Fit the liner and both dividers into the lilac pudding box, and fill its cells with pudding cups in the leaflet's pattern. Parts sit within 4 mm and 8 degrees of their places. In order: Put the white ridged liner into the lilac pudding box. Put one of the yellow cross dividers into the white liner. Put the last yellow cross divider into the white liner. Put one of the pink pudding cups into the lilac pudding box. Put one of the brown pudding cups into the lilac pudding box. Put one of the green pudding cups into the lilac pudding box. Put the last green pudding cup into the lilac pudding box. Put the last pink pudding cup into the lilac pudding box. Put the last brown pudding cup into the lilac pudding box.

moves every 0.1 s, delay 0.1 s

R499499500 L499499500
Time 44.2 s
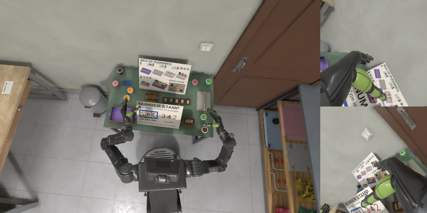C573 R578790320409507541542506591096t515488623i521606624m504606625r487607622l472604602e613853241 L454785344556505583582487445096t515512623i521394624m504394625r487393622l472396602e400838281

R499497500 L499497499
R499492499e500493500 L499492499e500493500
R499485499e499485499 L499485500e500485499
R499478499e500479500 L499478500e500479500
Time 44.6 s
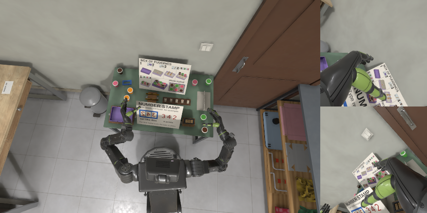C573 R578787319409507541542506591096t515488623i521606624m504606625r487607622l472604602e613852241 L454783344556505583582488445096t515512623i521394624m504394625r487393622l472396602e400837282

R499473500e503475502 L499474499e501476503
R500474500e503476502 L499475499e501477503
R500478500e501479501 L500478500e501479501
R499479499e500480500 L500480500e500480500
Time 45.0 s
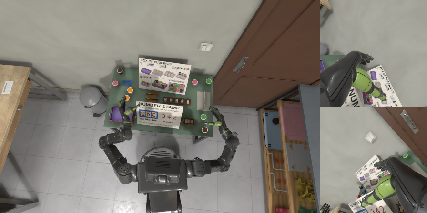C573 R578777320409507541542506591096t515488623i521606624m504606625r487607622l472604602e614842242 L454772344556505583582488445096t515512623i521394624m504394625r487393622l472396602e400827282

R499479499e500480500 L499479499e500480499
R499478499e500479500 L499478499e500479500
R499479499e499480500 L499479499e500480499
R499479499e499480500 L499480499e500480499
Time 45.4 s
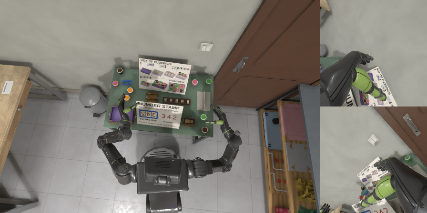C573 R578768320409507541542506591096t515488623i521606624m504606625r487607622l472604602e614833242 L454763344556505583582488445096t515512623i521394624m504394625r487393622l472396602e401818283

R499478499e500479500 L499478499e500479500
R499479499e499480499 L499479499e499480499
R499484499e496484497 L499485499e498484495
R499491499e495491497 L499492499e498491495
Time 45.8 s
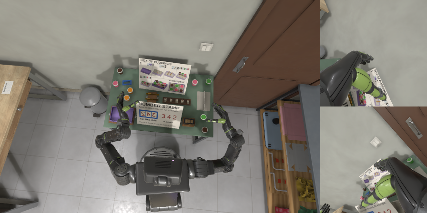C573 R578759320409507541542506591096t515488623i521606624m504606625r487607622l472604602e614824242 L454755344556505583582488445096t515512623i521394624m504394625r487393622l472396602e401809282

hold
L499499498
hold
hold
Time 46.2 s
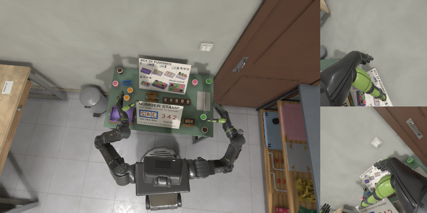C573 R578758320409507541542506591096t515488623i521606624m504606625r487607622l472604602e612822241 L454754344556505583582487445096t515512623i521394624m504394625r487393622l472396602e400807281

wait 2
Ri501500500r500489501l500498501
Ri502500500m501500500r500458494l502476507
Ri502500500m502500500r502437467l506446496
Rm502500500r503449447l507439468
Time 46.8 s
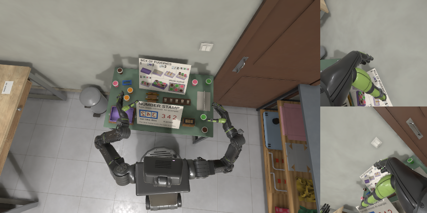C573 R578758320409507541542506591096t515488623i522605624m504606625r487590622l472598605e613822241 L454754344556505583582487445096t515512623i521394624m504394625r487393622l472396602e400806281

Rr502477457l505461455
Rl501489465
Rr500500496l500500486
Rt500501500i501499500m500499500r500501495l500501493
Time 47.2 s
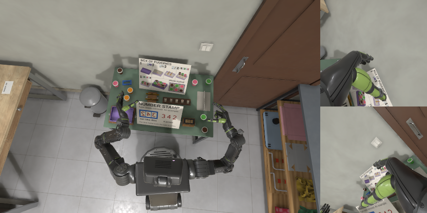C573 R578758320409507541542506591096t515488623i523606624m506606625r490540571l478538564e613822241 L454754344556505583582487445096t515512623i521394624m504394625r487393622l472396602e400806281

R501504504500502499500t500512501i500485501m500488500 L493502498499501502500
R504512513498505497500i500485501 L483507497496501504500
R506521521496508494500t500514501i500487500m500488500 L472512495493502507500
R508528527495511492500t500512500i500489500m500488500 L464516495491504510500e464491460
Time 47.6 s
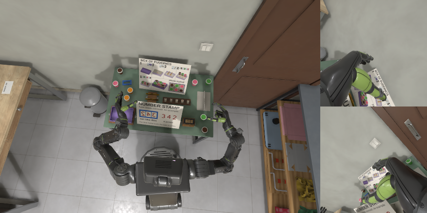C573 R579761323411509544545507589083t515497624i523593625m506597625r490540566l478539559e612822241 L451755344557509582582488444096t515512623i521394624m504394625r487393622l472396602e397806278

R509532529494513492500t500513500i500488500m500488500 L459519495490504511500e461487452
R509533528492515492500t500513500i500488500m500488500 L457520494490504512500
R508532526491515493500t500512500i500490500m500488500 L458520494489504512500
R507530524491514493500t500509500i500495500m500490500 L460519495489504511500
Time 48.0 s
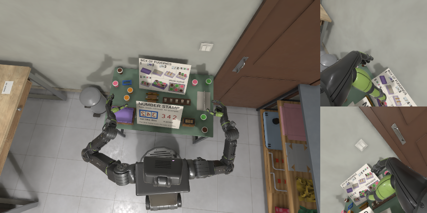C573 R584777337424526560563509577050t515514624i523577625m506581625r490540566l478539559e614821240 L431766342558532575580494440096t515512623i521394624m504394625r487393622l472396602e378800253

R508531524491515493500t500502500i500496500m500495500 L459519496489503512500
R507531523491515493500t500502500m500497500 L459519496489503512500
R506530522491514493500t500503499i500497499m500498499 L460519496490504511500
R506529522491514493500t501511498i500494499m500494498r500500497l501501498 L462518496491504511500
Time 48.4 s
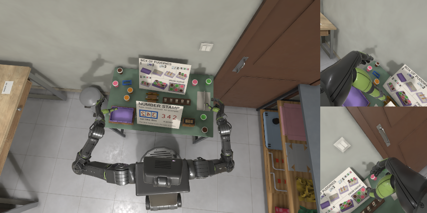C573 R588791348441541570579511560038t515520624i523572625m506573625r490540566l478539559e614820246 L413776340554554565577498437096t515512623i521394624m504394625r487393622l472396602e373794239

R506528521491514493500t500503500i500499500m500498500r500500499l501500500 L469515497492503509500
R505529521491514493500t500498501i500502501m500501501r500500501 L478511497494502507500
R506530522491514494500 L487506498496501504500
R506530522490514494500r500500501l500500501 L495502499
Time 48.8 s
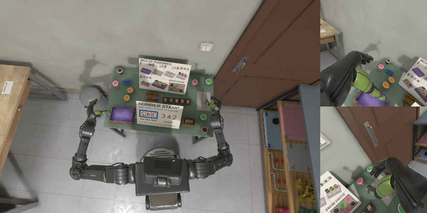C573 R591803357458554573590510543031t515524624i523570625m506570625r490540565l479539559e612820253 L401782339550565557575500434096t515512623i521394624m504394625r487393622l472396602e372793235

R505531520490514494500
R505532519491514494500
R504534518491514494500
R504536517490514494500e479503524
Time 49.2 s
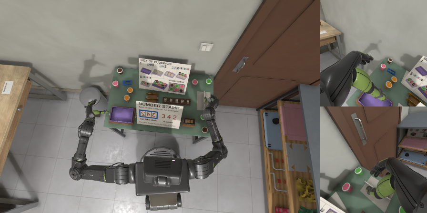C573 R595819368482568571598506519035t515522625i523572626m506572625r490540566l479539560e603823268 L400783339550567555575500433096t515512623i521394624m504394625r487393622l472396602e372793235

R503539516490514495500e478503524
R503542514490514495500e475504523
R502545511490514496500e474504520
R502544508491513498500
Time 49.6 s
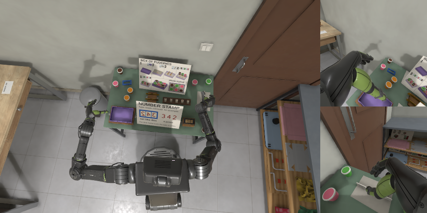C573 R597837375501579561600500498035t515522625i523572626m506572625r490540566l479539560e593825277 L400783339550567555575500434096t515512623i521394624m504394625r487393622l472396602e372793235

R501539504493510499500
R500528501495507499500
R500516499497504499500
R500506499
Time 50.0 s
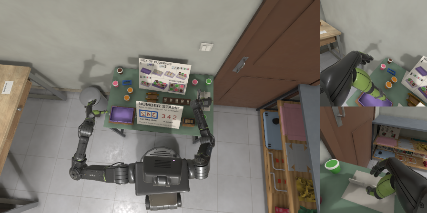C573 R598853377511584552599497484035t515522625i523572626m506572625r490540566l479539560e585826282 L400783339550567555575500434096t515512623i521394624m504394625r487393622l472396602e372793235

hold
R501499499500500501500
hold
hold
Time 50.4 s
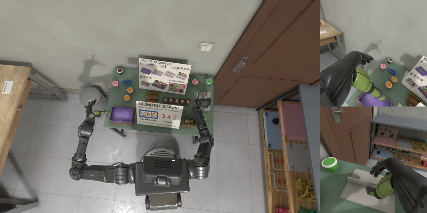C573 R597854377511585552599497484035t515522625i523572626m506572625r490540566l479539560e585826282 L400783339550567555575500434096t515512623i521394624m504394625r487393622l472396602e372793235

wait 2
R502498499 L501497498
hold
L502498498
hold
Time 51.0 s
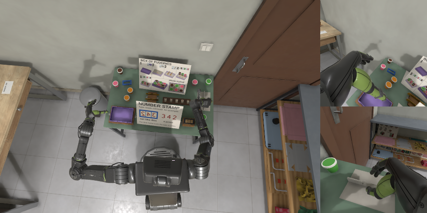C573 R598854377511585552599497484035t515522625i523572626m506572625r490540566l479539560e585826282 L400783338550567555575500434096t515512623i521394624m504394625r487393622l472396602e372793235

hold
R501509499t500506500i500494500m500495500
R502518499
R502521499t500506500i500494500m500495500
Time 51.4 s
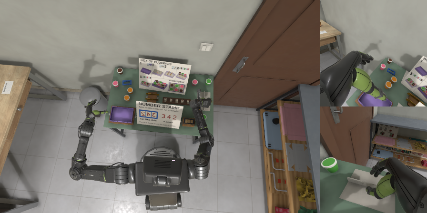C573 R598855377511585552599497484033t515523625i523571626m506571625r490540566l479539560e585826282 L400783338550567555575500434096t515512623i521394624m504394625r487393622l472396602e372793235

R502518500t500505500i500494500m500495500
R501510500t500505500i500494500m500495500
R500502499t500505500i500494500m500495500
Rt500505500i500494500m500495500
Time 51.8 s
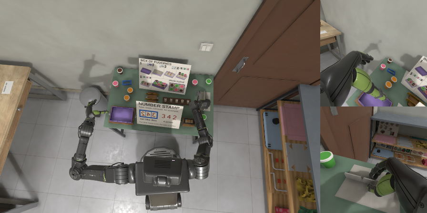C573 R598863377511585552599497484018t515530625i523562626m506564626r490540566l479539560e583827281 L400783338550567555575500434096t515512623i521394624m504394625r487393622l472396602e372793235

Rt500505500i500494500m500495500
R501499499500501500500t499505500i500493500m500495500
Rt499505500i500493500m500495500
Rt500505500m500495500
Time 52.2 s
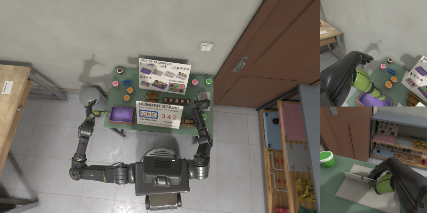C573 R598863377511585552599497483005t515536625i524555626m506558626r490540566l479539560e583827281 L400783338550567555575500434096t515512623i521394624m504394625r487393622l472396602e372793235

Rt500502500i500497499m500494500
Rt500504498i499496498m500499499
Rt501509497i499494498m500498498r500500498l500500498
Rt501514495i498493498m500497497r500500497l501500497
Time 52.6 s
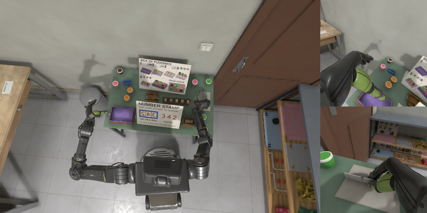C573 R598863377511585552598497483000t515537625i524552626m506553626r490540566l479539560e583827281 L400783338550567555575500434096t515512623i521394624m504394625r487393622l472396602e372793235

hold
Ri498492497m500495497r500500497l501501497
Rr500500497
Rl500500498
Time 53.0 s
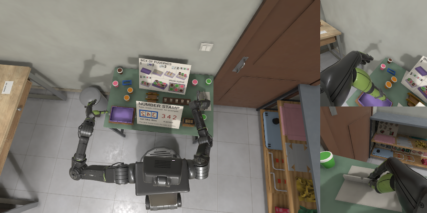C573 R598863377511585552598497483000t515539624i524551626m506554625r490540563l479539556e583827281 L400783338550567555575500434096t515512623i521394624m504394625r487393622l472396602e372793235

R501498499t502513496m499495498r500500497l500500498
R501491499
R501483500r500501497l500501498
R501480500e506495503
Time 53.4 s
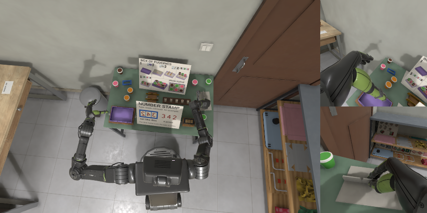C573 R598860377511585552598497483000t515539625i525550626m506554625r490540560l479540554e584827281 L400783338550567555575500434096t515512623i521394624m504394625r487393622l472396602e372793235

R500483499
R501490499r500501498l500501498
hold
hold
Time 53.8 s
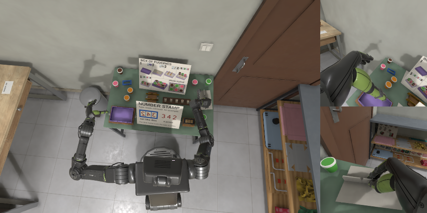C573 R598855377511585552598497483000t515539625i525550626m506554625r490541558l478541552e585826282 L400783338550567555575500434096t515512623i521394624m504394625r487393622l472396602e372793235

Rt503513495r499501499l500501500
R499497499
R492487501501498500500
R484476504501496501500
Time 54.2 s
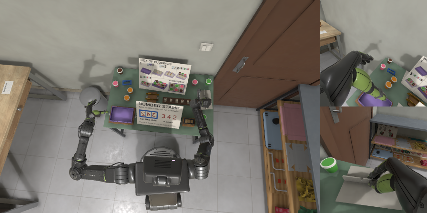C573 R598854377511585552599497483000t515539624i525550626m506554625r490542556l478542551e585825282 L400783338550567555575500434096t515512623i521394624m504394625r487393622l472396602e372793235

R477466506501494502500
R472458507501493502500
R471455508501493502500e493488518
R470456508501493502500e491485520
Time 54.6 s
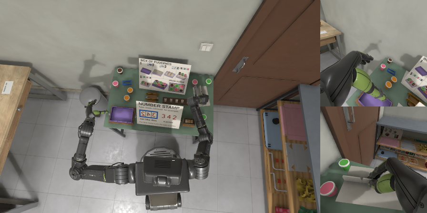C573 R587838380505584554600500492000t515539624i525550626m506554625r489542556l478542551e583823286 L400783338550567555575500434096t515512623i521394624m504394625r487393622l472396602e372793235

R470455508501493502500e489484520
R470455508501493502500e487483521
R470455508501493502500
R471455508501493502500
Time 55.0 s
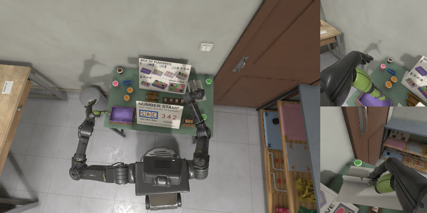C573 R573819384497583555600502503000t515539624i525550626m506554625r489542556l478542551e579817295 L400783338550567555575500434096t515512623i521394624m504394625r487393622l472396602e372793235

R469455508501493502500
R468456507501492502500
R467459506501491502500
R463461504502491502500e482477517
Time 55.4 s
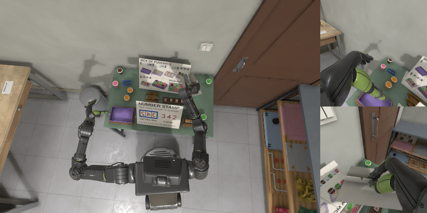C573 R558800388488582555599505514000t515539624i525550626m506554625r489542556l478542551e571808304 L400783338550567555575500434096t515512623i521394624m504394625r487393622l472396602e372793235

R460466501502490502500
R456471500502488503500
R453478497501487502500
R451485494501486502500
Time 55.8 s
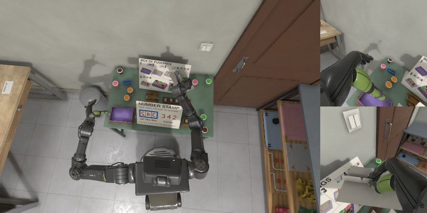C573 R537786388475581554594507532000t515539624i525550626m506554625r489542556l478542551e559798311 L400783338550567555575500434096t515512623i521394624m504394625r487393622l472396602e372793235

R449491491501485502500
R449496489502485502500e480500499
R450498486502485501500e482501498
R451499483501485501500e482501498
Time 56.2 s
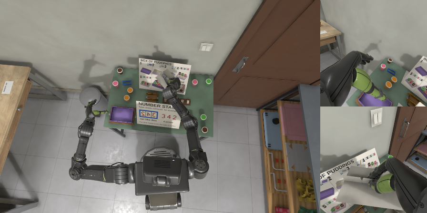C573 R516783385464579549586508550000t515539624i525550626m506554625r489542556l478542551e552797311 L400783338550567555575500434096t515512623i521394624m504394625r487393622l472396602e372793235

R452499479501484501500t504513496i497492497r500501500e490497500
R453498476501484500500e499490504
R456498473501484500500e503486506
R458499471500484499500e503483507
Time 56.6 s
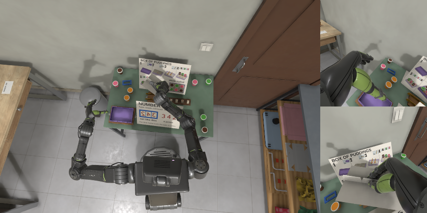C573 R491784374453579539570507571000t515539625i525551626m506554625r490543556l478542551e548795312 L400783338550567555575500434096t515512623i521394624m504394625r487393622l472396602e372793235

R460499467501483499500e504482507
R462501463501483498500e504483506
R465504460500483498500e503480506
R467505458500483497500e502478506
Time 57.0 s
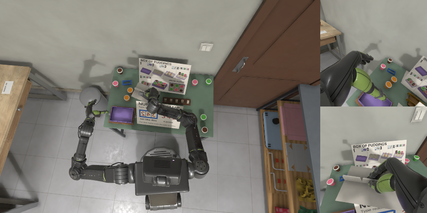C573 R475785361448580529553504585000t515539625i525551626m506554625r490543556l478542551e550789314 L400783338550567555575500434096t515512623i521394624m504394625r487393622l472396602e372793235

R471507457500483496500e502476506
R473510455500483496500e499475505
R476511456500483496500e499475504
R479511458500484495500e493482502
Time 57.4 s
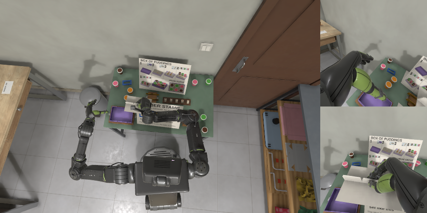C573 R460790339447584514527501596000t515539625i525551626m506554625r490543556l478542551e550776316 L400783338550567555575500434096t515512623i521394624m504394625r487393622l472396602e372793235

R485509466500488496500
R490506475499491497500
R496503487
hold
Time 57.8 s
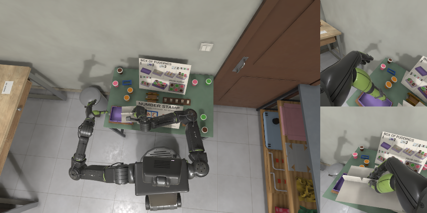C573 R455794328450586507514500599000t515539625i525551626m506554625r490543556l478542551e547775316 L400783338550567555575500434096t515512623i521394624m504394625r487393622l472396602e372793235

R501499499
hold
hold
B502506497
B505515493
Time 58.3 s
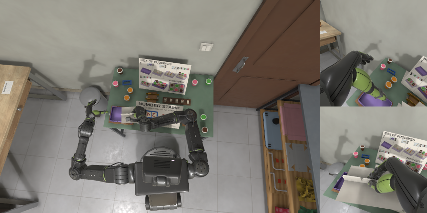C573 R455794328450586507514500599000t515539625i525551626m506554625r490543556l478542551e547776316 L400783338550567555575500433096t515512623i521394624m504394625r487393622l472396602e372793235

B509526488
B512535484
B515543480
B517548477
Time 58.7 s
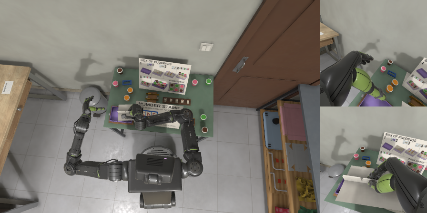C573 R447794333450586509518500598000t515539625i525551626m506554625r490543556l478542551e539776318 L392782346552567553572500431096t515512623i521394624m504394625r487393622l472396602e362793242

B518551476
B518550476
B517547478
B515543480
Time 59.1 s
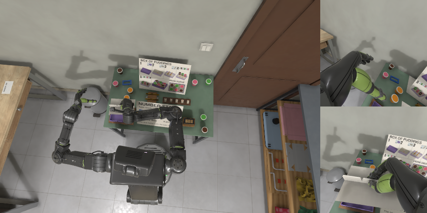C573 R432794344451587512525500597000t515539625i525551626m506554625r490543556l478542551e524776321 L378783361556567549567499426096t515512623i521394624m504394625r487393622l472396602e342793259

B512536483
B509527486
B506517491
B503508497
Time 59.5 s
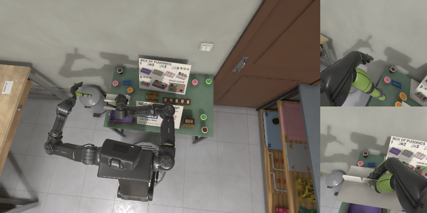C573 R423794352452587515530500595000t515539625i525551626m506554625r490543556l478542551e513776325 L370783371558567547563499422096t515512623i521394624m504394625r487393622l472396602e327793272

hold
hold
hold
hold
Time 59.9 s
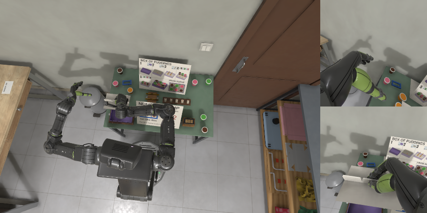C573 R424794352452586515530500595000t515539625i525551626m506554625r490543556l478542551e512776325 L371782371558567547563500422096t515512623i521394624m504394625r487393622l472396602e326793273

hold
hold
hold
hold
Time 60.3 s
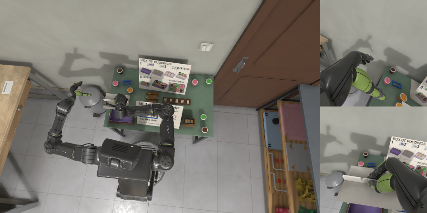C573 R422794352452586515530500595000t515539625i525551626m506554625r490543556l478542551e511776325 L370783371558567547563499422096t515512623i521394624m504394625r487393622l472396602e326793273

hold
R501510498
R500523499
R500535499
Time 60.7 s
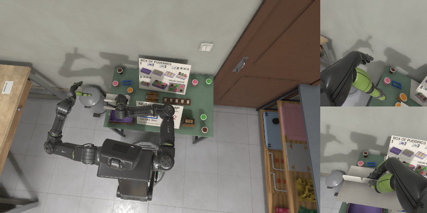C573 R423797352452586515530500595000t515539625i525551626m506554625r490543556l478542551e511777325 L370783371558567547563500422096t515512623i521394624m504394625r487393622l472396602e326793273

R501542499
R501546498e504522495
R501546498
R501546498
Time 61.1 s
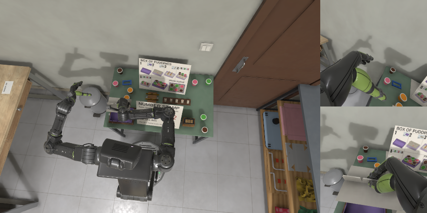C573 R422816352452586515530501595000t515539625i525551626m506554625r490543556l478542551e513786323 L370783371558567547563500422096t515512623i521394624m504394625r487393622l472396602e326793273

R501546498
R501544499e501521492
R501540499e501517493
R502531499e500514493
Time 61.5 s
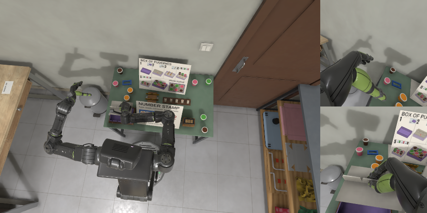C573 R422836352452586514530501595000t515539625i525551626m506554625r490543556l478542551e514797320 L370783371558567547563500422096t515512623i521394624m504394625r487393622l472396602e326793273

R502520498e499510495
R501510499
hold
hold
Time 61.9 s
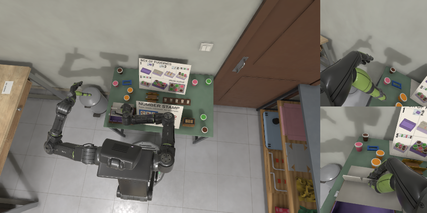C573 R422844352452586514530501595000t515539625i525551626m506554625r490543556l478542551e515801318 L370783371558567547563500422096t515512623i521394624m504394625r487393622l472396602e326793273

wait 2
R498504493501500500500
R495510488501499500500
R494513486501499501500
R495512487
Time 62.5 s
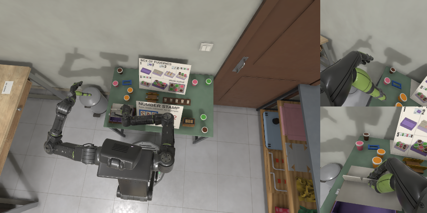C573 R421846349452586515529500596000t515539625i525551626m506554625r490543556l478542551e513803317 L370783371558567547563500422096t515512623i521394624m504394625r487393622l472396602e326793273

R496512489
R498511492500499500500
R499506496
R501501498
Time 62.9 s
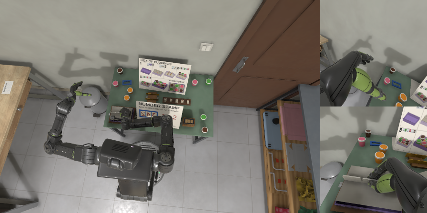C573 R419852345451586515528500596000t515539625i525551626m506554625r490543556l478542551e512807315 L370783371558567547563500422096t515512623i521394624m504394625r487393622l472396602e326793273

hold
hold
R500504499e497499501
R499510500
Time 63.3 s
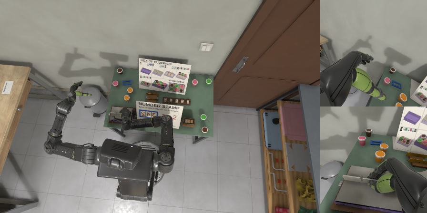C573 R419853345451586515528500596000t515539625i525551626m506554625r490543556l478542551e512808314 L370783371558567547563500422096t515512623i521394624m504394625r487393622l472396602e326793273

R499512500
R501512499
R501512498
R501512498
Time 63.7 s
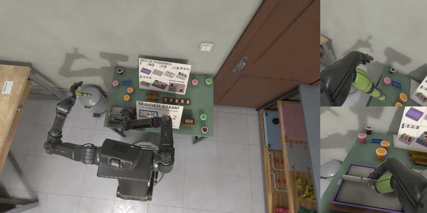C573 R418858345451586515528500596000t515539625i525551626m506554625r490543556l478542551e511810313 L370783371558567547563500422096t515512623i521394624m504394625r487393622l472396602e326793273

R500511499
R500508500
hold
R501500499
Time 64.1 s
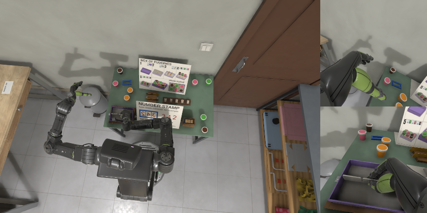C573 R418863345451586515528500596000t515539625i525550626m506554625r490543556l478542551e511812312 L370783371558567547563500422096t515512623i521394624m504394625r487393622l472396602e326793273

hold
R501500499
Rt502510497i497494498m500497499
Rt501504499i499498499m500499499
Rt500499500i500501500m500501500
Rt500497500i501506501m500503500
Rt500495500i500505501m500505500
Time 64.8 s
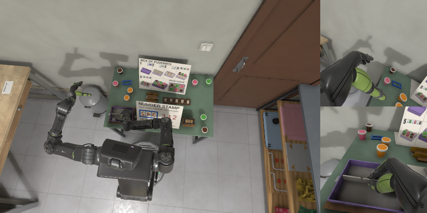C573 R418863345451586515528500596000t515538625i524550626m506555625r490543556l478542551e511812312 L370783371558567547563500422096t515512623i521394624m504394625r487393622l472396602e326793273

Rt500493499i501513499m500506500r500498503l501498503
Rt500496500i501514500m500504500r500499503l500499503
Rt500499500i500508499r500498507l500498505
Ri499501499l500499504
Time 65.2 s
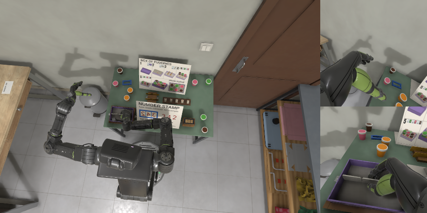C573 R418863345451586514528500596014t515531624i525560626m506561625r490542559l478541553e511812312 L370783371558567547563500422096t515512623i521394624m504394625r487393622l472396602e326793273

Rr500500504l501497507
Rt500501500i500498500r500500502l501499507
Rr500500502l501500506
Rl501501502
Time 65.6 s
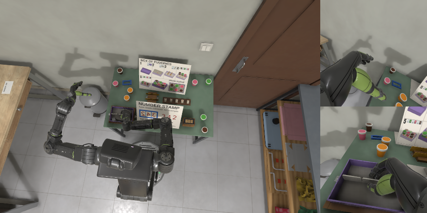C573 R418863345451586514528500596014t515532625i524561625m506561625r490541564l479538560e510812312 L370783371558567547563500422096t515512623i521394624m504394625r487393622l472396602e326793273

hold
Rl500501499 Lr500502500
Rl500500499 Li501500500m501500500r500520501l501508504
Li502500500r501552487l503537506
Rl500500499 Li502500500m502500500r502562457l507561486
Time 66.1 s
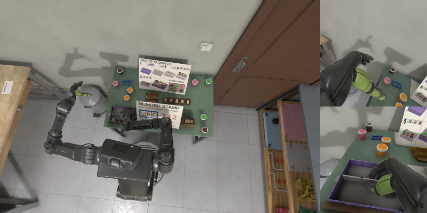C573 R418863345451586514528500596013t515533625i524561626m506561625r490541566l479539562e511812312 L370783371558567547563500422096t515512623i522395624m504394625r487406623l472401605e326793273

Rl500500498 Lr502542447l506553460
Lr502514461l505527456
Lr501501487l501504474
Lr500500498l500500491
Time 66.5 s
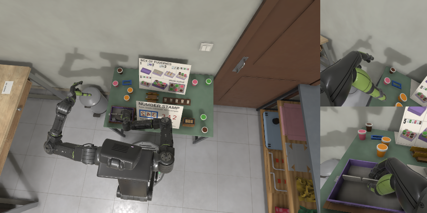C573 R418863345451586514528500596013t515533625i524561626m506561625r490541566l479539560e511812312 L370783371558567547563500422096t515512623i523394624m506394625r490460571l479462572e326793273

R501497499t500495500i500505500m500505500 L501498499t500495501i501508501m500506500r500500497l500499495
R501486499t500493500i500508500m500507500e498492505 L501493499t500488501i500515501m500512500
R501473499501501500500e500486509 L501487499t500487501i500514501m500512500
R505461499501502501500e503484510 L501485498t500487500i500511500m500512500l500500499
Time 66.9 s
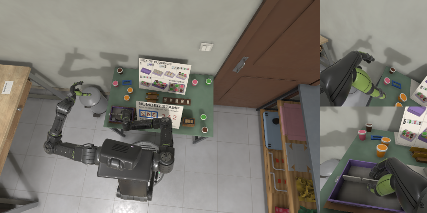C573 R418861345451586515528500596021t515529625i524565626m506565625r490541566l479539560e511811312 L370782371558567547563500422090t515507624i524403626m506400625r490460567l479461561e326792274

R510454499500503501500e507484509 L501488498t500488500i500511500m500512500
R513449500500504501500m500501500e508482510 L502492498t500487500i500511500m500512500
R513447500501504502500e507480510 L502496499t500487500i500511500m500512500
R513447500501504502500e506478510 Lt500489500i500512500m500512500
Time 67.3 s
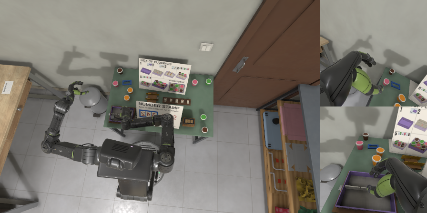C573 R422842345450585518533499595028t515526625i524569626m506568625r490541566l479539560e514803317 L370777371558567547563500422058t515490624i523418626m506416625r490460566l478461560e324788274

R514447500501504502500e505478509 Lt500490500i500511500m500512500
R517449500501504502500e507480507 Lt500491500i500506500m500505500
R522450500501505502500e510481506 Lt500498500i500504500m500505500
R528453501501506503500e516480505 Lt500497500m500504500
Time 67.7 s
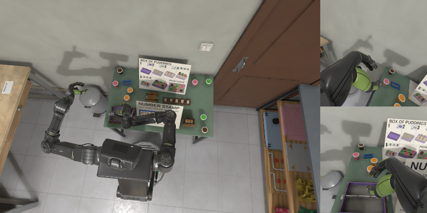C573 R429817346449583523539499592028t515526625i524569626m506569625r490541566l479539560e519792321 L370777371558567547563500422031t515476624i523431626m506429625r490460566l478461560e324788274

R533458501501506503500e522474504 Lt500498499i500503499m500502499
R539463502502507503500e530470502 Lt501489497i500506498m500505498r500499498l500500498
R545468503502507503500e536478496 Lt500497500i500501500m500502500r500499500l501500500
R548476503501507503500e539489490 Lt500493499i500503500m500504500r500500498l501500498
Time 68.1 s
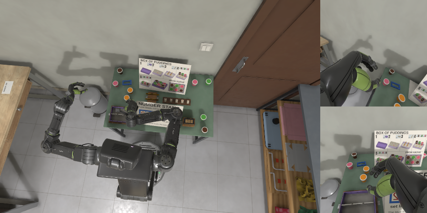C573 R442801347448580529547499588028t515526625i524569626m506569625r490541566l479539560e528783322 L370777371558567547563500422023t515473623i523435625m506433624r490460565l478461559e324788275

R550481503502507503500 Lt501490498i499504499m500506499r500500497l501500497
R552486503502507502500 Lt499504501i500497500m500498500r500500501l500500501
R553489503502507502500 Lm500496501l500500502
R554490503502507503500e548497469 Lt499509502r500500502l500500502
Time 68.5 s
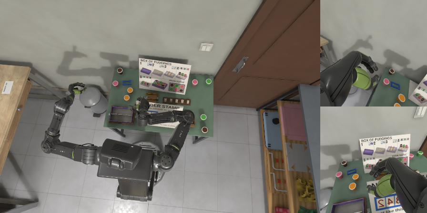C573 R463792348448577537556499583028t515526625i524569626m506569625r490541566l479539560e546780315 L370777371558567547563500422011t516465622i523438624m506438624r490460563l479461557e324788275

R554490503502507503500 Lr500500501
R554489503502507503500
R553490503502507503500
R553490503503507503500
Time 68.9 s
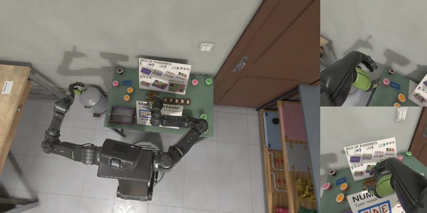C573 R487788350449574544565499576028t515526625i524569626m506569625r490541566l479539560e566779300 L370777371558567547563500422025t515473624i524433625m506433625r490460566l479461559e324788274

R554490503503507502500
R555491503502507502500
R554492503502506503500
R552493503502506503500
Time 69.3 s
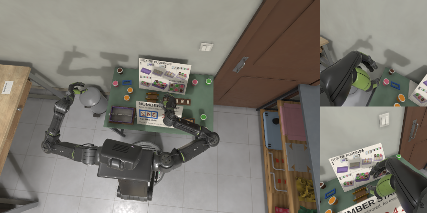C573 R510784352451570552572499569028t515526625i524569626m506569625r490541566l479539560e580777279 L370777371558567547563500422025t515473624i524433625m506433625r490460566l479461559e324788274

R550494502502506502500
R539496502502504501500
R528498501
R514499500500501500500
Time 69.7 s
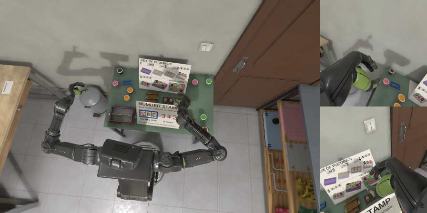C573 R530782353453567558577499564028t515526625i524569626m506569625r490541566l479539560e586772259 L370777371558567547563500422025t515473624i524433625m506433625r490460566l479461559e324788274

hold
hold
R500499499
B501500499
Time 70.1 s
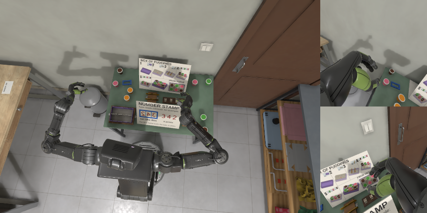C573 R534782354453567558578500563028t515526625i524569626m506569625r490541566l479539560e587771256 L370777371558567547563500422025t515473624i524433625m506433625r490460566l479461559e324788274

B507501490
B517503473
B528505455
B536506443
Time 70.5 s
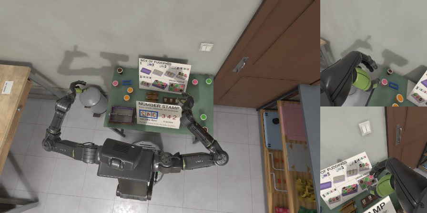C573 R538781352456567560580499560028t515526625i524569626m506569625r490541566l479539560e587771255 L375776375560566545560500420025t515473624i524433625m506433625r490460566l479461559e325788282

L500502506 B540506439
B537505444
B529504455
B518503471
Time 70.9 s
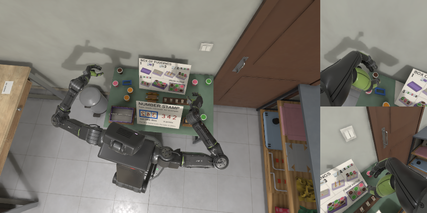C573 R555782355467567566589500545028t515526625i524569626m506569625r490541566l479539560e587771247 L399778406566567533545499411025t515473624i524433625m506433625r490460566l479461559e334788320

hold
hold
hold
hold
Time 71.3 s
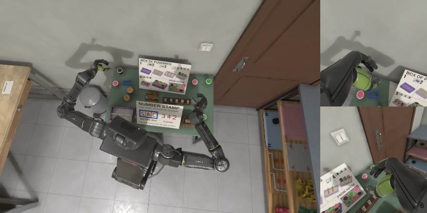C573 R561782353470567568591499541028t515526625i524569626m506569625r490541566l479539560e587771244 L407777411568567530541500409025t515473624i524433625m506433625r490460566l479461559e338789330

hold
hold
hold
hold
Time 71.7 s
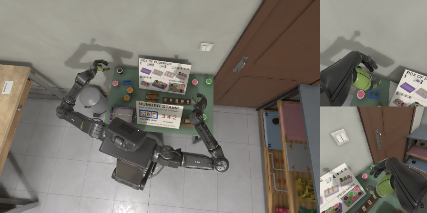C573 R561782354470567568591500541028t515526625i524569626m506569625r490541566l479539560e587771245 L407777412568567530541500409025t515473624i524433625m506433625r490460566l479461559e338788330

hold
L504500497500504502500
L508502497500509504500
L511503497500513506500
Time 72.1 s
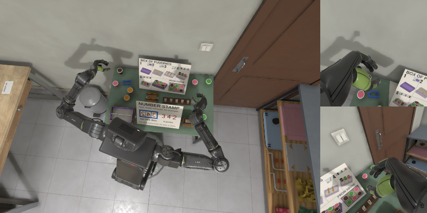C573 R561782353470567568591499541028t515526625i524569626m506569625r490541566l479539560e587771245 L408777411568568529539500408025t515473624i524433625m506433625r490460566l479461559e338787330

L514504495499516507500
L515503494499517507500
R500499499 L515503494500517507500
L515503494500517507500e505496511
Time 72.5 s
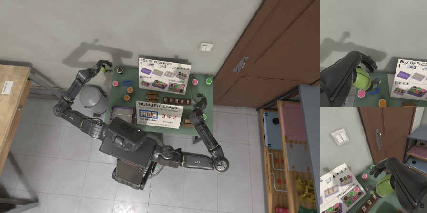C573 R561782353470567568591500541028t515526625i524569626m506569625r490541566l479539560e587771245 L413780409566574513517502401025t515473624i524433625m506433625r490460566l479461559e337781332

L516503494500517507500e511507517
L516503495501517507500
L516503495501517507500
L515502494501517506500
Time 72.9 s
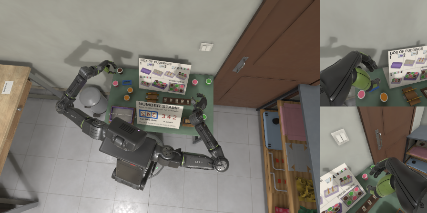C573 R561782353470567568591500541028t515526625i524569626m506569625r490541566l479539560e587771245 L420782407558581497491503400025t515473624i524433625m506433625r490460566l479461559e341782338

L515501493502517506500
L516501492502517506500
L516501493502517506500
L515501494503517506500
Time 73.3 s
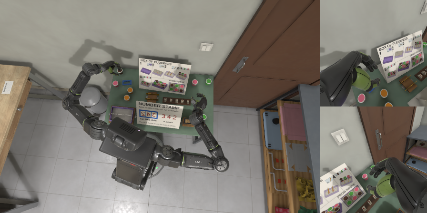C573 R561782353470567568591500541028t515526625i524569626m506569625r490541566l479539560e587771245 L427783404548586485466503406025t515473624i524433625m506433625r490460566l479461559e348786346

L515501493503517506500
L516500492503517505500
L516499493504517505500
L515499493504517505500
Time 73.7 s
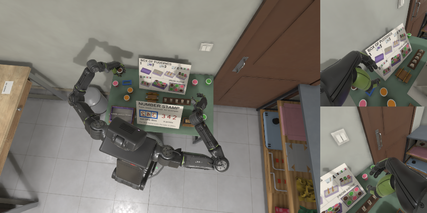C573 R561782353470567568591500541028t515526625i524569626m506569625r490541566l479539560e587771245 L433784401535591478442503418025t515473624i524433625m506433625r490460566l479461559e355787353

L515499493504517505500
L515499492505517504500
L515499492505517504500
L515498492505518503500
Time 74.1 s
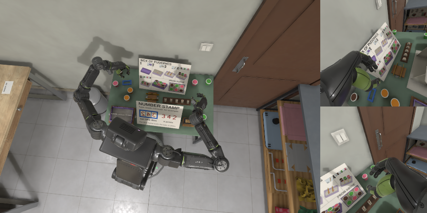C573 R561782353470567568591500541028t515526625i524569626m506569625r490541566l479539560e587771245 L440784398523595477423503436025t515473624i524433625m506433625r490460566l479461559e363787359

L515498492505518503500
L515499493505517503500
L515499493505517503500
L514499492505517502500
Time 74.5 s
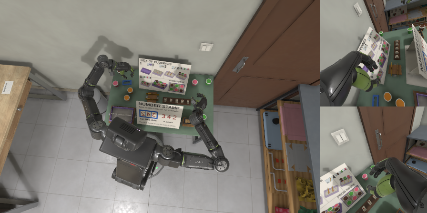C573 R561782353470567568591500541028t515526625i524569626m506569625r490541566l479539560e587771245 L446784395512597479409502459025t515473624i524433625m506433625r490460566l479461559e371786364

L514499492505518502500
L513498493506517501500
L513499492506517500500
L513499492506518500500
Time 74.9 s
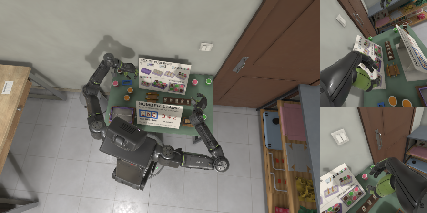C573 R561782353470567568591500541028t515526625i524569626m506569625r490541566l479539560e587771245 L452784392504599485401502485025t515473624i524433625m506433625r490460566l479461559e379785367

L512499493506517500500
L512499493506517500500
L512499493505517499500e512494505
L512499493505518499500e507490504
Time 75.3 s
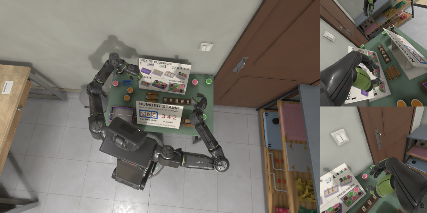C573 R561782353470567568591500541028t515526625i524569626m506569625r490541566l479539560e587771245 L459784389501600494401502515025t515473624i524433625m506433625r490460566l479461559e386784370

L511499493506517499500
L511499493506517498500
L511500493506518498500
L511500493505518498500e509493503
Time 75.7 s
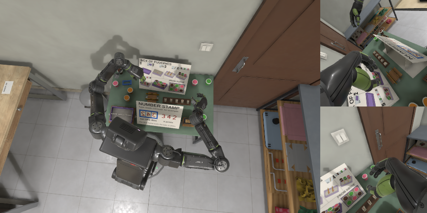C573 R561782353470567568591500541028t515526625i524569626m506569625r490541566l479539560e587771245 L464784387502600502407501537025t515473624i524433625m506433625r490460566l479461559e390782371

L511501493505517497500e507492503
L510501494505517496500e509497502
L510502494505517496500
L510502494505517496500
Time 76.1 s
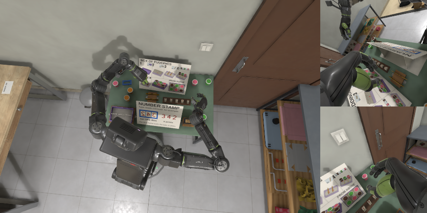C573 R561782353470567568591500541028t515526625i524569626m506569625r490541566l479539560e587771245 L469785385508599508421501561025t515473624i524433625m506433625r490460566l479461559e394780372

L510503493504518496500e510497502
L509502494504517496500e506493502
L509503494504517495500e508498501
L509503494504517494500e512502501
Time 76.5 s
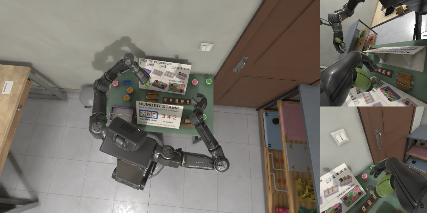C573 R561782353470567568591500541028t515526625i524569626m506569625r490541566l479539560e587771245 L475787382518598512442500581025t515473624i524433625m506433625r490460566l479461559e399779373

L509504495503517495500e513501501
L509505495503517495500e509497501
L509505495503517494500e507496501
L509504496503517493500e510498501
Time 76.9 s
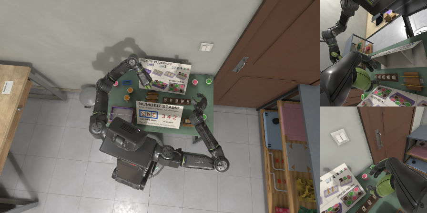C573 R561782353470567568591500541028t515526625i524569626m506569625r490541566l479539560e587771245 L480788380527596511462500592025t515473624i524433625m506433625r490460566l479461559e402779373

L509505495503517494500
L508504495503517494500e511499500
L508505495502516495500e508496500
L506503497502512496500e508494501
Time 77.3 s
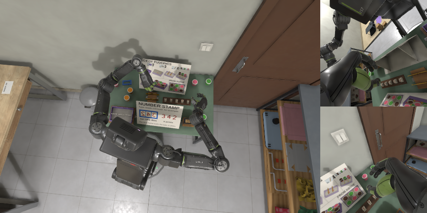C573 R561782353470567568591500541028t515526625i524569626m506569625r490541566l479539560e587771245 L485791378538592507487498599025t515473624i524433625m506433625r490460566l479461559e407778373

L503502497502508497500
L501500498501504498500
hold
hold
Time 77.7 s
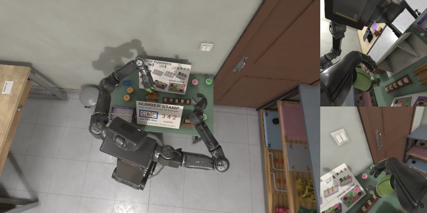C573 R561782353470567568591500541028t515526625i524569626m506569625r490541566l479539560e587771245 L487792377543590503500496600025t515473624i524433625m506433625r490460566l479461559e409777374

L498499500500500500500
hold
L499501499
L499512500
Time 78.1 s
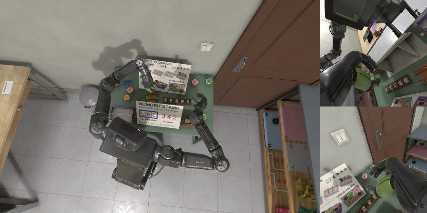C573 R561782353470567568591500541028t515526625i524569626m506569625r490541566l479539560e587771245 L487792377543590503500497600025t515473624i524433625m506433625r490460566l479461559e409778374

L499525502499501500500
L499533504
L499536504499502499500
L499537503498502499500
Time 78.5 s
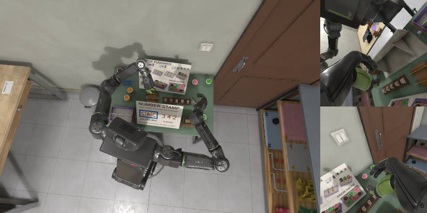C573 R561782353470567568591500541028t515526625i524569626m506569625r490541566l479539560e587771245 L487804378543590502502498600025t515473624i524433625m506433625r490460566l479461559e408783373

L500537502
L501537501498502500500
L501537500498502500500e503513496
L501537499498502499500
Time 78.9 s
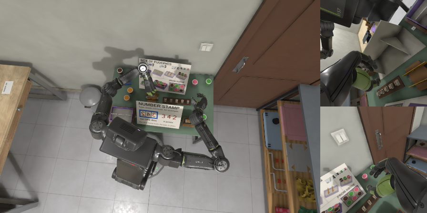C573 R561782353470567568591500541028t515526625i524569626m506569625r490541566l479539560e587771245 L488823379544590497505501600025t515473624i524433625m506433625r490460566l479461559e409792370

L501537500498501499500
L501536500498501500500
L502537500499500501500
L502537501499500501500
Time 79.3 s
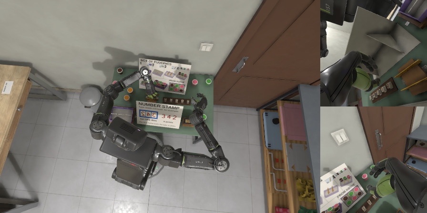C573 R561782353470567568591500541028t515526625i524569626m506569625r490541566l479539560e587771245 L489837379544590494507504600025t515473624i524433625m506433625r490460566l479461559e410797368

L502536501498500501500
L501531501
L501525500499500501500
L500512500
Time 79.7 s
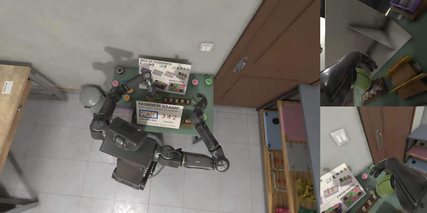C573 R561782353470567568591500541028t515526625i524569626m506569625r490541566l479539560e587771245 L490852380542590492506506600025t515473624i524433625m506433625r490460566l479461559e415803365

L499503499
hold
hold
hold
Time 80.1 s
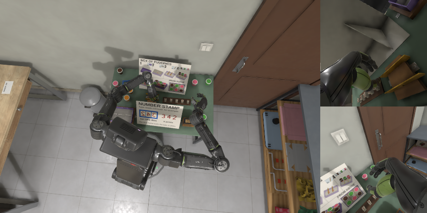C573 R561782353470567568591500541028t515526625i524569626m506569625r490541566l479539560e587771245 L490855380542591491507506600025t515473624i524433625m506433625r490460566l479461559e417803364

hold
hold
L498499500
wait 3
L500510498500500499500t500495500i500504500m500505500
L500520496
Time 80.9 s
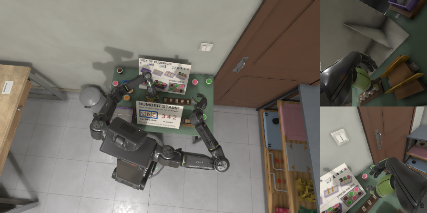C573 R561782353470567568591500541028t515526625i524569626m506569625r490541566l479539560e587771245 L490855380542591491507506600025t515473624i524433625m506433625r490460566l479461559e417803364

L500523495t500495500i500504500m500505500
L500519497t500496500i500504500m500505500
L499511499t500496500i500504500m500505500
Lt500496500i500504500m500505500
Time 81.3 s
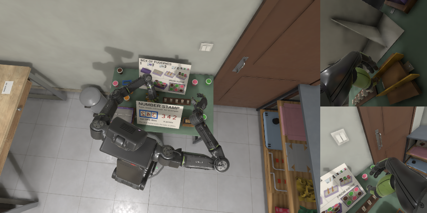C573 R561782353470567568591500541028t515526625i524569626m506569625r490541566l479539560e587771245 L490864379542590491507507600014t515468624i524438625m506439625r490460566l479461559e419807362

L499499499t500496500i500504500m500505500
L499499499t500496500i500504500m500505500
Lt500496500i500504500m500505500
Lt500496500i500505500m500504500
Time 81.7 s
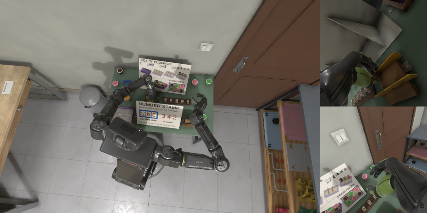C573 R561782353470567568591500541028t515526625i524569626m506569625r490541566l479539560e587771245 L490865378542590491507506600004t515463624i524442625m506445626r490460566l479461559e419807362

Lt499500500i500505500m500501500
Li500505500m500500499
Lt500494498i500501499m500504498
Lt501489496i499501498m500506497r500500497l500500498
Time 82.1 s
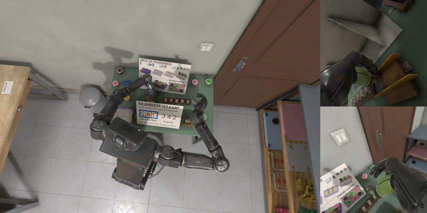C573 R561782353470567568591500541028t515526625i524569626m506569625r490541566l479539560e587771245 L490865378542590491507506600001t515463625i524447626m506447626r490460566l479461559e419807362

Lt502486495i499502498m500507497
L499498499t502489496i499502499r500500497l501500497e501496502
L499490499t501492498i500501500m499506498r500500497e499494504
L498482499m499506497l501499497e496495505
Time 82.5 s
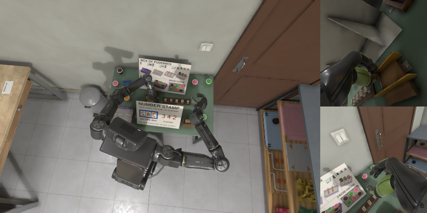C573 R561782353470567568591500541028t515526625i524569626m506569625r490541566l479539560e587771245 L490865379542590491507506600000t515460624i523447625m507447626r490460563l479461557e419806362

L498481499r500500497e496495505
L498483499i499503499r500500497l500500498
L499489500m499504498l500500498
L499495500r499499498
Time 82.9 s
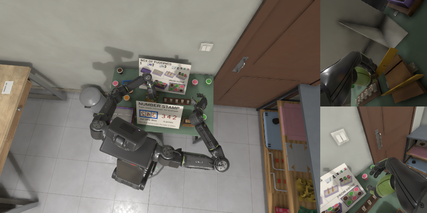C573 R561782353470567568591500541028t515526625i524569626m506569625r490541566l479539560e587771245 L490858379542590492507506600000t516460624i524446625m507449625r491460560l479460554e416804364

hold
Ll500499499
L499497499r500499499
L498486499
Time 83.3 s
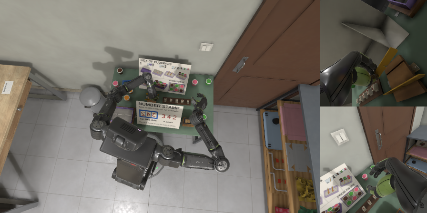C573 R561782353470567568591500541028t515526625i524569626m506569625r490541566l479539560e587771245 L490857379542590491507506600000t515460624i523446625m506448625r490459558l479459552e416804364

L498472499
L497462499500498500500r500499499l500499499
L496458498501496500500
L496457498501495501500
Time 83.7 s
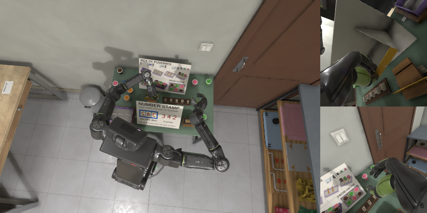C573 R561782353470567568591500541028t515526625i524569626m506569625r490541566l479539560e587771245 L490844379542590493504506600000t515460624i523446625m506448625r490458557l478459552e413801366

L497456498502493501500
L498456498502492502500e490483507
L498457497502491502500e491481508
L500458497502491502500
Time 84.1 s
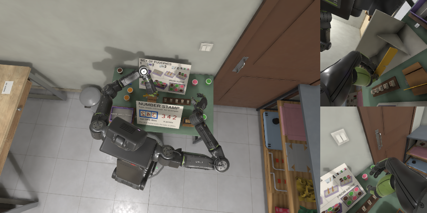C573 R561782353470567568591500541028t515526625i524569626m506569625r490541566l479539560e587771245 L489825378541591500493503600000t515460624i523446625m506448625r490458557l478458551e408795369

L500457497502491502500
L501456497502492502500
L501457497502493502500
L502456497502493501500
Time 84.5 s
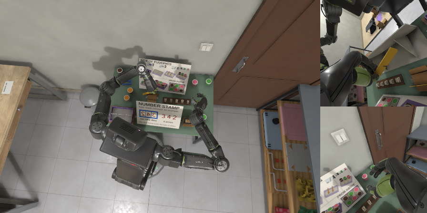C573 R561782353470567568591500541028t515526625i524569626m506569625r490541566l479539560e587771245 L490804378537593509479499598000t515460624i523446625m506448625r490458557l478458551e407785372

L500458496502494501500
L493464494501493501500t499492497e496478504
L484474491501492501500e484486502
L468492487501490500500
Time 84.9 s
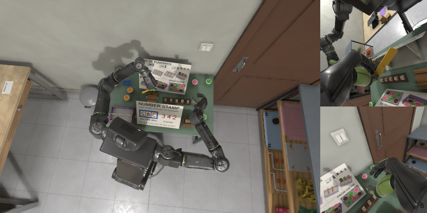C573 R561782353470567568591500541028t515526625i524569626m506569625r490541566l479539560e587771245 L489790376534593514470497595000t515460624i523446625m506448625r490458557l478458551e407778374

L456510483500489499500
L451520481499487499500
L452523481499486499500t500491497i499504498r500499499
L454526481499484499500t500489496i499505498m500505498
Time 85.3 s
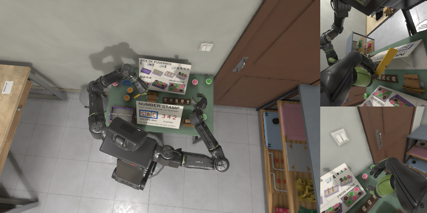C573 R561782353470567568591500541028t515526625i524569626m506569625r490541566l479539560e587771245 L468796369532592521451497587000t515460624i523446625m506448625r490458556l478458551e380784368

L457528481500483499500
L459530482500482499500
L460532483499482498500e438492453
L462535484499482498500
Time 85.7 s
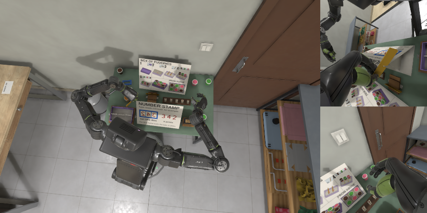C573 R561782353470567568591500541028t515526625i524569626m506569625r490541566l479539560e587771245 L452807362528592528432498573000t515460624i523446625m506448626r490457556l478458551e360787356

L465538485500482499500
L470542487500483499500
L474545489500484499500
L479548491500485499500
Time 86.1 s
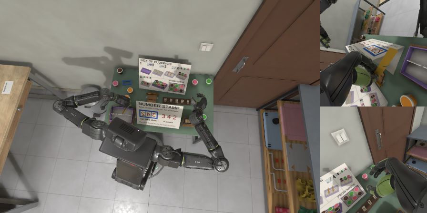C573 R561782353470567568591500541028t515526625i524569626m506569625r490541566l479539560e587771245 L437825357521591535415500552000t515460624i523446625m506448626r490457556l478458551e338777335

L482548492501485498500
L485548494501486498500
L488546495500488499500
L492537497500492499500
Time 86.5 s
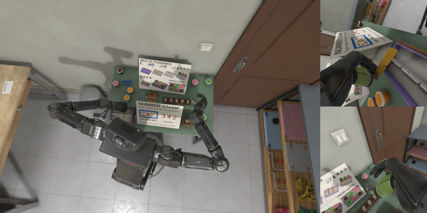C573 R561782353470567568591500541028t515526625i524569626m506569625r490541566l479539560e587771245 L429847354515591539406501533000t515460624i523446625m506448626r490457556l478458551e333771328

L494526498501494500500
L497513499t500491497i500504499
Lt500493498i500503499m500505498
hold
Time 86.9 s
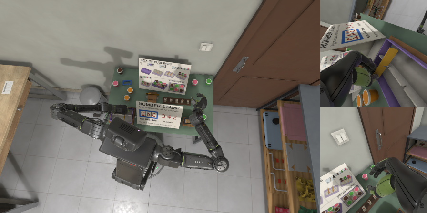C573 R561782353470567568591500541028t515526625i524569626m506569625r490541566l479539560e587771245 L427857353512591540404501526000t515460624i524446625m506448626r490457556l478458551e334776328

hold
hold
L498499499501499498500
L497499499501499497500
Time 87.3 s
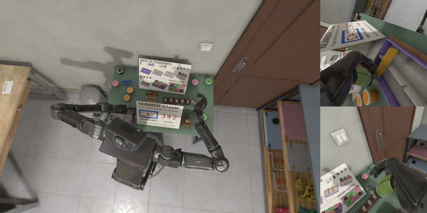C573 R561782353470567568591500541028t515526625i524569626m506569625r490541566l479539560e587771245 L427856353512591540403502526000t515461624i524446625m507448626r490457556l478458551e334776328

L496500499501499497500
L497501499501499497500
L498506498
L499510499500500499500
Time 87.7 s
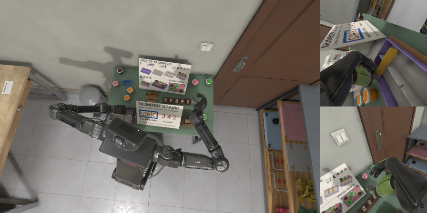C573 R561782353470567568591500541028t515526625i524569626m506569625r490541566l479539560e587771245 L426857352516590542403505525000t515461624i524446625m507448626r490457556l478458551e333773327

L500512500
L500512500
L500511500
L500509500
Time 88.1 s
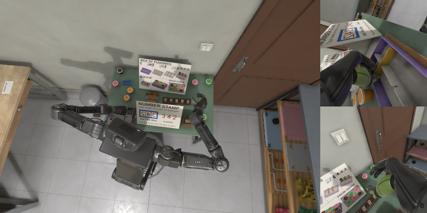C573 R561782353470567568591500541028t515526625i524569626m506569625r490541566l479539560e587771245 L426863352516590541403506525000t515461624i524447625m507448626r490457556l478458551e334777327

hold
L499502499t501491497m499505497
Lt501490497
Lt501489496i499503499m499506497
Lt501491497m499504498
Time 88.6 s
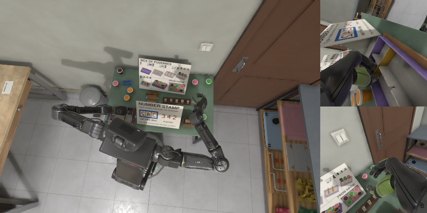C573 R561782353470567568591500541028t515526625i524569626m506569625r490541566l479539560e587771245 L426864352517589542403506525000t515460624i524447625m506449625r490457556l478458551e334779327

Lt500497499i500501499m500502499
Lt500502500i500499500m500499500
Lt500504500i500497500m501497500
Lt500505500i500495500m500495500
Lt501506500i500493500m500491500r500502504l501502502
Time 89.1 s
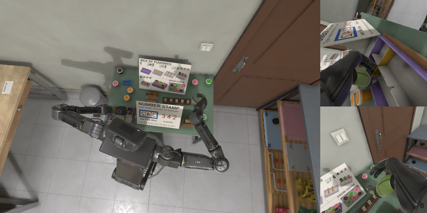C573 R561782353470567568591500541028t515526625i524569626m506569625r490541566l479539560e587771245 L426865352516590541403506525002t514463624i523445625m507446626r490457556l478458551e334779327

Lt501504500i500496501m500493500r500501504l500501503
Lm500496500r500502507l500502506
hold
Lr500500503l500500503
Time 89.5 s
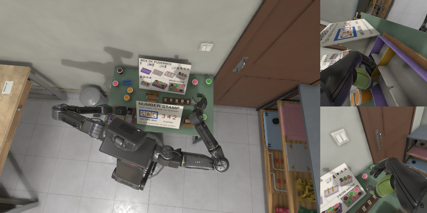C573 R561782353470567568591500541028t515526625i524569626m506569625r490541566l479539560e587771245 L426865352516590541403506525013t515468624i523439626m507439626r490459560l478460555e334779327

Lr500500502l501500502
Lr500500502
Lt500499500
Lr500500502l500500501
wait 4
L500487499t500507500i500493500m500494500
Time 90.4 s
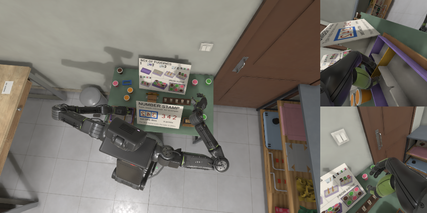C573 R561782353470567568591500541028t515526625i524569626m506569625r490541566l479539560e587771245 L426865352516590541403506525012t515467624i523440626m506439626r490459566l479461559e334779327

L501474500499499500500
L506463505496494501500
L510459510493490501500
L513461513490488501500
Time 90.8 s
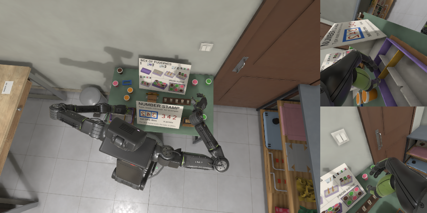C573 R561782353470567568591499541028t515526625i524569626m506569625r490541566l479539560e587771245 L427855353514591540402506521025t515473624i523433626m507433626r490459566l479461559e333774327

L514466515489486500500
L515471516489486499500
L515475518489486498500
L515477520489486497500
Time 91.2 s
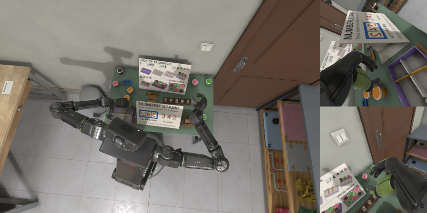C573 R561782353470567568591500541028t515526625i524569626m506569625r490541566l479539560e587771245 L433840360507596527400507500026t515474624i523433626m507433626r490459566l479461559e335775330

L515479520489486497500
L515481520489486497500
L515482520489486497500
L515483519490486497500e516514518
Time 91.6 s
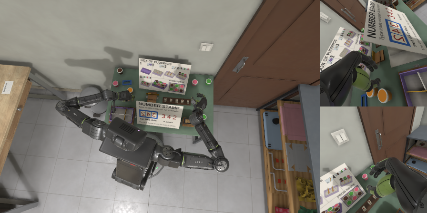C573 R561782353470567568591500541028t515526625i524569626m506569625r490541566l479539560e587771245 L440831369507599509404509475026t515474624i523433626m507433626r490459566l479461559e342786339

L514483519490486497500e516510518
L514482519490486496500
L514482518490486496500
L514481517490486496500
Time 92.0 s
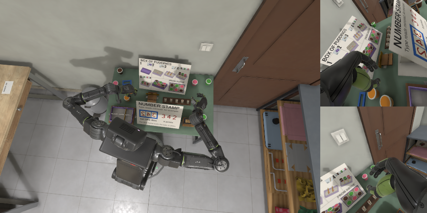C573 R561782353470567568591500541028t515526625i524569626m506569625r490541566l479539560e587771245 L447824377512599495412508454026t515474624i523433626m507433626r490459566l479461559e350790346

L513481516490486495500
L512480515490486495500
L512479514491486494500
L512478513492486493500
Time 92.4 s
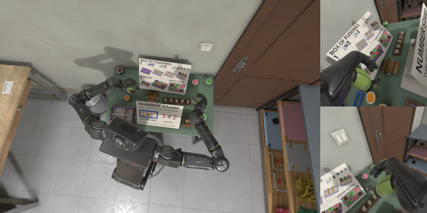C573 R561782353470567568591500541028t515526625i524569626m506569625r490541566l479539560e587771245 L453816383519597484422505437026t515474624i523433626m507433626r490459566l479461559e355791351

L512478511492486493500
L511477509492485493500
L510476507493486492500
L511476507493486491500
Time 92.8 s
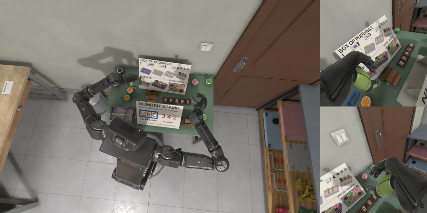C573 R561782353470567568591500541028t515526625i524569626m506569625r490541566l479539560e587771245 L459807388533592478438503421026t515474624i523433626m507433626r490459566l479461559e361792355

L512477508493486491500
L513479510494486491500
L514483512495487492500
L514490512496490493500
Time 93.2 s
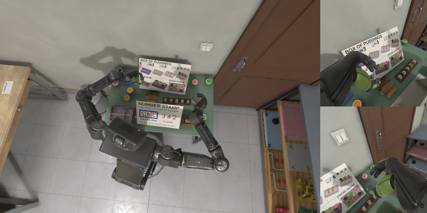C573 R561782353470567568591500541028t515526625i524569626m506569625r490541566l479539560e587771245 L465797392550584477457501410026t515474624i523433626m507433626r490459566l479461559e365792359

L512495510497493495500
L506497505
L501498501500499499500
hold
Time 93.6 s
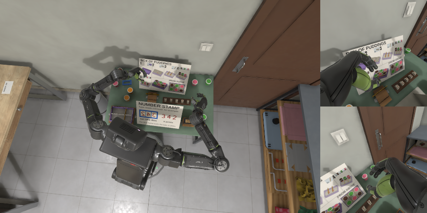C573 R561782353470567568591500541028t515526625i524569626m506569625r490541566l479539560e587771245 L471794397558579479467499406026t515474624i523433626m507433626r490459566l479461559e371793361

hold
hold
hold
L500513499500499501500
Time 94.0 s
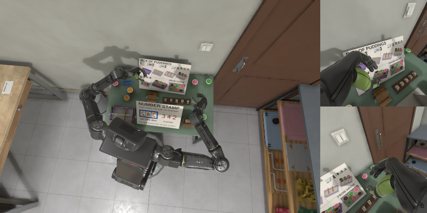C573 R561782353470567568591500541028t515526625i524569626m506569625r490541566l479539560e587771245 L471794397558579479467500406026t515474624i523433626m507433626r490459566l479461559e370793361

L501527499500498501500
L501533498500498501500
L501535498500498501500
L502537498500497501500
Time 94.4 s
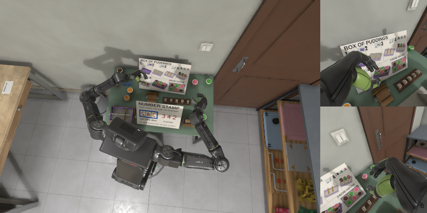C573 R561782353470567568591500541028t515526625i524569626m506569625r490541566l479539560e587771245 L472806396557580481469499405026t515474624i523433626m507433626r490459566l479461559e370797359

L502538498500497502500
L502537498500497502500
L502537498500496502500
L502537498500496502500e502514492
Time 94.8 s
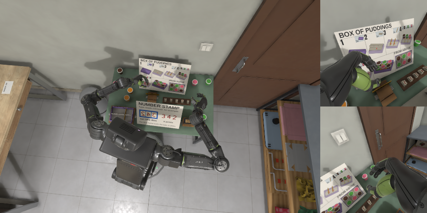C573 R561782353470567568591500541028t515526625i524569626m506569625r490541566l479539560e587771245 L473823396556581483473498404026t515474624i523433626m507433626r490459566l479461559e369804355

L502536497500496502500e503513492
L503536497500495502500e506515492
L503537497500495503500
L503537497500494503500
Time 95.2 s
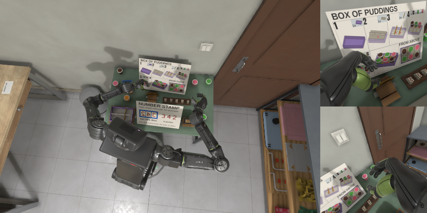C573 R561782353470567568591500541028t515526625i524569626m506569625r490541566l479539560e587771245 L474839395554583486480497402026t515474624i523433626m507433626r490459566l479461559e371810351

L503536496500494503500
L503532496501495503500
L502525497501496503500
L501512498500497502500
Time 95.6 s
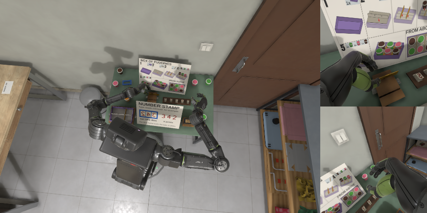C573 R561782353470567568591500541028t515526625i524569626m506569625r490541566l479539560e587771245 L476854393551586490487497401026t515474624i523433626m507433626r490459566l479461559e375818347

L499503499
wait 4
L499498500
hold
hold
hold
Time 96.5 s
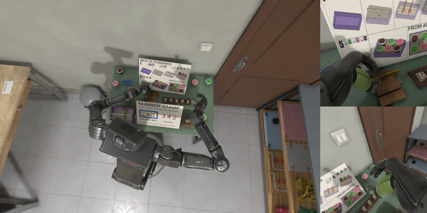C573 R561782353470567568591500541028t515526625i524569626m506569625r490541566l479539560e587771245 L476856393550586491489496401026t515474624i523433626m507433626r490459566l479461559e377820346

L499508499t500495500i500506500m500506500
L499517499500500499500
L499519499i500506499m500506499
L499515499t500496500i500507499m500506499
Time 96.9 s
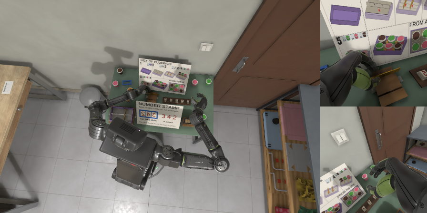C573 R561782353470567568591500541028t515526625i524569626m506569625r490541566l479539560e587771245 L476861393550586491489496401016t515470624i523438626m507438626r490459566l479461559e377821345

L499508499m500505500
L499503499t500497500i500504500m500504500
Lt499496500i500504500m500504500
Lt499496500i500504500m500505500
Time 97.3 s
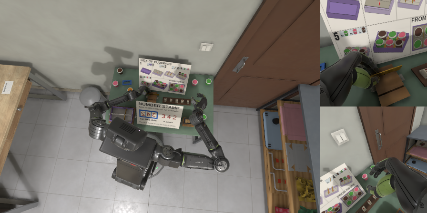C573 R561782353470567568591500541028t515526625i524569626m506569625r490541566l479539560e587771245 L476864393550586491489496401007t516466624i524444625m507444625r490459566l479461559e377822343

Lt500496500i500504500
Lt500496500i500504500m500504500
Lt500495500
Lt500497498i499501499m499501499r500500499
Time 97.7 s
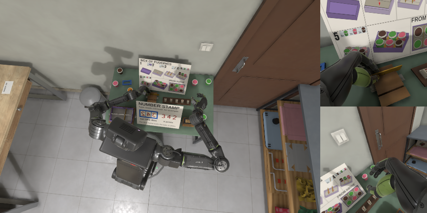C573 R561782353470567568591500541028t515526625i524569626m506569625r490541566l479539560e587771245 L476864393550586491489496401000t515463625i524448626m507448625r490459566l479461559e377822343

Lt501492497i499502498m499503498r500500497l500500498
Lt501489496i499504498m499505498
Lr500500497l501500497
L499498499i499505498m500504498r500500497
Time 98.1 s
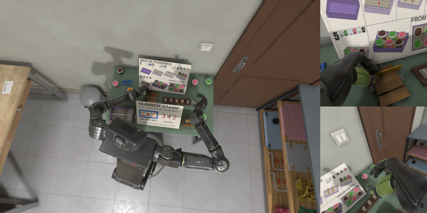C573 R561782353470567568591500541028t515526625i524569626m506569625r490541566l479539560e587771245 L476864393550586491489496401000t515461624i524448625m506448625r490459563l479461557e377822343

L499492499m500504498l501499498
L499483499t501492497r500500497l500500498
L499480500t501494498i499503499m499503499l500500498e497492507
L499482500r499500497l500500498
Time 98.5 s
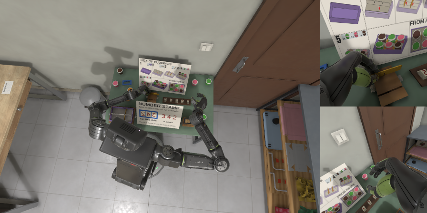C573 R561782353470567568591500541028t515526625i524569626m506569625r490541566l479539560e587771245 L476860393550586491489496401000t515461624i524448625m507448625r491459560l479460555e377822344

L499489499l500499498
Lm500503498r500499498l500499498
hold
L499499500
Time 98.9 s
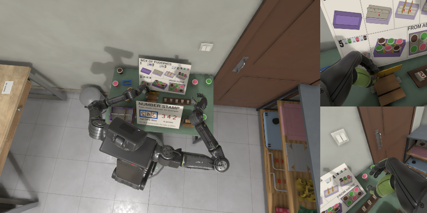C573 R561782353470567568591500541028t515526625i524569626m506569625r490541566l479539560e587771245 L476857393550586491489496401000t515461624i524448625m506448625r490459558l479459552e376820346

L499497500r499499499l500499499
L497486501500502499500
L496473502501505497500
L495464502501506497500
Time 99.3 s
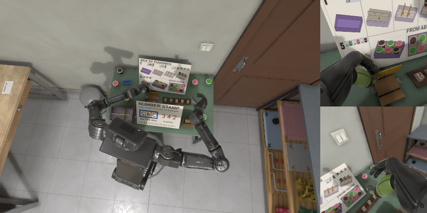C573 R561782353470567568591500541028t515526625i524569626m506569625r490541566l479539560e587771245 L475853393551585490487496401000t515461624i524448625m506448625r490458557l478458551e376819346

L494460501500506497500
L494458501500506496500
L495457501500506496500e491478512
L496458501500505497500
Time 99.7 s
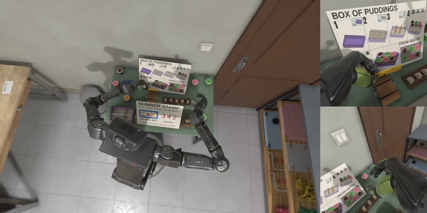C573 R561782353470567568591500541028t515526625i524569626m506569625r490541566l479539560e587771245 L473833395555582486477498403000t515461624i524448625m506448625r490458557l478458551e370809351

L496457501500505498500
L496458501500504498500
L496458501500504498500
L497459500500504498500
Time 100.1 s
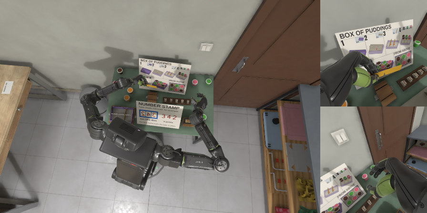C573 R561782353470567568591500541028t515526625i524569626m506569625r490541566l479539560e587771245 L472817395556581483472499404000t515461624i524448625m506448625r490458557l478458551e369803355

L497458501500503498500
L496458501500502498500
L494464501500500499500t500494498r500499500
L488493501500493500500
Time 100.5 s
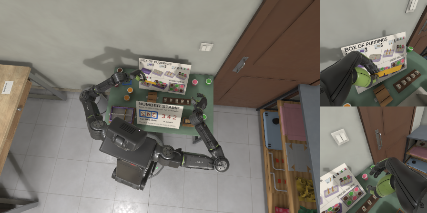C573 R561782353470567568591500541028t515526625i524569626m506569625r490541566l479539560e587771245 L471799396558579481468500405000t515461624i524448625m506448625r490458557l478458551e370796359

L481523503501486501500
L477538503501483501500
L476541503501482501500
L477540503501482501500e485511482
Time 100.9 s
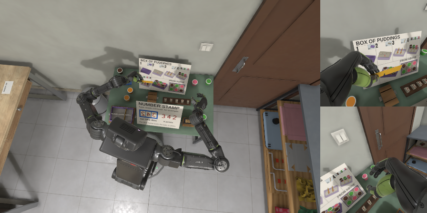C573 R561782353470567568591500541028t515526625i524569626m506569625r490541566l479539560e587771245 L462811398559580495492500400000t515462624i524448625m506448625r490457557l478458551e362799353

L480538503501483501500
L484529503501487501500
L489520502501491501500
L494510500501495501500
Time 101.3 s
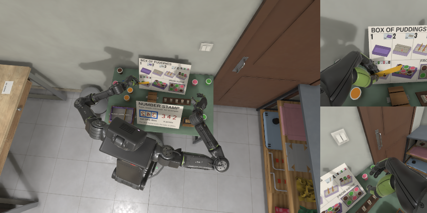C573 R561782353470567568591500541028t515526625i524569626m506569625r490541566l479539560e587771245 L455824400558581507510502401000t515462624i524448625m506448625r490457557l478458551e359803348

hold
hold
hold
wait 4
B500498503
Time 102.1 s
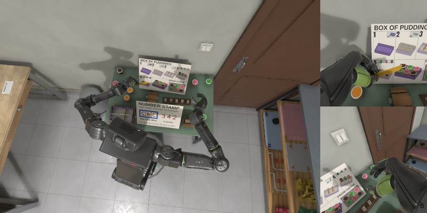C573 R561782353470567568591500541028t515526625i524569626m506569625r490541566l479539560e587771245 L455826400557581509513502401000t515462624i524448625m506448625r490457557l478458551e359804347

B498491513
B496480528
B494470542
L504498496 B493461553
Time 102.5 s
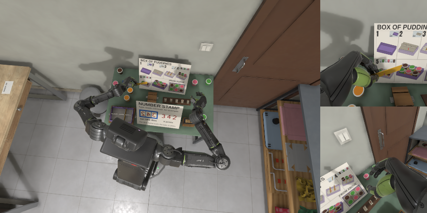C573 R559782356467567566589499545028t515526625i524569626m506569625r490541566l479539560e591771248 L452826399557581512517502401000t515462624i524448625m506448625r490457557l478458551e359804341

B492454562
B491450569
B491448572
B492449571
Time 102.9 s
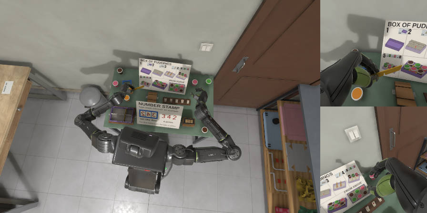C573 R560782364456567560580500560028t515526625i524569626m506569625r490541566l479539560e609771264 L446826386554581522535502406000t515462624i524448625m506448625r490457557l478458551e364804313

B492450570
B493455564
B493461555
B494470542
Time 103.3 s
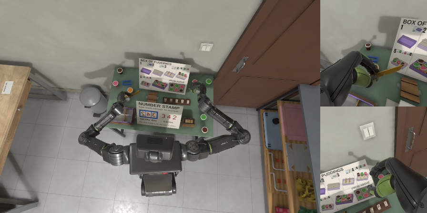C573 R556782374444567549565500576028t515526625i524569626m506569625r490541566l479539560e625771287 L440826372548581533554502416000t515462624i524448625m506448625r490457557l478458551e376804283

B496478530
B498489516
hold
hold
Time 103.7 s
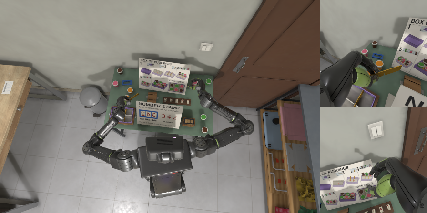C573 R555782378440567543558500581028t515526625i524569626m506569625r490541566l479539560e631771299 L439826365544582537561503421000t515462624i524448625m506448625r490457557l478458551e383804270

hold
hold
hold
hold
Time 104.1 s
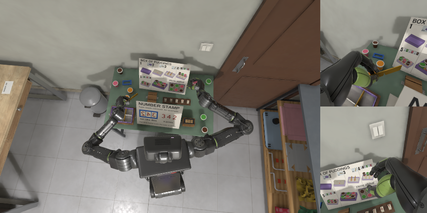C573 R553782378440567543558499581028t515526625i524569626m506569625r490541566l479539560e631771298 L438826365545581537561502421000t515462624i524448625m506448625r490457557l478458551e383804270

hold
hold
L498500497500499500500
L491502490500496500500
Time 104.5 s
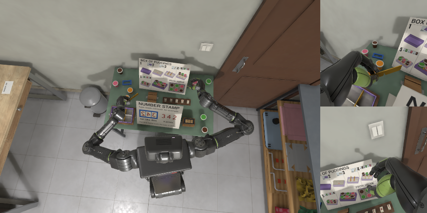C573 R554782378440567543558500581028t515526625i524569626m506569625r490541566l479539560e631771298 L439826365545581537561502421000t515462624i524448625m506448625r490457557l478458551e383804270

L483505482500491501500
L476509475499486502500
L473512472499484502500t499493498i499504499
L475513474499483502500
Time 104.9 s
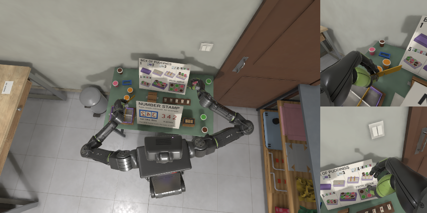C573 R554782378440567543558500581028t515526625i524569626m506569625r490541566l479539560e631771298 L432828358538582542571503429000t515462624i524448625m506448625r490457557l478458551e380803264

L477513476499482502500t500492497r500500499
L479514478499481501500t500490497i499505498m500504498
L480515480499482501500
L482518481498482502500m500505498e503507495
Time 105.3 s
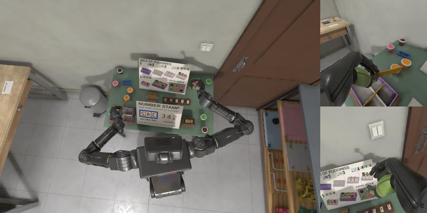C573 R554782378440567543558500581028t515526625i524569626m506569625r490541566l479539560e631771298 L421835348524584549587504451000t514461624i524449625m506448625r490457556l478458551e379803256

L483522482498482502500t500491497i499504498m499504498
L485527483498482502500t501490497
L487529486498484501500t501491497
L490526490499487501500t501490497m500505498
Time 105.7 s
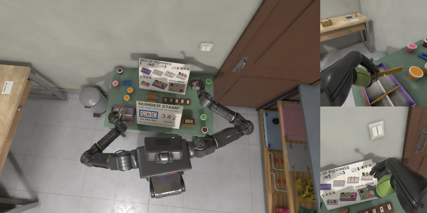C573 R554782378440567543558500581028t515526625i524569626m506569625r490541566l479539560e631771298 L412846340507586551597506478000t514461624i524449625m506448625r490457556l478458551e383809253

L494520493499491501500t500494498i499503499m500504499
L497511495499495501500
Lm500504498
Lt501493498
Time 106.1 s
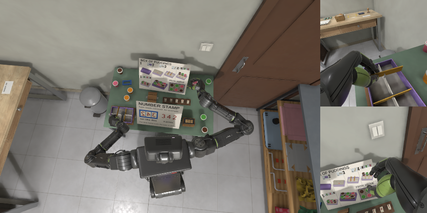C573 R554782378440567543558500581028t515526625i524569626m506569625r490541566l479539560e631771298 L409854338500586551599507489000t514462624i524449625m506448625r490457556l478458551e385813252

hold
L500499500
L500500500500499499500
L500502500500498498500
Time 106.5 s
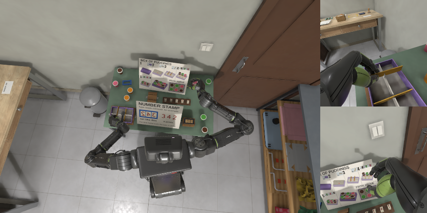C573 R554782378440567543558500581028t515526625i524569626m506569625r490541566l479539560e631771298 L409854338500586550599507489000t514462624i524449625m507448625r490457556l478458551e385813253

L500502500500497498500
L500503500499497499500
L500505500499497499500
L500508500
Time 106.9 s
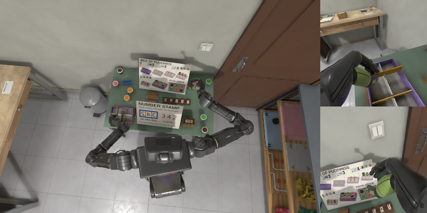C573 R554782378440567543558500581028t515526625i524569626m506569625r490541566l479539560e631771298 L409855338500587550600504493000t514462624i524449625m507448625r490457556l478458551e386814253

L500511499e501501500
L500512499
L500510500
L500511499
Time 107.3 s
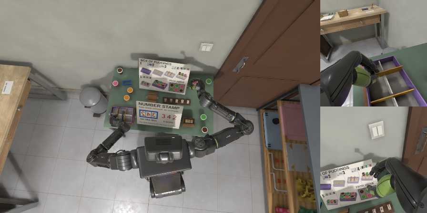C573 R554782378440567543558500581028t515526625i524569626m506569625r490541566l479539560e631771298 L409860338499587550600504494000t514462624i524449625m507448625r490457556l478458551e387816254

L500510499
L500508499
L500504499
hold
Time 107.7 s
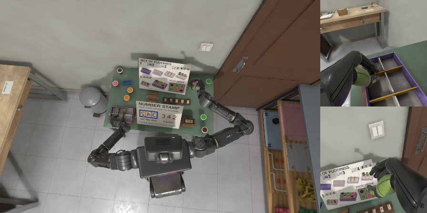C573 R554782378440567543558500581028t515526625i524569626m506569625r490541566l479539560e631771298 L409864338499587550600504494000t515462624i524449625m507448625r490457556l478458551e389817253

Lt501491497i499504498m499504498
L500502499t501490496i499505498
Lt501489496m499505497
Lt500492498i499504499m500504498
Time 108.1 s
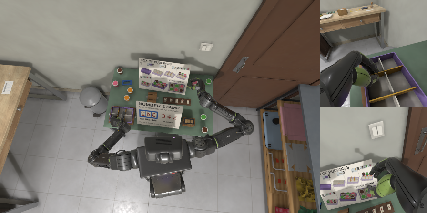C573 R554782378440567543558500581028t515526625i524569626m506569625r490541566l479539560e631771298 L409864338499587550600504494000t515461624i524449625m506448625r490457556l478458551e389817253

Lt500498500i499501500m500501500
Lt500501500i500499500m500499500
Lt500503500i500497500m500497500
Lt500505500i501493501m500495500
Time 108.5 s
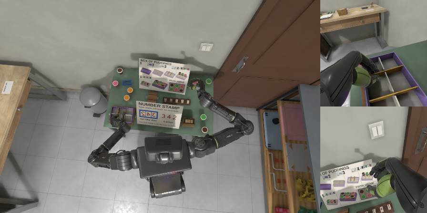C573 R554782378440567543558500581028t515526625i524569626m506569625r490541566l479539560e631771298 L409865338499587549600504494001t515463624i524447625m506447625r490457556l478458551e389817253

Lt500506500i500492500m500492500r500501502l501502502
Lt500503500r500502506l501503503
Lr500500505l500502506
Lr500501503l500500504
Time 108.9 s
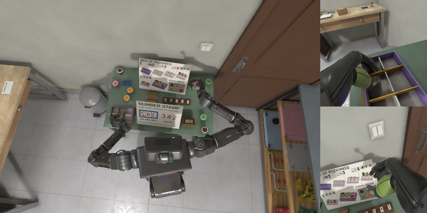C573 R554782378440567543558500581028t515526625i524569626m506569625r490541566l479539560e631771298 L409865338500587549600504494013t515468624i524440625m506439625r490459561l479461555e389817253

Lr500500502l501500503
Lr500500502l501500502
Lr500500502
Lr500500502l500500502
L500496499t500506500i500493500m500494500r500500502
L500485499t500507500m500493500r500500502
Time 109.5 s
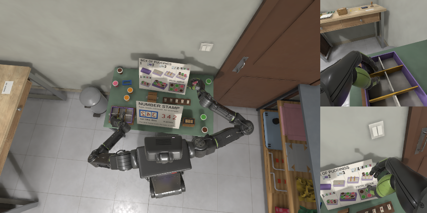C573 R554782378440567543558500581028t515526625i524569626m506569625r490541566l479539560e631771298 L409865338500587549600504494013t515467624i524439625m506439625r490459564l479461558e389817253

L500473499i500494500r500501501
L499471498r500501501
L499475498e493491505
L500485499
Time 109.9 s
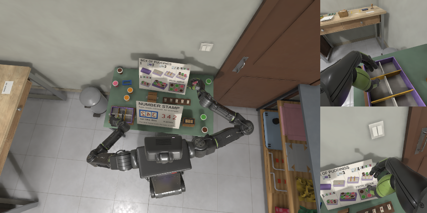C573 R554782378440567543558500581028t515526625i524569626m506569625r490541566l479539560e631771298 L409856338500587549600504494027t515474624i524432625m506432625r490460566l479461559e387815254

hold
hold
hold
Lt501502501i500498501
Lt500509502i499489503m499507496
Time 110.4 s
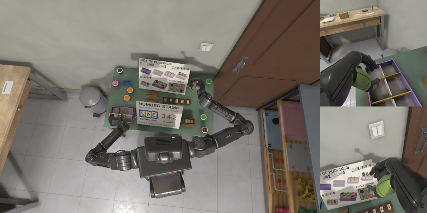C573 R554782378440567543558500581028t515526625i524569626m506569625r490541566l479539560e631771298 L409852338499587549600504495027t515474624i524432625m506432625r490460566l479461559e386814255

Lt500522502i497477502m499521478
Lt500529499i494472499m499523462
Lt501528497i495474496m500513460
Li495484496m501504476
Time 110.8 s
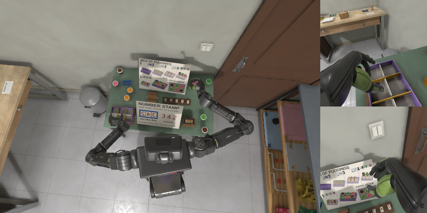C573 R554782378440567543558500581028t515526625i524569626m506569625r490541566l479539560e631771298 L409852338499587549600504495054t515499626i520405627m505455594r490460566l479461559e386814255

Lt500509498i496493498m501500488
Lm501501494
Li499500500
L499494504501501500500t500489501i500510501
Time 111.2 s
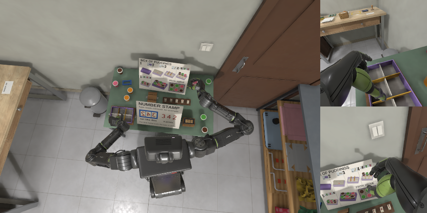C573 R554782378440567543558500581028t515526625i524569626m506569625r490541566l479539560e631771298 L409852338499587549600504495072t515512623i515394624m506456575r490460566l479461559e386814255

L497484512502503499500i500510502
L494478524504505499500t500493501i500508501
L492477536506507499500
L492481544507508498500t500495501i500507501m500500499r500500499l500500499
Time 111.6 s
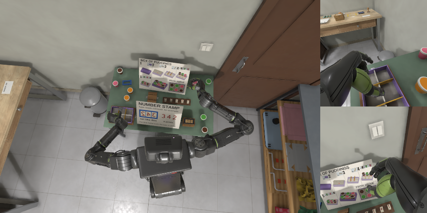C573 R554782378440567543558500581028t515526625i524569626m506569625r490541566l479539560e631771298 L408846346503585553599503489057t515502624i515404625m507456574r490460566l479461559e385812257

L491486548508510497500t500497500i500502500m499500500r500499500l501500500e499495516
L489491550508510497500t500497500i500503500r500500499e500495516
L489494549508510497500t500501499i500498499m500500501r500500501l500500501e503498517
L490497550509510497500t500497500i500503500m501500500r500501500l499500500e506501519
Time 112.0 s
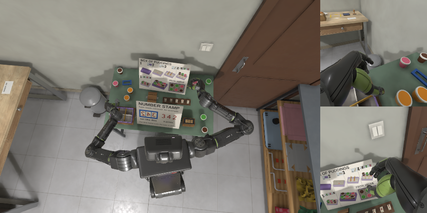C573 R554782378440567543558500581028t515526625i524569626m506569625r490541566l479539560e631771298 L404841368515578560597501475051t515499625i515408626m506456574r490460566l479461559e385811265

L489501550509510497500t500501500i500498500l500500501
L489505551508510497500
L489508550508510497500l501500500
L491513548508509497500m499500500r500499500
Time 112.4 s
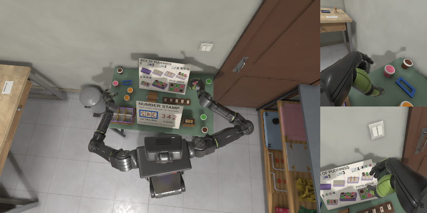C573 R554782378440567543558500581028t515526625i524569626m506569625r490541566l479539560e631771298 L400842391528570566592500461053t515500625i515407626m507456574r490460566l479461560e389812274

L491519544507508497500e517500530
L493522535506507497500e516499528
L495520523504505498500e514500521
L498515512e511501514
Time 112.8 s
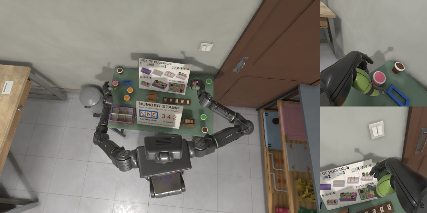C573 R554782378440567543558500581028t515526625i524569626m506569625r490541566l479539560e631771298 L397851410540562568586500450053t515500625i515407626m506456574r490460566l479461560e397812288

L499506504501500500500e506501506
L500501499501500500500
hold
hold
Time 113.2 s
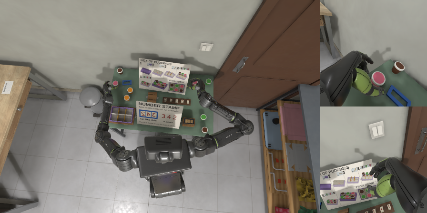C573 R554782378440567543558500581028t515526625i524569626m506569625r490541566l479539560e631771298 L397852411540561568586500449053t515500625i515407626m506456574r490460566l479461560e398812290

L503509504t500496500i500504500
L505518509
L506520511t500496500i500504500
L505516509t500496500i500504500
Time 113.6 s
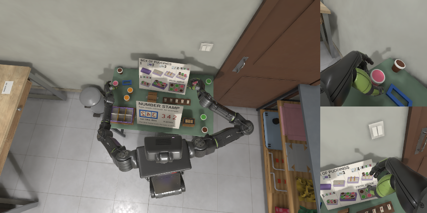C573 R554782378440567543558500581028t515526625i524569626m506569625r490541566l479539560e631771298 L399858413540561568586500449048t515497625i515410626m506456574r490460566l479461560e402813292

L503508504t500496500i500504500
L500502500i500504500
Lt500497500i500504500
Lt500497500i500504500
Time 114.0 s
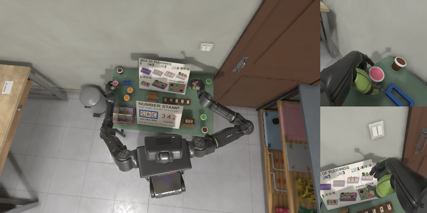C573 R554782378440567543558500581028t515526625i524569626m506569625r490541566l479539560e631771298 L400861415540561568586500449042t515493625i515415626m506456574r490460566l479461560e406814296

Lt500497500i500504500
Lt500497500i500505500
Lt500497500i500505500
L500498499t500497500i500505500
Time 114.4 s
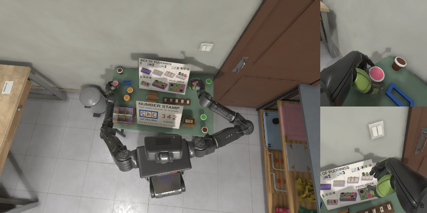C573 R554782378440567543558500581028t515526625i524569626m506569625r490541566l479539560e631771298 L400861415540561568586500449036t515489625i515420626m506456574r490460566l479461560e406814296

Lt500496500i500505500
Lt500496500i500505500
Lt500496500i500502500
Lt500497499i500504499
Lt500493499i500508498m500500498r500500498l500500498
L500498499t501489499i501513498m501500497r500500497l500500497
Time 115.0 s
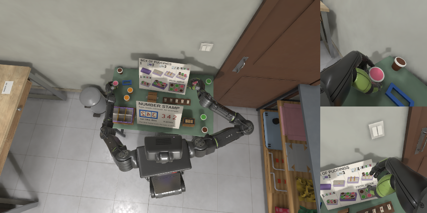C573 R554782378440567543558500581028t515526625i524569626m506569625r490541566l479539560e631771298 L400861415540561568586500449030t515486624i515425625m506456574r490460566l479461560e406814296

L500490499i501511498l501500497
L500482498t501487498i501512498m500500497r500500497l501499497
L500480498m500500497r500500497
L499483498m500500497l500500498
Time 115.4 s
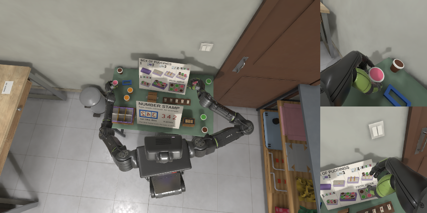C573 R554782378440567543558500581028t515526625i524569626m506569625r490541566l479539560e631771298 L400857415540561568586500449029t515486624i515426625m506456570r490460562l479460556e405813295

L500488499t501488499m500500497r500500497l500500498
hold
Lm500500497r500499497l500499498
hold
L500497498m500500497l500499498
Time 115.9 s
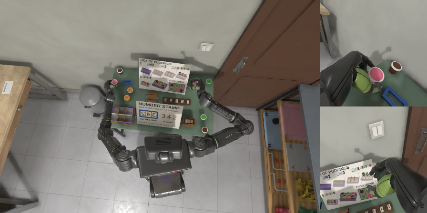C573 R554782378440567543558500581028t515526625i524569626m506569625r490541566l479539560e631771298 L400853415540561568586500449029t515486624i515426625m506456566r490460558l479460553e403812294

L503489491m500499498r499499499
L508480482500501500500e483497483
L514476471500503500500e478498473
L519478462500504500500t500488498m500499499r500499499l500499499e478500467
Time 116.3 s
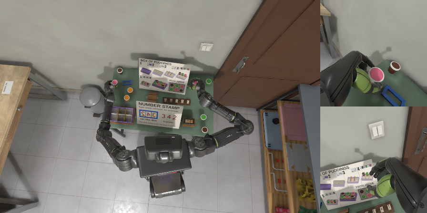C573 R554782378440567543558500581028t515526625i524569626m506569625r490541566l479539560e631771298 L401849412540561568586500449030t515486624i515426625m506456563r490458557l478459551e399812290

L522482457500504500500e480501464
L524487455500504500500e483500465
L524493455500504500500e485500465
L525497454500504500500e487499466
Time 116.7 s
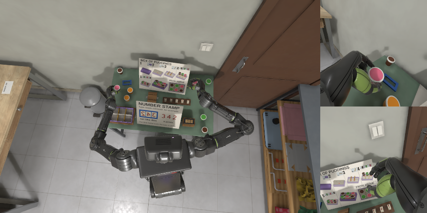C573 R554782378440567543558500581028t515526625i524569626m506569625r490541566l479539560e631771298 L412841392544562566583500444030t514486624i515426625m506455562r490458556l478458551e388812271

L525499453500504500500
L524500454500504500500
L524504454500504499500
L525507455500504499500
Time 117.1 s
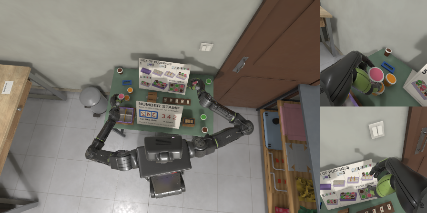C573 R554782378440567543558500581028t515526625i524569626m506569625r490541566l479539560e631771298 L422841372547562563580500440030t514486624i515426625m506455562r490458556l478458551e385812256

L523511457500504500500e497496471
L520514461500504500500e499497474
L516515470e502501479
L510513481
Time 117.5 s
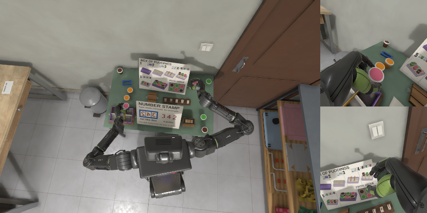C573 R554782378440567543558500581028t515526625i524569626m506569625r490541566l479539560e631771298 L431845355550562561577500436030t514486624i515426625m506455562r490458556l478458551e384811247

L505508490500501500500
hold
hold
hold
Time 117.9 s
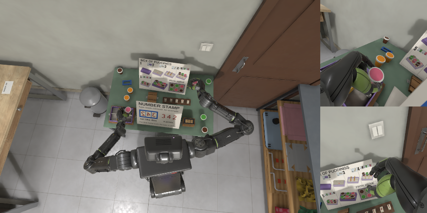C573 R554782378440567543558500581028t515526625i524569626m506569625r490541566l479539560e631771298 L433849350551561560576500435030t514486624i515426625m506455562r490458556l478458551e385812243

L500507499
L499515499
L499519499
L499517500
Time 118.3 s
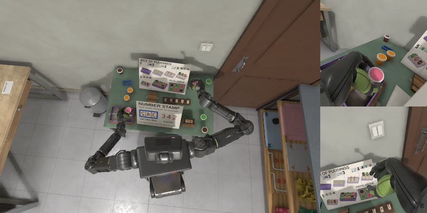C573 R554782378440567543558500581028t515526625i524569626m506569625r490541566l479539560e631771298 L433854350551562560576500435030t514486624i515426625m506455562r490458556l478458551e386814242

L500515499
L500510499
L500504499
hold
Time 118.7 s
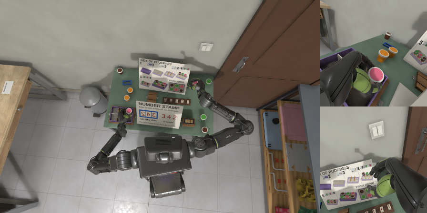C573 R554782378440567543558500581028t515526625i524569626m506569625r490541566l479539560e631771298 L433860350551561560576500435030t514486624i515426625m506455562r490458556l478458551e389817241

hold
Lt501494500i501506500
Lt499500500i500501500
Lt500502500i500498500
Lt500504500i500496500
Lt500507500i500490500m500501503r500501502l500501501
Lm500501506r500503503l501503503
Lt500506500r500501506l500501504
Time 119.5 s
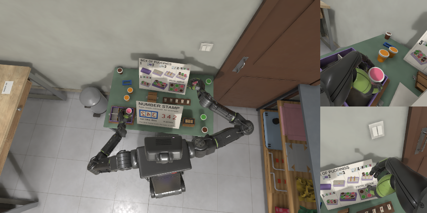C573 R554782378440567543558500581028t515526625i524569626m506569625r490541566l479539560e631771298 L433860350551562560576500435036t515489624i515421626m506455563r490458556l478458551e389817241

Lt500506500i500499500m500500506r500501504l500501503
Lm500500505r500500503l501501506
Lt500506500m500501505r500500502
Lr500500502
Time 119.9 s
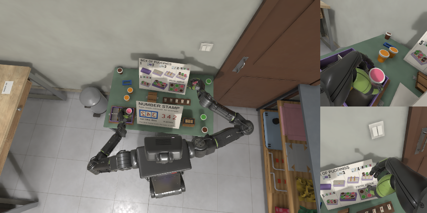C573 R554782378440567543558500581028t515526625i524569626m506569625r490541566l479539560e631771298 L433860350551562560576500435041t515491624i515415626m506456571r490460562l478461556e389817241

Lr500500502
Lt500497500m500500501r500500502
L500494499t500504500i500491500r500500502
L500483499t500504500e491491504
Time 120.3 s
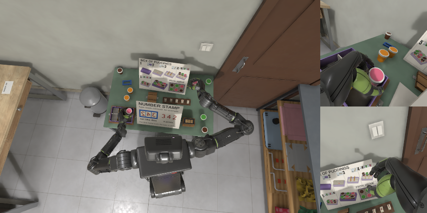C573 R554782378440567543558500581028t515526625i524569626m506569625r490541566l479539560e631771298 L433860350551562560576500435045t515496624i515415626m506457574r490460564l479461559e389817241

L500475507r500500501e490490511
L500474519500499500500e496497521
L501476531500498500500e502504529
L502478538500497500500e507508536
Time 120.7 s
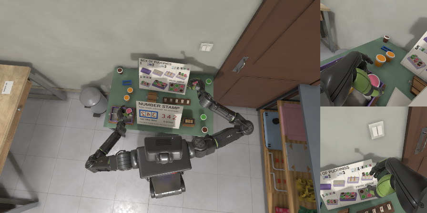C573 R554782378440567543558499581028t515526625i524569626m506569625r490541566l479539560e631771298 L433850356550561561577500436053t515500624i515407626m506457574r490460566l479461559e387816249

L502478541500497500500
L502479541500497500500
L502479540500497500500
L502480537500497500500
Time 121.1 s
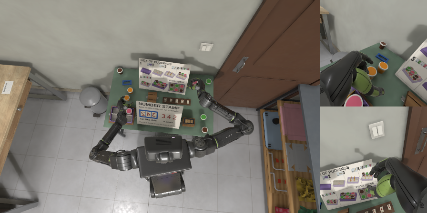C573 R554782378440567543558500581028t515526625i524569626m506569625r490541566l479539560e631771298 L434842372548561562579500439053t515500624i515407626m506457574r490460566l479461559e391818262

L501482531500497500500e510499532
L501487523
L500492514
L499496505
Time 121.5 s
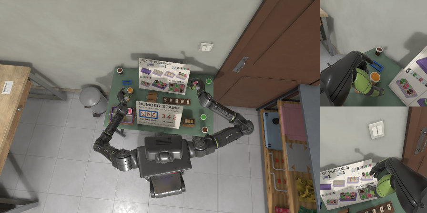C573 R554782378440567543558500581028t515526625i524569626m506569625r490541566l479539560e631771298 L435835387546562564581500442053t515500624i515407626m506457574r490460566l479461559e396819276

hold
hold
hold
B501501500
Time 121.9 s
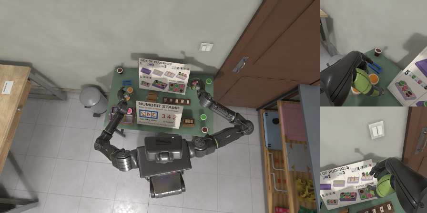C573 R554782378440567543558500581028t515526625i524569626m506569625r490541566l479539560e631771298 L435835388546562564582500442053t515500624i515407626m506457574r490460566l479461559e396819277

B505507499
B512519499
B521531498
B528541498
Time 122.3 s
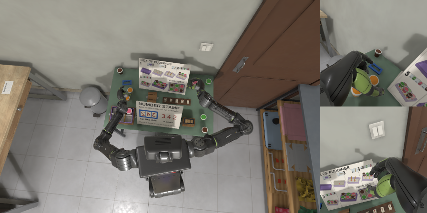C573 R552782379439567544558500581028t515526625i524569626m506569625r490541566l479539560e627771300 L433834390545562564581500442053t515500624i515407626m506457574r490460566l479461559e392819279

B531546497
B530545497
B527540497
B521531498
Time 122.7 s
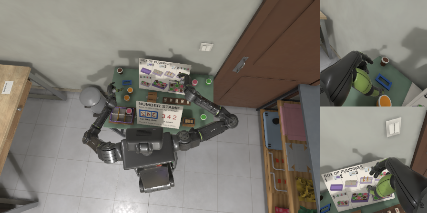C573 R529782389440567544559499581028t515526625i524569626m506569625r490541566l479539560e607772308 L411835400546562564581499441053t515500624i515407626m506457574r490460566l479461559e372818289

B512518499
hold
hold
hold
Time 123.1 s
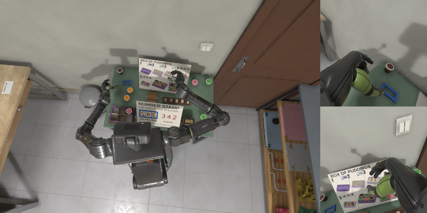C573 R520782393441567544559499581028t515526625i524569626m506569625r490541566l479539560e598771311 L402835405547562563581499441053t515500624i515407626m506457574r490460566l479461559e362819294

L499500500500499500500
hold
hold
hold
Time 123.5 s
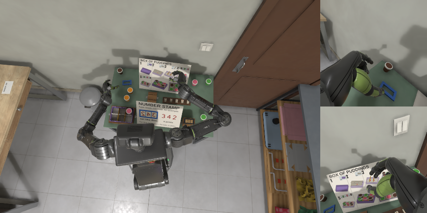C573 R522782393440567544559500581028t515526625i524569626m506569625r490541566l479539560e598771312 L404835405546562564581500442053t515500624i515407626m506457574r490460566l479461559e363819294

hold
L501498498
hold
L500500504
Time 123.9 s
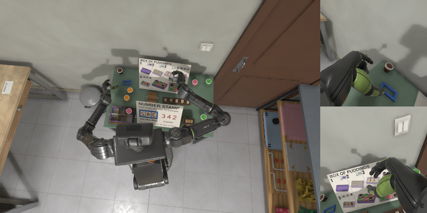C573 R522782393440567544559500581028t515526625i524569626m506569625r490541566l479539560e598771312 L403835405546562564581500442053t515500624i515407626m506457574r490460566l479461559e363819294

L500503515500499500500
L501506527500498500500
L502511538500498500500
L503515543500497500500e527500533
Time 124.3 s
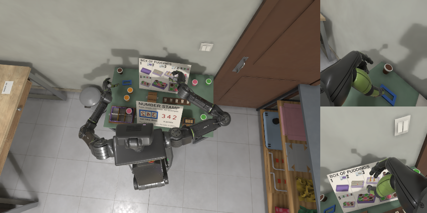C573 R522782393440567544559500581028t515526625i524569626m506569625r490541566l479539560e598771312 L404836411545562564582500443053t515500624i515407626m506457574r490460566l479461559e367820299

L503518544500496500500e530498534
L503520543501496500500e532496533
L503522540501497500500
L502521534500497500500
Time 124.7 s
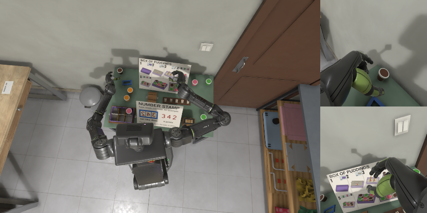C573 R522782393440567544559500581028t515526625i524569626m506569625r490541566l479539560e598771312 L405846433542562567585500447053t515500624i515407626m506457574r490460566l479461559e383818317

L501519523
L500513513501498500500
L499505505
hold
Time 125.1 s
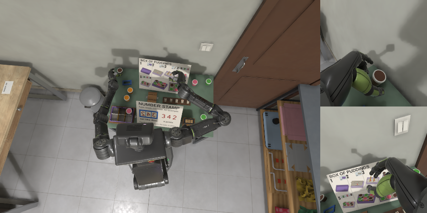C573 R522782393440567544559500581028t515526625i524569626m506569625r490541566l479539560e598771312 L406853442540562568586500449053t515500624i515407626m506457574r490460566l479461559e391816322

hold
hold
hold
L501508505499500499500t500496500i500503500
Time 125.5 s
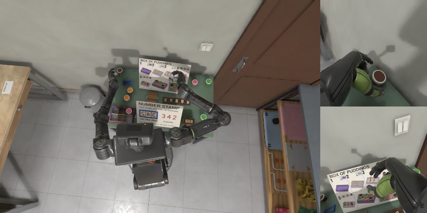C573 R522782393440567544559500581028t515526625i524569626m506569625r490541566l479539560e598771312 L406853443540561568586501449053t515500624i515407626m506457574r490460566l479461559e392816323

L503515511t500494500i500504500
L505516513i500504500
L504514510t500495500i500504500
L502507505t500495500i500504500
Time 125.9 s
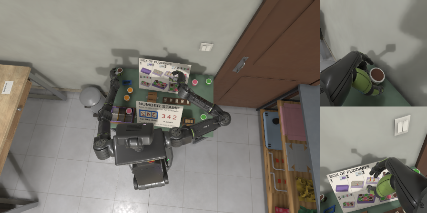C573 R522782393440567544559500581028t515526625i524569626m506569625r490541566l479539560e598771312 L408859447541562567586499449046t515495624i515411626m506457574r490460566l479461559e398813327

Lt500495500i500504500
Lt500496500i500504500
Lt500496500i500504500
L499499498t500496500i500504500
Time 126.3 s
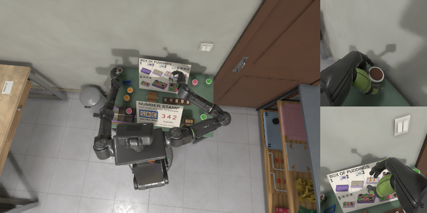C573 R522782393440567544559500581028t515526625i524569626m506569625r490541566l479539560e598771312 L408861448541562567586499449038t515489624i515416626m506457574r490460566l479461559e402811330

Li500505500
Lt500497500i500505500
Lt500497500i500505500
Lt500496500i500505500
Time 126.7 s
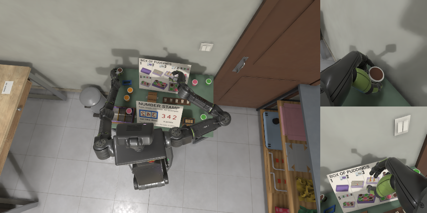C573 R522782393440567544559500581028t515526625i524569626m506569625r490541566l479539560e598771312 L408861448540562567586499449031t515486624i515422626m506457574r490460566l479461559e402811330

Lt500501500i500501500
Lt501496500i501505500m500500499
Lt500492499i501509499m500500497r500500497l500499498
Lt500488499i501512498l501500497
L499497498m500500497r500500497
L499490498t501487498i501512498m500500497r500500497l501500498
L499482499m500500497r500500497l500500498
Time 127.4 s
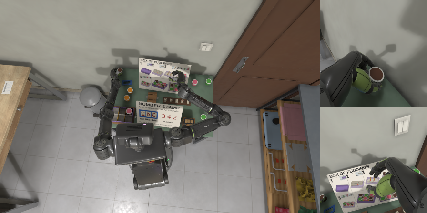C573 R522782393440567544559500581028t515526625i524569626m506569625r490541566l479539560e598771312 L408861448540562567586499449029t515484624i515425625m506457571r490460563l479461557e402811330

L500480499m500500497r500500497l500500498
L499482498m500500497r500500497l500500498
L500489498
Lm500500497r500499498l500499498
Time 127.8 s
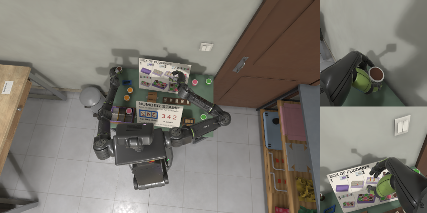C573 R522782393440567544559500581028t515526625i524569626m506569625r490541566l479539560e598771312 L408854448540562567586500449028t515484624i515425625m506456567r490460559l479461554e398812328

hold
L499498499
Lm500499498r499499499l500499499
hold
L498497498
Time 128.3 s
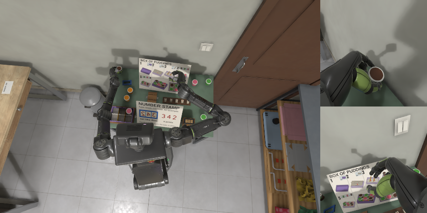C573 R522782393440567544559500581028t515526625i524569626m506569625r490541566l479539560e598771311 L408853448540562567586499449029t515484624i515425625m506456564r490459557l479459552e398812328

Lm500499499r500499499l500499499
hold
hold
L499490489
L498481478500501500500e473510482
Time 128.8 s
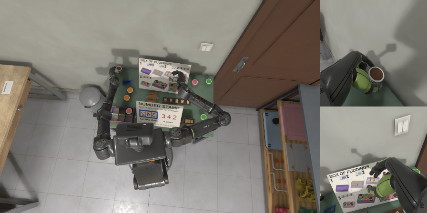C573 R522782393440567544559500581028t515526625i524569626m506569625r490541566l479539560e598771311 L408852448540562567586499449029t515484624i515425625m506455562r490458556l478458551e395814326

L497478466500503500500
L498479457500504500500
L498482452500504500500
L498486450500505500500e466509463
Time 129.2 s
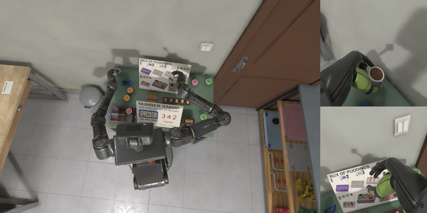C573 R522782393440567544559500581028t515526625i524569626m506569625r490541566l479539560e598771311 L407845435542562566585500447029t515484624i515425625m506455562r490458556l478458551e384818317

L498491448500505500500e466505461
L498495448500505500500e470503461
L498496448500505499500e472501459
L498498448500505499500e474498459
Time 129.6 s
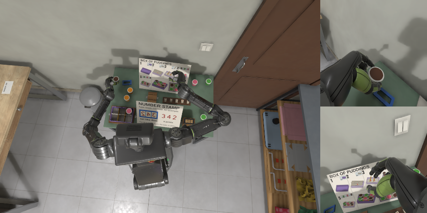C573 R522782393440567544559500581028t515526625i524569626m506569625r490541566l479539560e598771311 L406840413546562564581500442029t515484624i515425625m506455562r490458556l478458551e370821300

L498499448500505500500e475494459
L499499449501505500500e476491459
L499499449501505500500e477487459
L499501449500505500500e479484458
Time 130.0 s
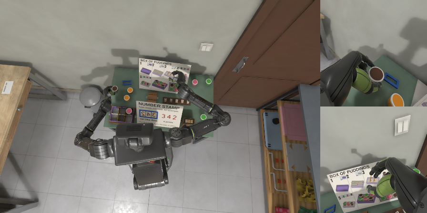C573 R522782393440567544559500581028t515526625i524569626m506569625r490541566l479539560e598771312 L405840391550561561577500436029t515484624i515425625m506455562r490458556l478458551e358819282

L498503449500504500500e481480458
L498505449500504500500e482476458
L499507451500504500500e485475461
L499509456500504500500
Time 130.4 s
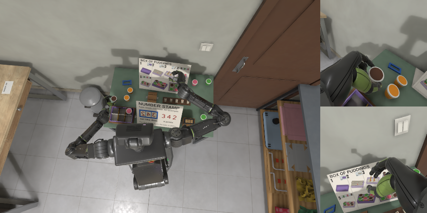C573 R522782393440567544559500581028t515526625i524569626m506569625r490541566l479539560e598771312 L404841369554562558573500432029t515484624i515425625m506455562r490458556l478458551e350811264

L500510466500503500500
L500508477
L500505488
hold
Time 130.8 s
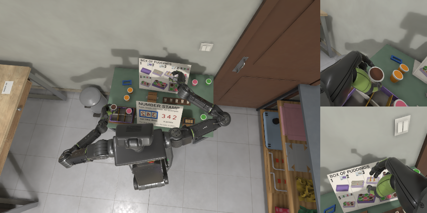C573 R522782393440567544559500581028t515526625i524569626m506569625r490541566l479539560e598771312 L404845354556562555570500429029t515484624i515425625m506455562r490458556l478458551e347803252

L500500499500501500500
hold
hold
hold
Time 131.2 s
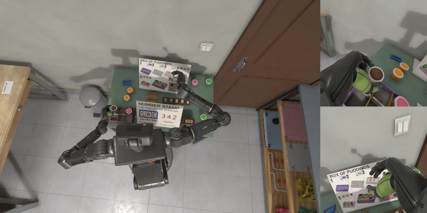C573 R522782393440567544559500581028t515526625i524569626m506569625r490541566l479539560e598771312 L404846353557562555570500428029t515484624i515425625m506455562r490458556l478458551e346803251

hold
L500499500
L500500501
hold
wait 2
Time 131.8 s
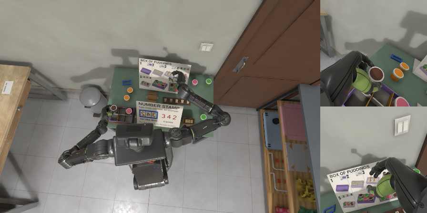C573 R522782393440567544559500581028t515526625i524569626m506569625r490541566l479539560e598771312 L404846353557562555570500428029t515484624i515425625m506455562r490458556l478458551e347803251

L499509498
L498519497
L499523498
L499523499501499500500e510514496
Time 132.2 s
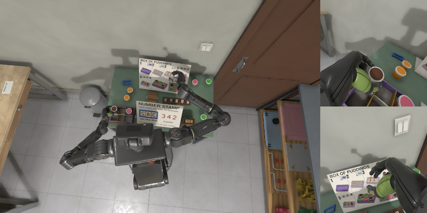C573 R522782393440567544559500581028t515526625i524569626m506569625r490541566l479539560e598771312 L404853352557562555570500428029t515484624i515425625m506455562r490458556l478458551e349807249

L500519500e508512497
L500513500
L500507499
hold
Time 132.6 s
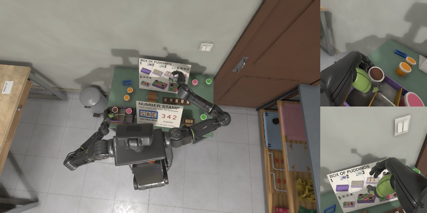C573 R522782393440567544559500581028t515526625i524569626m506569625r490541566l479539560e598771312 L404859352556561556570500429029t515484624i515425625m506455562r490458556l478458551e352810248

hold
Lt500494499i500506499
Lt499500500i500501500
Lt500502500i500498500
Lt500504500i500496500
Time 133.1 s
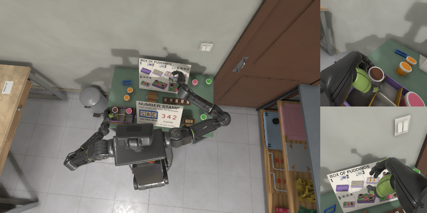C573 R522782393440567544559500581028t515526625i524569626m506569625r490541566l479539560e598771312 L404859352556561556570500429031t515485624i514423625m506455562r490458556l478458551e352811248

Lt500507500i500492500m500501503r500501502l500501501
Lt500505500m500501506r500503503l500500503
Lt500502500i501497500r500501506l500501503
Lm500500506l501502506
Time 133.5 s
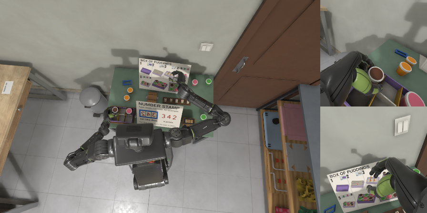C573 R522782393440567544559500581028t515526625i524569626m506569625r490541566l479539560e598771312 L404859352556561556570500429039t515491624i514416626m506456565r490459558l478459552e352811248

Lm500500506r500501503
Lm500501505r500500502l500500503
Lr500500502l500500502
Lr500500502
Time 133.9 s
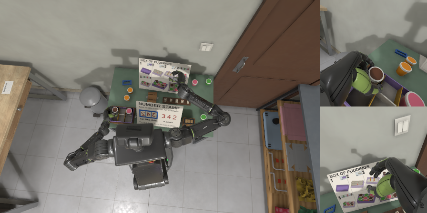C573 R522782393440567544559500581028t515526625i524569626m506569625r490541566l479539560e598771312 L404859352556561556570500429039t515491624i515416625m506456573r490461563l478461558e352811248

Lm500500501r500500502
Rt500499500i499502500m500499500 Lr500500502
Rt500491501i498511502m499491494
Rt500478502i497523502m499478477
Rt500469499i494528499m500477462
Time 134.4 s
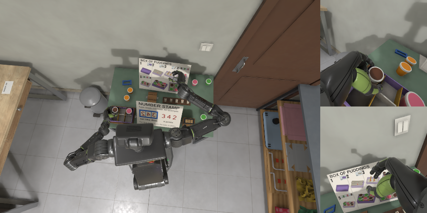C573 R522782393440567544559500581034t515521625i523576627m505562621r490541566l479539560e598771312 L404859352556561556570500429039t515491624i515416625m506457574r490460566l478461559e352811248

Rt500471497i493525496m502488461
Rm501496473
Rm500500488
Rm500499495
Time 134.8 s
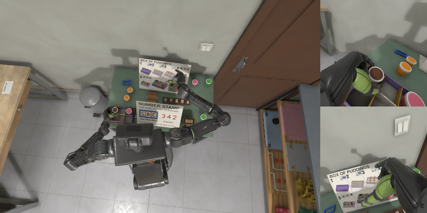C573 R522782393440567544559500581071t515489623i516605624m506544577r490541566l479539560e598771312 L404859352556561556570500429039t515491624i515416625m506457574r490460566l478461559e352811248

hold
R506502501500501500500t500509501i499489501 L500493500t500505500i500495500
R518507503499504499500 L500481500
R531513506499507499500t500508501 L494472505499499500500t500504500
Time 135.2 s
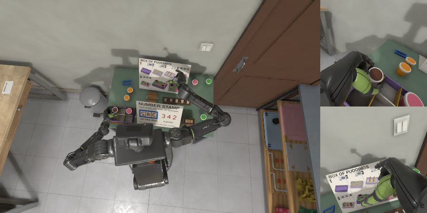C573 R524783393441567545560500580063t515493624i515598625m506543574r490541566l479539560e598771311 L404857352556561556570500429042t515493624i515414626m506457574r490460566l478461559e352810248

R540518508499509499500t500504500i500499500 L485468513498497501500
R544521510498510498500t500506501i501494501m500500499l500500499 L478467521498495502500
R546523512498512498500t500503500i500499500m500501500l501500500 L474466525498494502500
R545523514498513498500 L473468526498494501500e488481521
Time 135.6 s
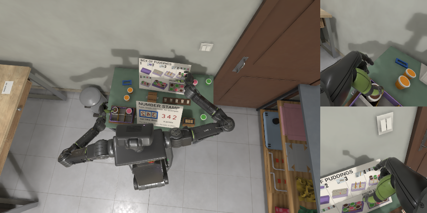C573 R542791398449570551571500571052t515500625i515592626m506543574r490541566l479539559e601767302 L397844360552563557574500433046t515495624i515412625m506457574r490460566l478461559e346803254

R544524515498513498500i500502500m500500501 L473468526498494502500
R541525516498514498500 L477473521498495502500
R540526518497515498500 L483479515498496501500
R538527519497516498500 L490487509
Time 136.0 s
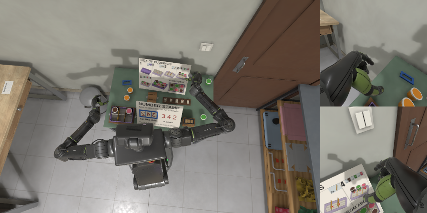C573 R561802405462573557584500555053t515500624i515593625m506544575r490541566l479539560e601767300 L386832370546566559580500439046t515495624i515411625m506457574r490460566l478461559e342796262

R536529519497517498500
R536531516496518498500
R536533511496518498500
R535535504496519498500
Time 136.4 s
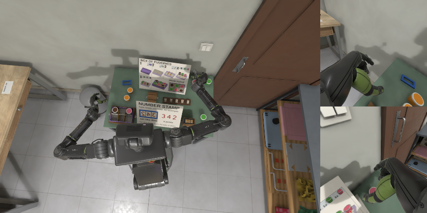C573 R578816413479577561595501532053t515500624i515593626m506544575r490541566l479539560e599774307 L384830372545567559580499440046t515495624i515411625m506457574r490460566l478461559e342795264

R534536497496519498500
R534537493497517499500e495510508 L499499499
R534538492497516499500e495509508
R532537494497515499500
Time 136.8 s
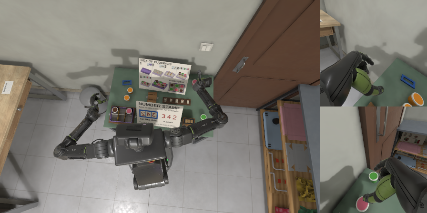C573 R594833412496580560600500506053t515500624i515593626m506544575r490541566l479539560e597779312 L384830372545567559580499440046t515495624i515411625m506457574r490460566l478461559e342795264

R531537497497513500500 L500499499500499500500
R527532500497511500500
R520523502498508500500
R512513501
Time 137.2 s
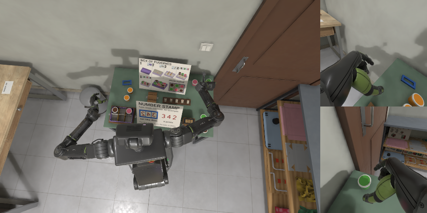C573 R607848412506583556599500488053t515500624i515593626m506544575r490541566l479539560e593786316 L384830372544567560581499441046t515495624i515411625m506457574r490460566l478461559e342796264

hold
R500499498500501499500
R499498499
R499499500500500500500
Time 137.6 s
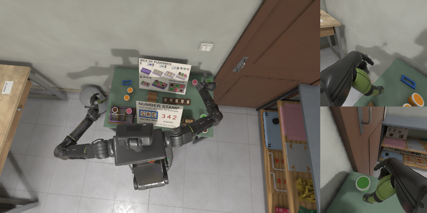C573 R610851412508583555599500486053t515500624i515593626m506544575r490541566l479539560e592788318 L384829372544567560581499441046t515495624i515411625m506457574r490460566l478461559e342795264

hold
hold
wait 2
R498497499
hold
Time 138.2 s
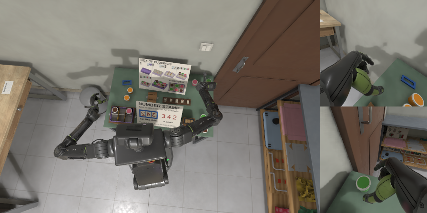C573 R610851412508583555599500486053t515500624i515593626m506544575r490541566l479539560e592788318 L384829372544567560581499441046t515495624i515411625m506457574r490460566l478461559e342796264

R499498499
hold
hold
R501506507t500505500i500496500
R502513515
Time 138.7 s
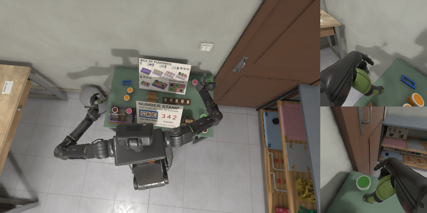C573 R609851413508583555599500486053t515501624i515593626m506544575r490541566l479539560e592788318 L384829372544567560581499441046t515495624i515411625m506457574r490460566l478461559e342796264

R500515516t500505500i500496500
R501513511t500505500i500496500
R500507505t500505500i500496500
R500501500t500505500i500496500
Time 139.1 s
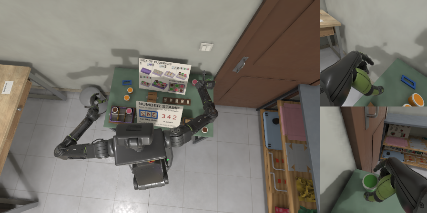C573 R610857419508583555599500486043t515507624i515587626m506544575r490541566l479539560e586793324 L384830373544567560581499441046t515495624i515411625m506457574r490460566l478461559e342796264

Rt500504500i500496500
Rt500504500i500495500
Rt500504500i500496500
Ri500495500
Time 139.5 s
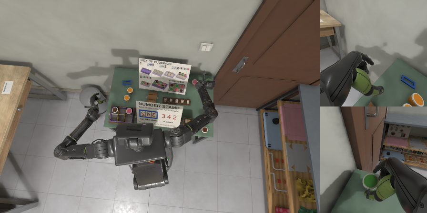C573 R610857419508583555599500486036t515512624i515582626m506544575r490541566l479539560e586794324 L384829372544567560581499441046t515495624i515411625m506457574r490460566l478461559e342795264

Rt500503500i500495500
Rt500503500i500495500
Rt500504500i500495500
Rt500499500i500499500
Rt500504499i500495499m500500499l500500499
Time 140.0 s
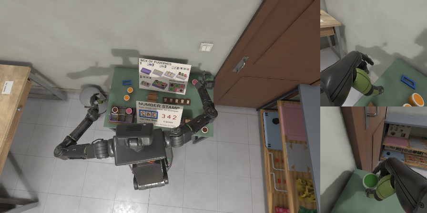C573 R610857419508583555599500486030t515515624i515576625m506544574r490541566l479539559e586794324 L384829372544567560581499441046t515495624i515411625m506457574r490460566l478461559e342796264

Rt501509499i501491498m500500497r500500497l500500497
Rt501512499i501489498
R499497499m500500497r500500497l501500497
R499490499t501513499i501489499m500500497r500500497l501501497
R500482500m500500497
R500480500i501488498m500500497r500500497l500500498
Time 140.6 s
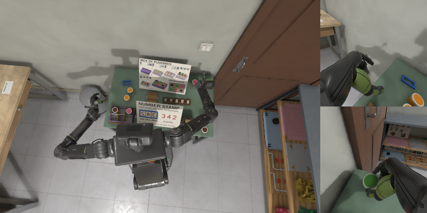C573 R610856419508583555599500486028t515516624i515575625m506544571r490540562l479539556e586793324 L384830372544567560581499441046t515495624i515411625m506457574r490460566l478461559e342796264

R500482499t500511498m500500497r500501497l500500498
R499489499
Rm500500497r500501497l500501498
hold
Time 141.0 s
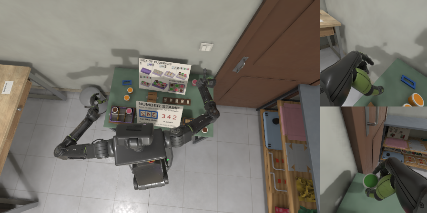C573 R610850419508583555599500486028t515516624i515575625m506544567r490541558l479540553e588791323 L384829372544567560581499441046t515495624i515411625m506457574r490460566l478461559e342795264

Rt501512498m500500497r500501498
R498496498m500501498l500501499
R492486497501498500500
R485475495501496500500
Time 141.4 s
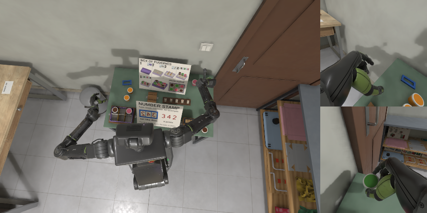C573 R610849419508583555599500486028t515516624i515575625m506544564r490542556l478541552e588790323 L384830372544567560581499441046t515495624i515411625m506457574r490460566l478461559e342796264

R476466492501494500500
R469460489502492500500e513479487
R464459485502491500500
R462462483502490500500
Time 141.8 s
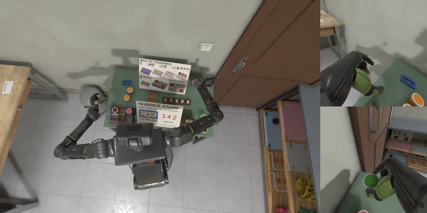C573 R600836416503582557600500494029t515516624i515575625m506545563r490542556l478542551e593784318 L384829372544567560581499441046t515495624i515411625m506457574r490460566l478461559e342795264

R460466481502489501500
R460468480502489501500
R458470478502488501500
R457472476502488501500
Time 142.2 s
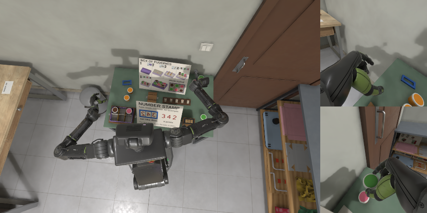C573 R583821408494580560600500510029t515516624i515575625m506545563r490542556l478542551e597777311 L384830372544567560581499441046t515495624i515411625m506457574r490460566l478461559e342795264

R457474477502488501500
R456475478502487501500
R455474480502487501500
R454473483502487501500
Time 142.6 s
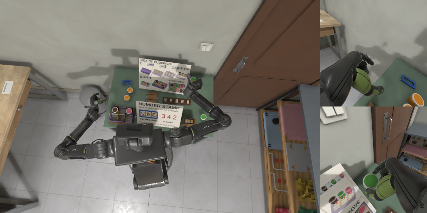C573 R561809398481578560595500530029t515516624i515575625m506545563r490542556l478542551e599773307 L384830372544567560581499441046t515495624i515411625m506457574r490460566l478461559e342795264

R454472488502487501500
R454472491502487501500
R453471495502488502500e488506526
R453471500502488502500
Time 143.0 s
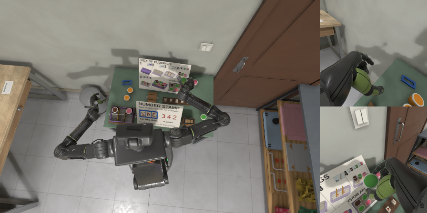C573 R541797393469576558588500547029t515516624i515575625m506545563r490542556l478542551e596775315 L384830372544567560581499441046t515495624i515411625m506457574r490460566l478461559e342796264

R454471504502487501500
R454471505502488502500
R453472505502488502500
R452475504502488502500e471500535
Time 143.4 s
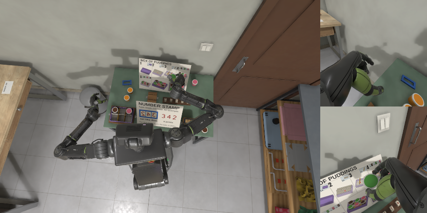C573 R523786394459574554580500561029t515516624i515575625m506545563r490542556l478542551e589777327 L384830372544567560581499441046t515495624i515411625m506457574r490460566l478461559e342796264

R452480501502490501500e471498533
R454485498502491501500e468498530
R463490496502493501500e474500522
R474495495501495501500e482500514
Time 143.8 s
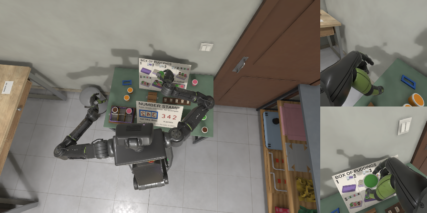C573 R501778396450572548569499572029t515516624i515575625m506545563r490542556l478542551e575777342 L384830372544567560581499441046t515495624i515411625m506457574r490460566l478461559e342796264

R488498496
R497499498
hold
hold
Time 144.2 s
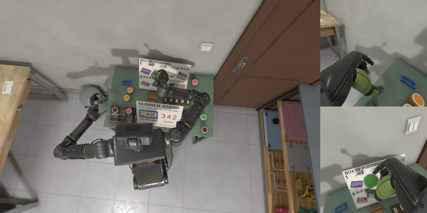C573 R494777395447571547566499575029t515516624i515575625m506545563r490542556l478542551e570777346 L384830372544567560581499441046t515495624i515411625m506457574r490460566l478461559e342795264

hold
hold
R502500499
hold
hold
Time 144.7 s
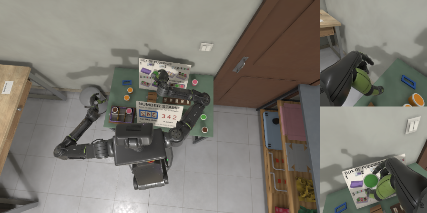C573 R494777395447571547566499575029t515516624i515575625m506545563r490542556l478542551e571777346 L384830372544567560581499441046t515495624i515411625m506457574r490460566l478461559e342795264

hold
B498501503
B490502513
B480503528
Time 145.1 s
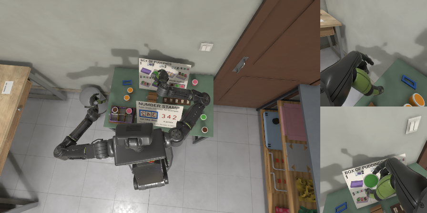C573 R493777395447571546565500576029t515516624i515575625m506545563r490542556l478542551e570777346 L383830371544567560581499442046t515495624i515411625m506457574r490460566l478461559e342795264

B470504542
B461505554
B454505562
B449506569
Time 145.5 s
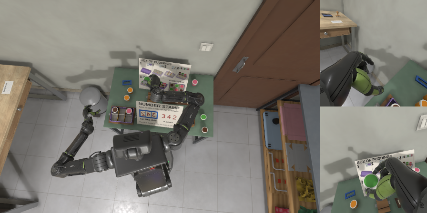C573 R476777382441571539554499584029t515516624i515575625m506545563r490542556l478542551e561777344 L370829344535567565588499453046t515495624i515411625m506457574r490460566l478461559e343795236

B448506572
B448505572
B450505569
B455505562
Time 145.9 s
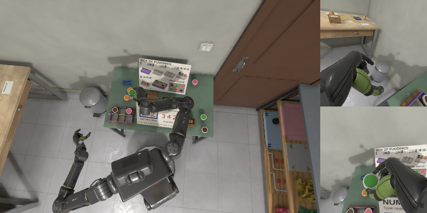C573 R450777354433571523532499595029t515516624i515575625m506545563r490542556l478542551e540777337 L356830291518567572597499476046t515495624i515411625m506457574r490460566l478461559e358795176

B462505553
B470504541
B480503528
B490502514
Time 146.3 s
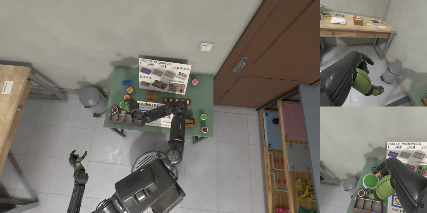C573 R440776336431571515520499598029t515516624i515575625m506545563r490542556l478542551e530777332 L355829262509567574599500489046t515495624i515411625m506457574r490460566l478461559e371796148

hold
hold
hold
hold
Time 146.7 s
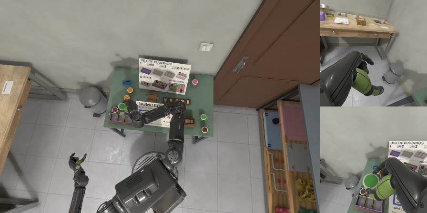C573 R438777336431571514519500598029t515516624i515575625m506545563r490542556l478542551e529777332 L354830262508567574599499489046t515495624i515411625m506457574r490460566l478461559e372795147

hold
hold
hold
hold
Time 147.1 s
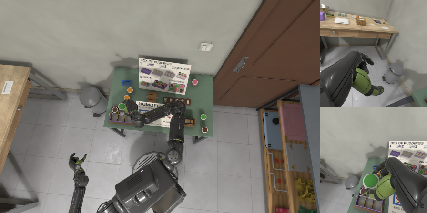C573 R439777336431571514519499598029t515516624i515575625m506545563r490542556l478542551e529777332 L354829261508567574599499489046t515495624i515411625m506457574r490460566l478461559e372795146

hold
R497511504500502499500
R492524508500504498500
R487536511499507498500
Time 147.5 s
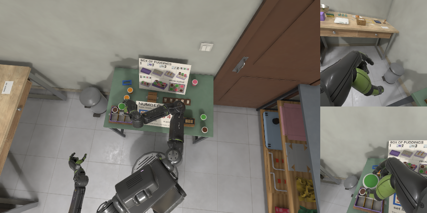C573 R438781337432572515521499598029t515516624i515575625m506545563r490542556l478542551e529778332 L354830261508567574599499489046t515495624i515411625m506457574r490460566l478461559e372795146

R485544512498509497500
R486548512499511496500e480519496
R487548512499511496500e480518495
R487548511498511496500e479519494
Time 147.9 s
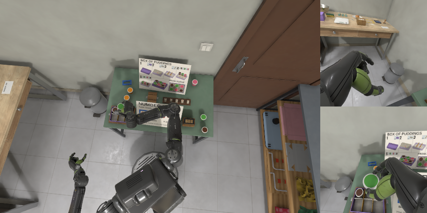C573 R430803344439576523536500593029t515516624i515575625m506545563r490542556l478542551e520788330 L354830261508567574599499489046t515495624i515411625m506457574r490460566l478461559e372795146

R487549511498512496500e477520492
R488550511498512496500e475520490
R488549510498512496500e476520489
R489548509498511497500e476519488
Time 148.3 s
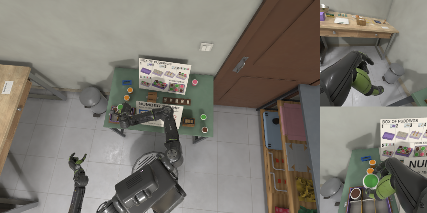C573 R425822349448580530550501586029t515516624i515575625m506545563r490542556l478542551e512795327 L354830261508567574599499489046t515495624i515411625m506457574r490460566l478461559e372795146

R491545507499510497500e478517488
R495535505499508498500
R498524502499505499500
R500512501
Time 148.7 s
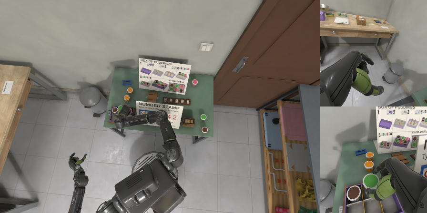C573 R421841352456583535562500579029t515516624i515575625m506545563r490542556l478542551e502803321 L354830261508567574599499489046t515495624i515411625m506457574r490460566l478461559e372795146

hold
R502498500500500500500
R502498500
hold
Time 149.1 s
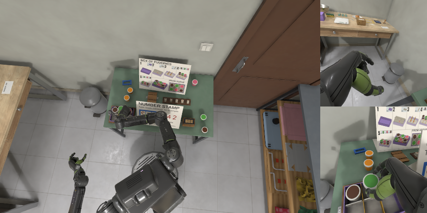C573 R421842352456583535562500578029t515516624i515575625m506545563r490542556l478542551e502804321 L354830261508567574599499489046t515495624i515411625m506457574r490460566l478461559e372795146

hold
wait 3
R499508500
R498518500
R499523500500500499500
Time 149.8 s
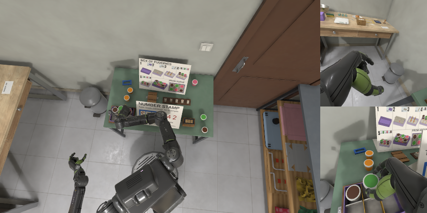C573 R421844352456583535562500578029t515516624i515575625m506545563r490542556l478542551e502804321 L354830261508567574599499489046t515495624i515411625m506457574r490460566l478461559e372795146

R501523500
R501519500e498505496
R502513499e499503498
R501505499e499501499
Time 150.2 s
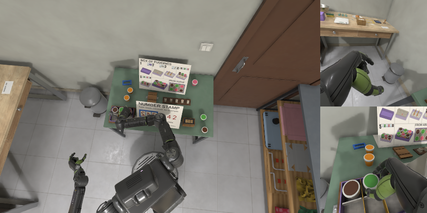C573 R420854353457583535562500578029t515516624i515575625m506545563r490542556l478542551e501808318 L354830261508567574599499489046t515495624i515411625m506457574r490460566l478461559e372795146

R501501499
hold
hold
Rt501506499i501494499
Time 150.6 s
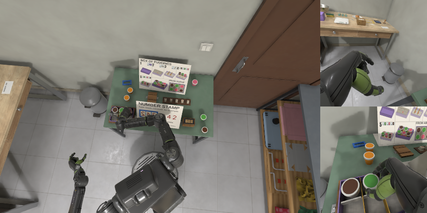C573 R420856352457583535562500578029t515516624i515575625m506545563r490542556l478542551e500808318 L354830261508567574599499489046t515495624i515411625m506457574r490460566l478461559e372795146

Rt501500500i500499500
Rt500498500i500502500
Rt500496500i500504500
Rt500493500i500508500m500499503r500499502l500499501
Rt500495500m500500506r500497503l501498503
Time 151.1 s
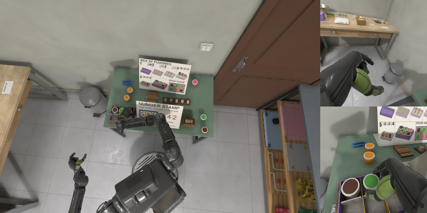C573 R420856352457583535562500578034t515513624i515578625m506545563r490542556l478542551e500808318 L354830261508567574599499489046t515495624i515411625m506457574r490460566l478461559e372795146

Rt500498500m500499507r500499506l501498505
Rm500500506r500499504l500499503
Rm500500505r500500503l500500502
Rr500500502l500500502
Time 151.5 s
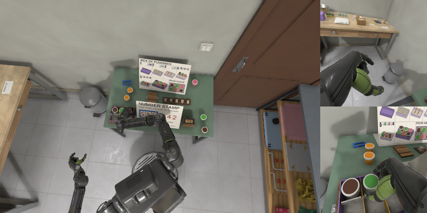C573 R420855352457583535562500578039t515509624i515584625m506544571r490540562l478539555e500808318 L354830261508567574599499489046t515495624i515411625m506457574r490460566l478461559e372795146

Rm500500502r500500502
Rr500500502
Rr500500502l500500502
R501493500t500495500i500505500r500500502 L505495504500501500500t500505500i500495500
R501481500 L510489512499504500500
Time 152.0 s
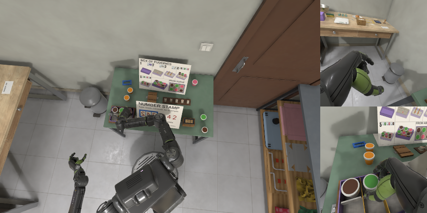C573 R420855352457583535562500578041t515509624i515585625m506544574r490540565l478539559e500808318 L355829262509567574599499489047t515496624i515410626m506457574r490460566l478461559e372796147

R503469500501499501500l501500501 L516482520498506501500
R506460500501496502500 L521476527497508501500t500501500
R509454501501494502500e516481514 L524474531497510501500
R511450500502493503500e518478515 L525472533497510501500
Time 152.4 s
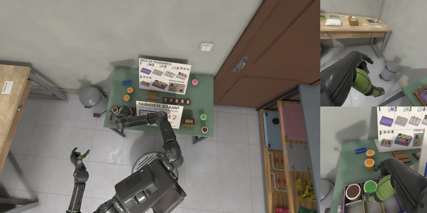C573 R422839352453582533558500581047t515505624i515589625m506544574r490540566l479539559e505802323 L363820273516570570597500478053t515500624i515407626m506457574r490460566l478461559e369801158

R515449500502492503500e523479514 L524472532497510501500
R520453499501491503500e529481513 L523474530497509501500
R524454499502490504500e536479512 L520478526498508501500
R528456499502489505500 L516483519499506500500
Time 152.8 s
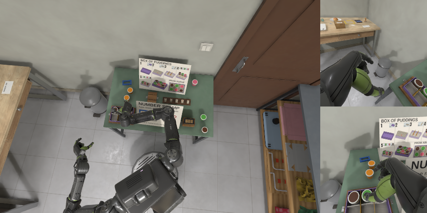C573 R430818352445578529547500588047t515505624i515589625m506544574r490540566l479539559e518793328 L373810286525573564593500464053t515500624i515407626m506457574r490460566l478461559e366804177

R531457499501489505500 L510488511499504500500
R534460498501488505500
R536462498502488506500
R538462499502488506500
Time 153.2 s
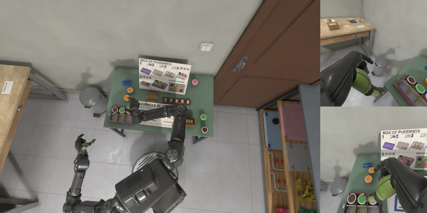C573 R444800351435573521531500595047t515505624i515589625m506544574r490540566l479539559e540785328 L375807289527573562592499461053t515500624i515407626m506457574r490460566l478461559e365803181

R538464499501488505500
R537467498501488505500
R533475498501490504500
R527484499501493503500
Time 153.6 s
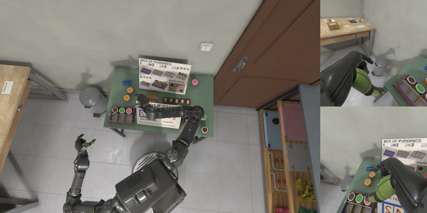C573 R459787350428568511514500599047t515505624i515589625m506544574r490540566l479539559e564775320 L375807289527573563592499461053t515500624i515407626m506457574r490460566l478461559e365803181

R517491499501496502500
R507496499
hold
hold
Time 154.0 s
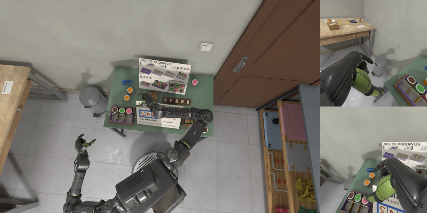C573 R463785349426567508511499599047t515505624i515589625m506544574r490540566l479539559e570771315 L375807289527573563592499461053t515500624i515407626m506457574r490460566l478461559e365804181

L500499499
R501499498
hold
L501498498
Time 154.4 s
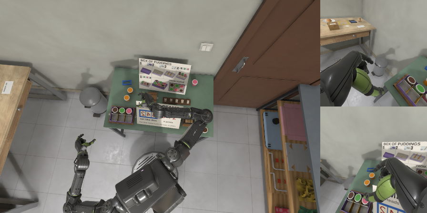C573 R463785349426567508511499599047t515505624i515589625m506544574r490540566l479539559e570771315 L375807289527573563592499461053t515500624i515407626m506457574r490460566l478461559e365804182

hold
hold
hold
B499498498
B495492492
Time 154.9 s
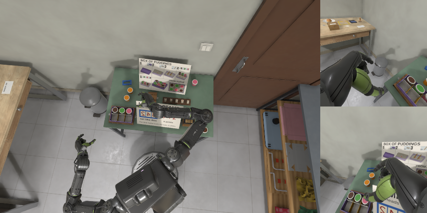C573 R463785349426567508511499599047t515505624i515589625m506544574r490540566l479539559e570771315 L375807289527573563592499461053t515500624i515407626m506457574r490460566l478461559e365803182

B489483483
B484473473
B479465465
B474458457
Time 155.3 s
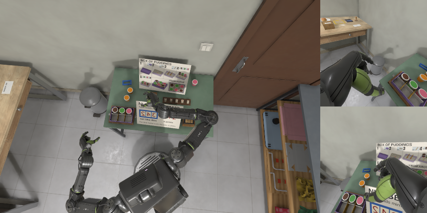C573 R476785351427567512516499599047t515505624i515589625m506544574r490540566l479539559e584771312 L386807294530573561590499457053t515500624i515407626m506457574r490460566l478461559e372803188

B469453452
B466449447
L500499498 B465446444
B463444442
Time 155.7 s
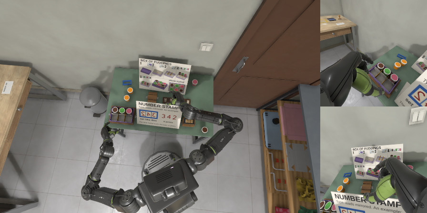C573 R528785352430567524532499595047t515505624i515589625m506544574r490540566l479539559e631771293 L429807312539573556582499443053t515500624i515407626m506457574r490460566l478461559e400803211

B463445443
B464445443
B466448446
B469452451
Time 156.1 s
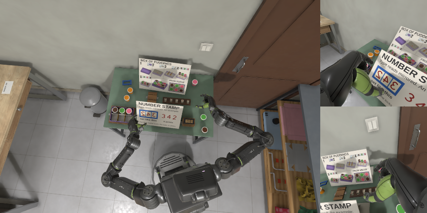C573 R575785346434567534546500589047t515505624i515589625m506544574r490540566l479539559e662771275 L471807321547573549572500431053t515500624i515407626m506457574r490460566l478461559e423803224

R497498499500500500500 B473458457
B477464463
B483472471
R497499499 B488481480
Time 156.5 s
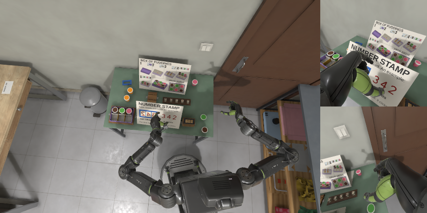C573 R615785334439566543557500582047t515505624i515589625m506544574r490540566l479539559e691771253 L508807323553573542562500422053t515500624i515407626m506457574r490460566l478461559e447803234

B494490489
hold
hold
hold
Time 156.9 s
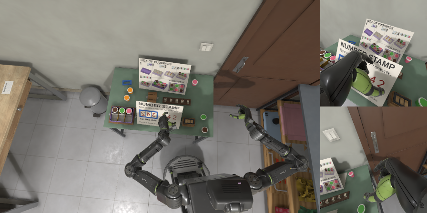C573 R626785329441566545561500580047t515505624i515589625m506544574r490540566l479539559e699772246 L519807323555573540559500419053t515500624i515407626m506457574r490460566l478461559e454803236

hold
hold
hold
hold
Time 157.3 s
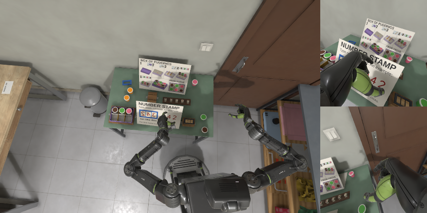C573 R625785330441567545561500580047t515505624i515589625m506544574r490540566l479539559e699771245 L518807323555573540559499419053t515500624i515407626m506457574r490460566l478461559e454804237

hold
hold
hold
L512502501500502500500
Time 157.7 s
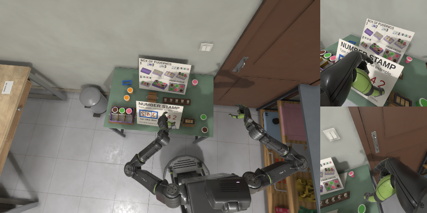C573 R625785330441567545560500580047t515505624i515589625m506544574r490540566l479539559e699771245 L518807323555573540559499419053t515500624i515407626m506457574r490460566l478461559e455804237

L526506504500505501500
L539510506499507502500
L545512505499509502500
L548515499499511502500
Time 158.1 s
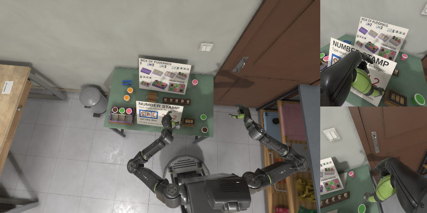C573 R625785330441567545561500580047t515505624i515589625m506544574r490540566l479539559e699771246 L528810325556574536554500416053t515500624i515407625m506457574r490460566l478461559e460807242

L546517493499512502500e520510514
L542519486500514502500e515508508
L539521485499515502500
L538521497499516503500
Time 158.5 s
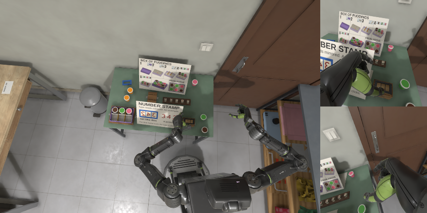C573 R625785330441567545560500580047t515505624i515589625m506544574r490540566l479539559e699771245 L551819321560577522534500406053t515500624i515407626m506457574r490460566l478461559e471812249

L539520514499517503500
L538519526500516503500
L536521530500515503500
L533527527500514502500
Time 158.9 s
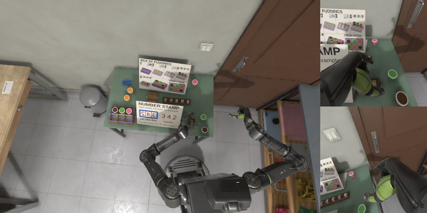C573 R625785330441567545561500580047t515505624i515589625m506544574r490540566l479539559e699771246 L566827325559580508514500401053t515500624i515407625m506457574r490460566l478461559e480813256

L529533522500513502500e526497516
L524538516500511502500e524500511
L519539511501509501500e523503508
L513533506501507501500
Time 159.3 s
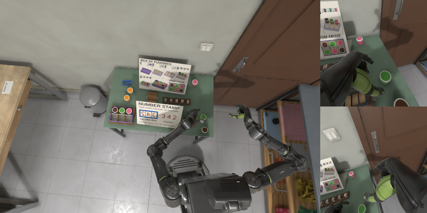C573 R625785330441567545560500580047t515505624i515589625m506544574r490540566l479539559e699771246 L580842335556582496493499400053t515500624i515407625m506457574r490460566l478461559e491812263

L508523503501504500500
L504512501500502500500
L500504499500500500500
hold
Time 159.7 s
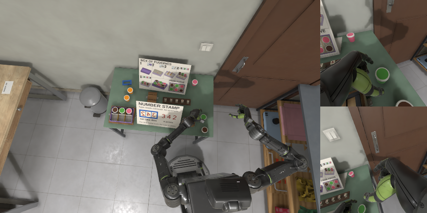C573 R625785330441567545561500580047t515505624i515589625m506544574r490540566l479539559e699771246 L584853337555583492486500401053t515500624i515407626m506457574r490460566l478461559e497813264

hold
hold
hold
L508505501t500495500i500505500
L515512502
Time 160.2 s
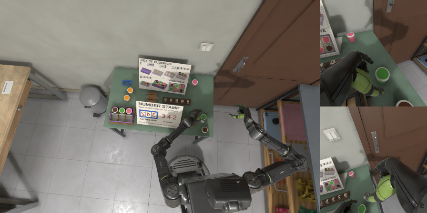C573 R625785330441567545560500580047t515505624i515589625m506544574r490540566l479539559e699771246 L584853337555583492486500401053t515500624i515407625m506457574r490460566l478461559e497814264

L516515501t500495500
L511514500t500495500i500505500
L505508499t500495500
Lt500496500i500505500
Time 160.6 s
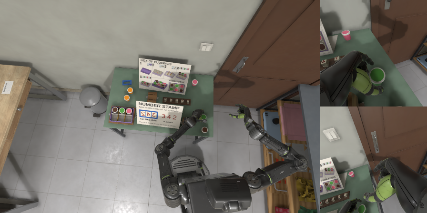C573 R625785330441567545561500580047t515505624i515589625m506544574r490540566l479539559e699771246 L591859338555583492486500401044t515494624i515412626m506457574r490460566l478461559e504815264

Lt500496500i500505500
Lt500496500i500505500
Lt500496500i500505500
Lt500497500i500505500
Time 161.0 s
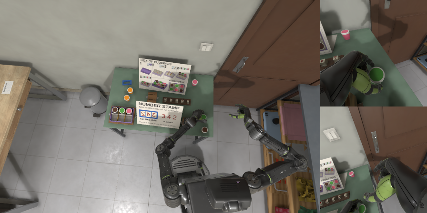C573 R625785330441567545560500580047t515505624i515589625m506544574r490540566l479539559e699771246 L591860338555583492486500401036t515489624i515419626m506457574r490460566l478461559e504816264

Lt500497500i500505500
Lt500496500i500505500
Lt500496500i500505500
Lt500497500i500503500
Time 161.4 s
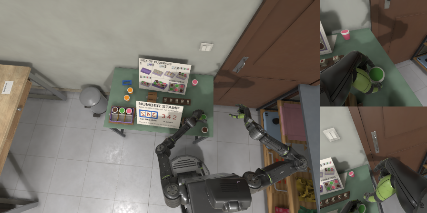C573 R625785330441567545560500580047t515505624i515589625m506544574r490540566l479539559e699771246 L591860338555583492486500401030t515485625i515424626m506457574r490460566l478461559e504816264

Lt501493499i501508498m500500498r500499498l501500499
Lt501489499i501512498m500500497r500500497l501500497
Li501511498m500500497r500500497
L499497498t501487498i501512498m500500497r500500497
L499490498m500500497r500500497l500500498
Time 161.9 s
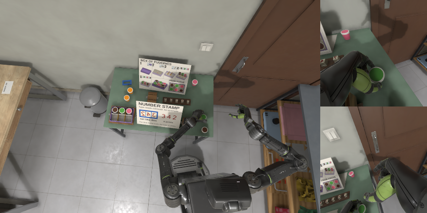C573 R625785330441567545560500580047t515505624i515589625m506544574r490540566l479539559e699771246 L591860338555583492486500401029t515485624i515426625m506457571r490460563l479461557e504816264

L499483499m500500497r500500497l500500498
L499480500
L499482499m500500497r500500497l501499498
L499488499
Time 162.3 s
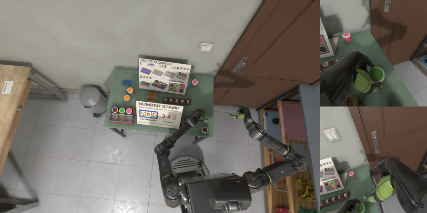C573 R625785330441567545560500580047t515505624i515589625m506544574r490540566l479539559e699771246 L591854338555583492486500401028t515485624i515426625m506456568r490460560l479460554e503814265

L499495499m500500497l500499498
Lm500500497r500499498l500499498
hold
L499496498
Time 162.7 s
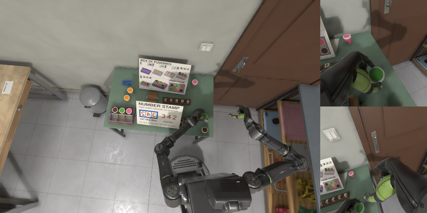C573 R625785330441567545560500580047t515505624i515589625m506544574r490540566l479539559e699771246 L591852338555583492486500401028t515485624i515426625m506456564r490460557l479459552e503813266

L495486498500498500500m500499499r499499499l500499499
L490472499500496500500
L486460498500495500500e486487505
L483452497500494500500r500498500e484484507
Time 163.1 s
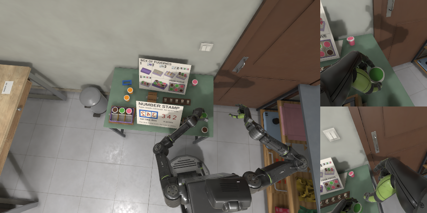C573 R625785330441567545560500580047t515505624i515589625m506544574r490540566l479539559e699771246 L588844338556583494490500400029t515485624i515426625m506456563r490459556l478458551e500812266

L482448497500493500500e485483507
L482448497500493500500e488482508
L482447498500493500500e490479508
L482447498500493500500e491477509
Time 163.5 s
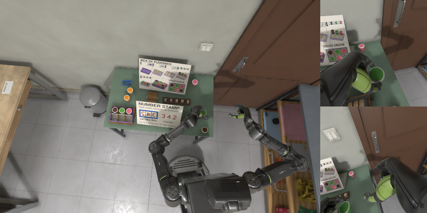C573 R625785330441567545560500580047t515505624i515589625m506544574r490540566l479539559e699771246 L581822337556583501501500400029t515485624i515426625m506455563r490457556l478458551e494805269

L480448497500493500500
L478451497499493500500
L473453497500492500500
L466456497500490500500
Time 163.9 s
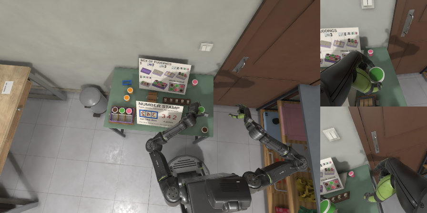C573 R625785330441567545560500580047t515505624i515589625m506544574r490540566l479539559e699771245 L572801337556583507512500401029t515485624i515426625m506455563r490457556l478458551e489796272

L460464497500489500500
L456470497500489500500
L452478497500489500500e474487490
L449484497500488500500
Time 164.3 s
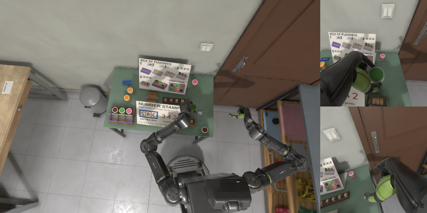C573 R625785330441567545560500580047t515505624i515589625m506544574r490540566l479539559e699771246 L554786337554583516529500404029t515485624i515426625m506455563r490457556l478458551e481788271

L446491497500488500500
L447496497499488500500
L446498497500488500500
L446499497500488500500
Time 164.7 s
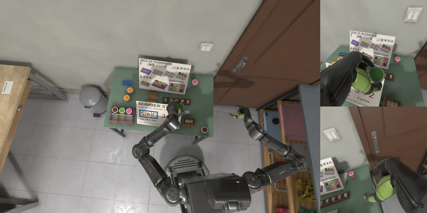C573 R625785330441567545560500580047t515505624i515589625m506544574r490540566l479539559e699771245 L531783337550583526546500411029t515485624i515426625m506455563r490457556l478458551e469786264

L447499497500489500500e475497477
L447499497500489500500
L446499497500488500500
L446499497500488500500t499488498r500500499
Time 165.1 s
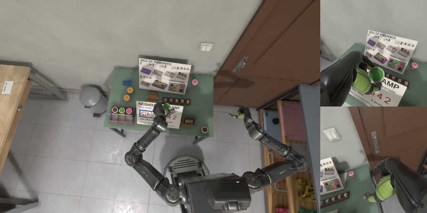C573 R625785330441567545560500580047t515505624i515589625m506544574r490540566l479539559e699771245 L504783337544583535562500422029t515485624i515426625m506455563r490457556l478458551e456786251

L447499497500488500500
L447499498500488500500
L448499498500488500500
L447499497500488501500t502488499
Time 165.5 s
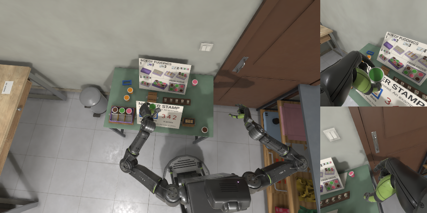C573 R625785330441567545560500580047t515505624i515589625m506544574r490540566l479539559e699771245 L481783337538583542575499434029t513485624i515426625m506455563r490457556l478458550e450785243

L447498497500488501500e489493483
L447498498500488500500
L448499498500488500500
L448500498500488500500
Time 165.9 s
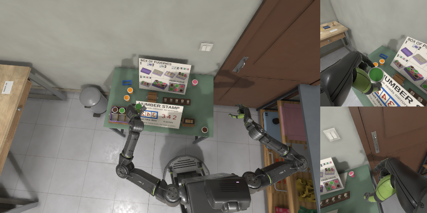C573 R625785330441567545560500580047t515505624i515589625m506544574r490540566l479539559e699771245 L460783337530583547585499447029t514485624i515426625m506455563r490457556l478458550e446783238

L448503498500488500500
L450507498500488500500
L452514498500487500500
L454521498500487500500
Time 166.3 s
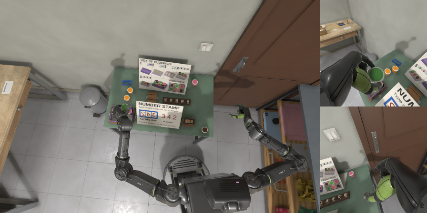C573 R625785330441567545560500580047t515505624i515589625m506544574r490540566l479539559e699771245 L437786337521583552593499463029t514485624i515426625m506455563r490457556l478458550e445782234

L458529499501488500500e499506494
L463535499501489501500e499506494
L469541499500490501500
L475545499500491500500
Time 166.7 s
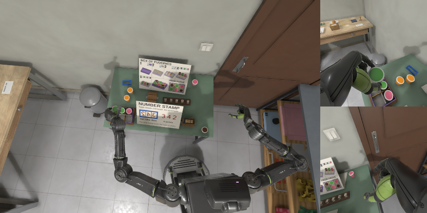C573 R625785330441567545560500580047t515505624i515589625m506544574r490540566l479539559e699771245 L418800337512583555598499480029t514485624i515426625m506455563r490457556l478458550e444784232

L480547499500492500500
L483548499500492500500
L484549499501492500500
L484550500501493500500
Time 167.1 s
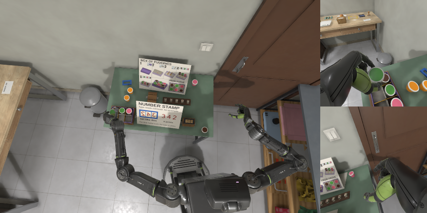C573 R625785330441567545560500580047t515505624i515589625m506544574r490540566l479539559e699771245 L409821337506583555600499491029t514485624i515426625m506455563r490457556l478458550e446790232

L484547500500493501500
L485545499500493501500
L488535499500494500500
L492523499500496500500
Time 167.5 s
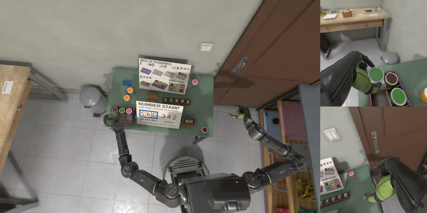C573 R625785330441567545560500580047t515505624i515589625m506544574r490540566l479539559e699771245 L402843336500583556600499501029t514485624i515426625m506455563r490457556l478458550e451798236

L497510499
L500502499t502487498
hold
hold
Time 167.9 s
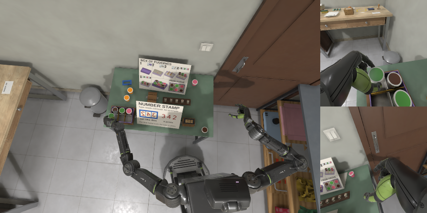C573 R625785330441567545560500580047t515505624i515589625m506544574r490540566l479539559e699771245 L400847337499583556600500503029t515485624i515426625m506455563r490457556l478458550e453800239

hold
hold
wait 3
L503506500
L505515501501499500500e504504504
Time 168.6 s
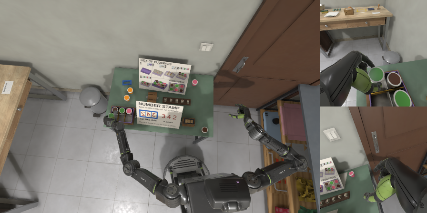C573 R625785330441567545560500580047t515505624i515589625m506544574r490540566l479539559e699771245 L400847337499583556600500503029t515484624i515426625m506455563r490457556l478458550e454800239

L505521501e506505505
L502520500
L501517499
L501512499
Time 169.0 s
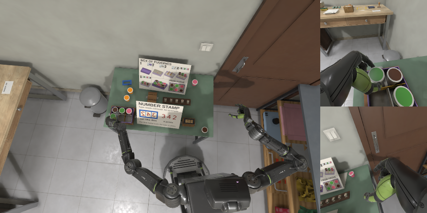C573 R625785330441567545560500580047t515505624i515589625m506544574r490540566l479539559e699771245 L402856337498583556600499504029t515484624i515426625m506455563r490457556l478458550e457802241

L501505499
hold
L500499498
hold
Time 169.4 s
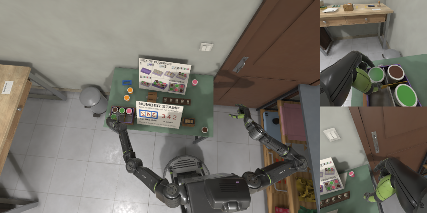C573 R625785330441567545560500580047t515505624i515589625m506544574r490540566l479539559e699771245 L402859337498583556600500504029t515485624i515426625m506455563r490457556l478458550e457803242

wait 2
Lt500494499i500506499
Lt499500500i500501500
Lt500502500i500498500
Lt500504500i500496500
Lt500507500i500491500m500501503r500501502l500501501
Li500492500m500500506r500503503l501502505
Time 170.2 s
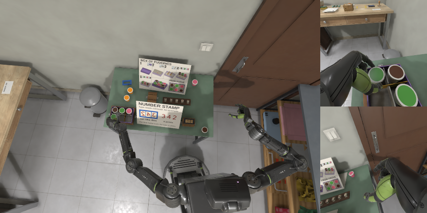C573 R625785330441567545560500580047t515505624i515589625m506544574r490540566l479539559e699771245 L402859337498583556600500504034t515488624i515423625m506455563r490457556l478458550e457803242

Lt500502500i500495500m500502507r500502506l500502504
Lt500499500m500500506r500501504l500502506
Lm500500505l500501504
Lr500500502l501501504
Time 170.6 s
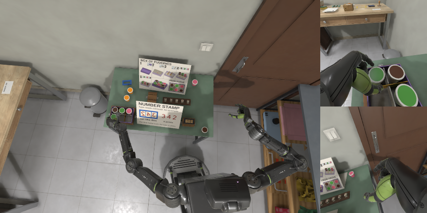C573 R625785330441567545560500580047t515505624i515589625m506544574r490540566l479539559e699771245 L402859337498583556600500504040t515491624i515416625m506457571r490460561l478461556e457803242

Lm500500502r500500502
Lm500500501r500500502
Lr500500502
L501492499t500509500i500491500r500500502
L501480499r500500502
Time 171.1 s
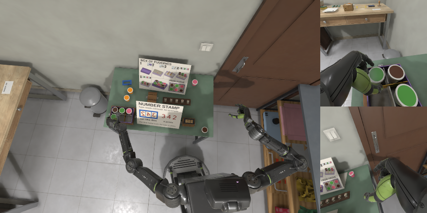C573 R625785330441567545560500580047t515505624i515589625m506544574r490540566l479539559e699771245 L402859337498583556600500504040t515491624i515416625m506457574r490460564l479461559e457803242

L503468498501499500500
L509460499502497501500
L514454499503495501500i500499500
L517452499503493500500
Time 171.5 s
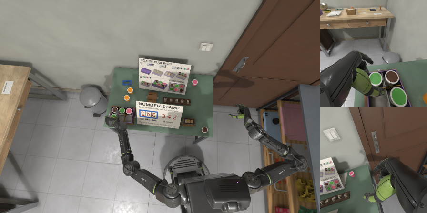C573 R625785330441567545560500580047t515505624i515589625m506544574r490540566l479539559e699771245 L404844337496581558600500507053t515500624i515407625m506457574r490460566l479461559e453801238

L518451500503493501500e494488499
L518450500504493501500
L518450500504492500500
L518451500504492500500
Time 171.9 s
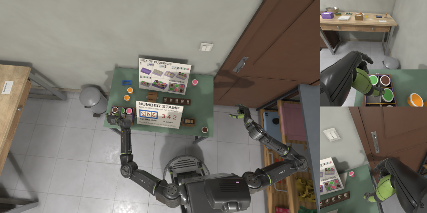C573 R625785330441567545560500580047t515505624i515589625m506544574r490540566l479539559e699771245 L412821338487578562598500520053t515500624i515407625m506457574r490460566l479461559e450795237

L518452500504493501500
L517454500504494501500
L515460500503494500500e503488513
L511469500502495500500
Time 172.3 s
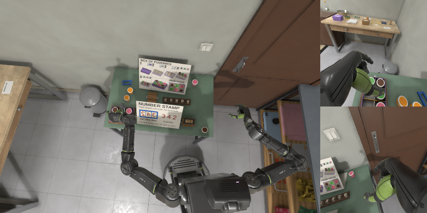C573 R625785330441567545560500580047t515505624i515589625m506544574r490540566l479539559e699771245 L419801338480574564596500530053t515500624i515407625m506457574r490460566l479461559e451791242

L507481499
L503492499
hold
hold
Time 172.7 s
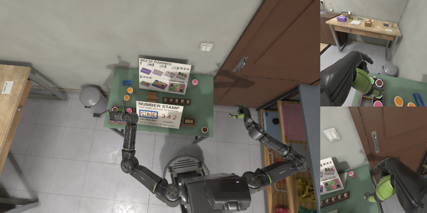C573 R625785330441567545560500580047t515505624i515589625m506544574r490540566l479539559e699771245 L421797338478573564595500532053t515500624i515407625m506457574r490460566l479461559e452789244

hold
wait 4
B501498499
B504491494
B508481488
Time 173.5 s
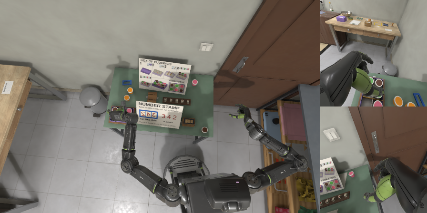C573 R625785330441567545561499579047t515505624i515589625m506544574r490540566l479539559e700771245 L421797339479573565595500531053t515500624i515407625m506457574r490460566l479461559e452789244

B512471482
B515463477
L505498501 B518454472
B520448468
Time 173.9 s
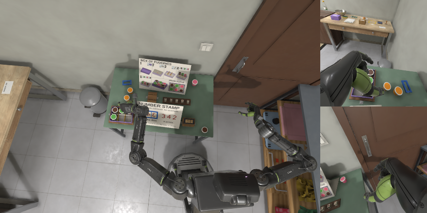C573 R646785334444567549565500576047t515505624i515589625m506544574r490540566l479539559e712771245 L443797355483573566597500525053t515500624i515407625m506457574r490460566l479461559e465789256

B522443464
B523440462
B524437461
B524437461
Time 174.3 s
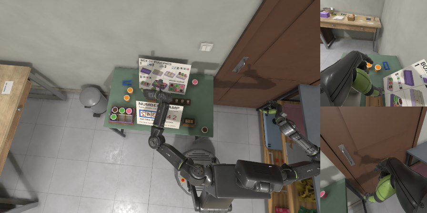C573 R684785338450567555573500568047t515505624i515589625m506544574r490540566l479539559e739771242 L484797381490573567599500515053t515500624i515407625m506457574r490460566l479461559e495790279

B524439463
B523442464
B521447467
B518453470
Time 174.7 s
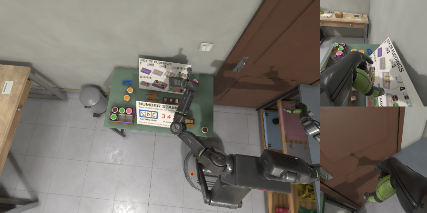C573 R729785337456567561581500558047t515505624i515589625m506544574r490540566l479539559e774771234 L536797405498573568600500502053t515500624i515407625m506457574r490460566l479461559e537790305

B516459475
B513468480
B510478486
B505487492
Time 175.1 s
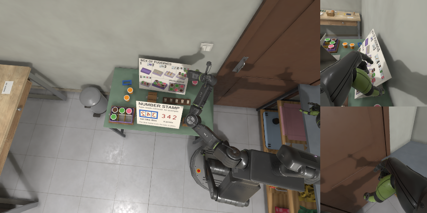C573 R750785334460567563584500554047t515505624i515589625m506544574r490540566l479539559e788771230 L561796414502573568600500497053t515500624i515407625m506457574r490460566l479461559e555790313

hold
hold
L498499498501500500500
hold
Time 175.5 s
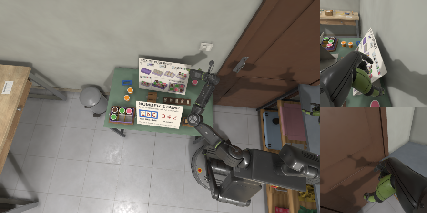C573 R751784334461567563585499553047t515505624i515589625m506544574r490540566l479539559e791771229 L564797415503573568600500496053t515500624i515407625m506457574r490460566l479461559e559790315

L503499500500500500500
hold
hold
hold
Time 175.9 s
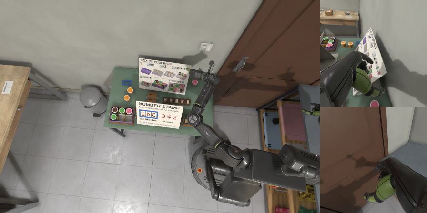C573 R752785334461567563585500553047t515505624i515589625m506544574r490540566l479539559e791771228 L564797415503573568600500496053t515500624i515407625m506457574r490460566l479461559e559790315

hold
hold
L510505496501498500500
L521513493502495500500
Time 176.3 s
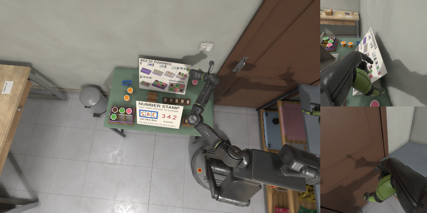C573 R752785334461567563585500553047t515505624i515589625m506544574r490540566l479539559e791771228 L564797415503573568600500496053t515500624i515407625m506457574r490460566l479461559e559790315

L527523491504493500500
L528530490504492500500
L523539492504492501500
L515544495504493501500e514520498
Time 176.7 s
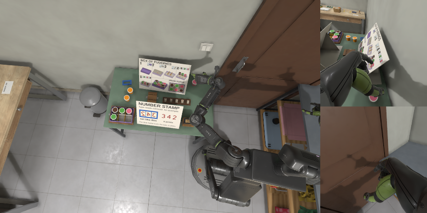C573 R752785334461567563585500553047t515505624i515589625m506544574r490540566l479539559e791771228 L576808411496569572600500506053t515500624i515407625m506457574r490460566l479461559e564796316

L508547497503493500500e512519496
L505548498503494500500e513519496
L503549498503494501500e515519496
L501548498503494501500e516517497
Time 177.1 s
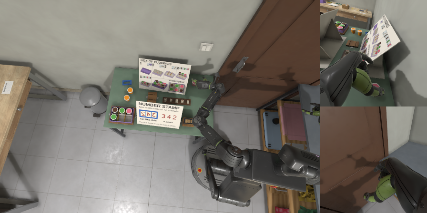C573 R752785334461567563585500553047t515505624i515589625m506544574r490540566l479539559e791771228 L579829410488565575599500516053t515500624i515407625m506457574r490460566l479461559e570805314

L501545499503495500500
L501541499502495500500
L500532499502496500500
L500522499
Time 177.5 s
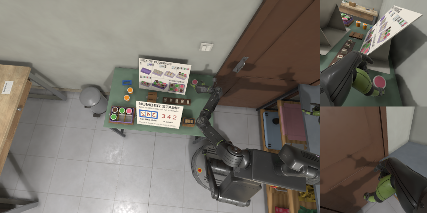C573 R752785334461567563585500553047t515505624i515589625m506544574r490540566l479539559e791771228 L579849410481562576597500524053t515500624i515407625m506457574r490460566l479461559e578812313

L499511498501499500500
L499503498
hold
hold
L501506509t500495500i500505500
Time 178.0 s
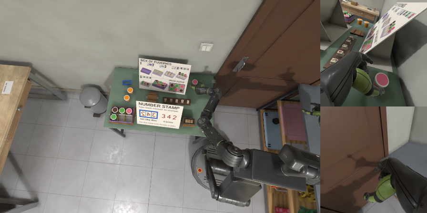C573 R752785334461567563585500553047t515505624i515589625m506544574r490540566l479539559e791771228 L579853410480561577597500525053t515500624i515407625m506457574r490460566l479461559e580814312

L502514517499500500500
L501516517t500495500i500505500
L499514513t500495500i500505500
L498508506t500495500i500505500
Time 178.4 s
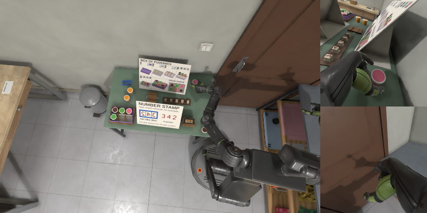C573 R752785334461567563585500553047t515505624i515589625m506544574r490540566l479539559e791771228 L580858415480562576597500525046t515495624i515411625m506457574r490460566l479461559e588813316

L499502501t500495500i500505500
Lt500496500i500505500
Lt500496500i500505500
Lt500496500i500505500
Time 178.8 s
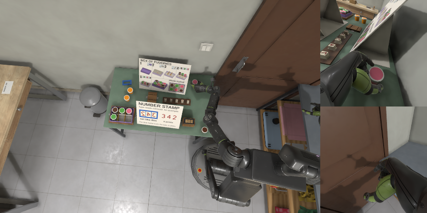C573 R752785334461567563585500553047t515505624i515589625m506544574r490540566l479539559e791771228 L580860417480562576597500525036t515489624i515419625m506457574r490460566l479461559e591812318

Li500505500
Lt500496500i500505500
Lt500496500i500505500
Lt500499500i500501500
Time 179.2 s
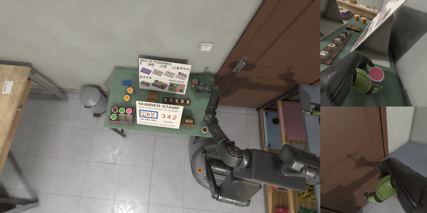C573 R752785334461567563585500553047t515505624i515589625m506544574r490540566l479539559e791771228 L580860417480562576597500525031t515486624i515424626m506457574r490460566l479461559e592812318

Lt500495499i500505499m500500499r500500499
Lt501491499i501510498m500500497r500500497l500500498
Lt501489499i501512498l501500497
Lm500500497r500500497
L499497499t500487499i501512499m500500497r500500497l501499497
L499490499m500500497
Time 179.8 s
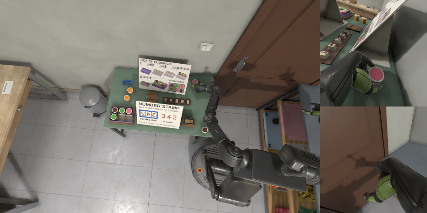C573 R752785334461567563585500553047t515505624i515589625m506544574r490540566l479539559e791771228 L580860417480562576597500525029t515485624i515425625m506456570r490460562l479461557e591812318

L499482499i502512498m500500497r500500497l500500498
L499480499m500500497r500500497l500500498
L499483499
L499489499t502488498m500500497r499499498l500499498
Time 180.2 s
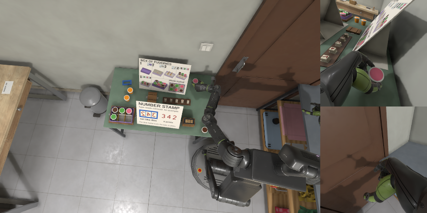C573 R752785334461567563585500553047t515505624i515589625m506544574r490540566l479539559e791771228 L580855417480562576597500525029t514485625i515425626m506456567r491460559l479461554e589812317

hold
hold
L500499499m500499498r500499499l500499499
L500496499
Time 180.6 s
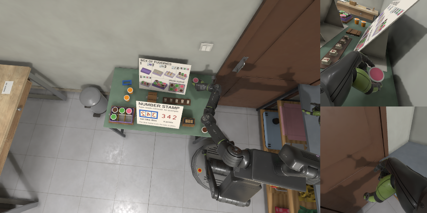C573 R752785334461567563585500553047t515505624i515589625m506544574r490540566l479539559e791771228 L579852417480562576597500525029t515485624i516425625m506456564r490459557l479460552e587811317

L499485499e494494502
L499472498r500499499l500499499e489491503
L499460498
L499451498500499499500
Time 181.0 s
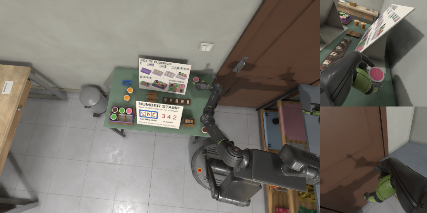C573 R752785334461567563585500553047t515505624i515589625m506544574r490540566l479539559e791771228 L580847417480562576597500525029t515485624i516425625m506455562r490458557l478459551e585809318

L497447499
L496446498
L494447497e489481507
L491448496e488480506
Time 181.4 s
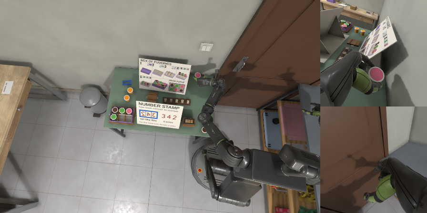C573 R752785334461567563585500553047t515505624i515589625m506544574r490540566l479539559e791771228 L579825417480562576597500526029t515485624i516425625m506455562r490458556l478458551e580804320

L487448495e489481505
L484450494500499500500e489480504
L478453493e486480502
L474455492501499500500e485481500
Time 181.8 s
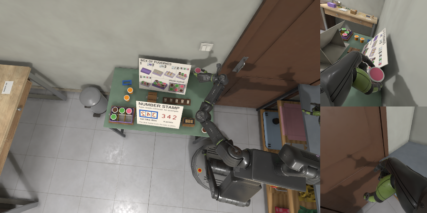C573 R752785334461567563585500553047t515505624i515589625m506544574r490540566l479539559e791771228 L573800415479562576596500527029t515485624i516425625m506455562r490458556l478458551e572793322

L472458491e484482498
L473461491
L478471492
L484479494500499500500
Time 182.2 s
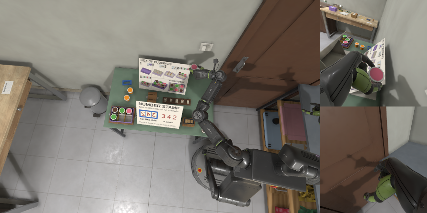C573 R752785334461567563585500553047t515505624i515589625m506544574r490540566l479539559e791771228 L562785412479562576596500528029t515485624i516425625m506455562r490458556l478458551e567787321

L492488497
hold
hold
hold
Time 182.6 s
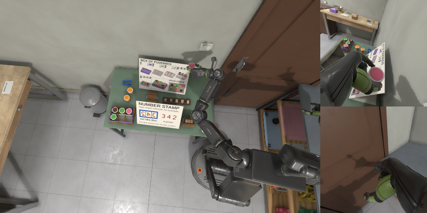C573 R752785334461567563585500553047t515505624i515589625m506544574r490540566l479539559e791771228 L558779411478562575596500528029t515485624i516425625m506455562r490458556l478458551e565785321

hold
B497505503
B493514507
B488524513
Lt502488499i500511498r500499500 B483533518
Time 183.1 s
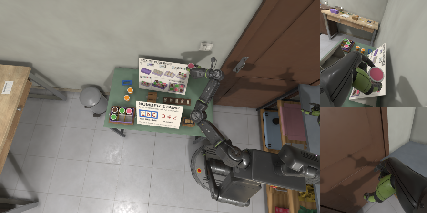C573 R748786334460567563584500554047t515505624i515589625m506544574r490540566l479539559e785771230 L553779409476562575595500530029t515485624i516425625m506455562r490458556l478458551e557785317

B478541523
B475548526
B472552528
B470556530
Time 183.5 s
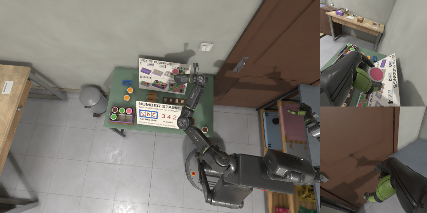C573 R722785335456567560581500559047t515505624i515589625m506544574r490540566l479539559e770771233 L523779397472562573593499536029t516485625i514425625m506455562r490457556l478458551e537785307

B469557531
B468559533
B469558532
B471553529
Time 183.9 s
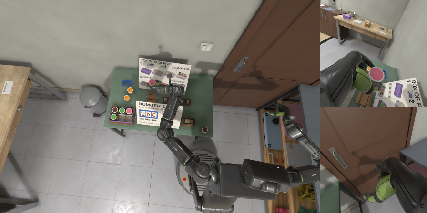C573 R686785333451567556575500566047t515505624i515589625m506544574r490540566l479539559e742771235 L482779376465562570590500544029t516485625i514425625m506455562r490457556l478458551e504785288

B474549527
B477543524
Lt500488498i502511498 B481536520
B486527515
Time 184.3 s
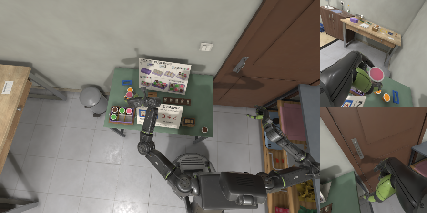C573 R652785328446567552569499572047t515505624i515589625m506544574r490540566l479539559e718771235 L446779354460562568586499552029t516485625i514425625m506455562r490457556l478458551e476785268

B491518509
B496509504
hold
hold
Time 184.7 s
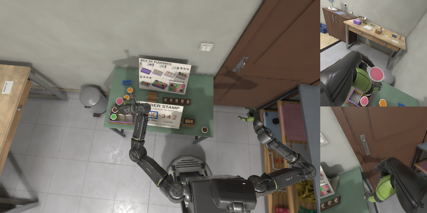C573 R640785325445567550567499575047t515505624i515589625m506544574r490540566l479539559e708771235 L432780345458562566584499554029t515485624i515425625m506455562r490457556l478458551e466785260

hold
hold
hold
hold
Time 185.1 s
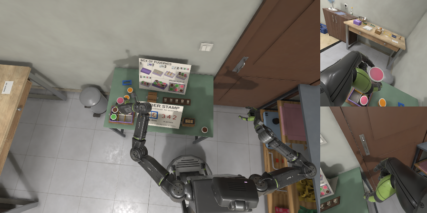C573 R641785326445567550567500574047t515505624i515589625m506544574r490540566l479539559e708771235 L434779346457562566584500554029t515485624i515425625m506455562r490457556l478458551e466785260

hold
hold
hold
L497512497
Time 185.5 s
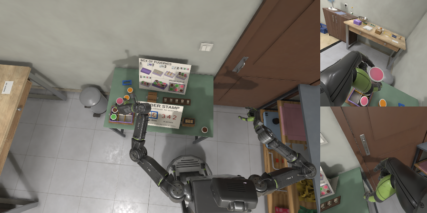C573 R641785325445567550567500575047t515505624i515589625m506544574r490540566l479539559e708771235 L433779345458562566584500554029t515485624i515425625m506455562r490457556l478458551e466785260

L493526494
L489539493
L488545492500499500500
L487549491e495518483
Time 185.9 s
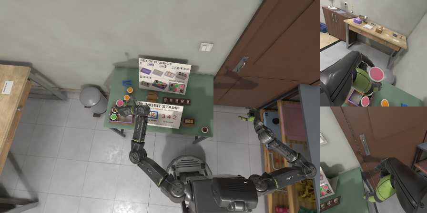C573 R641785325445567550567500575047t515505624i515589625m506544574r490540566l479539559e708771235 L430793343458562566584500554029t515485624i515425625m506455562r490457556l478458551e464792254

L488550492e495516483
L488551492e498517484
L488551492500499500500e500516487
L487549492
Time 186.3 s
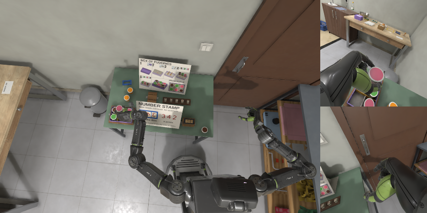C573 R641785325445567550567500575047t515505624i515589625m506544574r490540566l479539559e708771235 L424815340457562566584500555029t515485624i515425625m506455562r490457556l478458551e462799247

L487550491500499501500
L488548492
L490546493
L492535494
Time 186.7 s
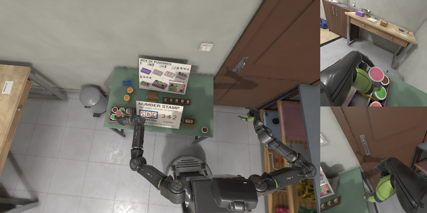C573 R641785325445567550567500575047t515505624i515589625m506544574r490540566l479539559e708771235 L419835337456562565583500556029t515485624i515425625m506455562r490457556l478458551e464805245

L494524495
L497511496
Lt500488498
hold
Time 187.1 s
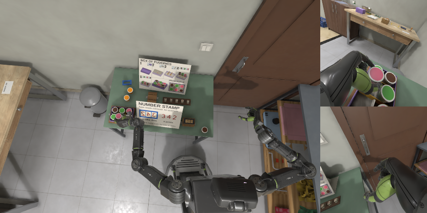C573 R641785325445567550567500575047t515505624i515589625m506544574r490540566l479539559e708771235 L416847336456562565583500556029t515485624i515425625m506455562r490457556l478458551e466808244

hold
hold
hold
L502508500
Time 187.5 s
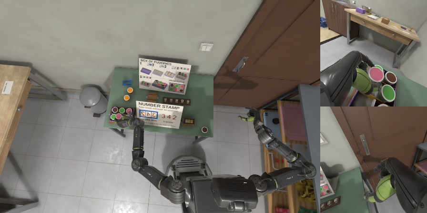C573 R641785325445567550567500575047t515505624i515589625m506544574r490540566l479539559e708771235 L417847335456562565583500556029t514485624i515425625m506455562r490457556l478458551e466808244

L503517500501499500500e506504505
L503523500e508505506
L501522500
L501518499
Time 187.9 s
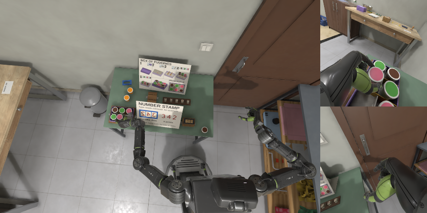C573 R641785325445567550567500575047t515505624i515589625m506544574r490540566l479539559e708771235 L417855336455561565583500556029t514484624i515425625m506455562r490457556l478458551e468810245

L501512499
L500506499
hold
hold
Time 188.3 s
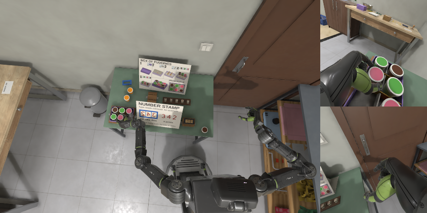C573 R641785325445567550567500575047t515505624i515589625m506544574r490540566l479539559e708771235 L417859336455561565583500556029t515484624i515425625m506455562r490457556l478458551e470812247

hold
L501498498
L502498498
hold
L501500499
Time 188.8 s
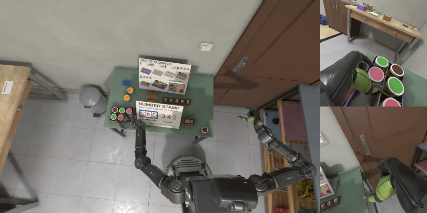C573 R641785325445567550567500575047t515505624i515589625m506544574r490540566l479539559e708771235 L418859336456561565583500556029t515484624i515425625m506455562r490457556l478458551e470812246

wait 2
Lt501491500i501509499
Lt500497500i500503500
Lt500501500i500499500
Lt500503500i500497500
Lt500505500i500495500
L500499499t500507500i500492500m500501505r500502503l500502504
Lt500503500i500495500m500501506r500503504l500501503
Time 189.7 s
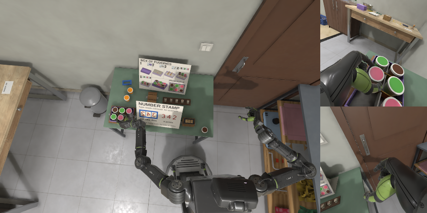C573 R641785325445567550567500575047t515505624i515589625m506544574r490540566l479539559e708771235 L418860336456561565583500556034t515487624i515421626m506455562r490457556l478458551e470812246

Lm500500506r500502506l501502506
Lm500500506l501500503
Lm500500506l500500503
Lr500500502l500500502
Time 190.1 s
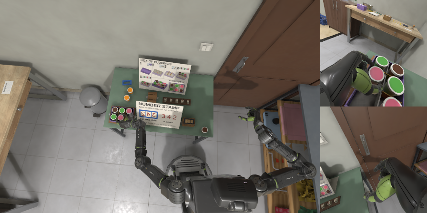C573 R641785325445567550567500575047t515505624i515589625m506544574r490540566l479539559e708771235 L418860336456561565583500556039t515491624i515416626m506456571r490459562l479460556e470812246

Lr500500502
Lr500500502
L500497499t500506500i500494500r500500502l500500501
L500486499t500509500i500490500
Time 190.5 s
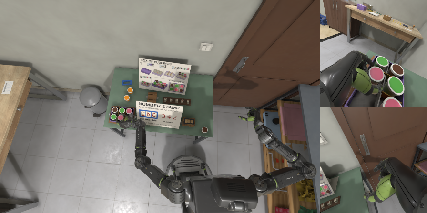C573 R641785325445567550567500575047t515505624i515589625m506544574r490540566l479539559e708771235 L418860336455561565583500556039t515491624i515416626m506456574r490460564l478460558e470812246

L500473498500501500500
L500461498500503500500
L501454498500506499500i500499500l501501501e479483486
L510452496500510500500
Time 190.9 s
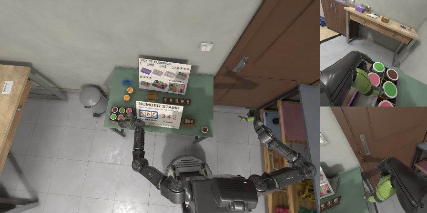C573 R641785325445567550567500575047t515505624i515589625m506544574r490540566l479539559e708771235 L418847335458561567584500554053t515499624i515407626m506456574r490460566l478460559e466809243

L523458494499513500500
L536471492499514500500
L545482491500514500500
L550491490500515501500e491494482
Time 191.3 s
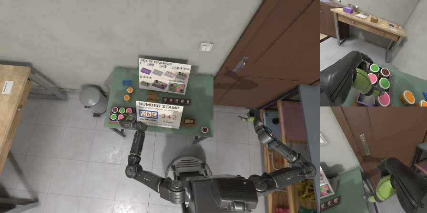C573 R641785325445567550567500575047t515505624i515589625m506544574r490540566l479539559e708771235 L430832333471562573593500537053t515499624i515406626m506456574r490460566l479461560e457803234

L551495490500515501500e493495486
L552498490500514500500e496498490
L551500490499513500500
L551499490499514500500
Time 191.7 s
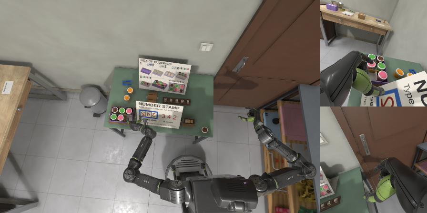C573 R641785325445567550567500575047t515505624i515589625m506544574r490540566l479539559e708771235 L453830329486562577598500517053t515499624i515406626m506456574r490460566l479461560e454801227

L551500490500514500500
L550500490500513500500e502505499
L551500491499514500500e503505502
L551498491499514500500e505508504
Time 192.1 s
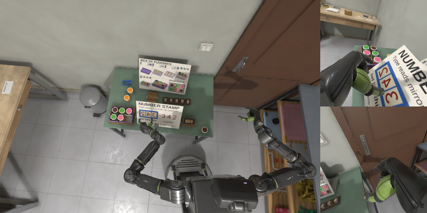C573 R641785325445567550567500575047t515505624i515589625m506544574r490540566l479539559e708771235 L476830324502563578600501497053t515499624i515406626m506456574r490460566l479461560e455803226

L549499490500513500500e507510504
L550499490500513500500e509512506
L550499491500514500500e511513508
L550499491500514500500e512514509
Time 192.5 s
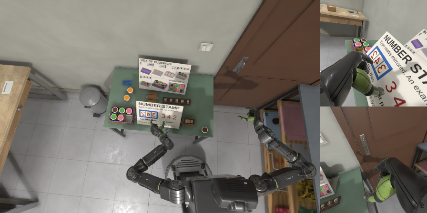C573 R641785325445567550567500575047t515505624i515589625m506544574r490540566l479539559e708771235 L498830320517564575597501477053t515499624i515406626m506456574r490460566l479461560e458808228

L551499491499514500500e514514511
L550499491499513500500e516514512
L550499491500513500500e518515513
L549499491500514500500e518514514
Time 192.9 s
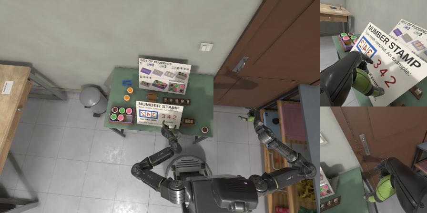C573 R641785325445567550567500575047t515505624i515589625m506544574r490540566l479539559e708771235 L524830316533564569590501456053t515499624i515406626m506456574r490460566l479461560e466815234

L550499491499514500500e520514515
L550499491499514499500e523513515
L549499491500513499500e524512515
L550500491500513500500e525512516
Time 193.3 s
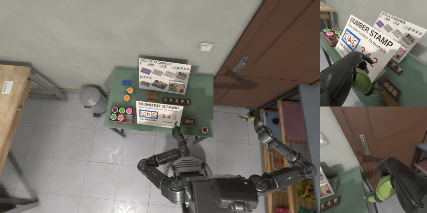C573 R641785325445567550567500574047t515505624i515589625m506544574r490540566l479539559e708771235 L544830312545565561580500440053t515499624i515406626m506456574r490460566l479461560e474820239

L550500491499514500500e527510516
L550503491499514500500e526509514
L549507492500515500500e524508512
L546514493500515500500e519507508
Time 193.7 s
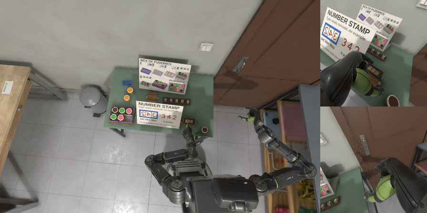C573 R641785325445567550567500574047t515505624i515589625m506544574r490540566l479539559e708771235 L567831308557566550566500425053t515499624i515406626m506456574r490460566l479461560e485825246

L541522493499515500500e514506503
L531532495500514500500e506505497
L520538497500512500500e499504493
L509535498500508500500e495502492
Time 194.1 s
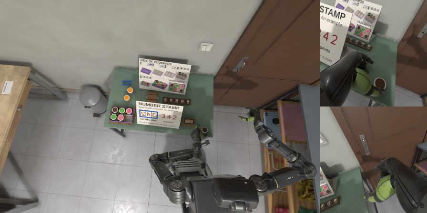C573 R641785325445567550567500574047t515505624i515589625m506544574r490540566l479539559e708771235 L584842305565566537549501413053t515499624i515406626m506456574r490460566l479461560e492828248

L501526499500505500500
L498514499
hold
hold
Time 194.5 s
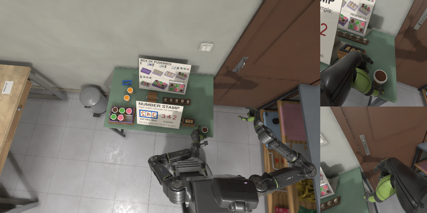C573 R641785325445567550567500575047t515505624i515589625m506544574r490540566l479539559e708771235 L586852304568566532543500410053t515499624i515406626m506456574r490460566l479461560e491828245

hold
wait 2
L498498500
hold
L498499499
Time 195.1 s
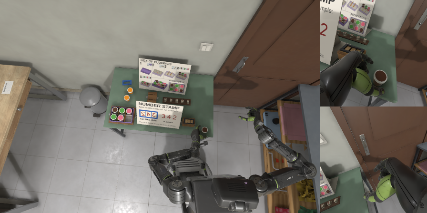C573 R641785325445567550567500575047t515505624i515589625m506544574r490540566l479539559e708771235 L585852305568566532543500410053t515499624i515406626m506456574r490460566l479461560e490828245

hold
hold
L506507505t500495500i500504500
L512516510
L514518509499500499500t500495500i500504500
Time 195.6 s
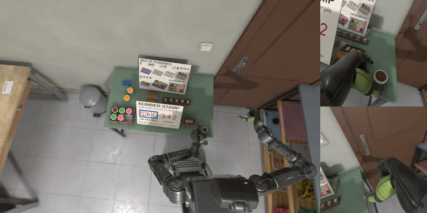C573 R641785325445567550567500575047t515505624i515589625m506544574r490540566l479539559e708771235 L586853305568566532543500410052t515499624i515407626m506456574r490460566l479461560e491829245

L512516506t500495500i500504500
L505509503500500500500t500495500i500504500
L500502500t500495500i500504500
Lt500496500i500504500
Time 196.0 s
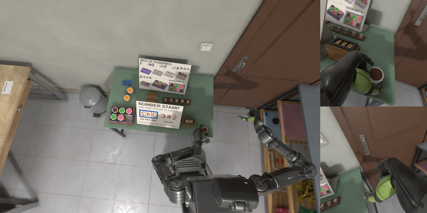C573 R641785325445567550567500574047t515505624i515589625m506544574r490540566l479539559e708771235 L591860309568566531542499409042t515492624i515413626m506456574r490460566l479461560e497831245

Lt500496500i500504500
Lt500496500i500504500
Li500504500
Lt500497500i500504500
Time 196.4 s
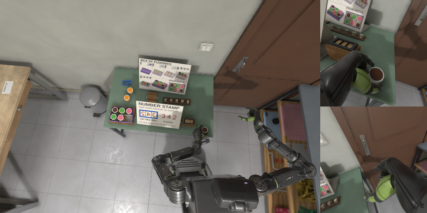C573 R641785325445567550567500575047t515505624i515589625m506544574r490540566l479539559e708771235 L591860308568566531543499409035t515487624i515418626m506456574r490460566l479461560e497831245

Lt500497500i500505500
Lt500496500i500505500
Lt500496500i500506500
Lt500498500i500504500
Lt501493499i501507499m500500498r500500498l500499498
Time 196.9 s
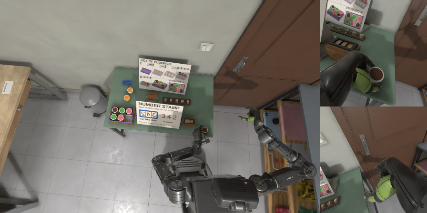C573 R641785325445567550567500575047t515505624i515589625m506544574r490540566l479539559e708771235 L591860309568566531543499410029t515484624i515424626m506456574r490460565l479461559e497831245

Lt501488498i501511498m500500497r500500497l501500497
L500498499m500500497l501500497
L500490499t501487498i501513498m500500497r500500497l501500497e499497506
L499482499m500500497r500500497e498495508
L498480499m500500497l500500498e499495507
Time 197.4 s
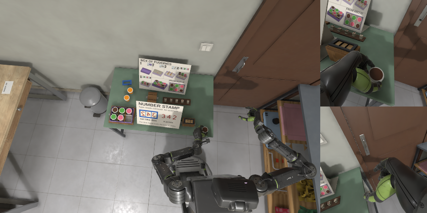C573 R641785325445567550567500575047t515505624i515589625m506544574r490540566l479539559e708771235 L591857309568566532543499410028t515483624i515424626m507456570r490460562l479461556e497831246

L499483499m500500497r500500497l500500498e500497505
L499489499e500498504
Lm500500497r500499497l500499498
hold
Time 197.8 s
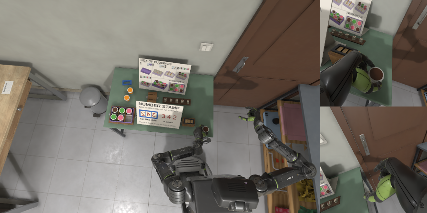C573 R641785325445567550567500575047t515505624i515589625m506544574r490540566l479539559e708771235 L591852309568566532543499410028t515483624i515424626m507456566r491460558l479460553e496829248

Lm500500497l500499498
Lm500499498r499499499
hold
L496493499500499500500
L490481499500496500500t500488498r500499499l500499499
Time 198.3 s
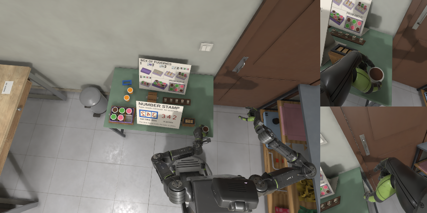C573 R641785325445567550567500575047t515505624i515589625m506544574r490540566l479539559e708771235 L591852309568566532543499410028t515483624i515424626m507455563r490458557l479459551e496829248

L482469500500494500500
L476461501500492500500e493492507
L471458502501490500500e492490509
L467458502501488500500e492490508
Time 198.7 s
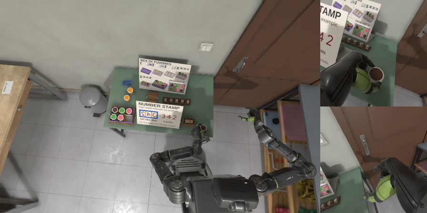C573 R641785325445567550567500575047t515505624i515589625m506544574r490540566l479539559e708771235 L583838310564566539552499415028t514483624i515424626m507455563r490458556l478458551e494827250

L463463502500487500500e492491506
L458467504500486500500e490491504
L455474504500485500500e487491501
L453479505500484500500e485491499
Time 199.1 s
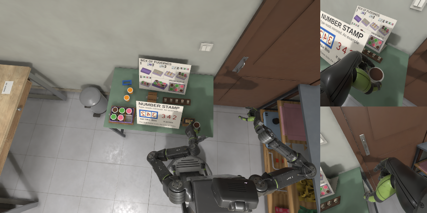C573 R641785325445567550567500575047t515505624i515589625m506544574r490540566l479539559e708771235 L563822313554566552570500428028t514483624i515424626m507455563r490458556l478458551e488822252

L450484505500483500500e482492495
L449490505500483500500e480493491
L448495506500484500500e479493489
L448497506500484500500e479493487
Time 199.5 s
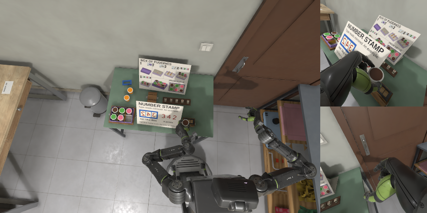C573 R641785325445567550567500575047t515505624i515589625m506544574r490540566l479539559e708771235 L544817316541566562584499445028t514483624i515424626m507455563r490458556l478458551e482819250

L449498505500484500500e481493487
L449498506500483500500e482492488
L448499506500483500500e483492488
L449499506500484500500e484491489
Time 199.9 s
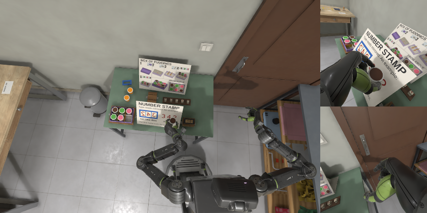C573 R641785325445567550567500575047t515505624i515589625m506544574r490540566l479539559e708771235 L521817319525566570594499467028t514483624i515424626m507455563r490458556l478458551e473816244

L449499506500484501500e486491490
L449498506500483501500e488491492
L449498506500483500500e490492493
L450498507500484500500e491493494
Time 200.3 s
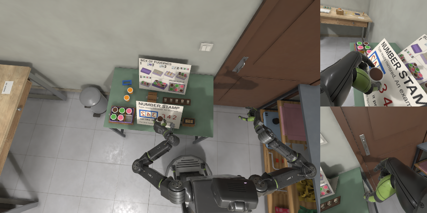C573 R641785325445567550567500575047t515505624i515589625m506544574r490540566l479539559e708771235 L498817323507567574600500491028t514483624i515424626m507455563r490458556l478458551e466812240

L450499507501484500500t502488499r500499500e492493496
L450500507501484500500e494493498
L450503506500484500500e496495499
L451507506500484500500e498496501
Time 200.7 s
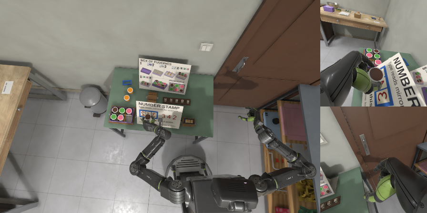C573 R641785325445567550567500575047t515505624i515589625m506544574r490540566l479539559e708771235 L475817327489566574599499515028t515483625i515425626m507455563r490457556l478458551e462809237

L451513507500484500500e501499502
L453518507500484500500e503501504
L457524506500485500500
L460529506500486500500
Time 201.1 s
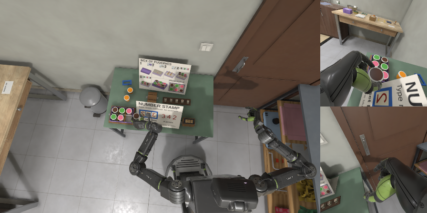C573 R641785325445567550567500575047t515505624i515589625m506544574r490540566l479539559e708771235 L453824330472567569592499538028t515483625i515425626m507455563r490457556l478458551e462808238

L463533506500487500500
L468536506500489500500
L476533504501492500500
L483526502501494501500e508504509
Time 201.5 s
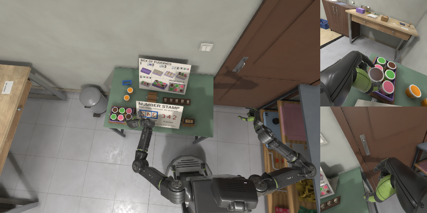C573 R641785325445567550567500574047t515505624i515589625m506544574r490540566l479539559e708771235 L437839333460567563584499554028t515483625i515425626m507455563r490457556l478458551e466811241

L490515501500496501500
L497505500
hold
hold
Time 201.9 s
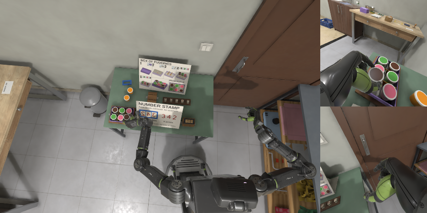C573 R641785325445567550567500575047t515505624i515589625m506544574r490540566l479539559e708771235 L433845333457566561582500558028t515483625i515425626m507455563r490457556l478458551e469812244

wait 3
L501499499
hold
Lt500487498
hold
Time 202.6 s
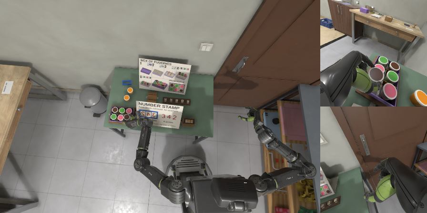C573 R641785325445567550567500575047t515505624i515589625m506544574r490540566l479539559e708771235 L434845333457566561582500558028t515483625i515425626m507455563r490457556l478458551e469812243

hold
L499509501
L498519502500500499500
L499523501
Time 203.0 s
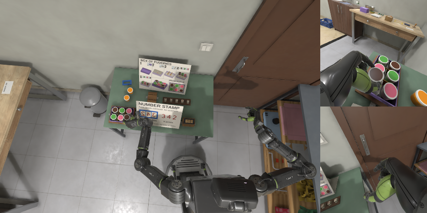C573 R641785325445567550567500575047t515505624i515589625m506544574r490540566l479539559e708771235 L433850334457567561582500558028t514483625i515424626m507455563r490457556l478458551e470814244

L500523500
L501518499
L501513498
L500506498
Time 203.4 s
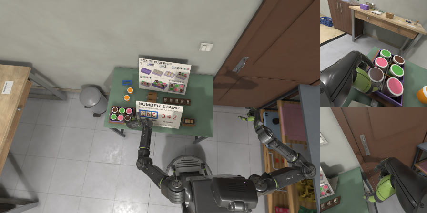C573 R641785325445567550567500575047t515505624i515589625m506544574r490540566l479539559e708771235 L433858334457567561582499558028t514483625i515424626m507455563r490457556l478458551e473816245

hold
L500500499
hold
Lt501491499i501509499
Lt500497500i500503500
Lt500501500i500499500
Lt500503500i500497500
Lt500505500i500495500
Lt500507500i500493500m500501505r500502503l500501503
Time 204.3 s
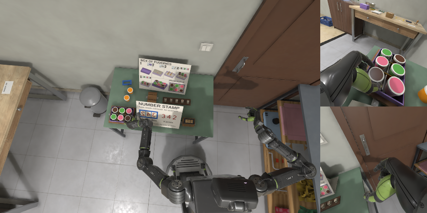C573 R641785325445567550567500575047t515505624i515589625m506544574r490540566l479539559e708771235 L433859334457567561582499558031t515485625i515422626m507455563r490457556l478458551e473816245

Lt500504500i500495500m500502507r500503504
Lm500502507r500502506l501502506
Lm500500506l500501503
Lt500499500
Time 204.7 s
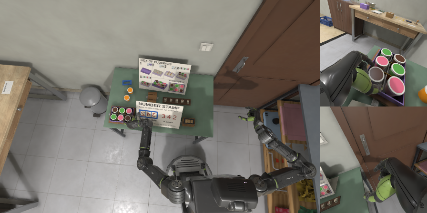C573 R641785325445567550567500575047t515505624i515589625m506544574r490540566l479539559e708771235 L433859334457567561582499558039t515490625i515416626m507457570r490460560l478460554e473816245

Lm500499503r500500502l500500502
Lr500500502
Lr500500502
L500497499t500508500i500493500r500500502l500500502
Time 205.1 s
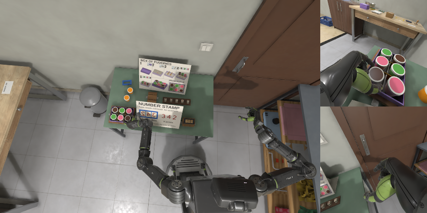C573 R641785325445567550567500575047t515505624i515589625m506544574r490540566l479539559e708771235 L433859334457567561582499558038t515490625i515416626m507456574r490460564l478461558e473816245

L500488499t500514500i500487500
L500477497
L498471485l501500501e483491486
L495471472e476490475
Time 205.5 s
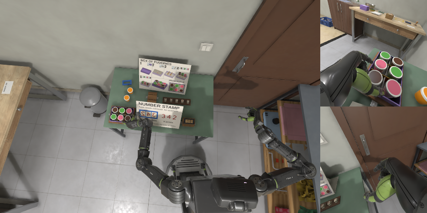C573 R641785326445567550567500575047t515505624i515589625m506544574r490540566l479539559e708771235 L433851332457567561582499558058t515503625i515404626m507456574r490460566l478461559e469814242

L493472463e474489467
L493473459e474486464
L494474459e475482464
L495477463e478480468
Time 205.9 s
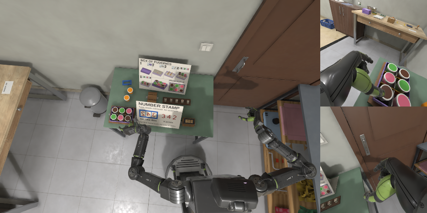C573 R641785325445567550567500575047t515505624i515589625m506544574r490540566l479539559e708771235 L430841317457567561582499558059t515504625i515403626m507456574r490460566l479461560e461810230

L496482471
L497487480500500501500
L499493489
hold
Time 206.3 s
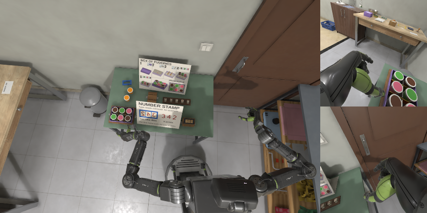C573 R641785325445567550567500575047t515505624i515589625m506544574r490540566l479539559e708771235 L429834306457566561582500558059t515504625i515403626m507456574r490460566l479461560e453803219

hold
hold
hold
hold
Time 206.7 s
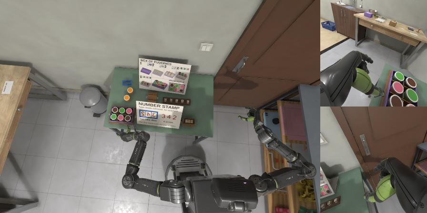C573 R641785325445567550567500575047t515505624i515589625m506544574r490540566l479539559e708771235 L429834306457567561582500558059t515504625i515403626m507456574r490460566l479461560e453802219

hold
hold
hold
hold
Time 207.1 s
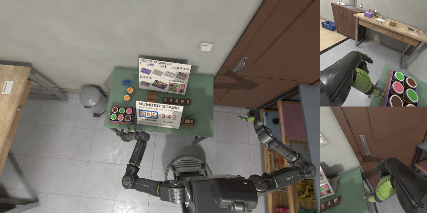C573 R641785325445567550567500575047t515505624i515589625m506544574r490540566l479539559e708771235 L429834306457567561582500558059t515504625i515403626m507456574r490460566l479461560e453802219

done
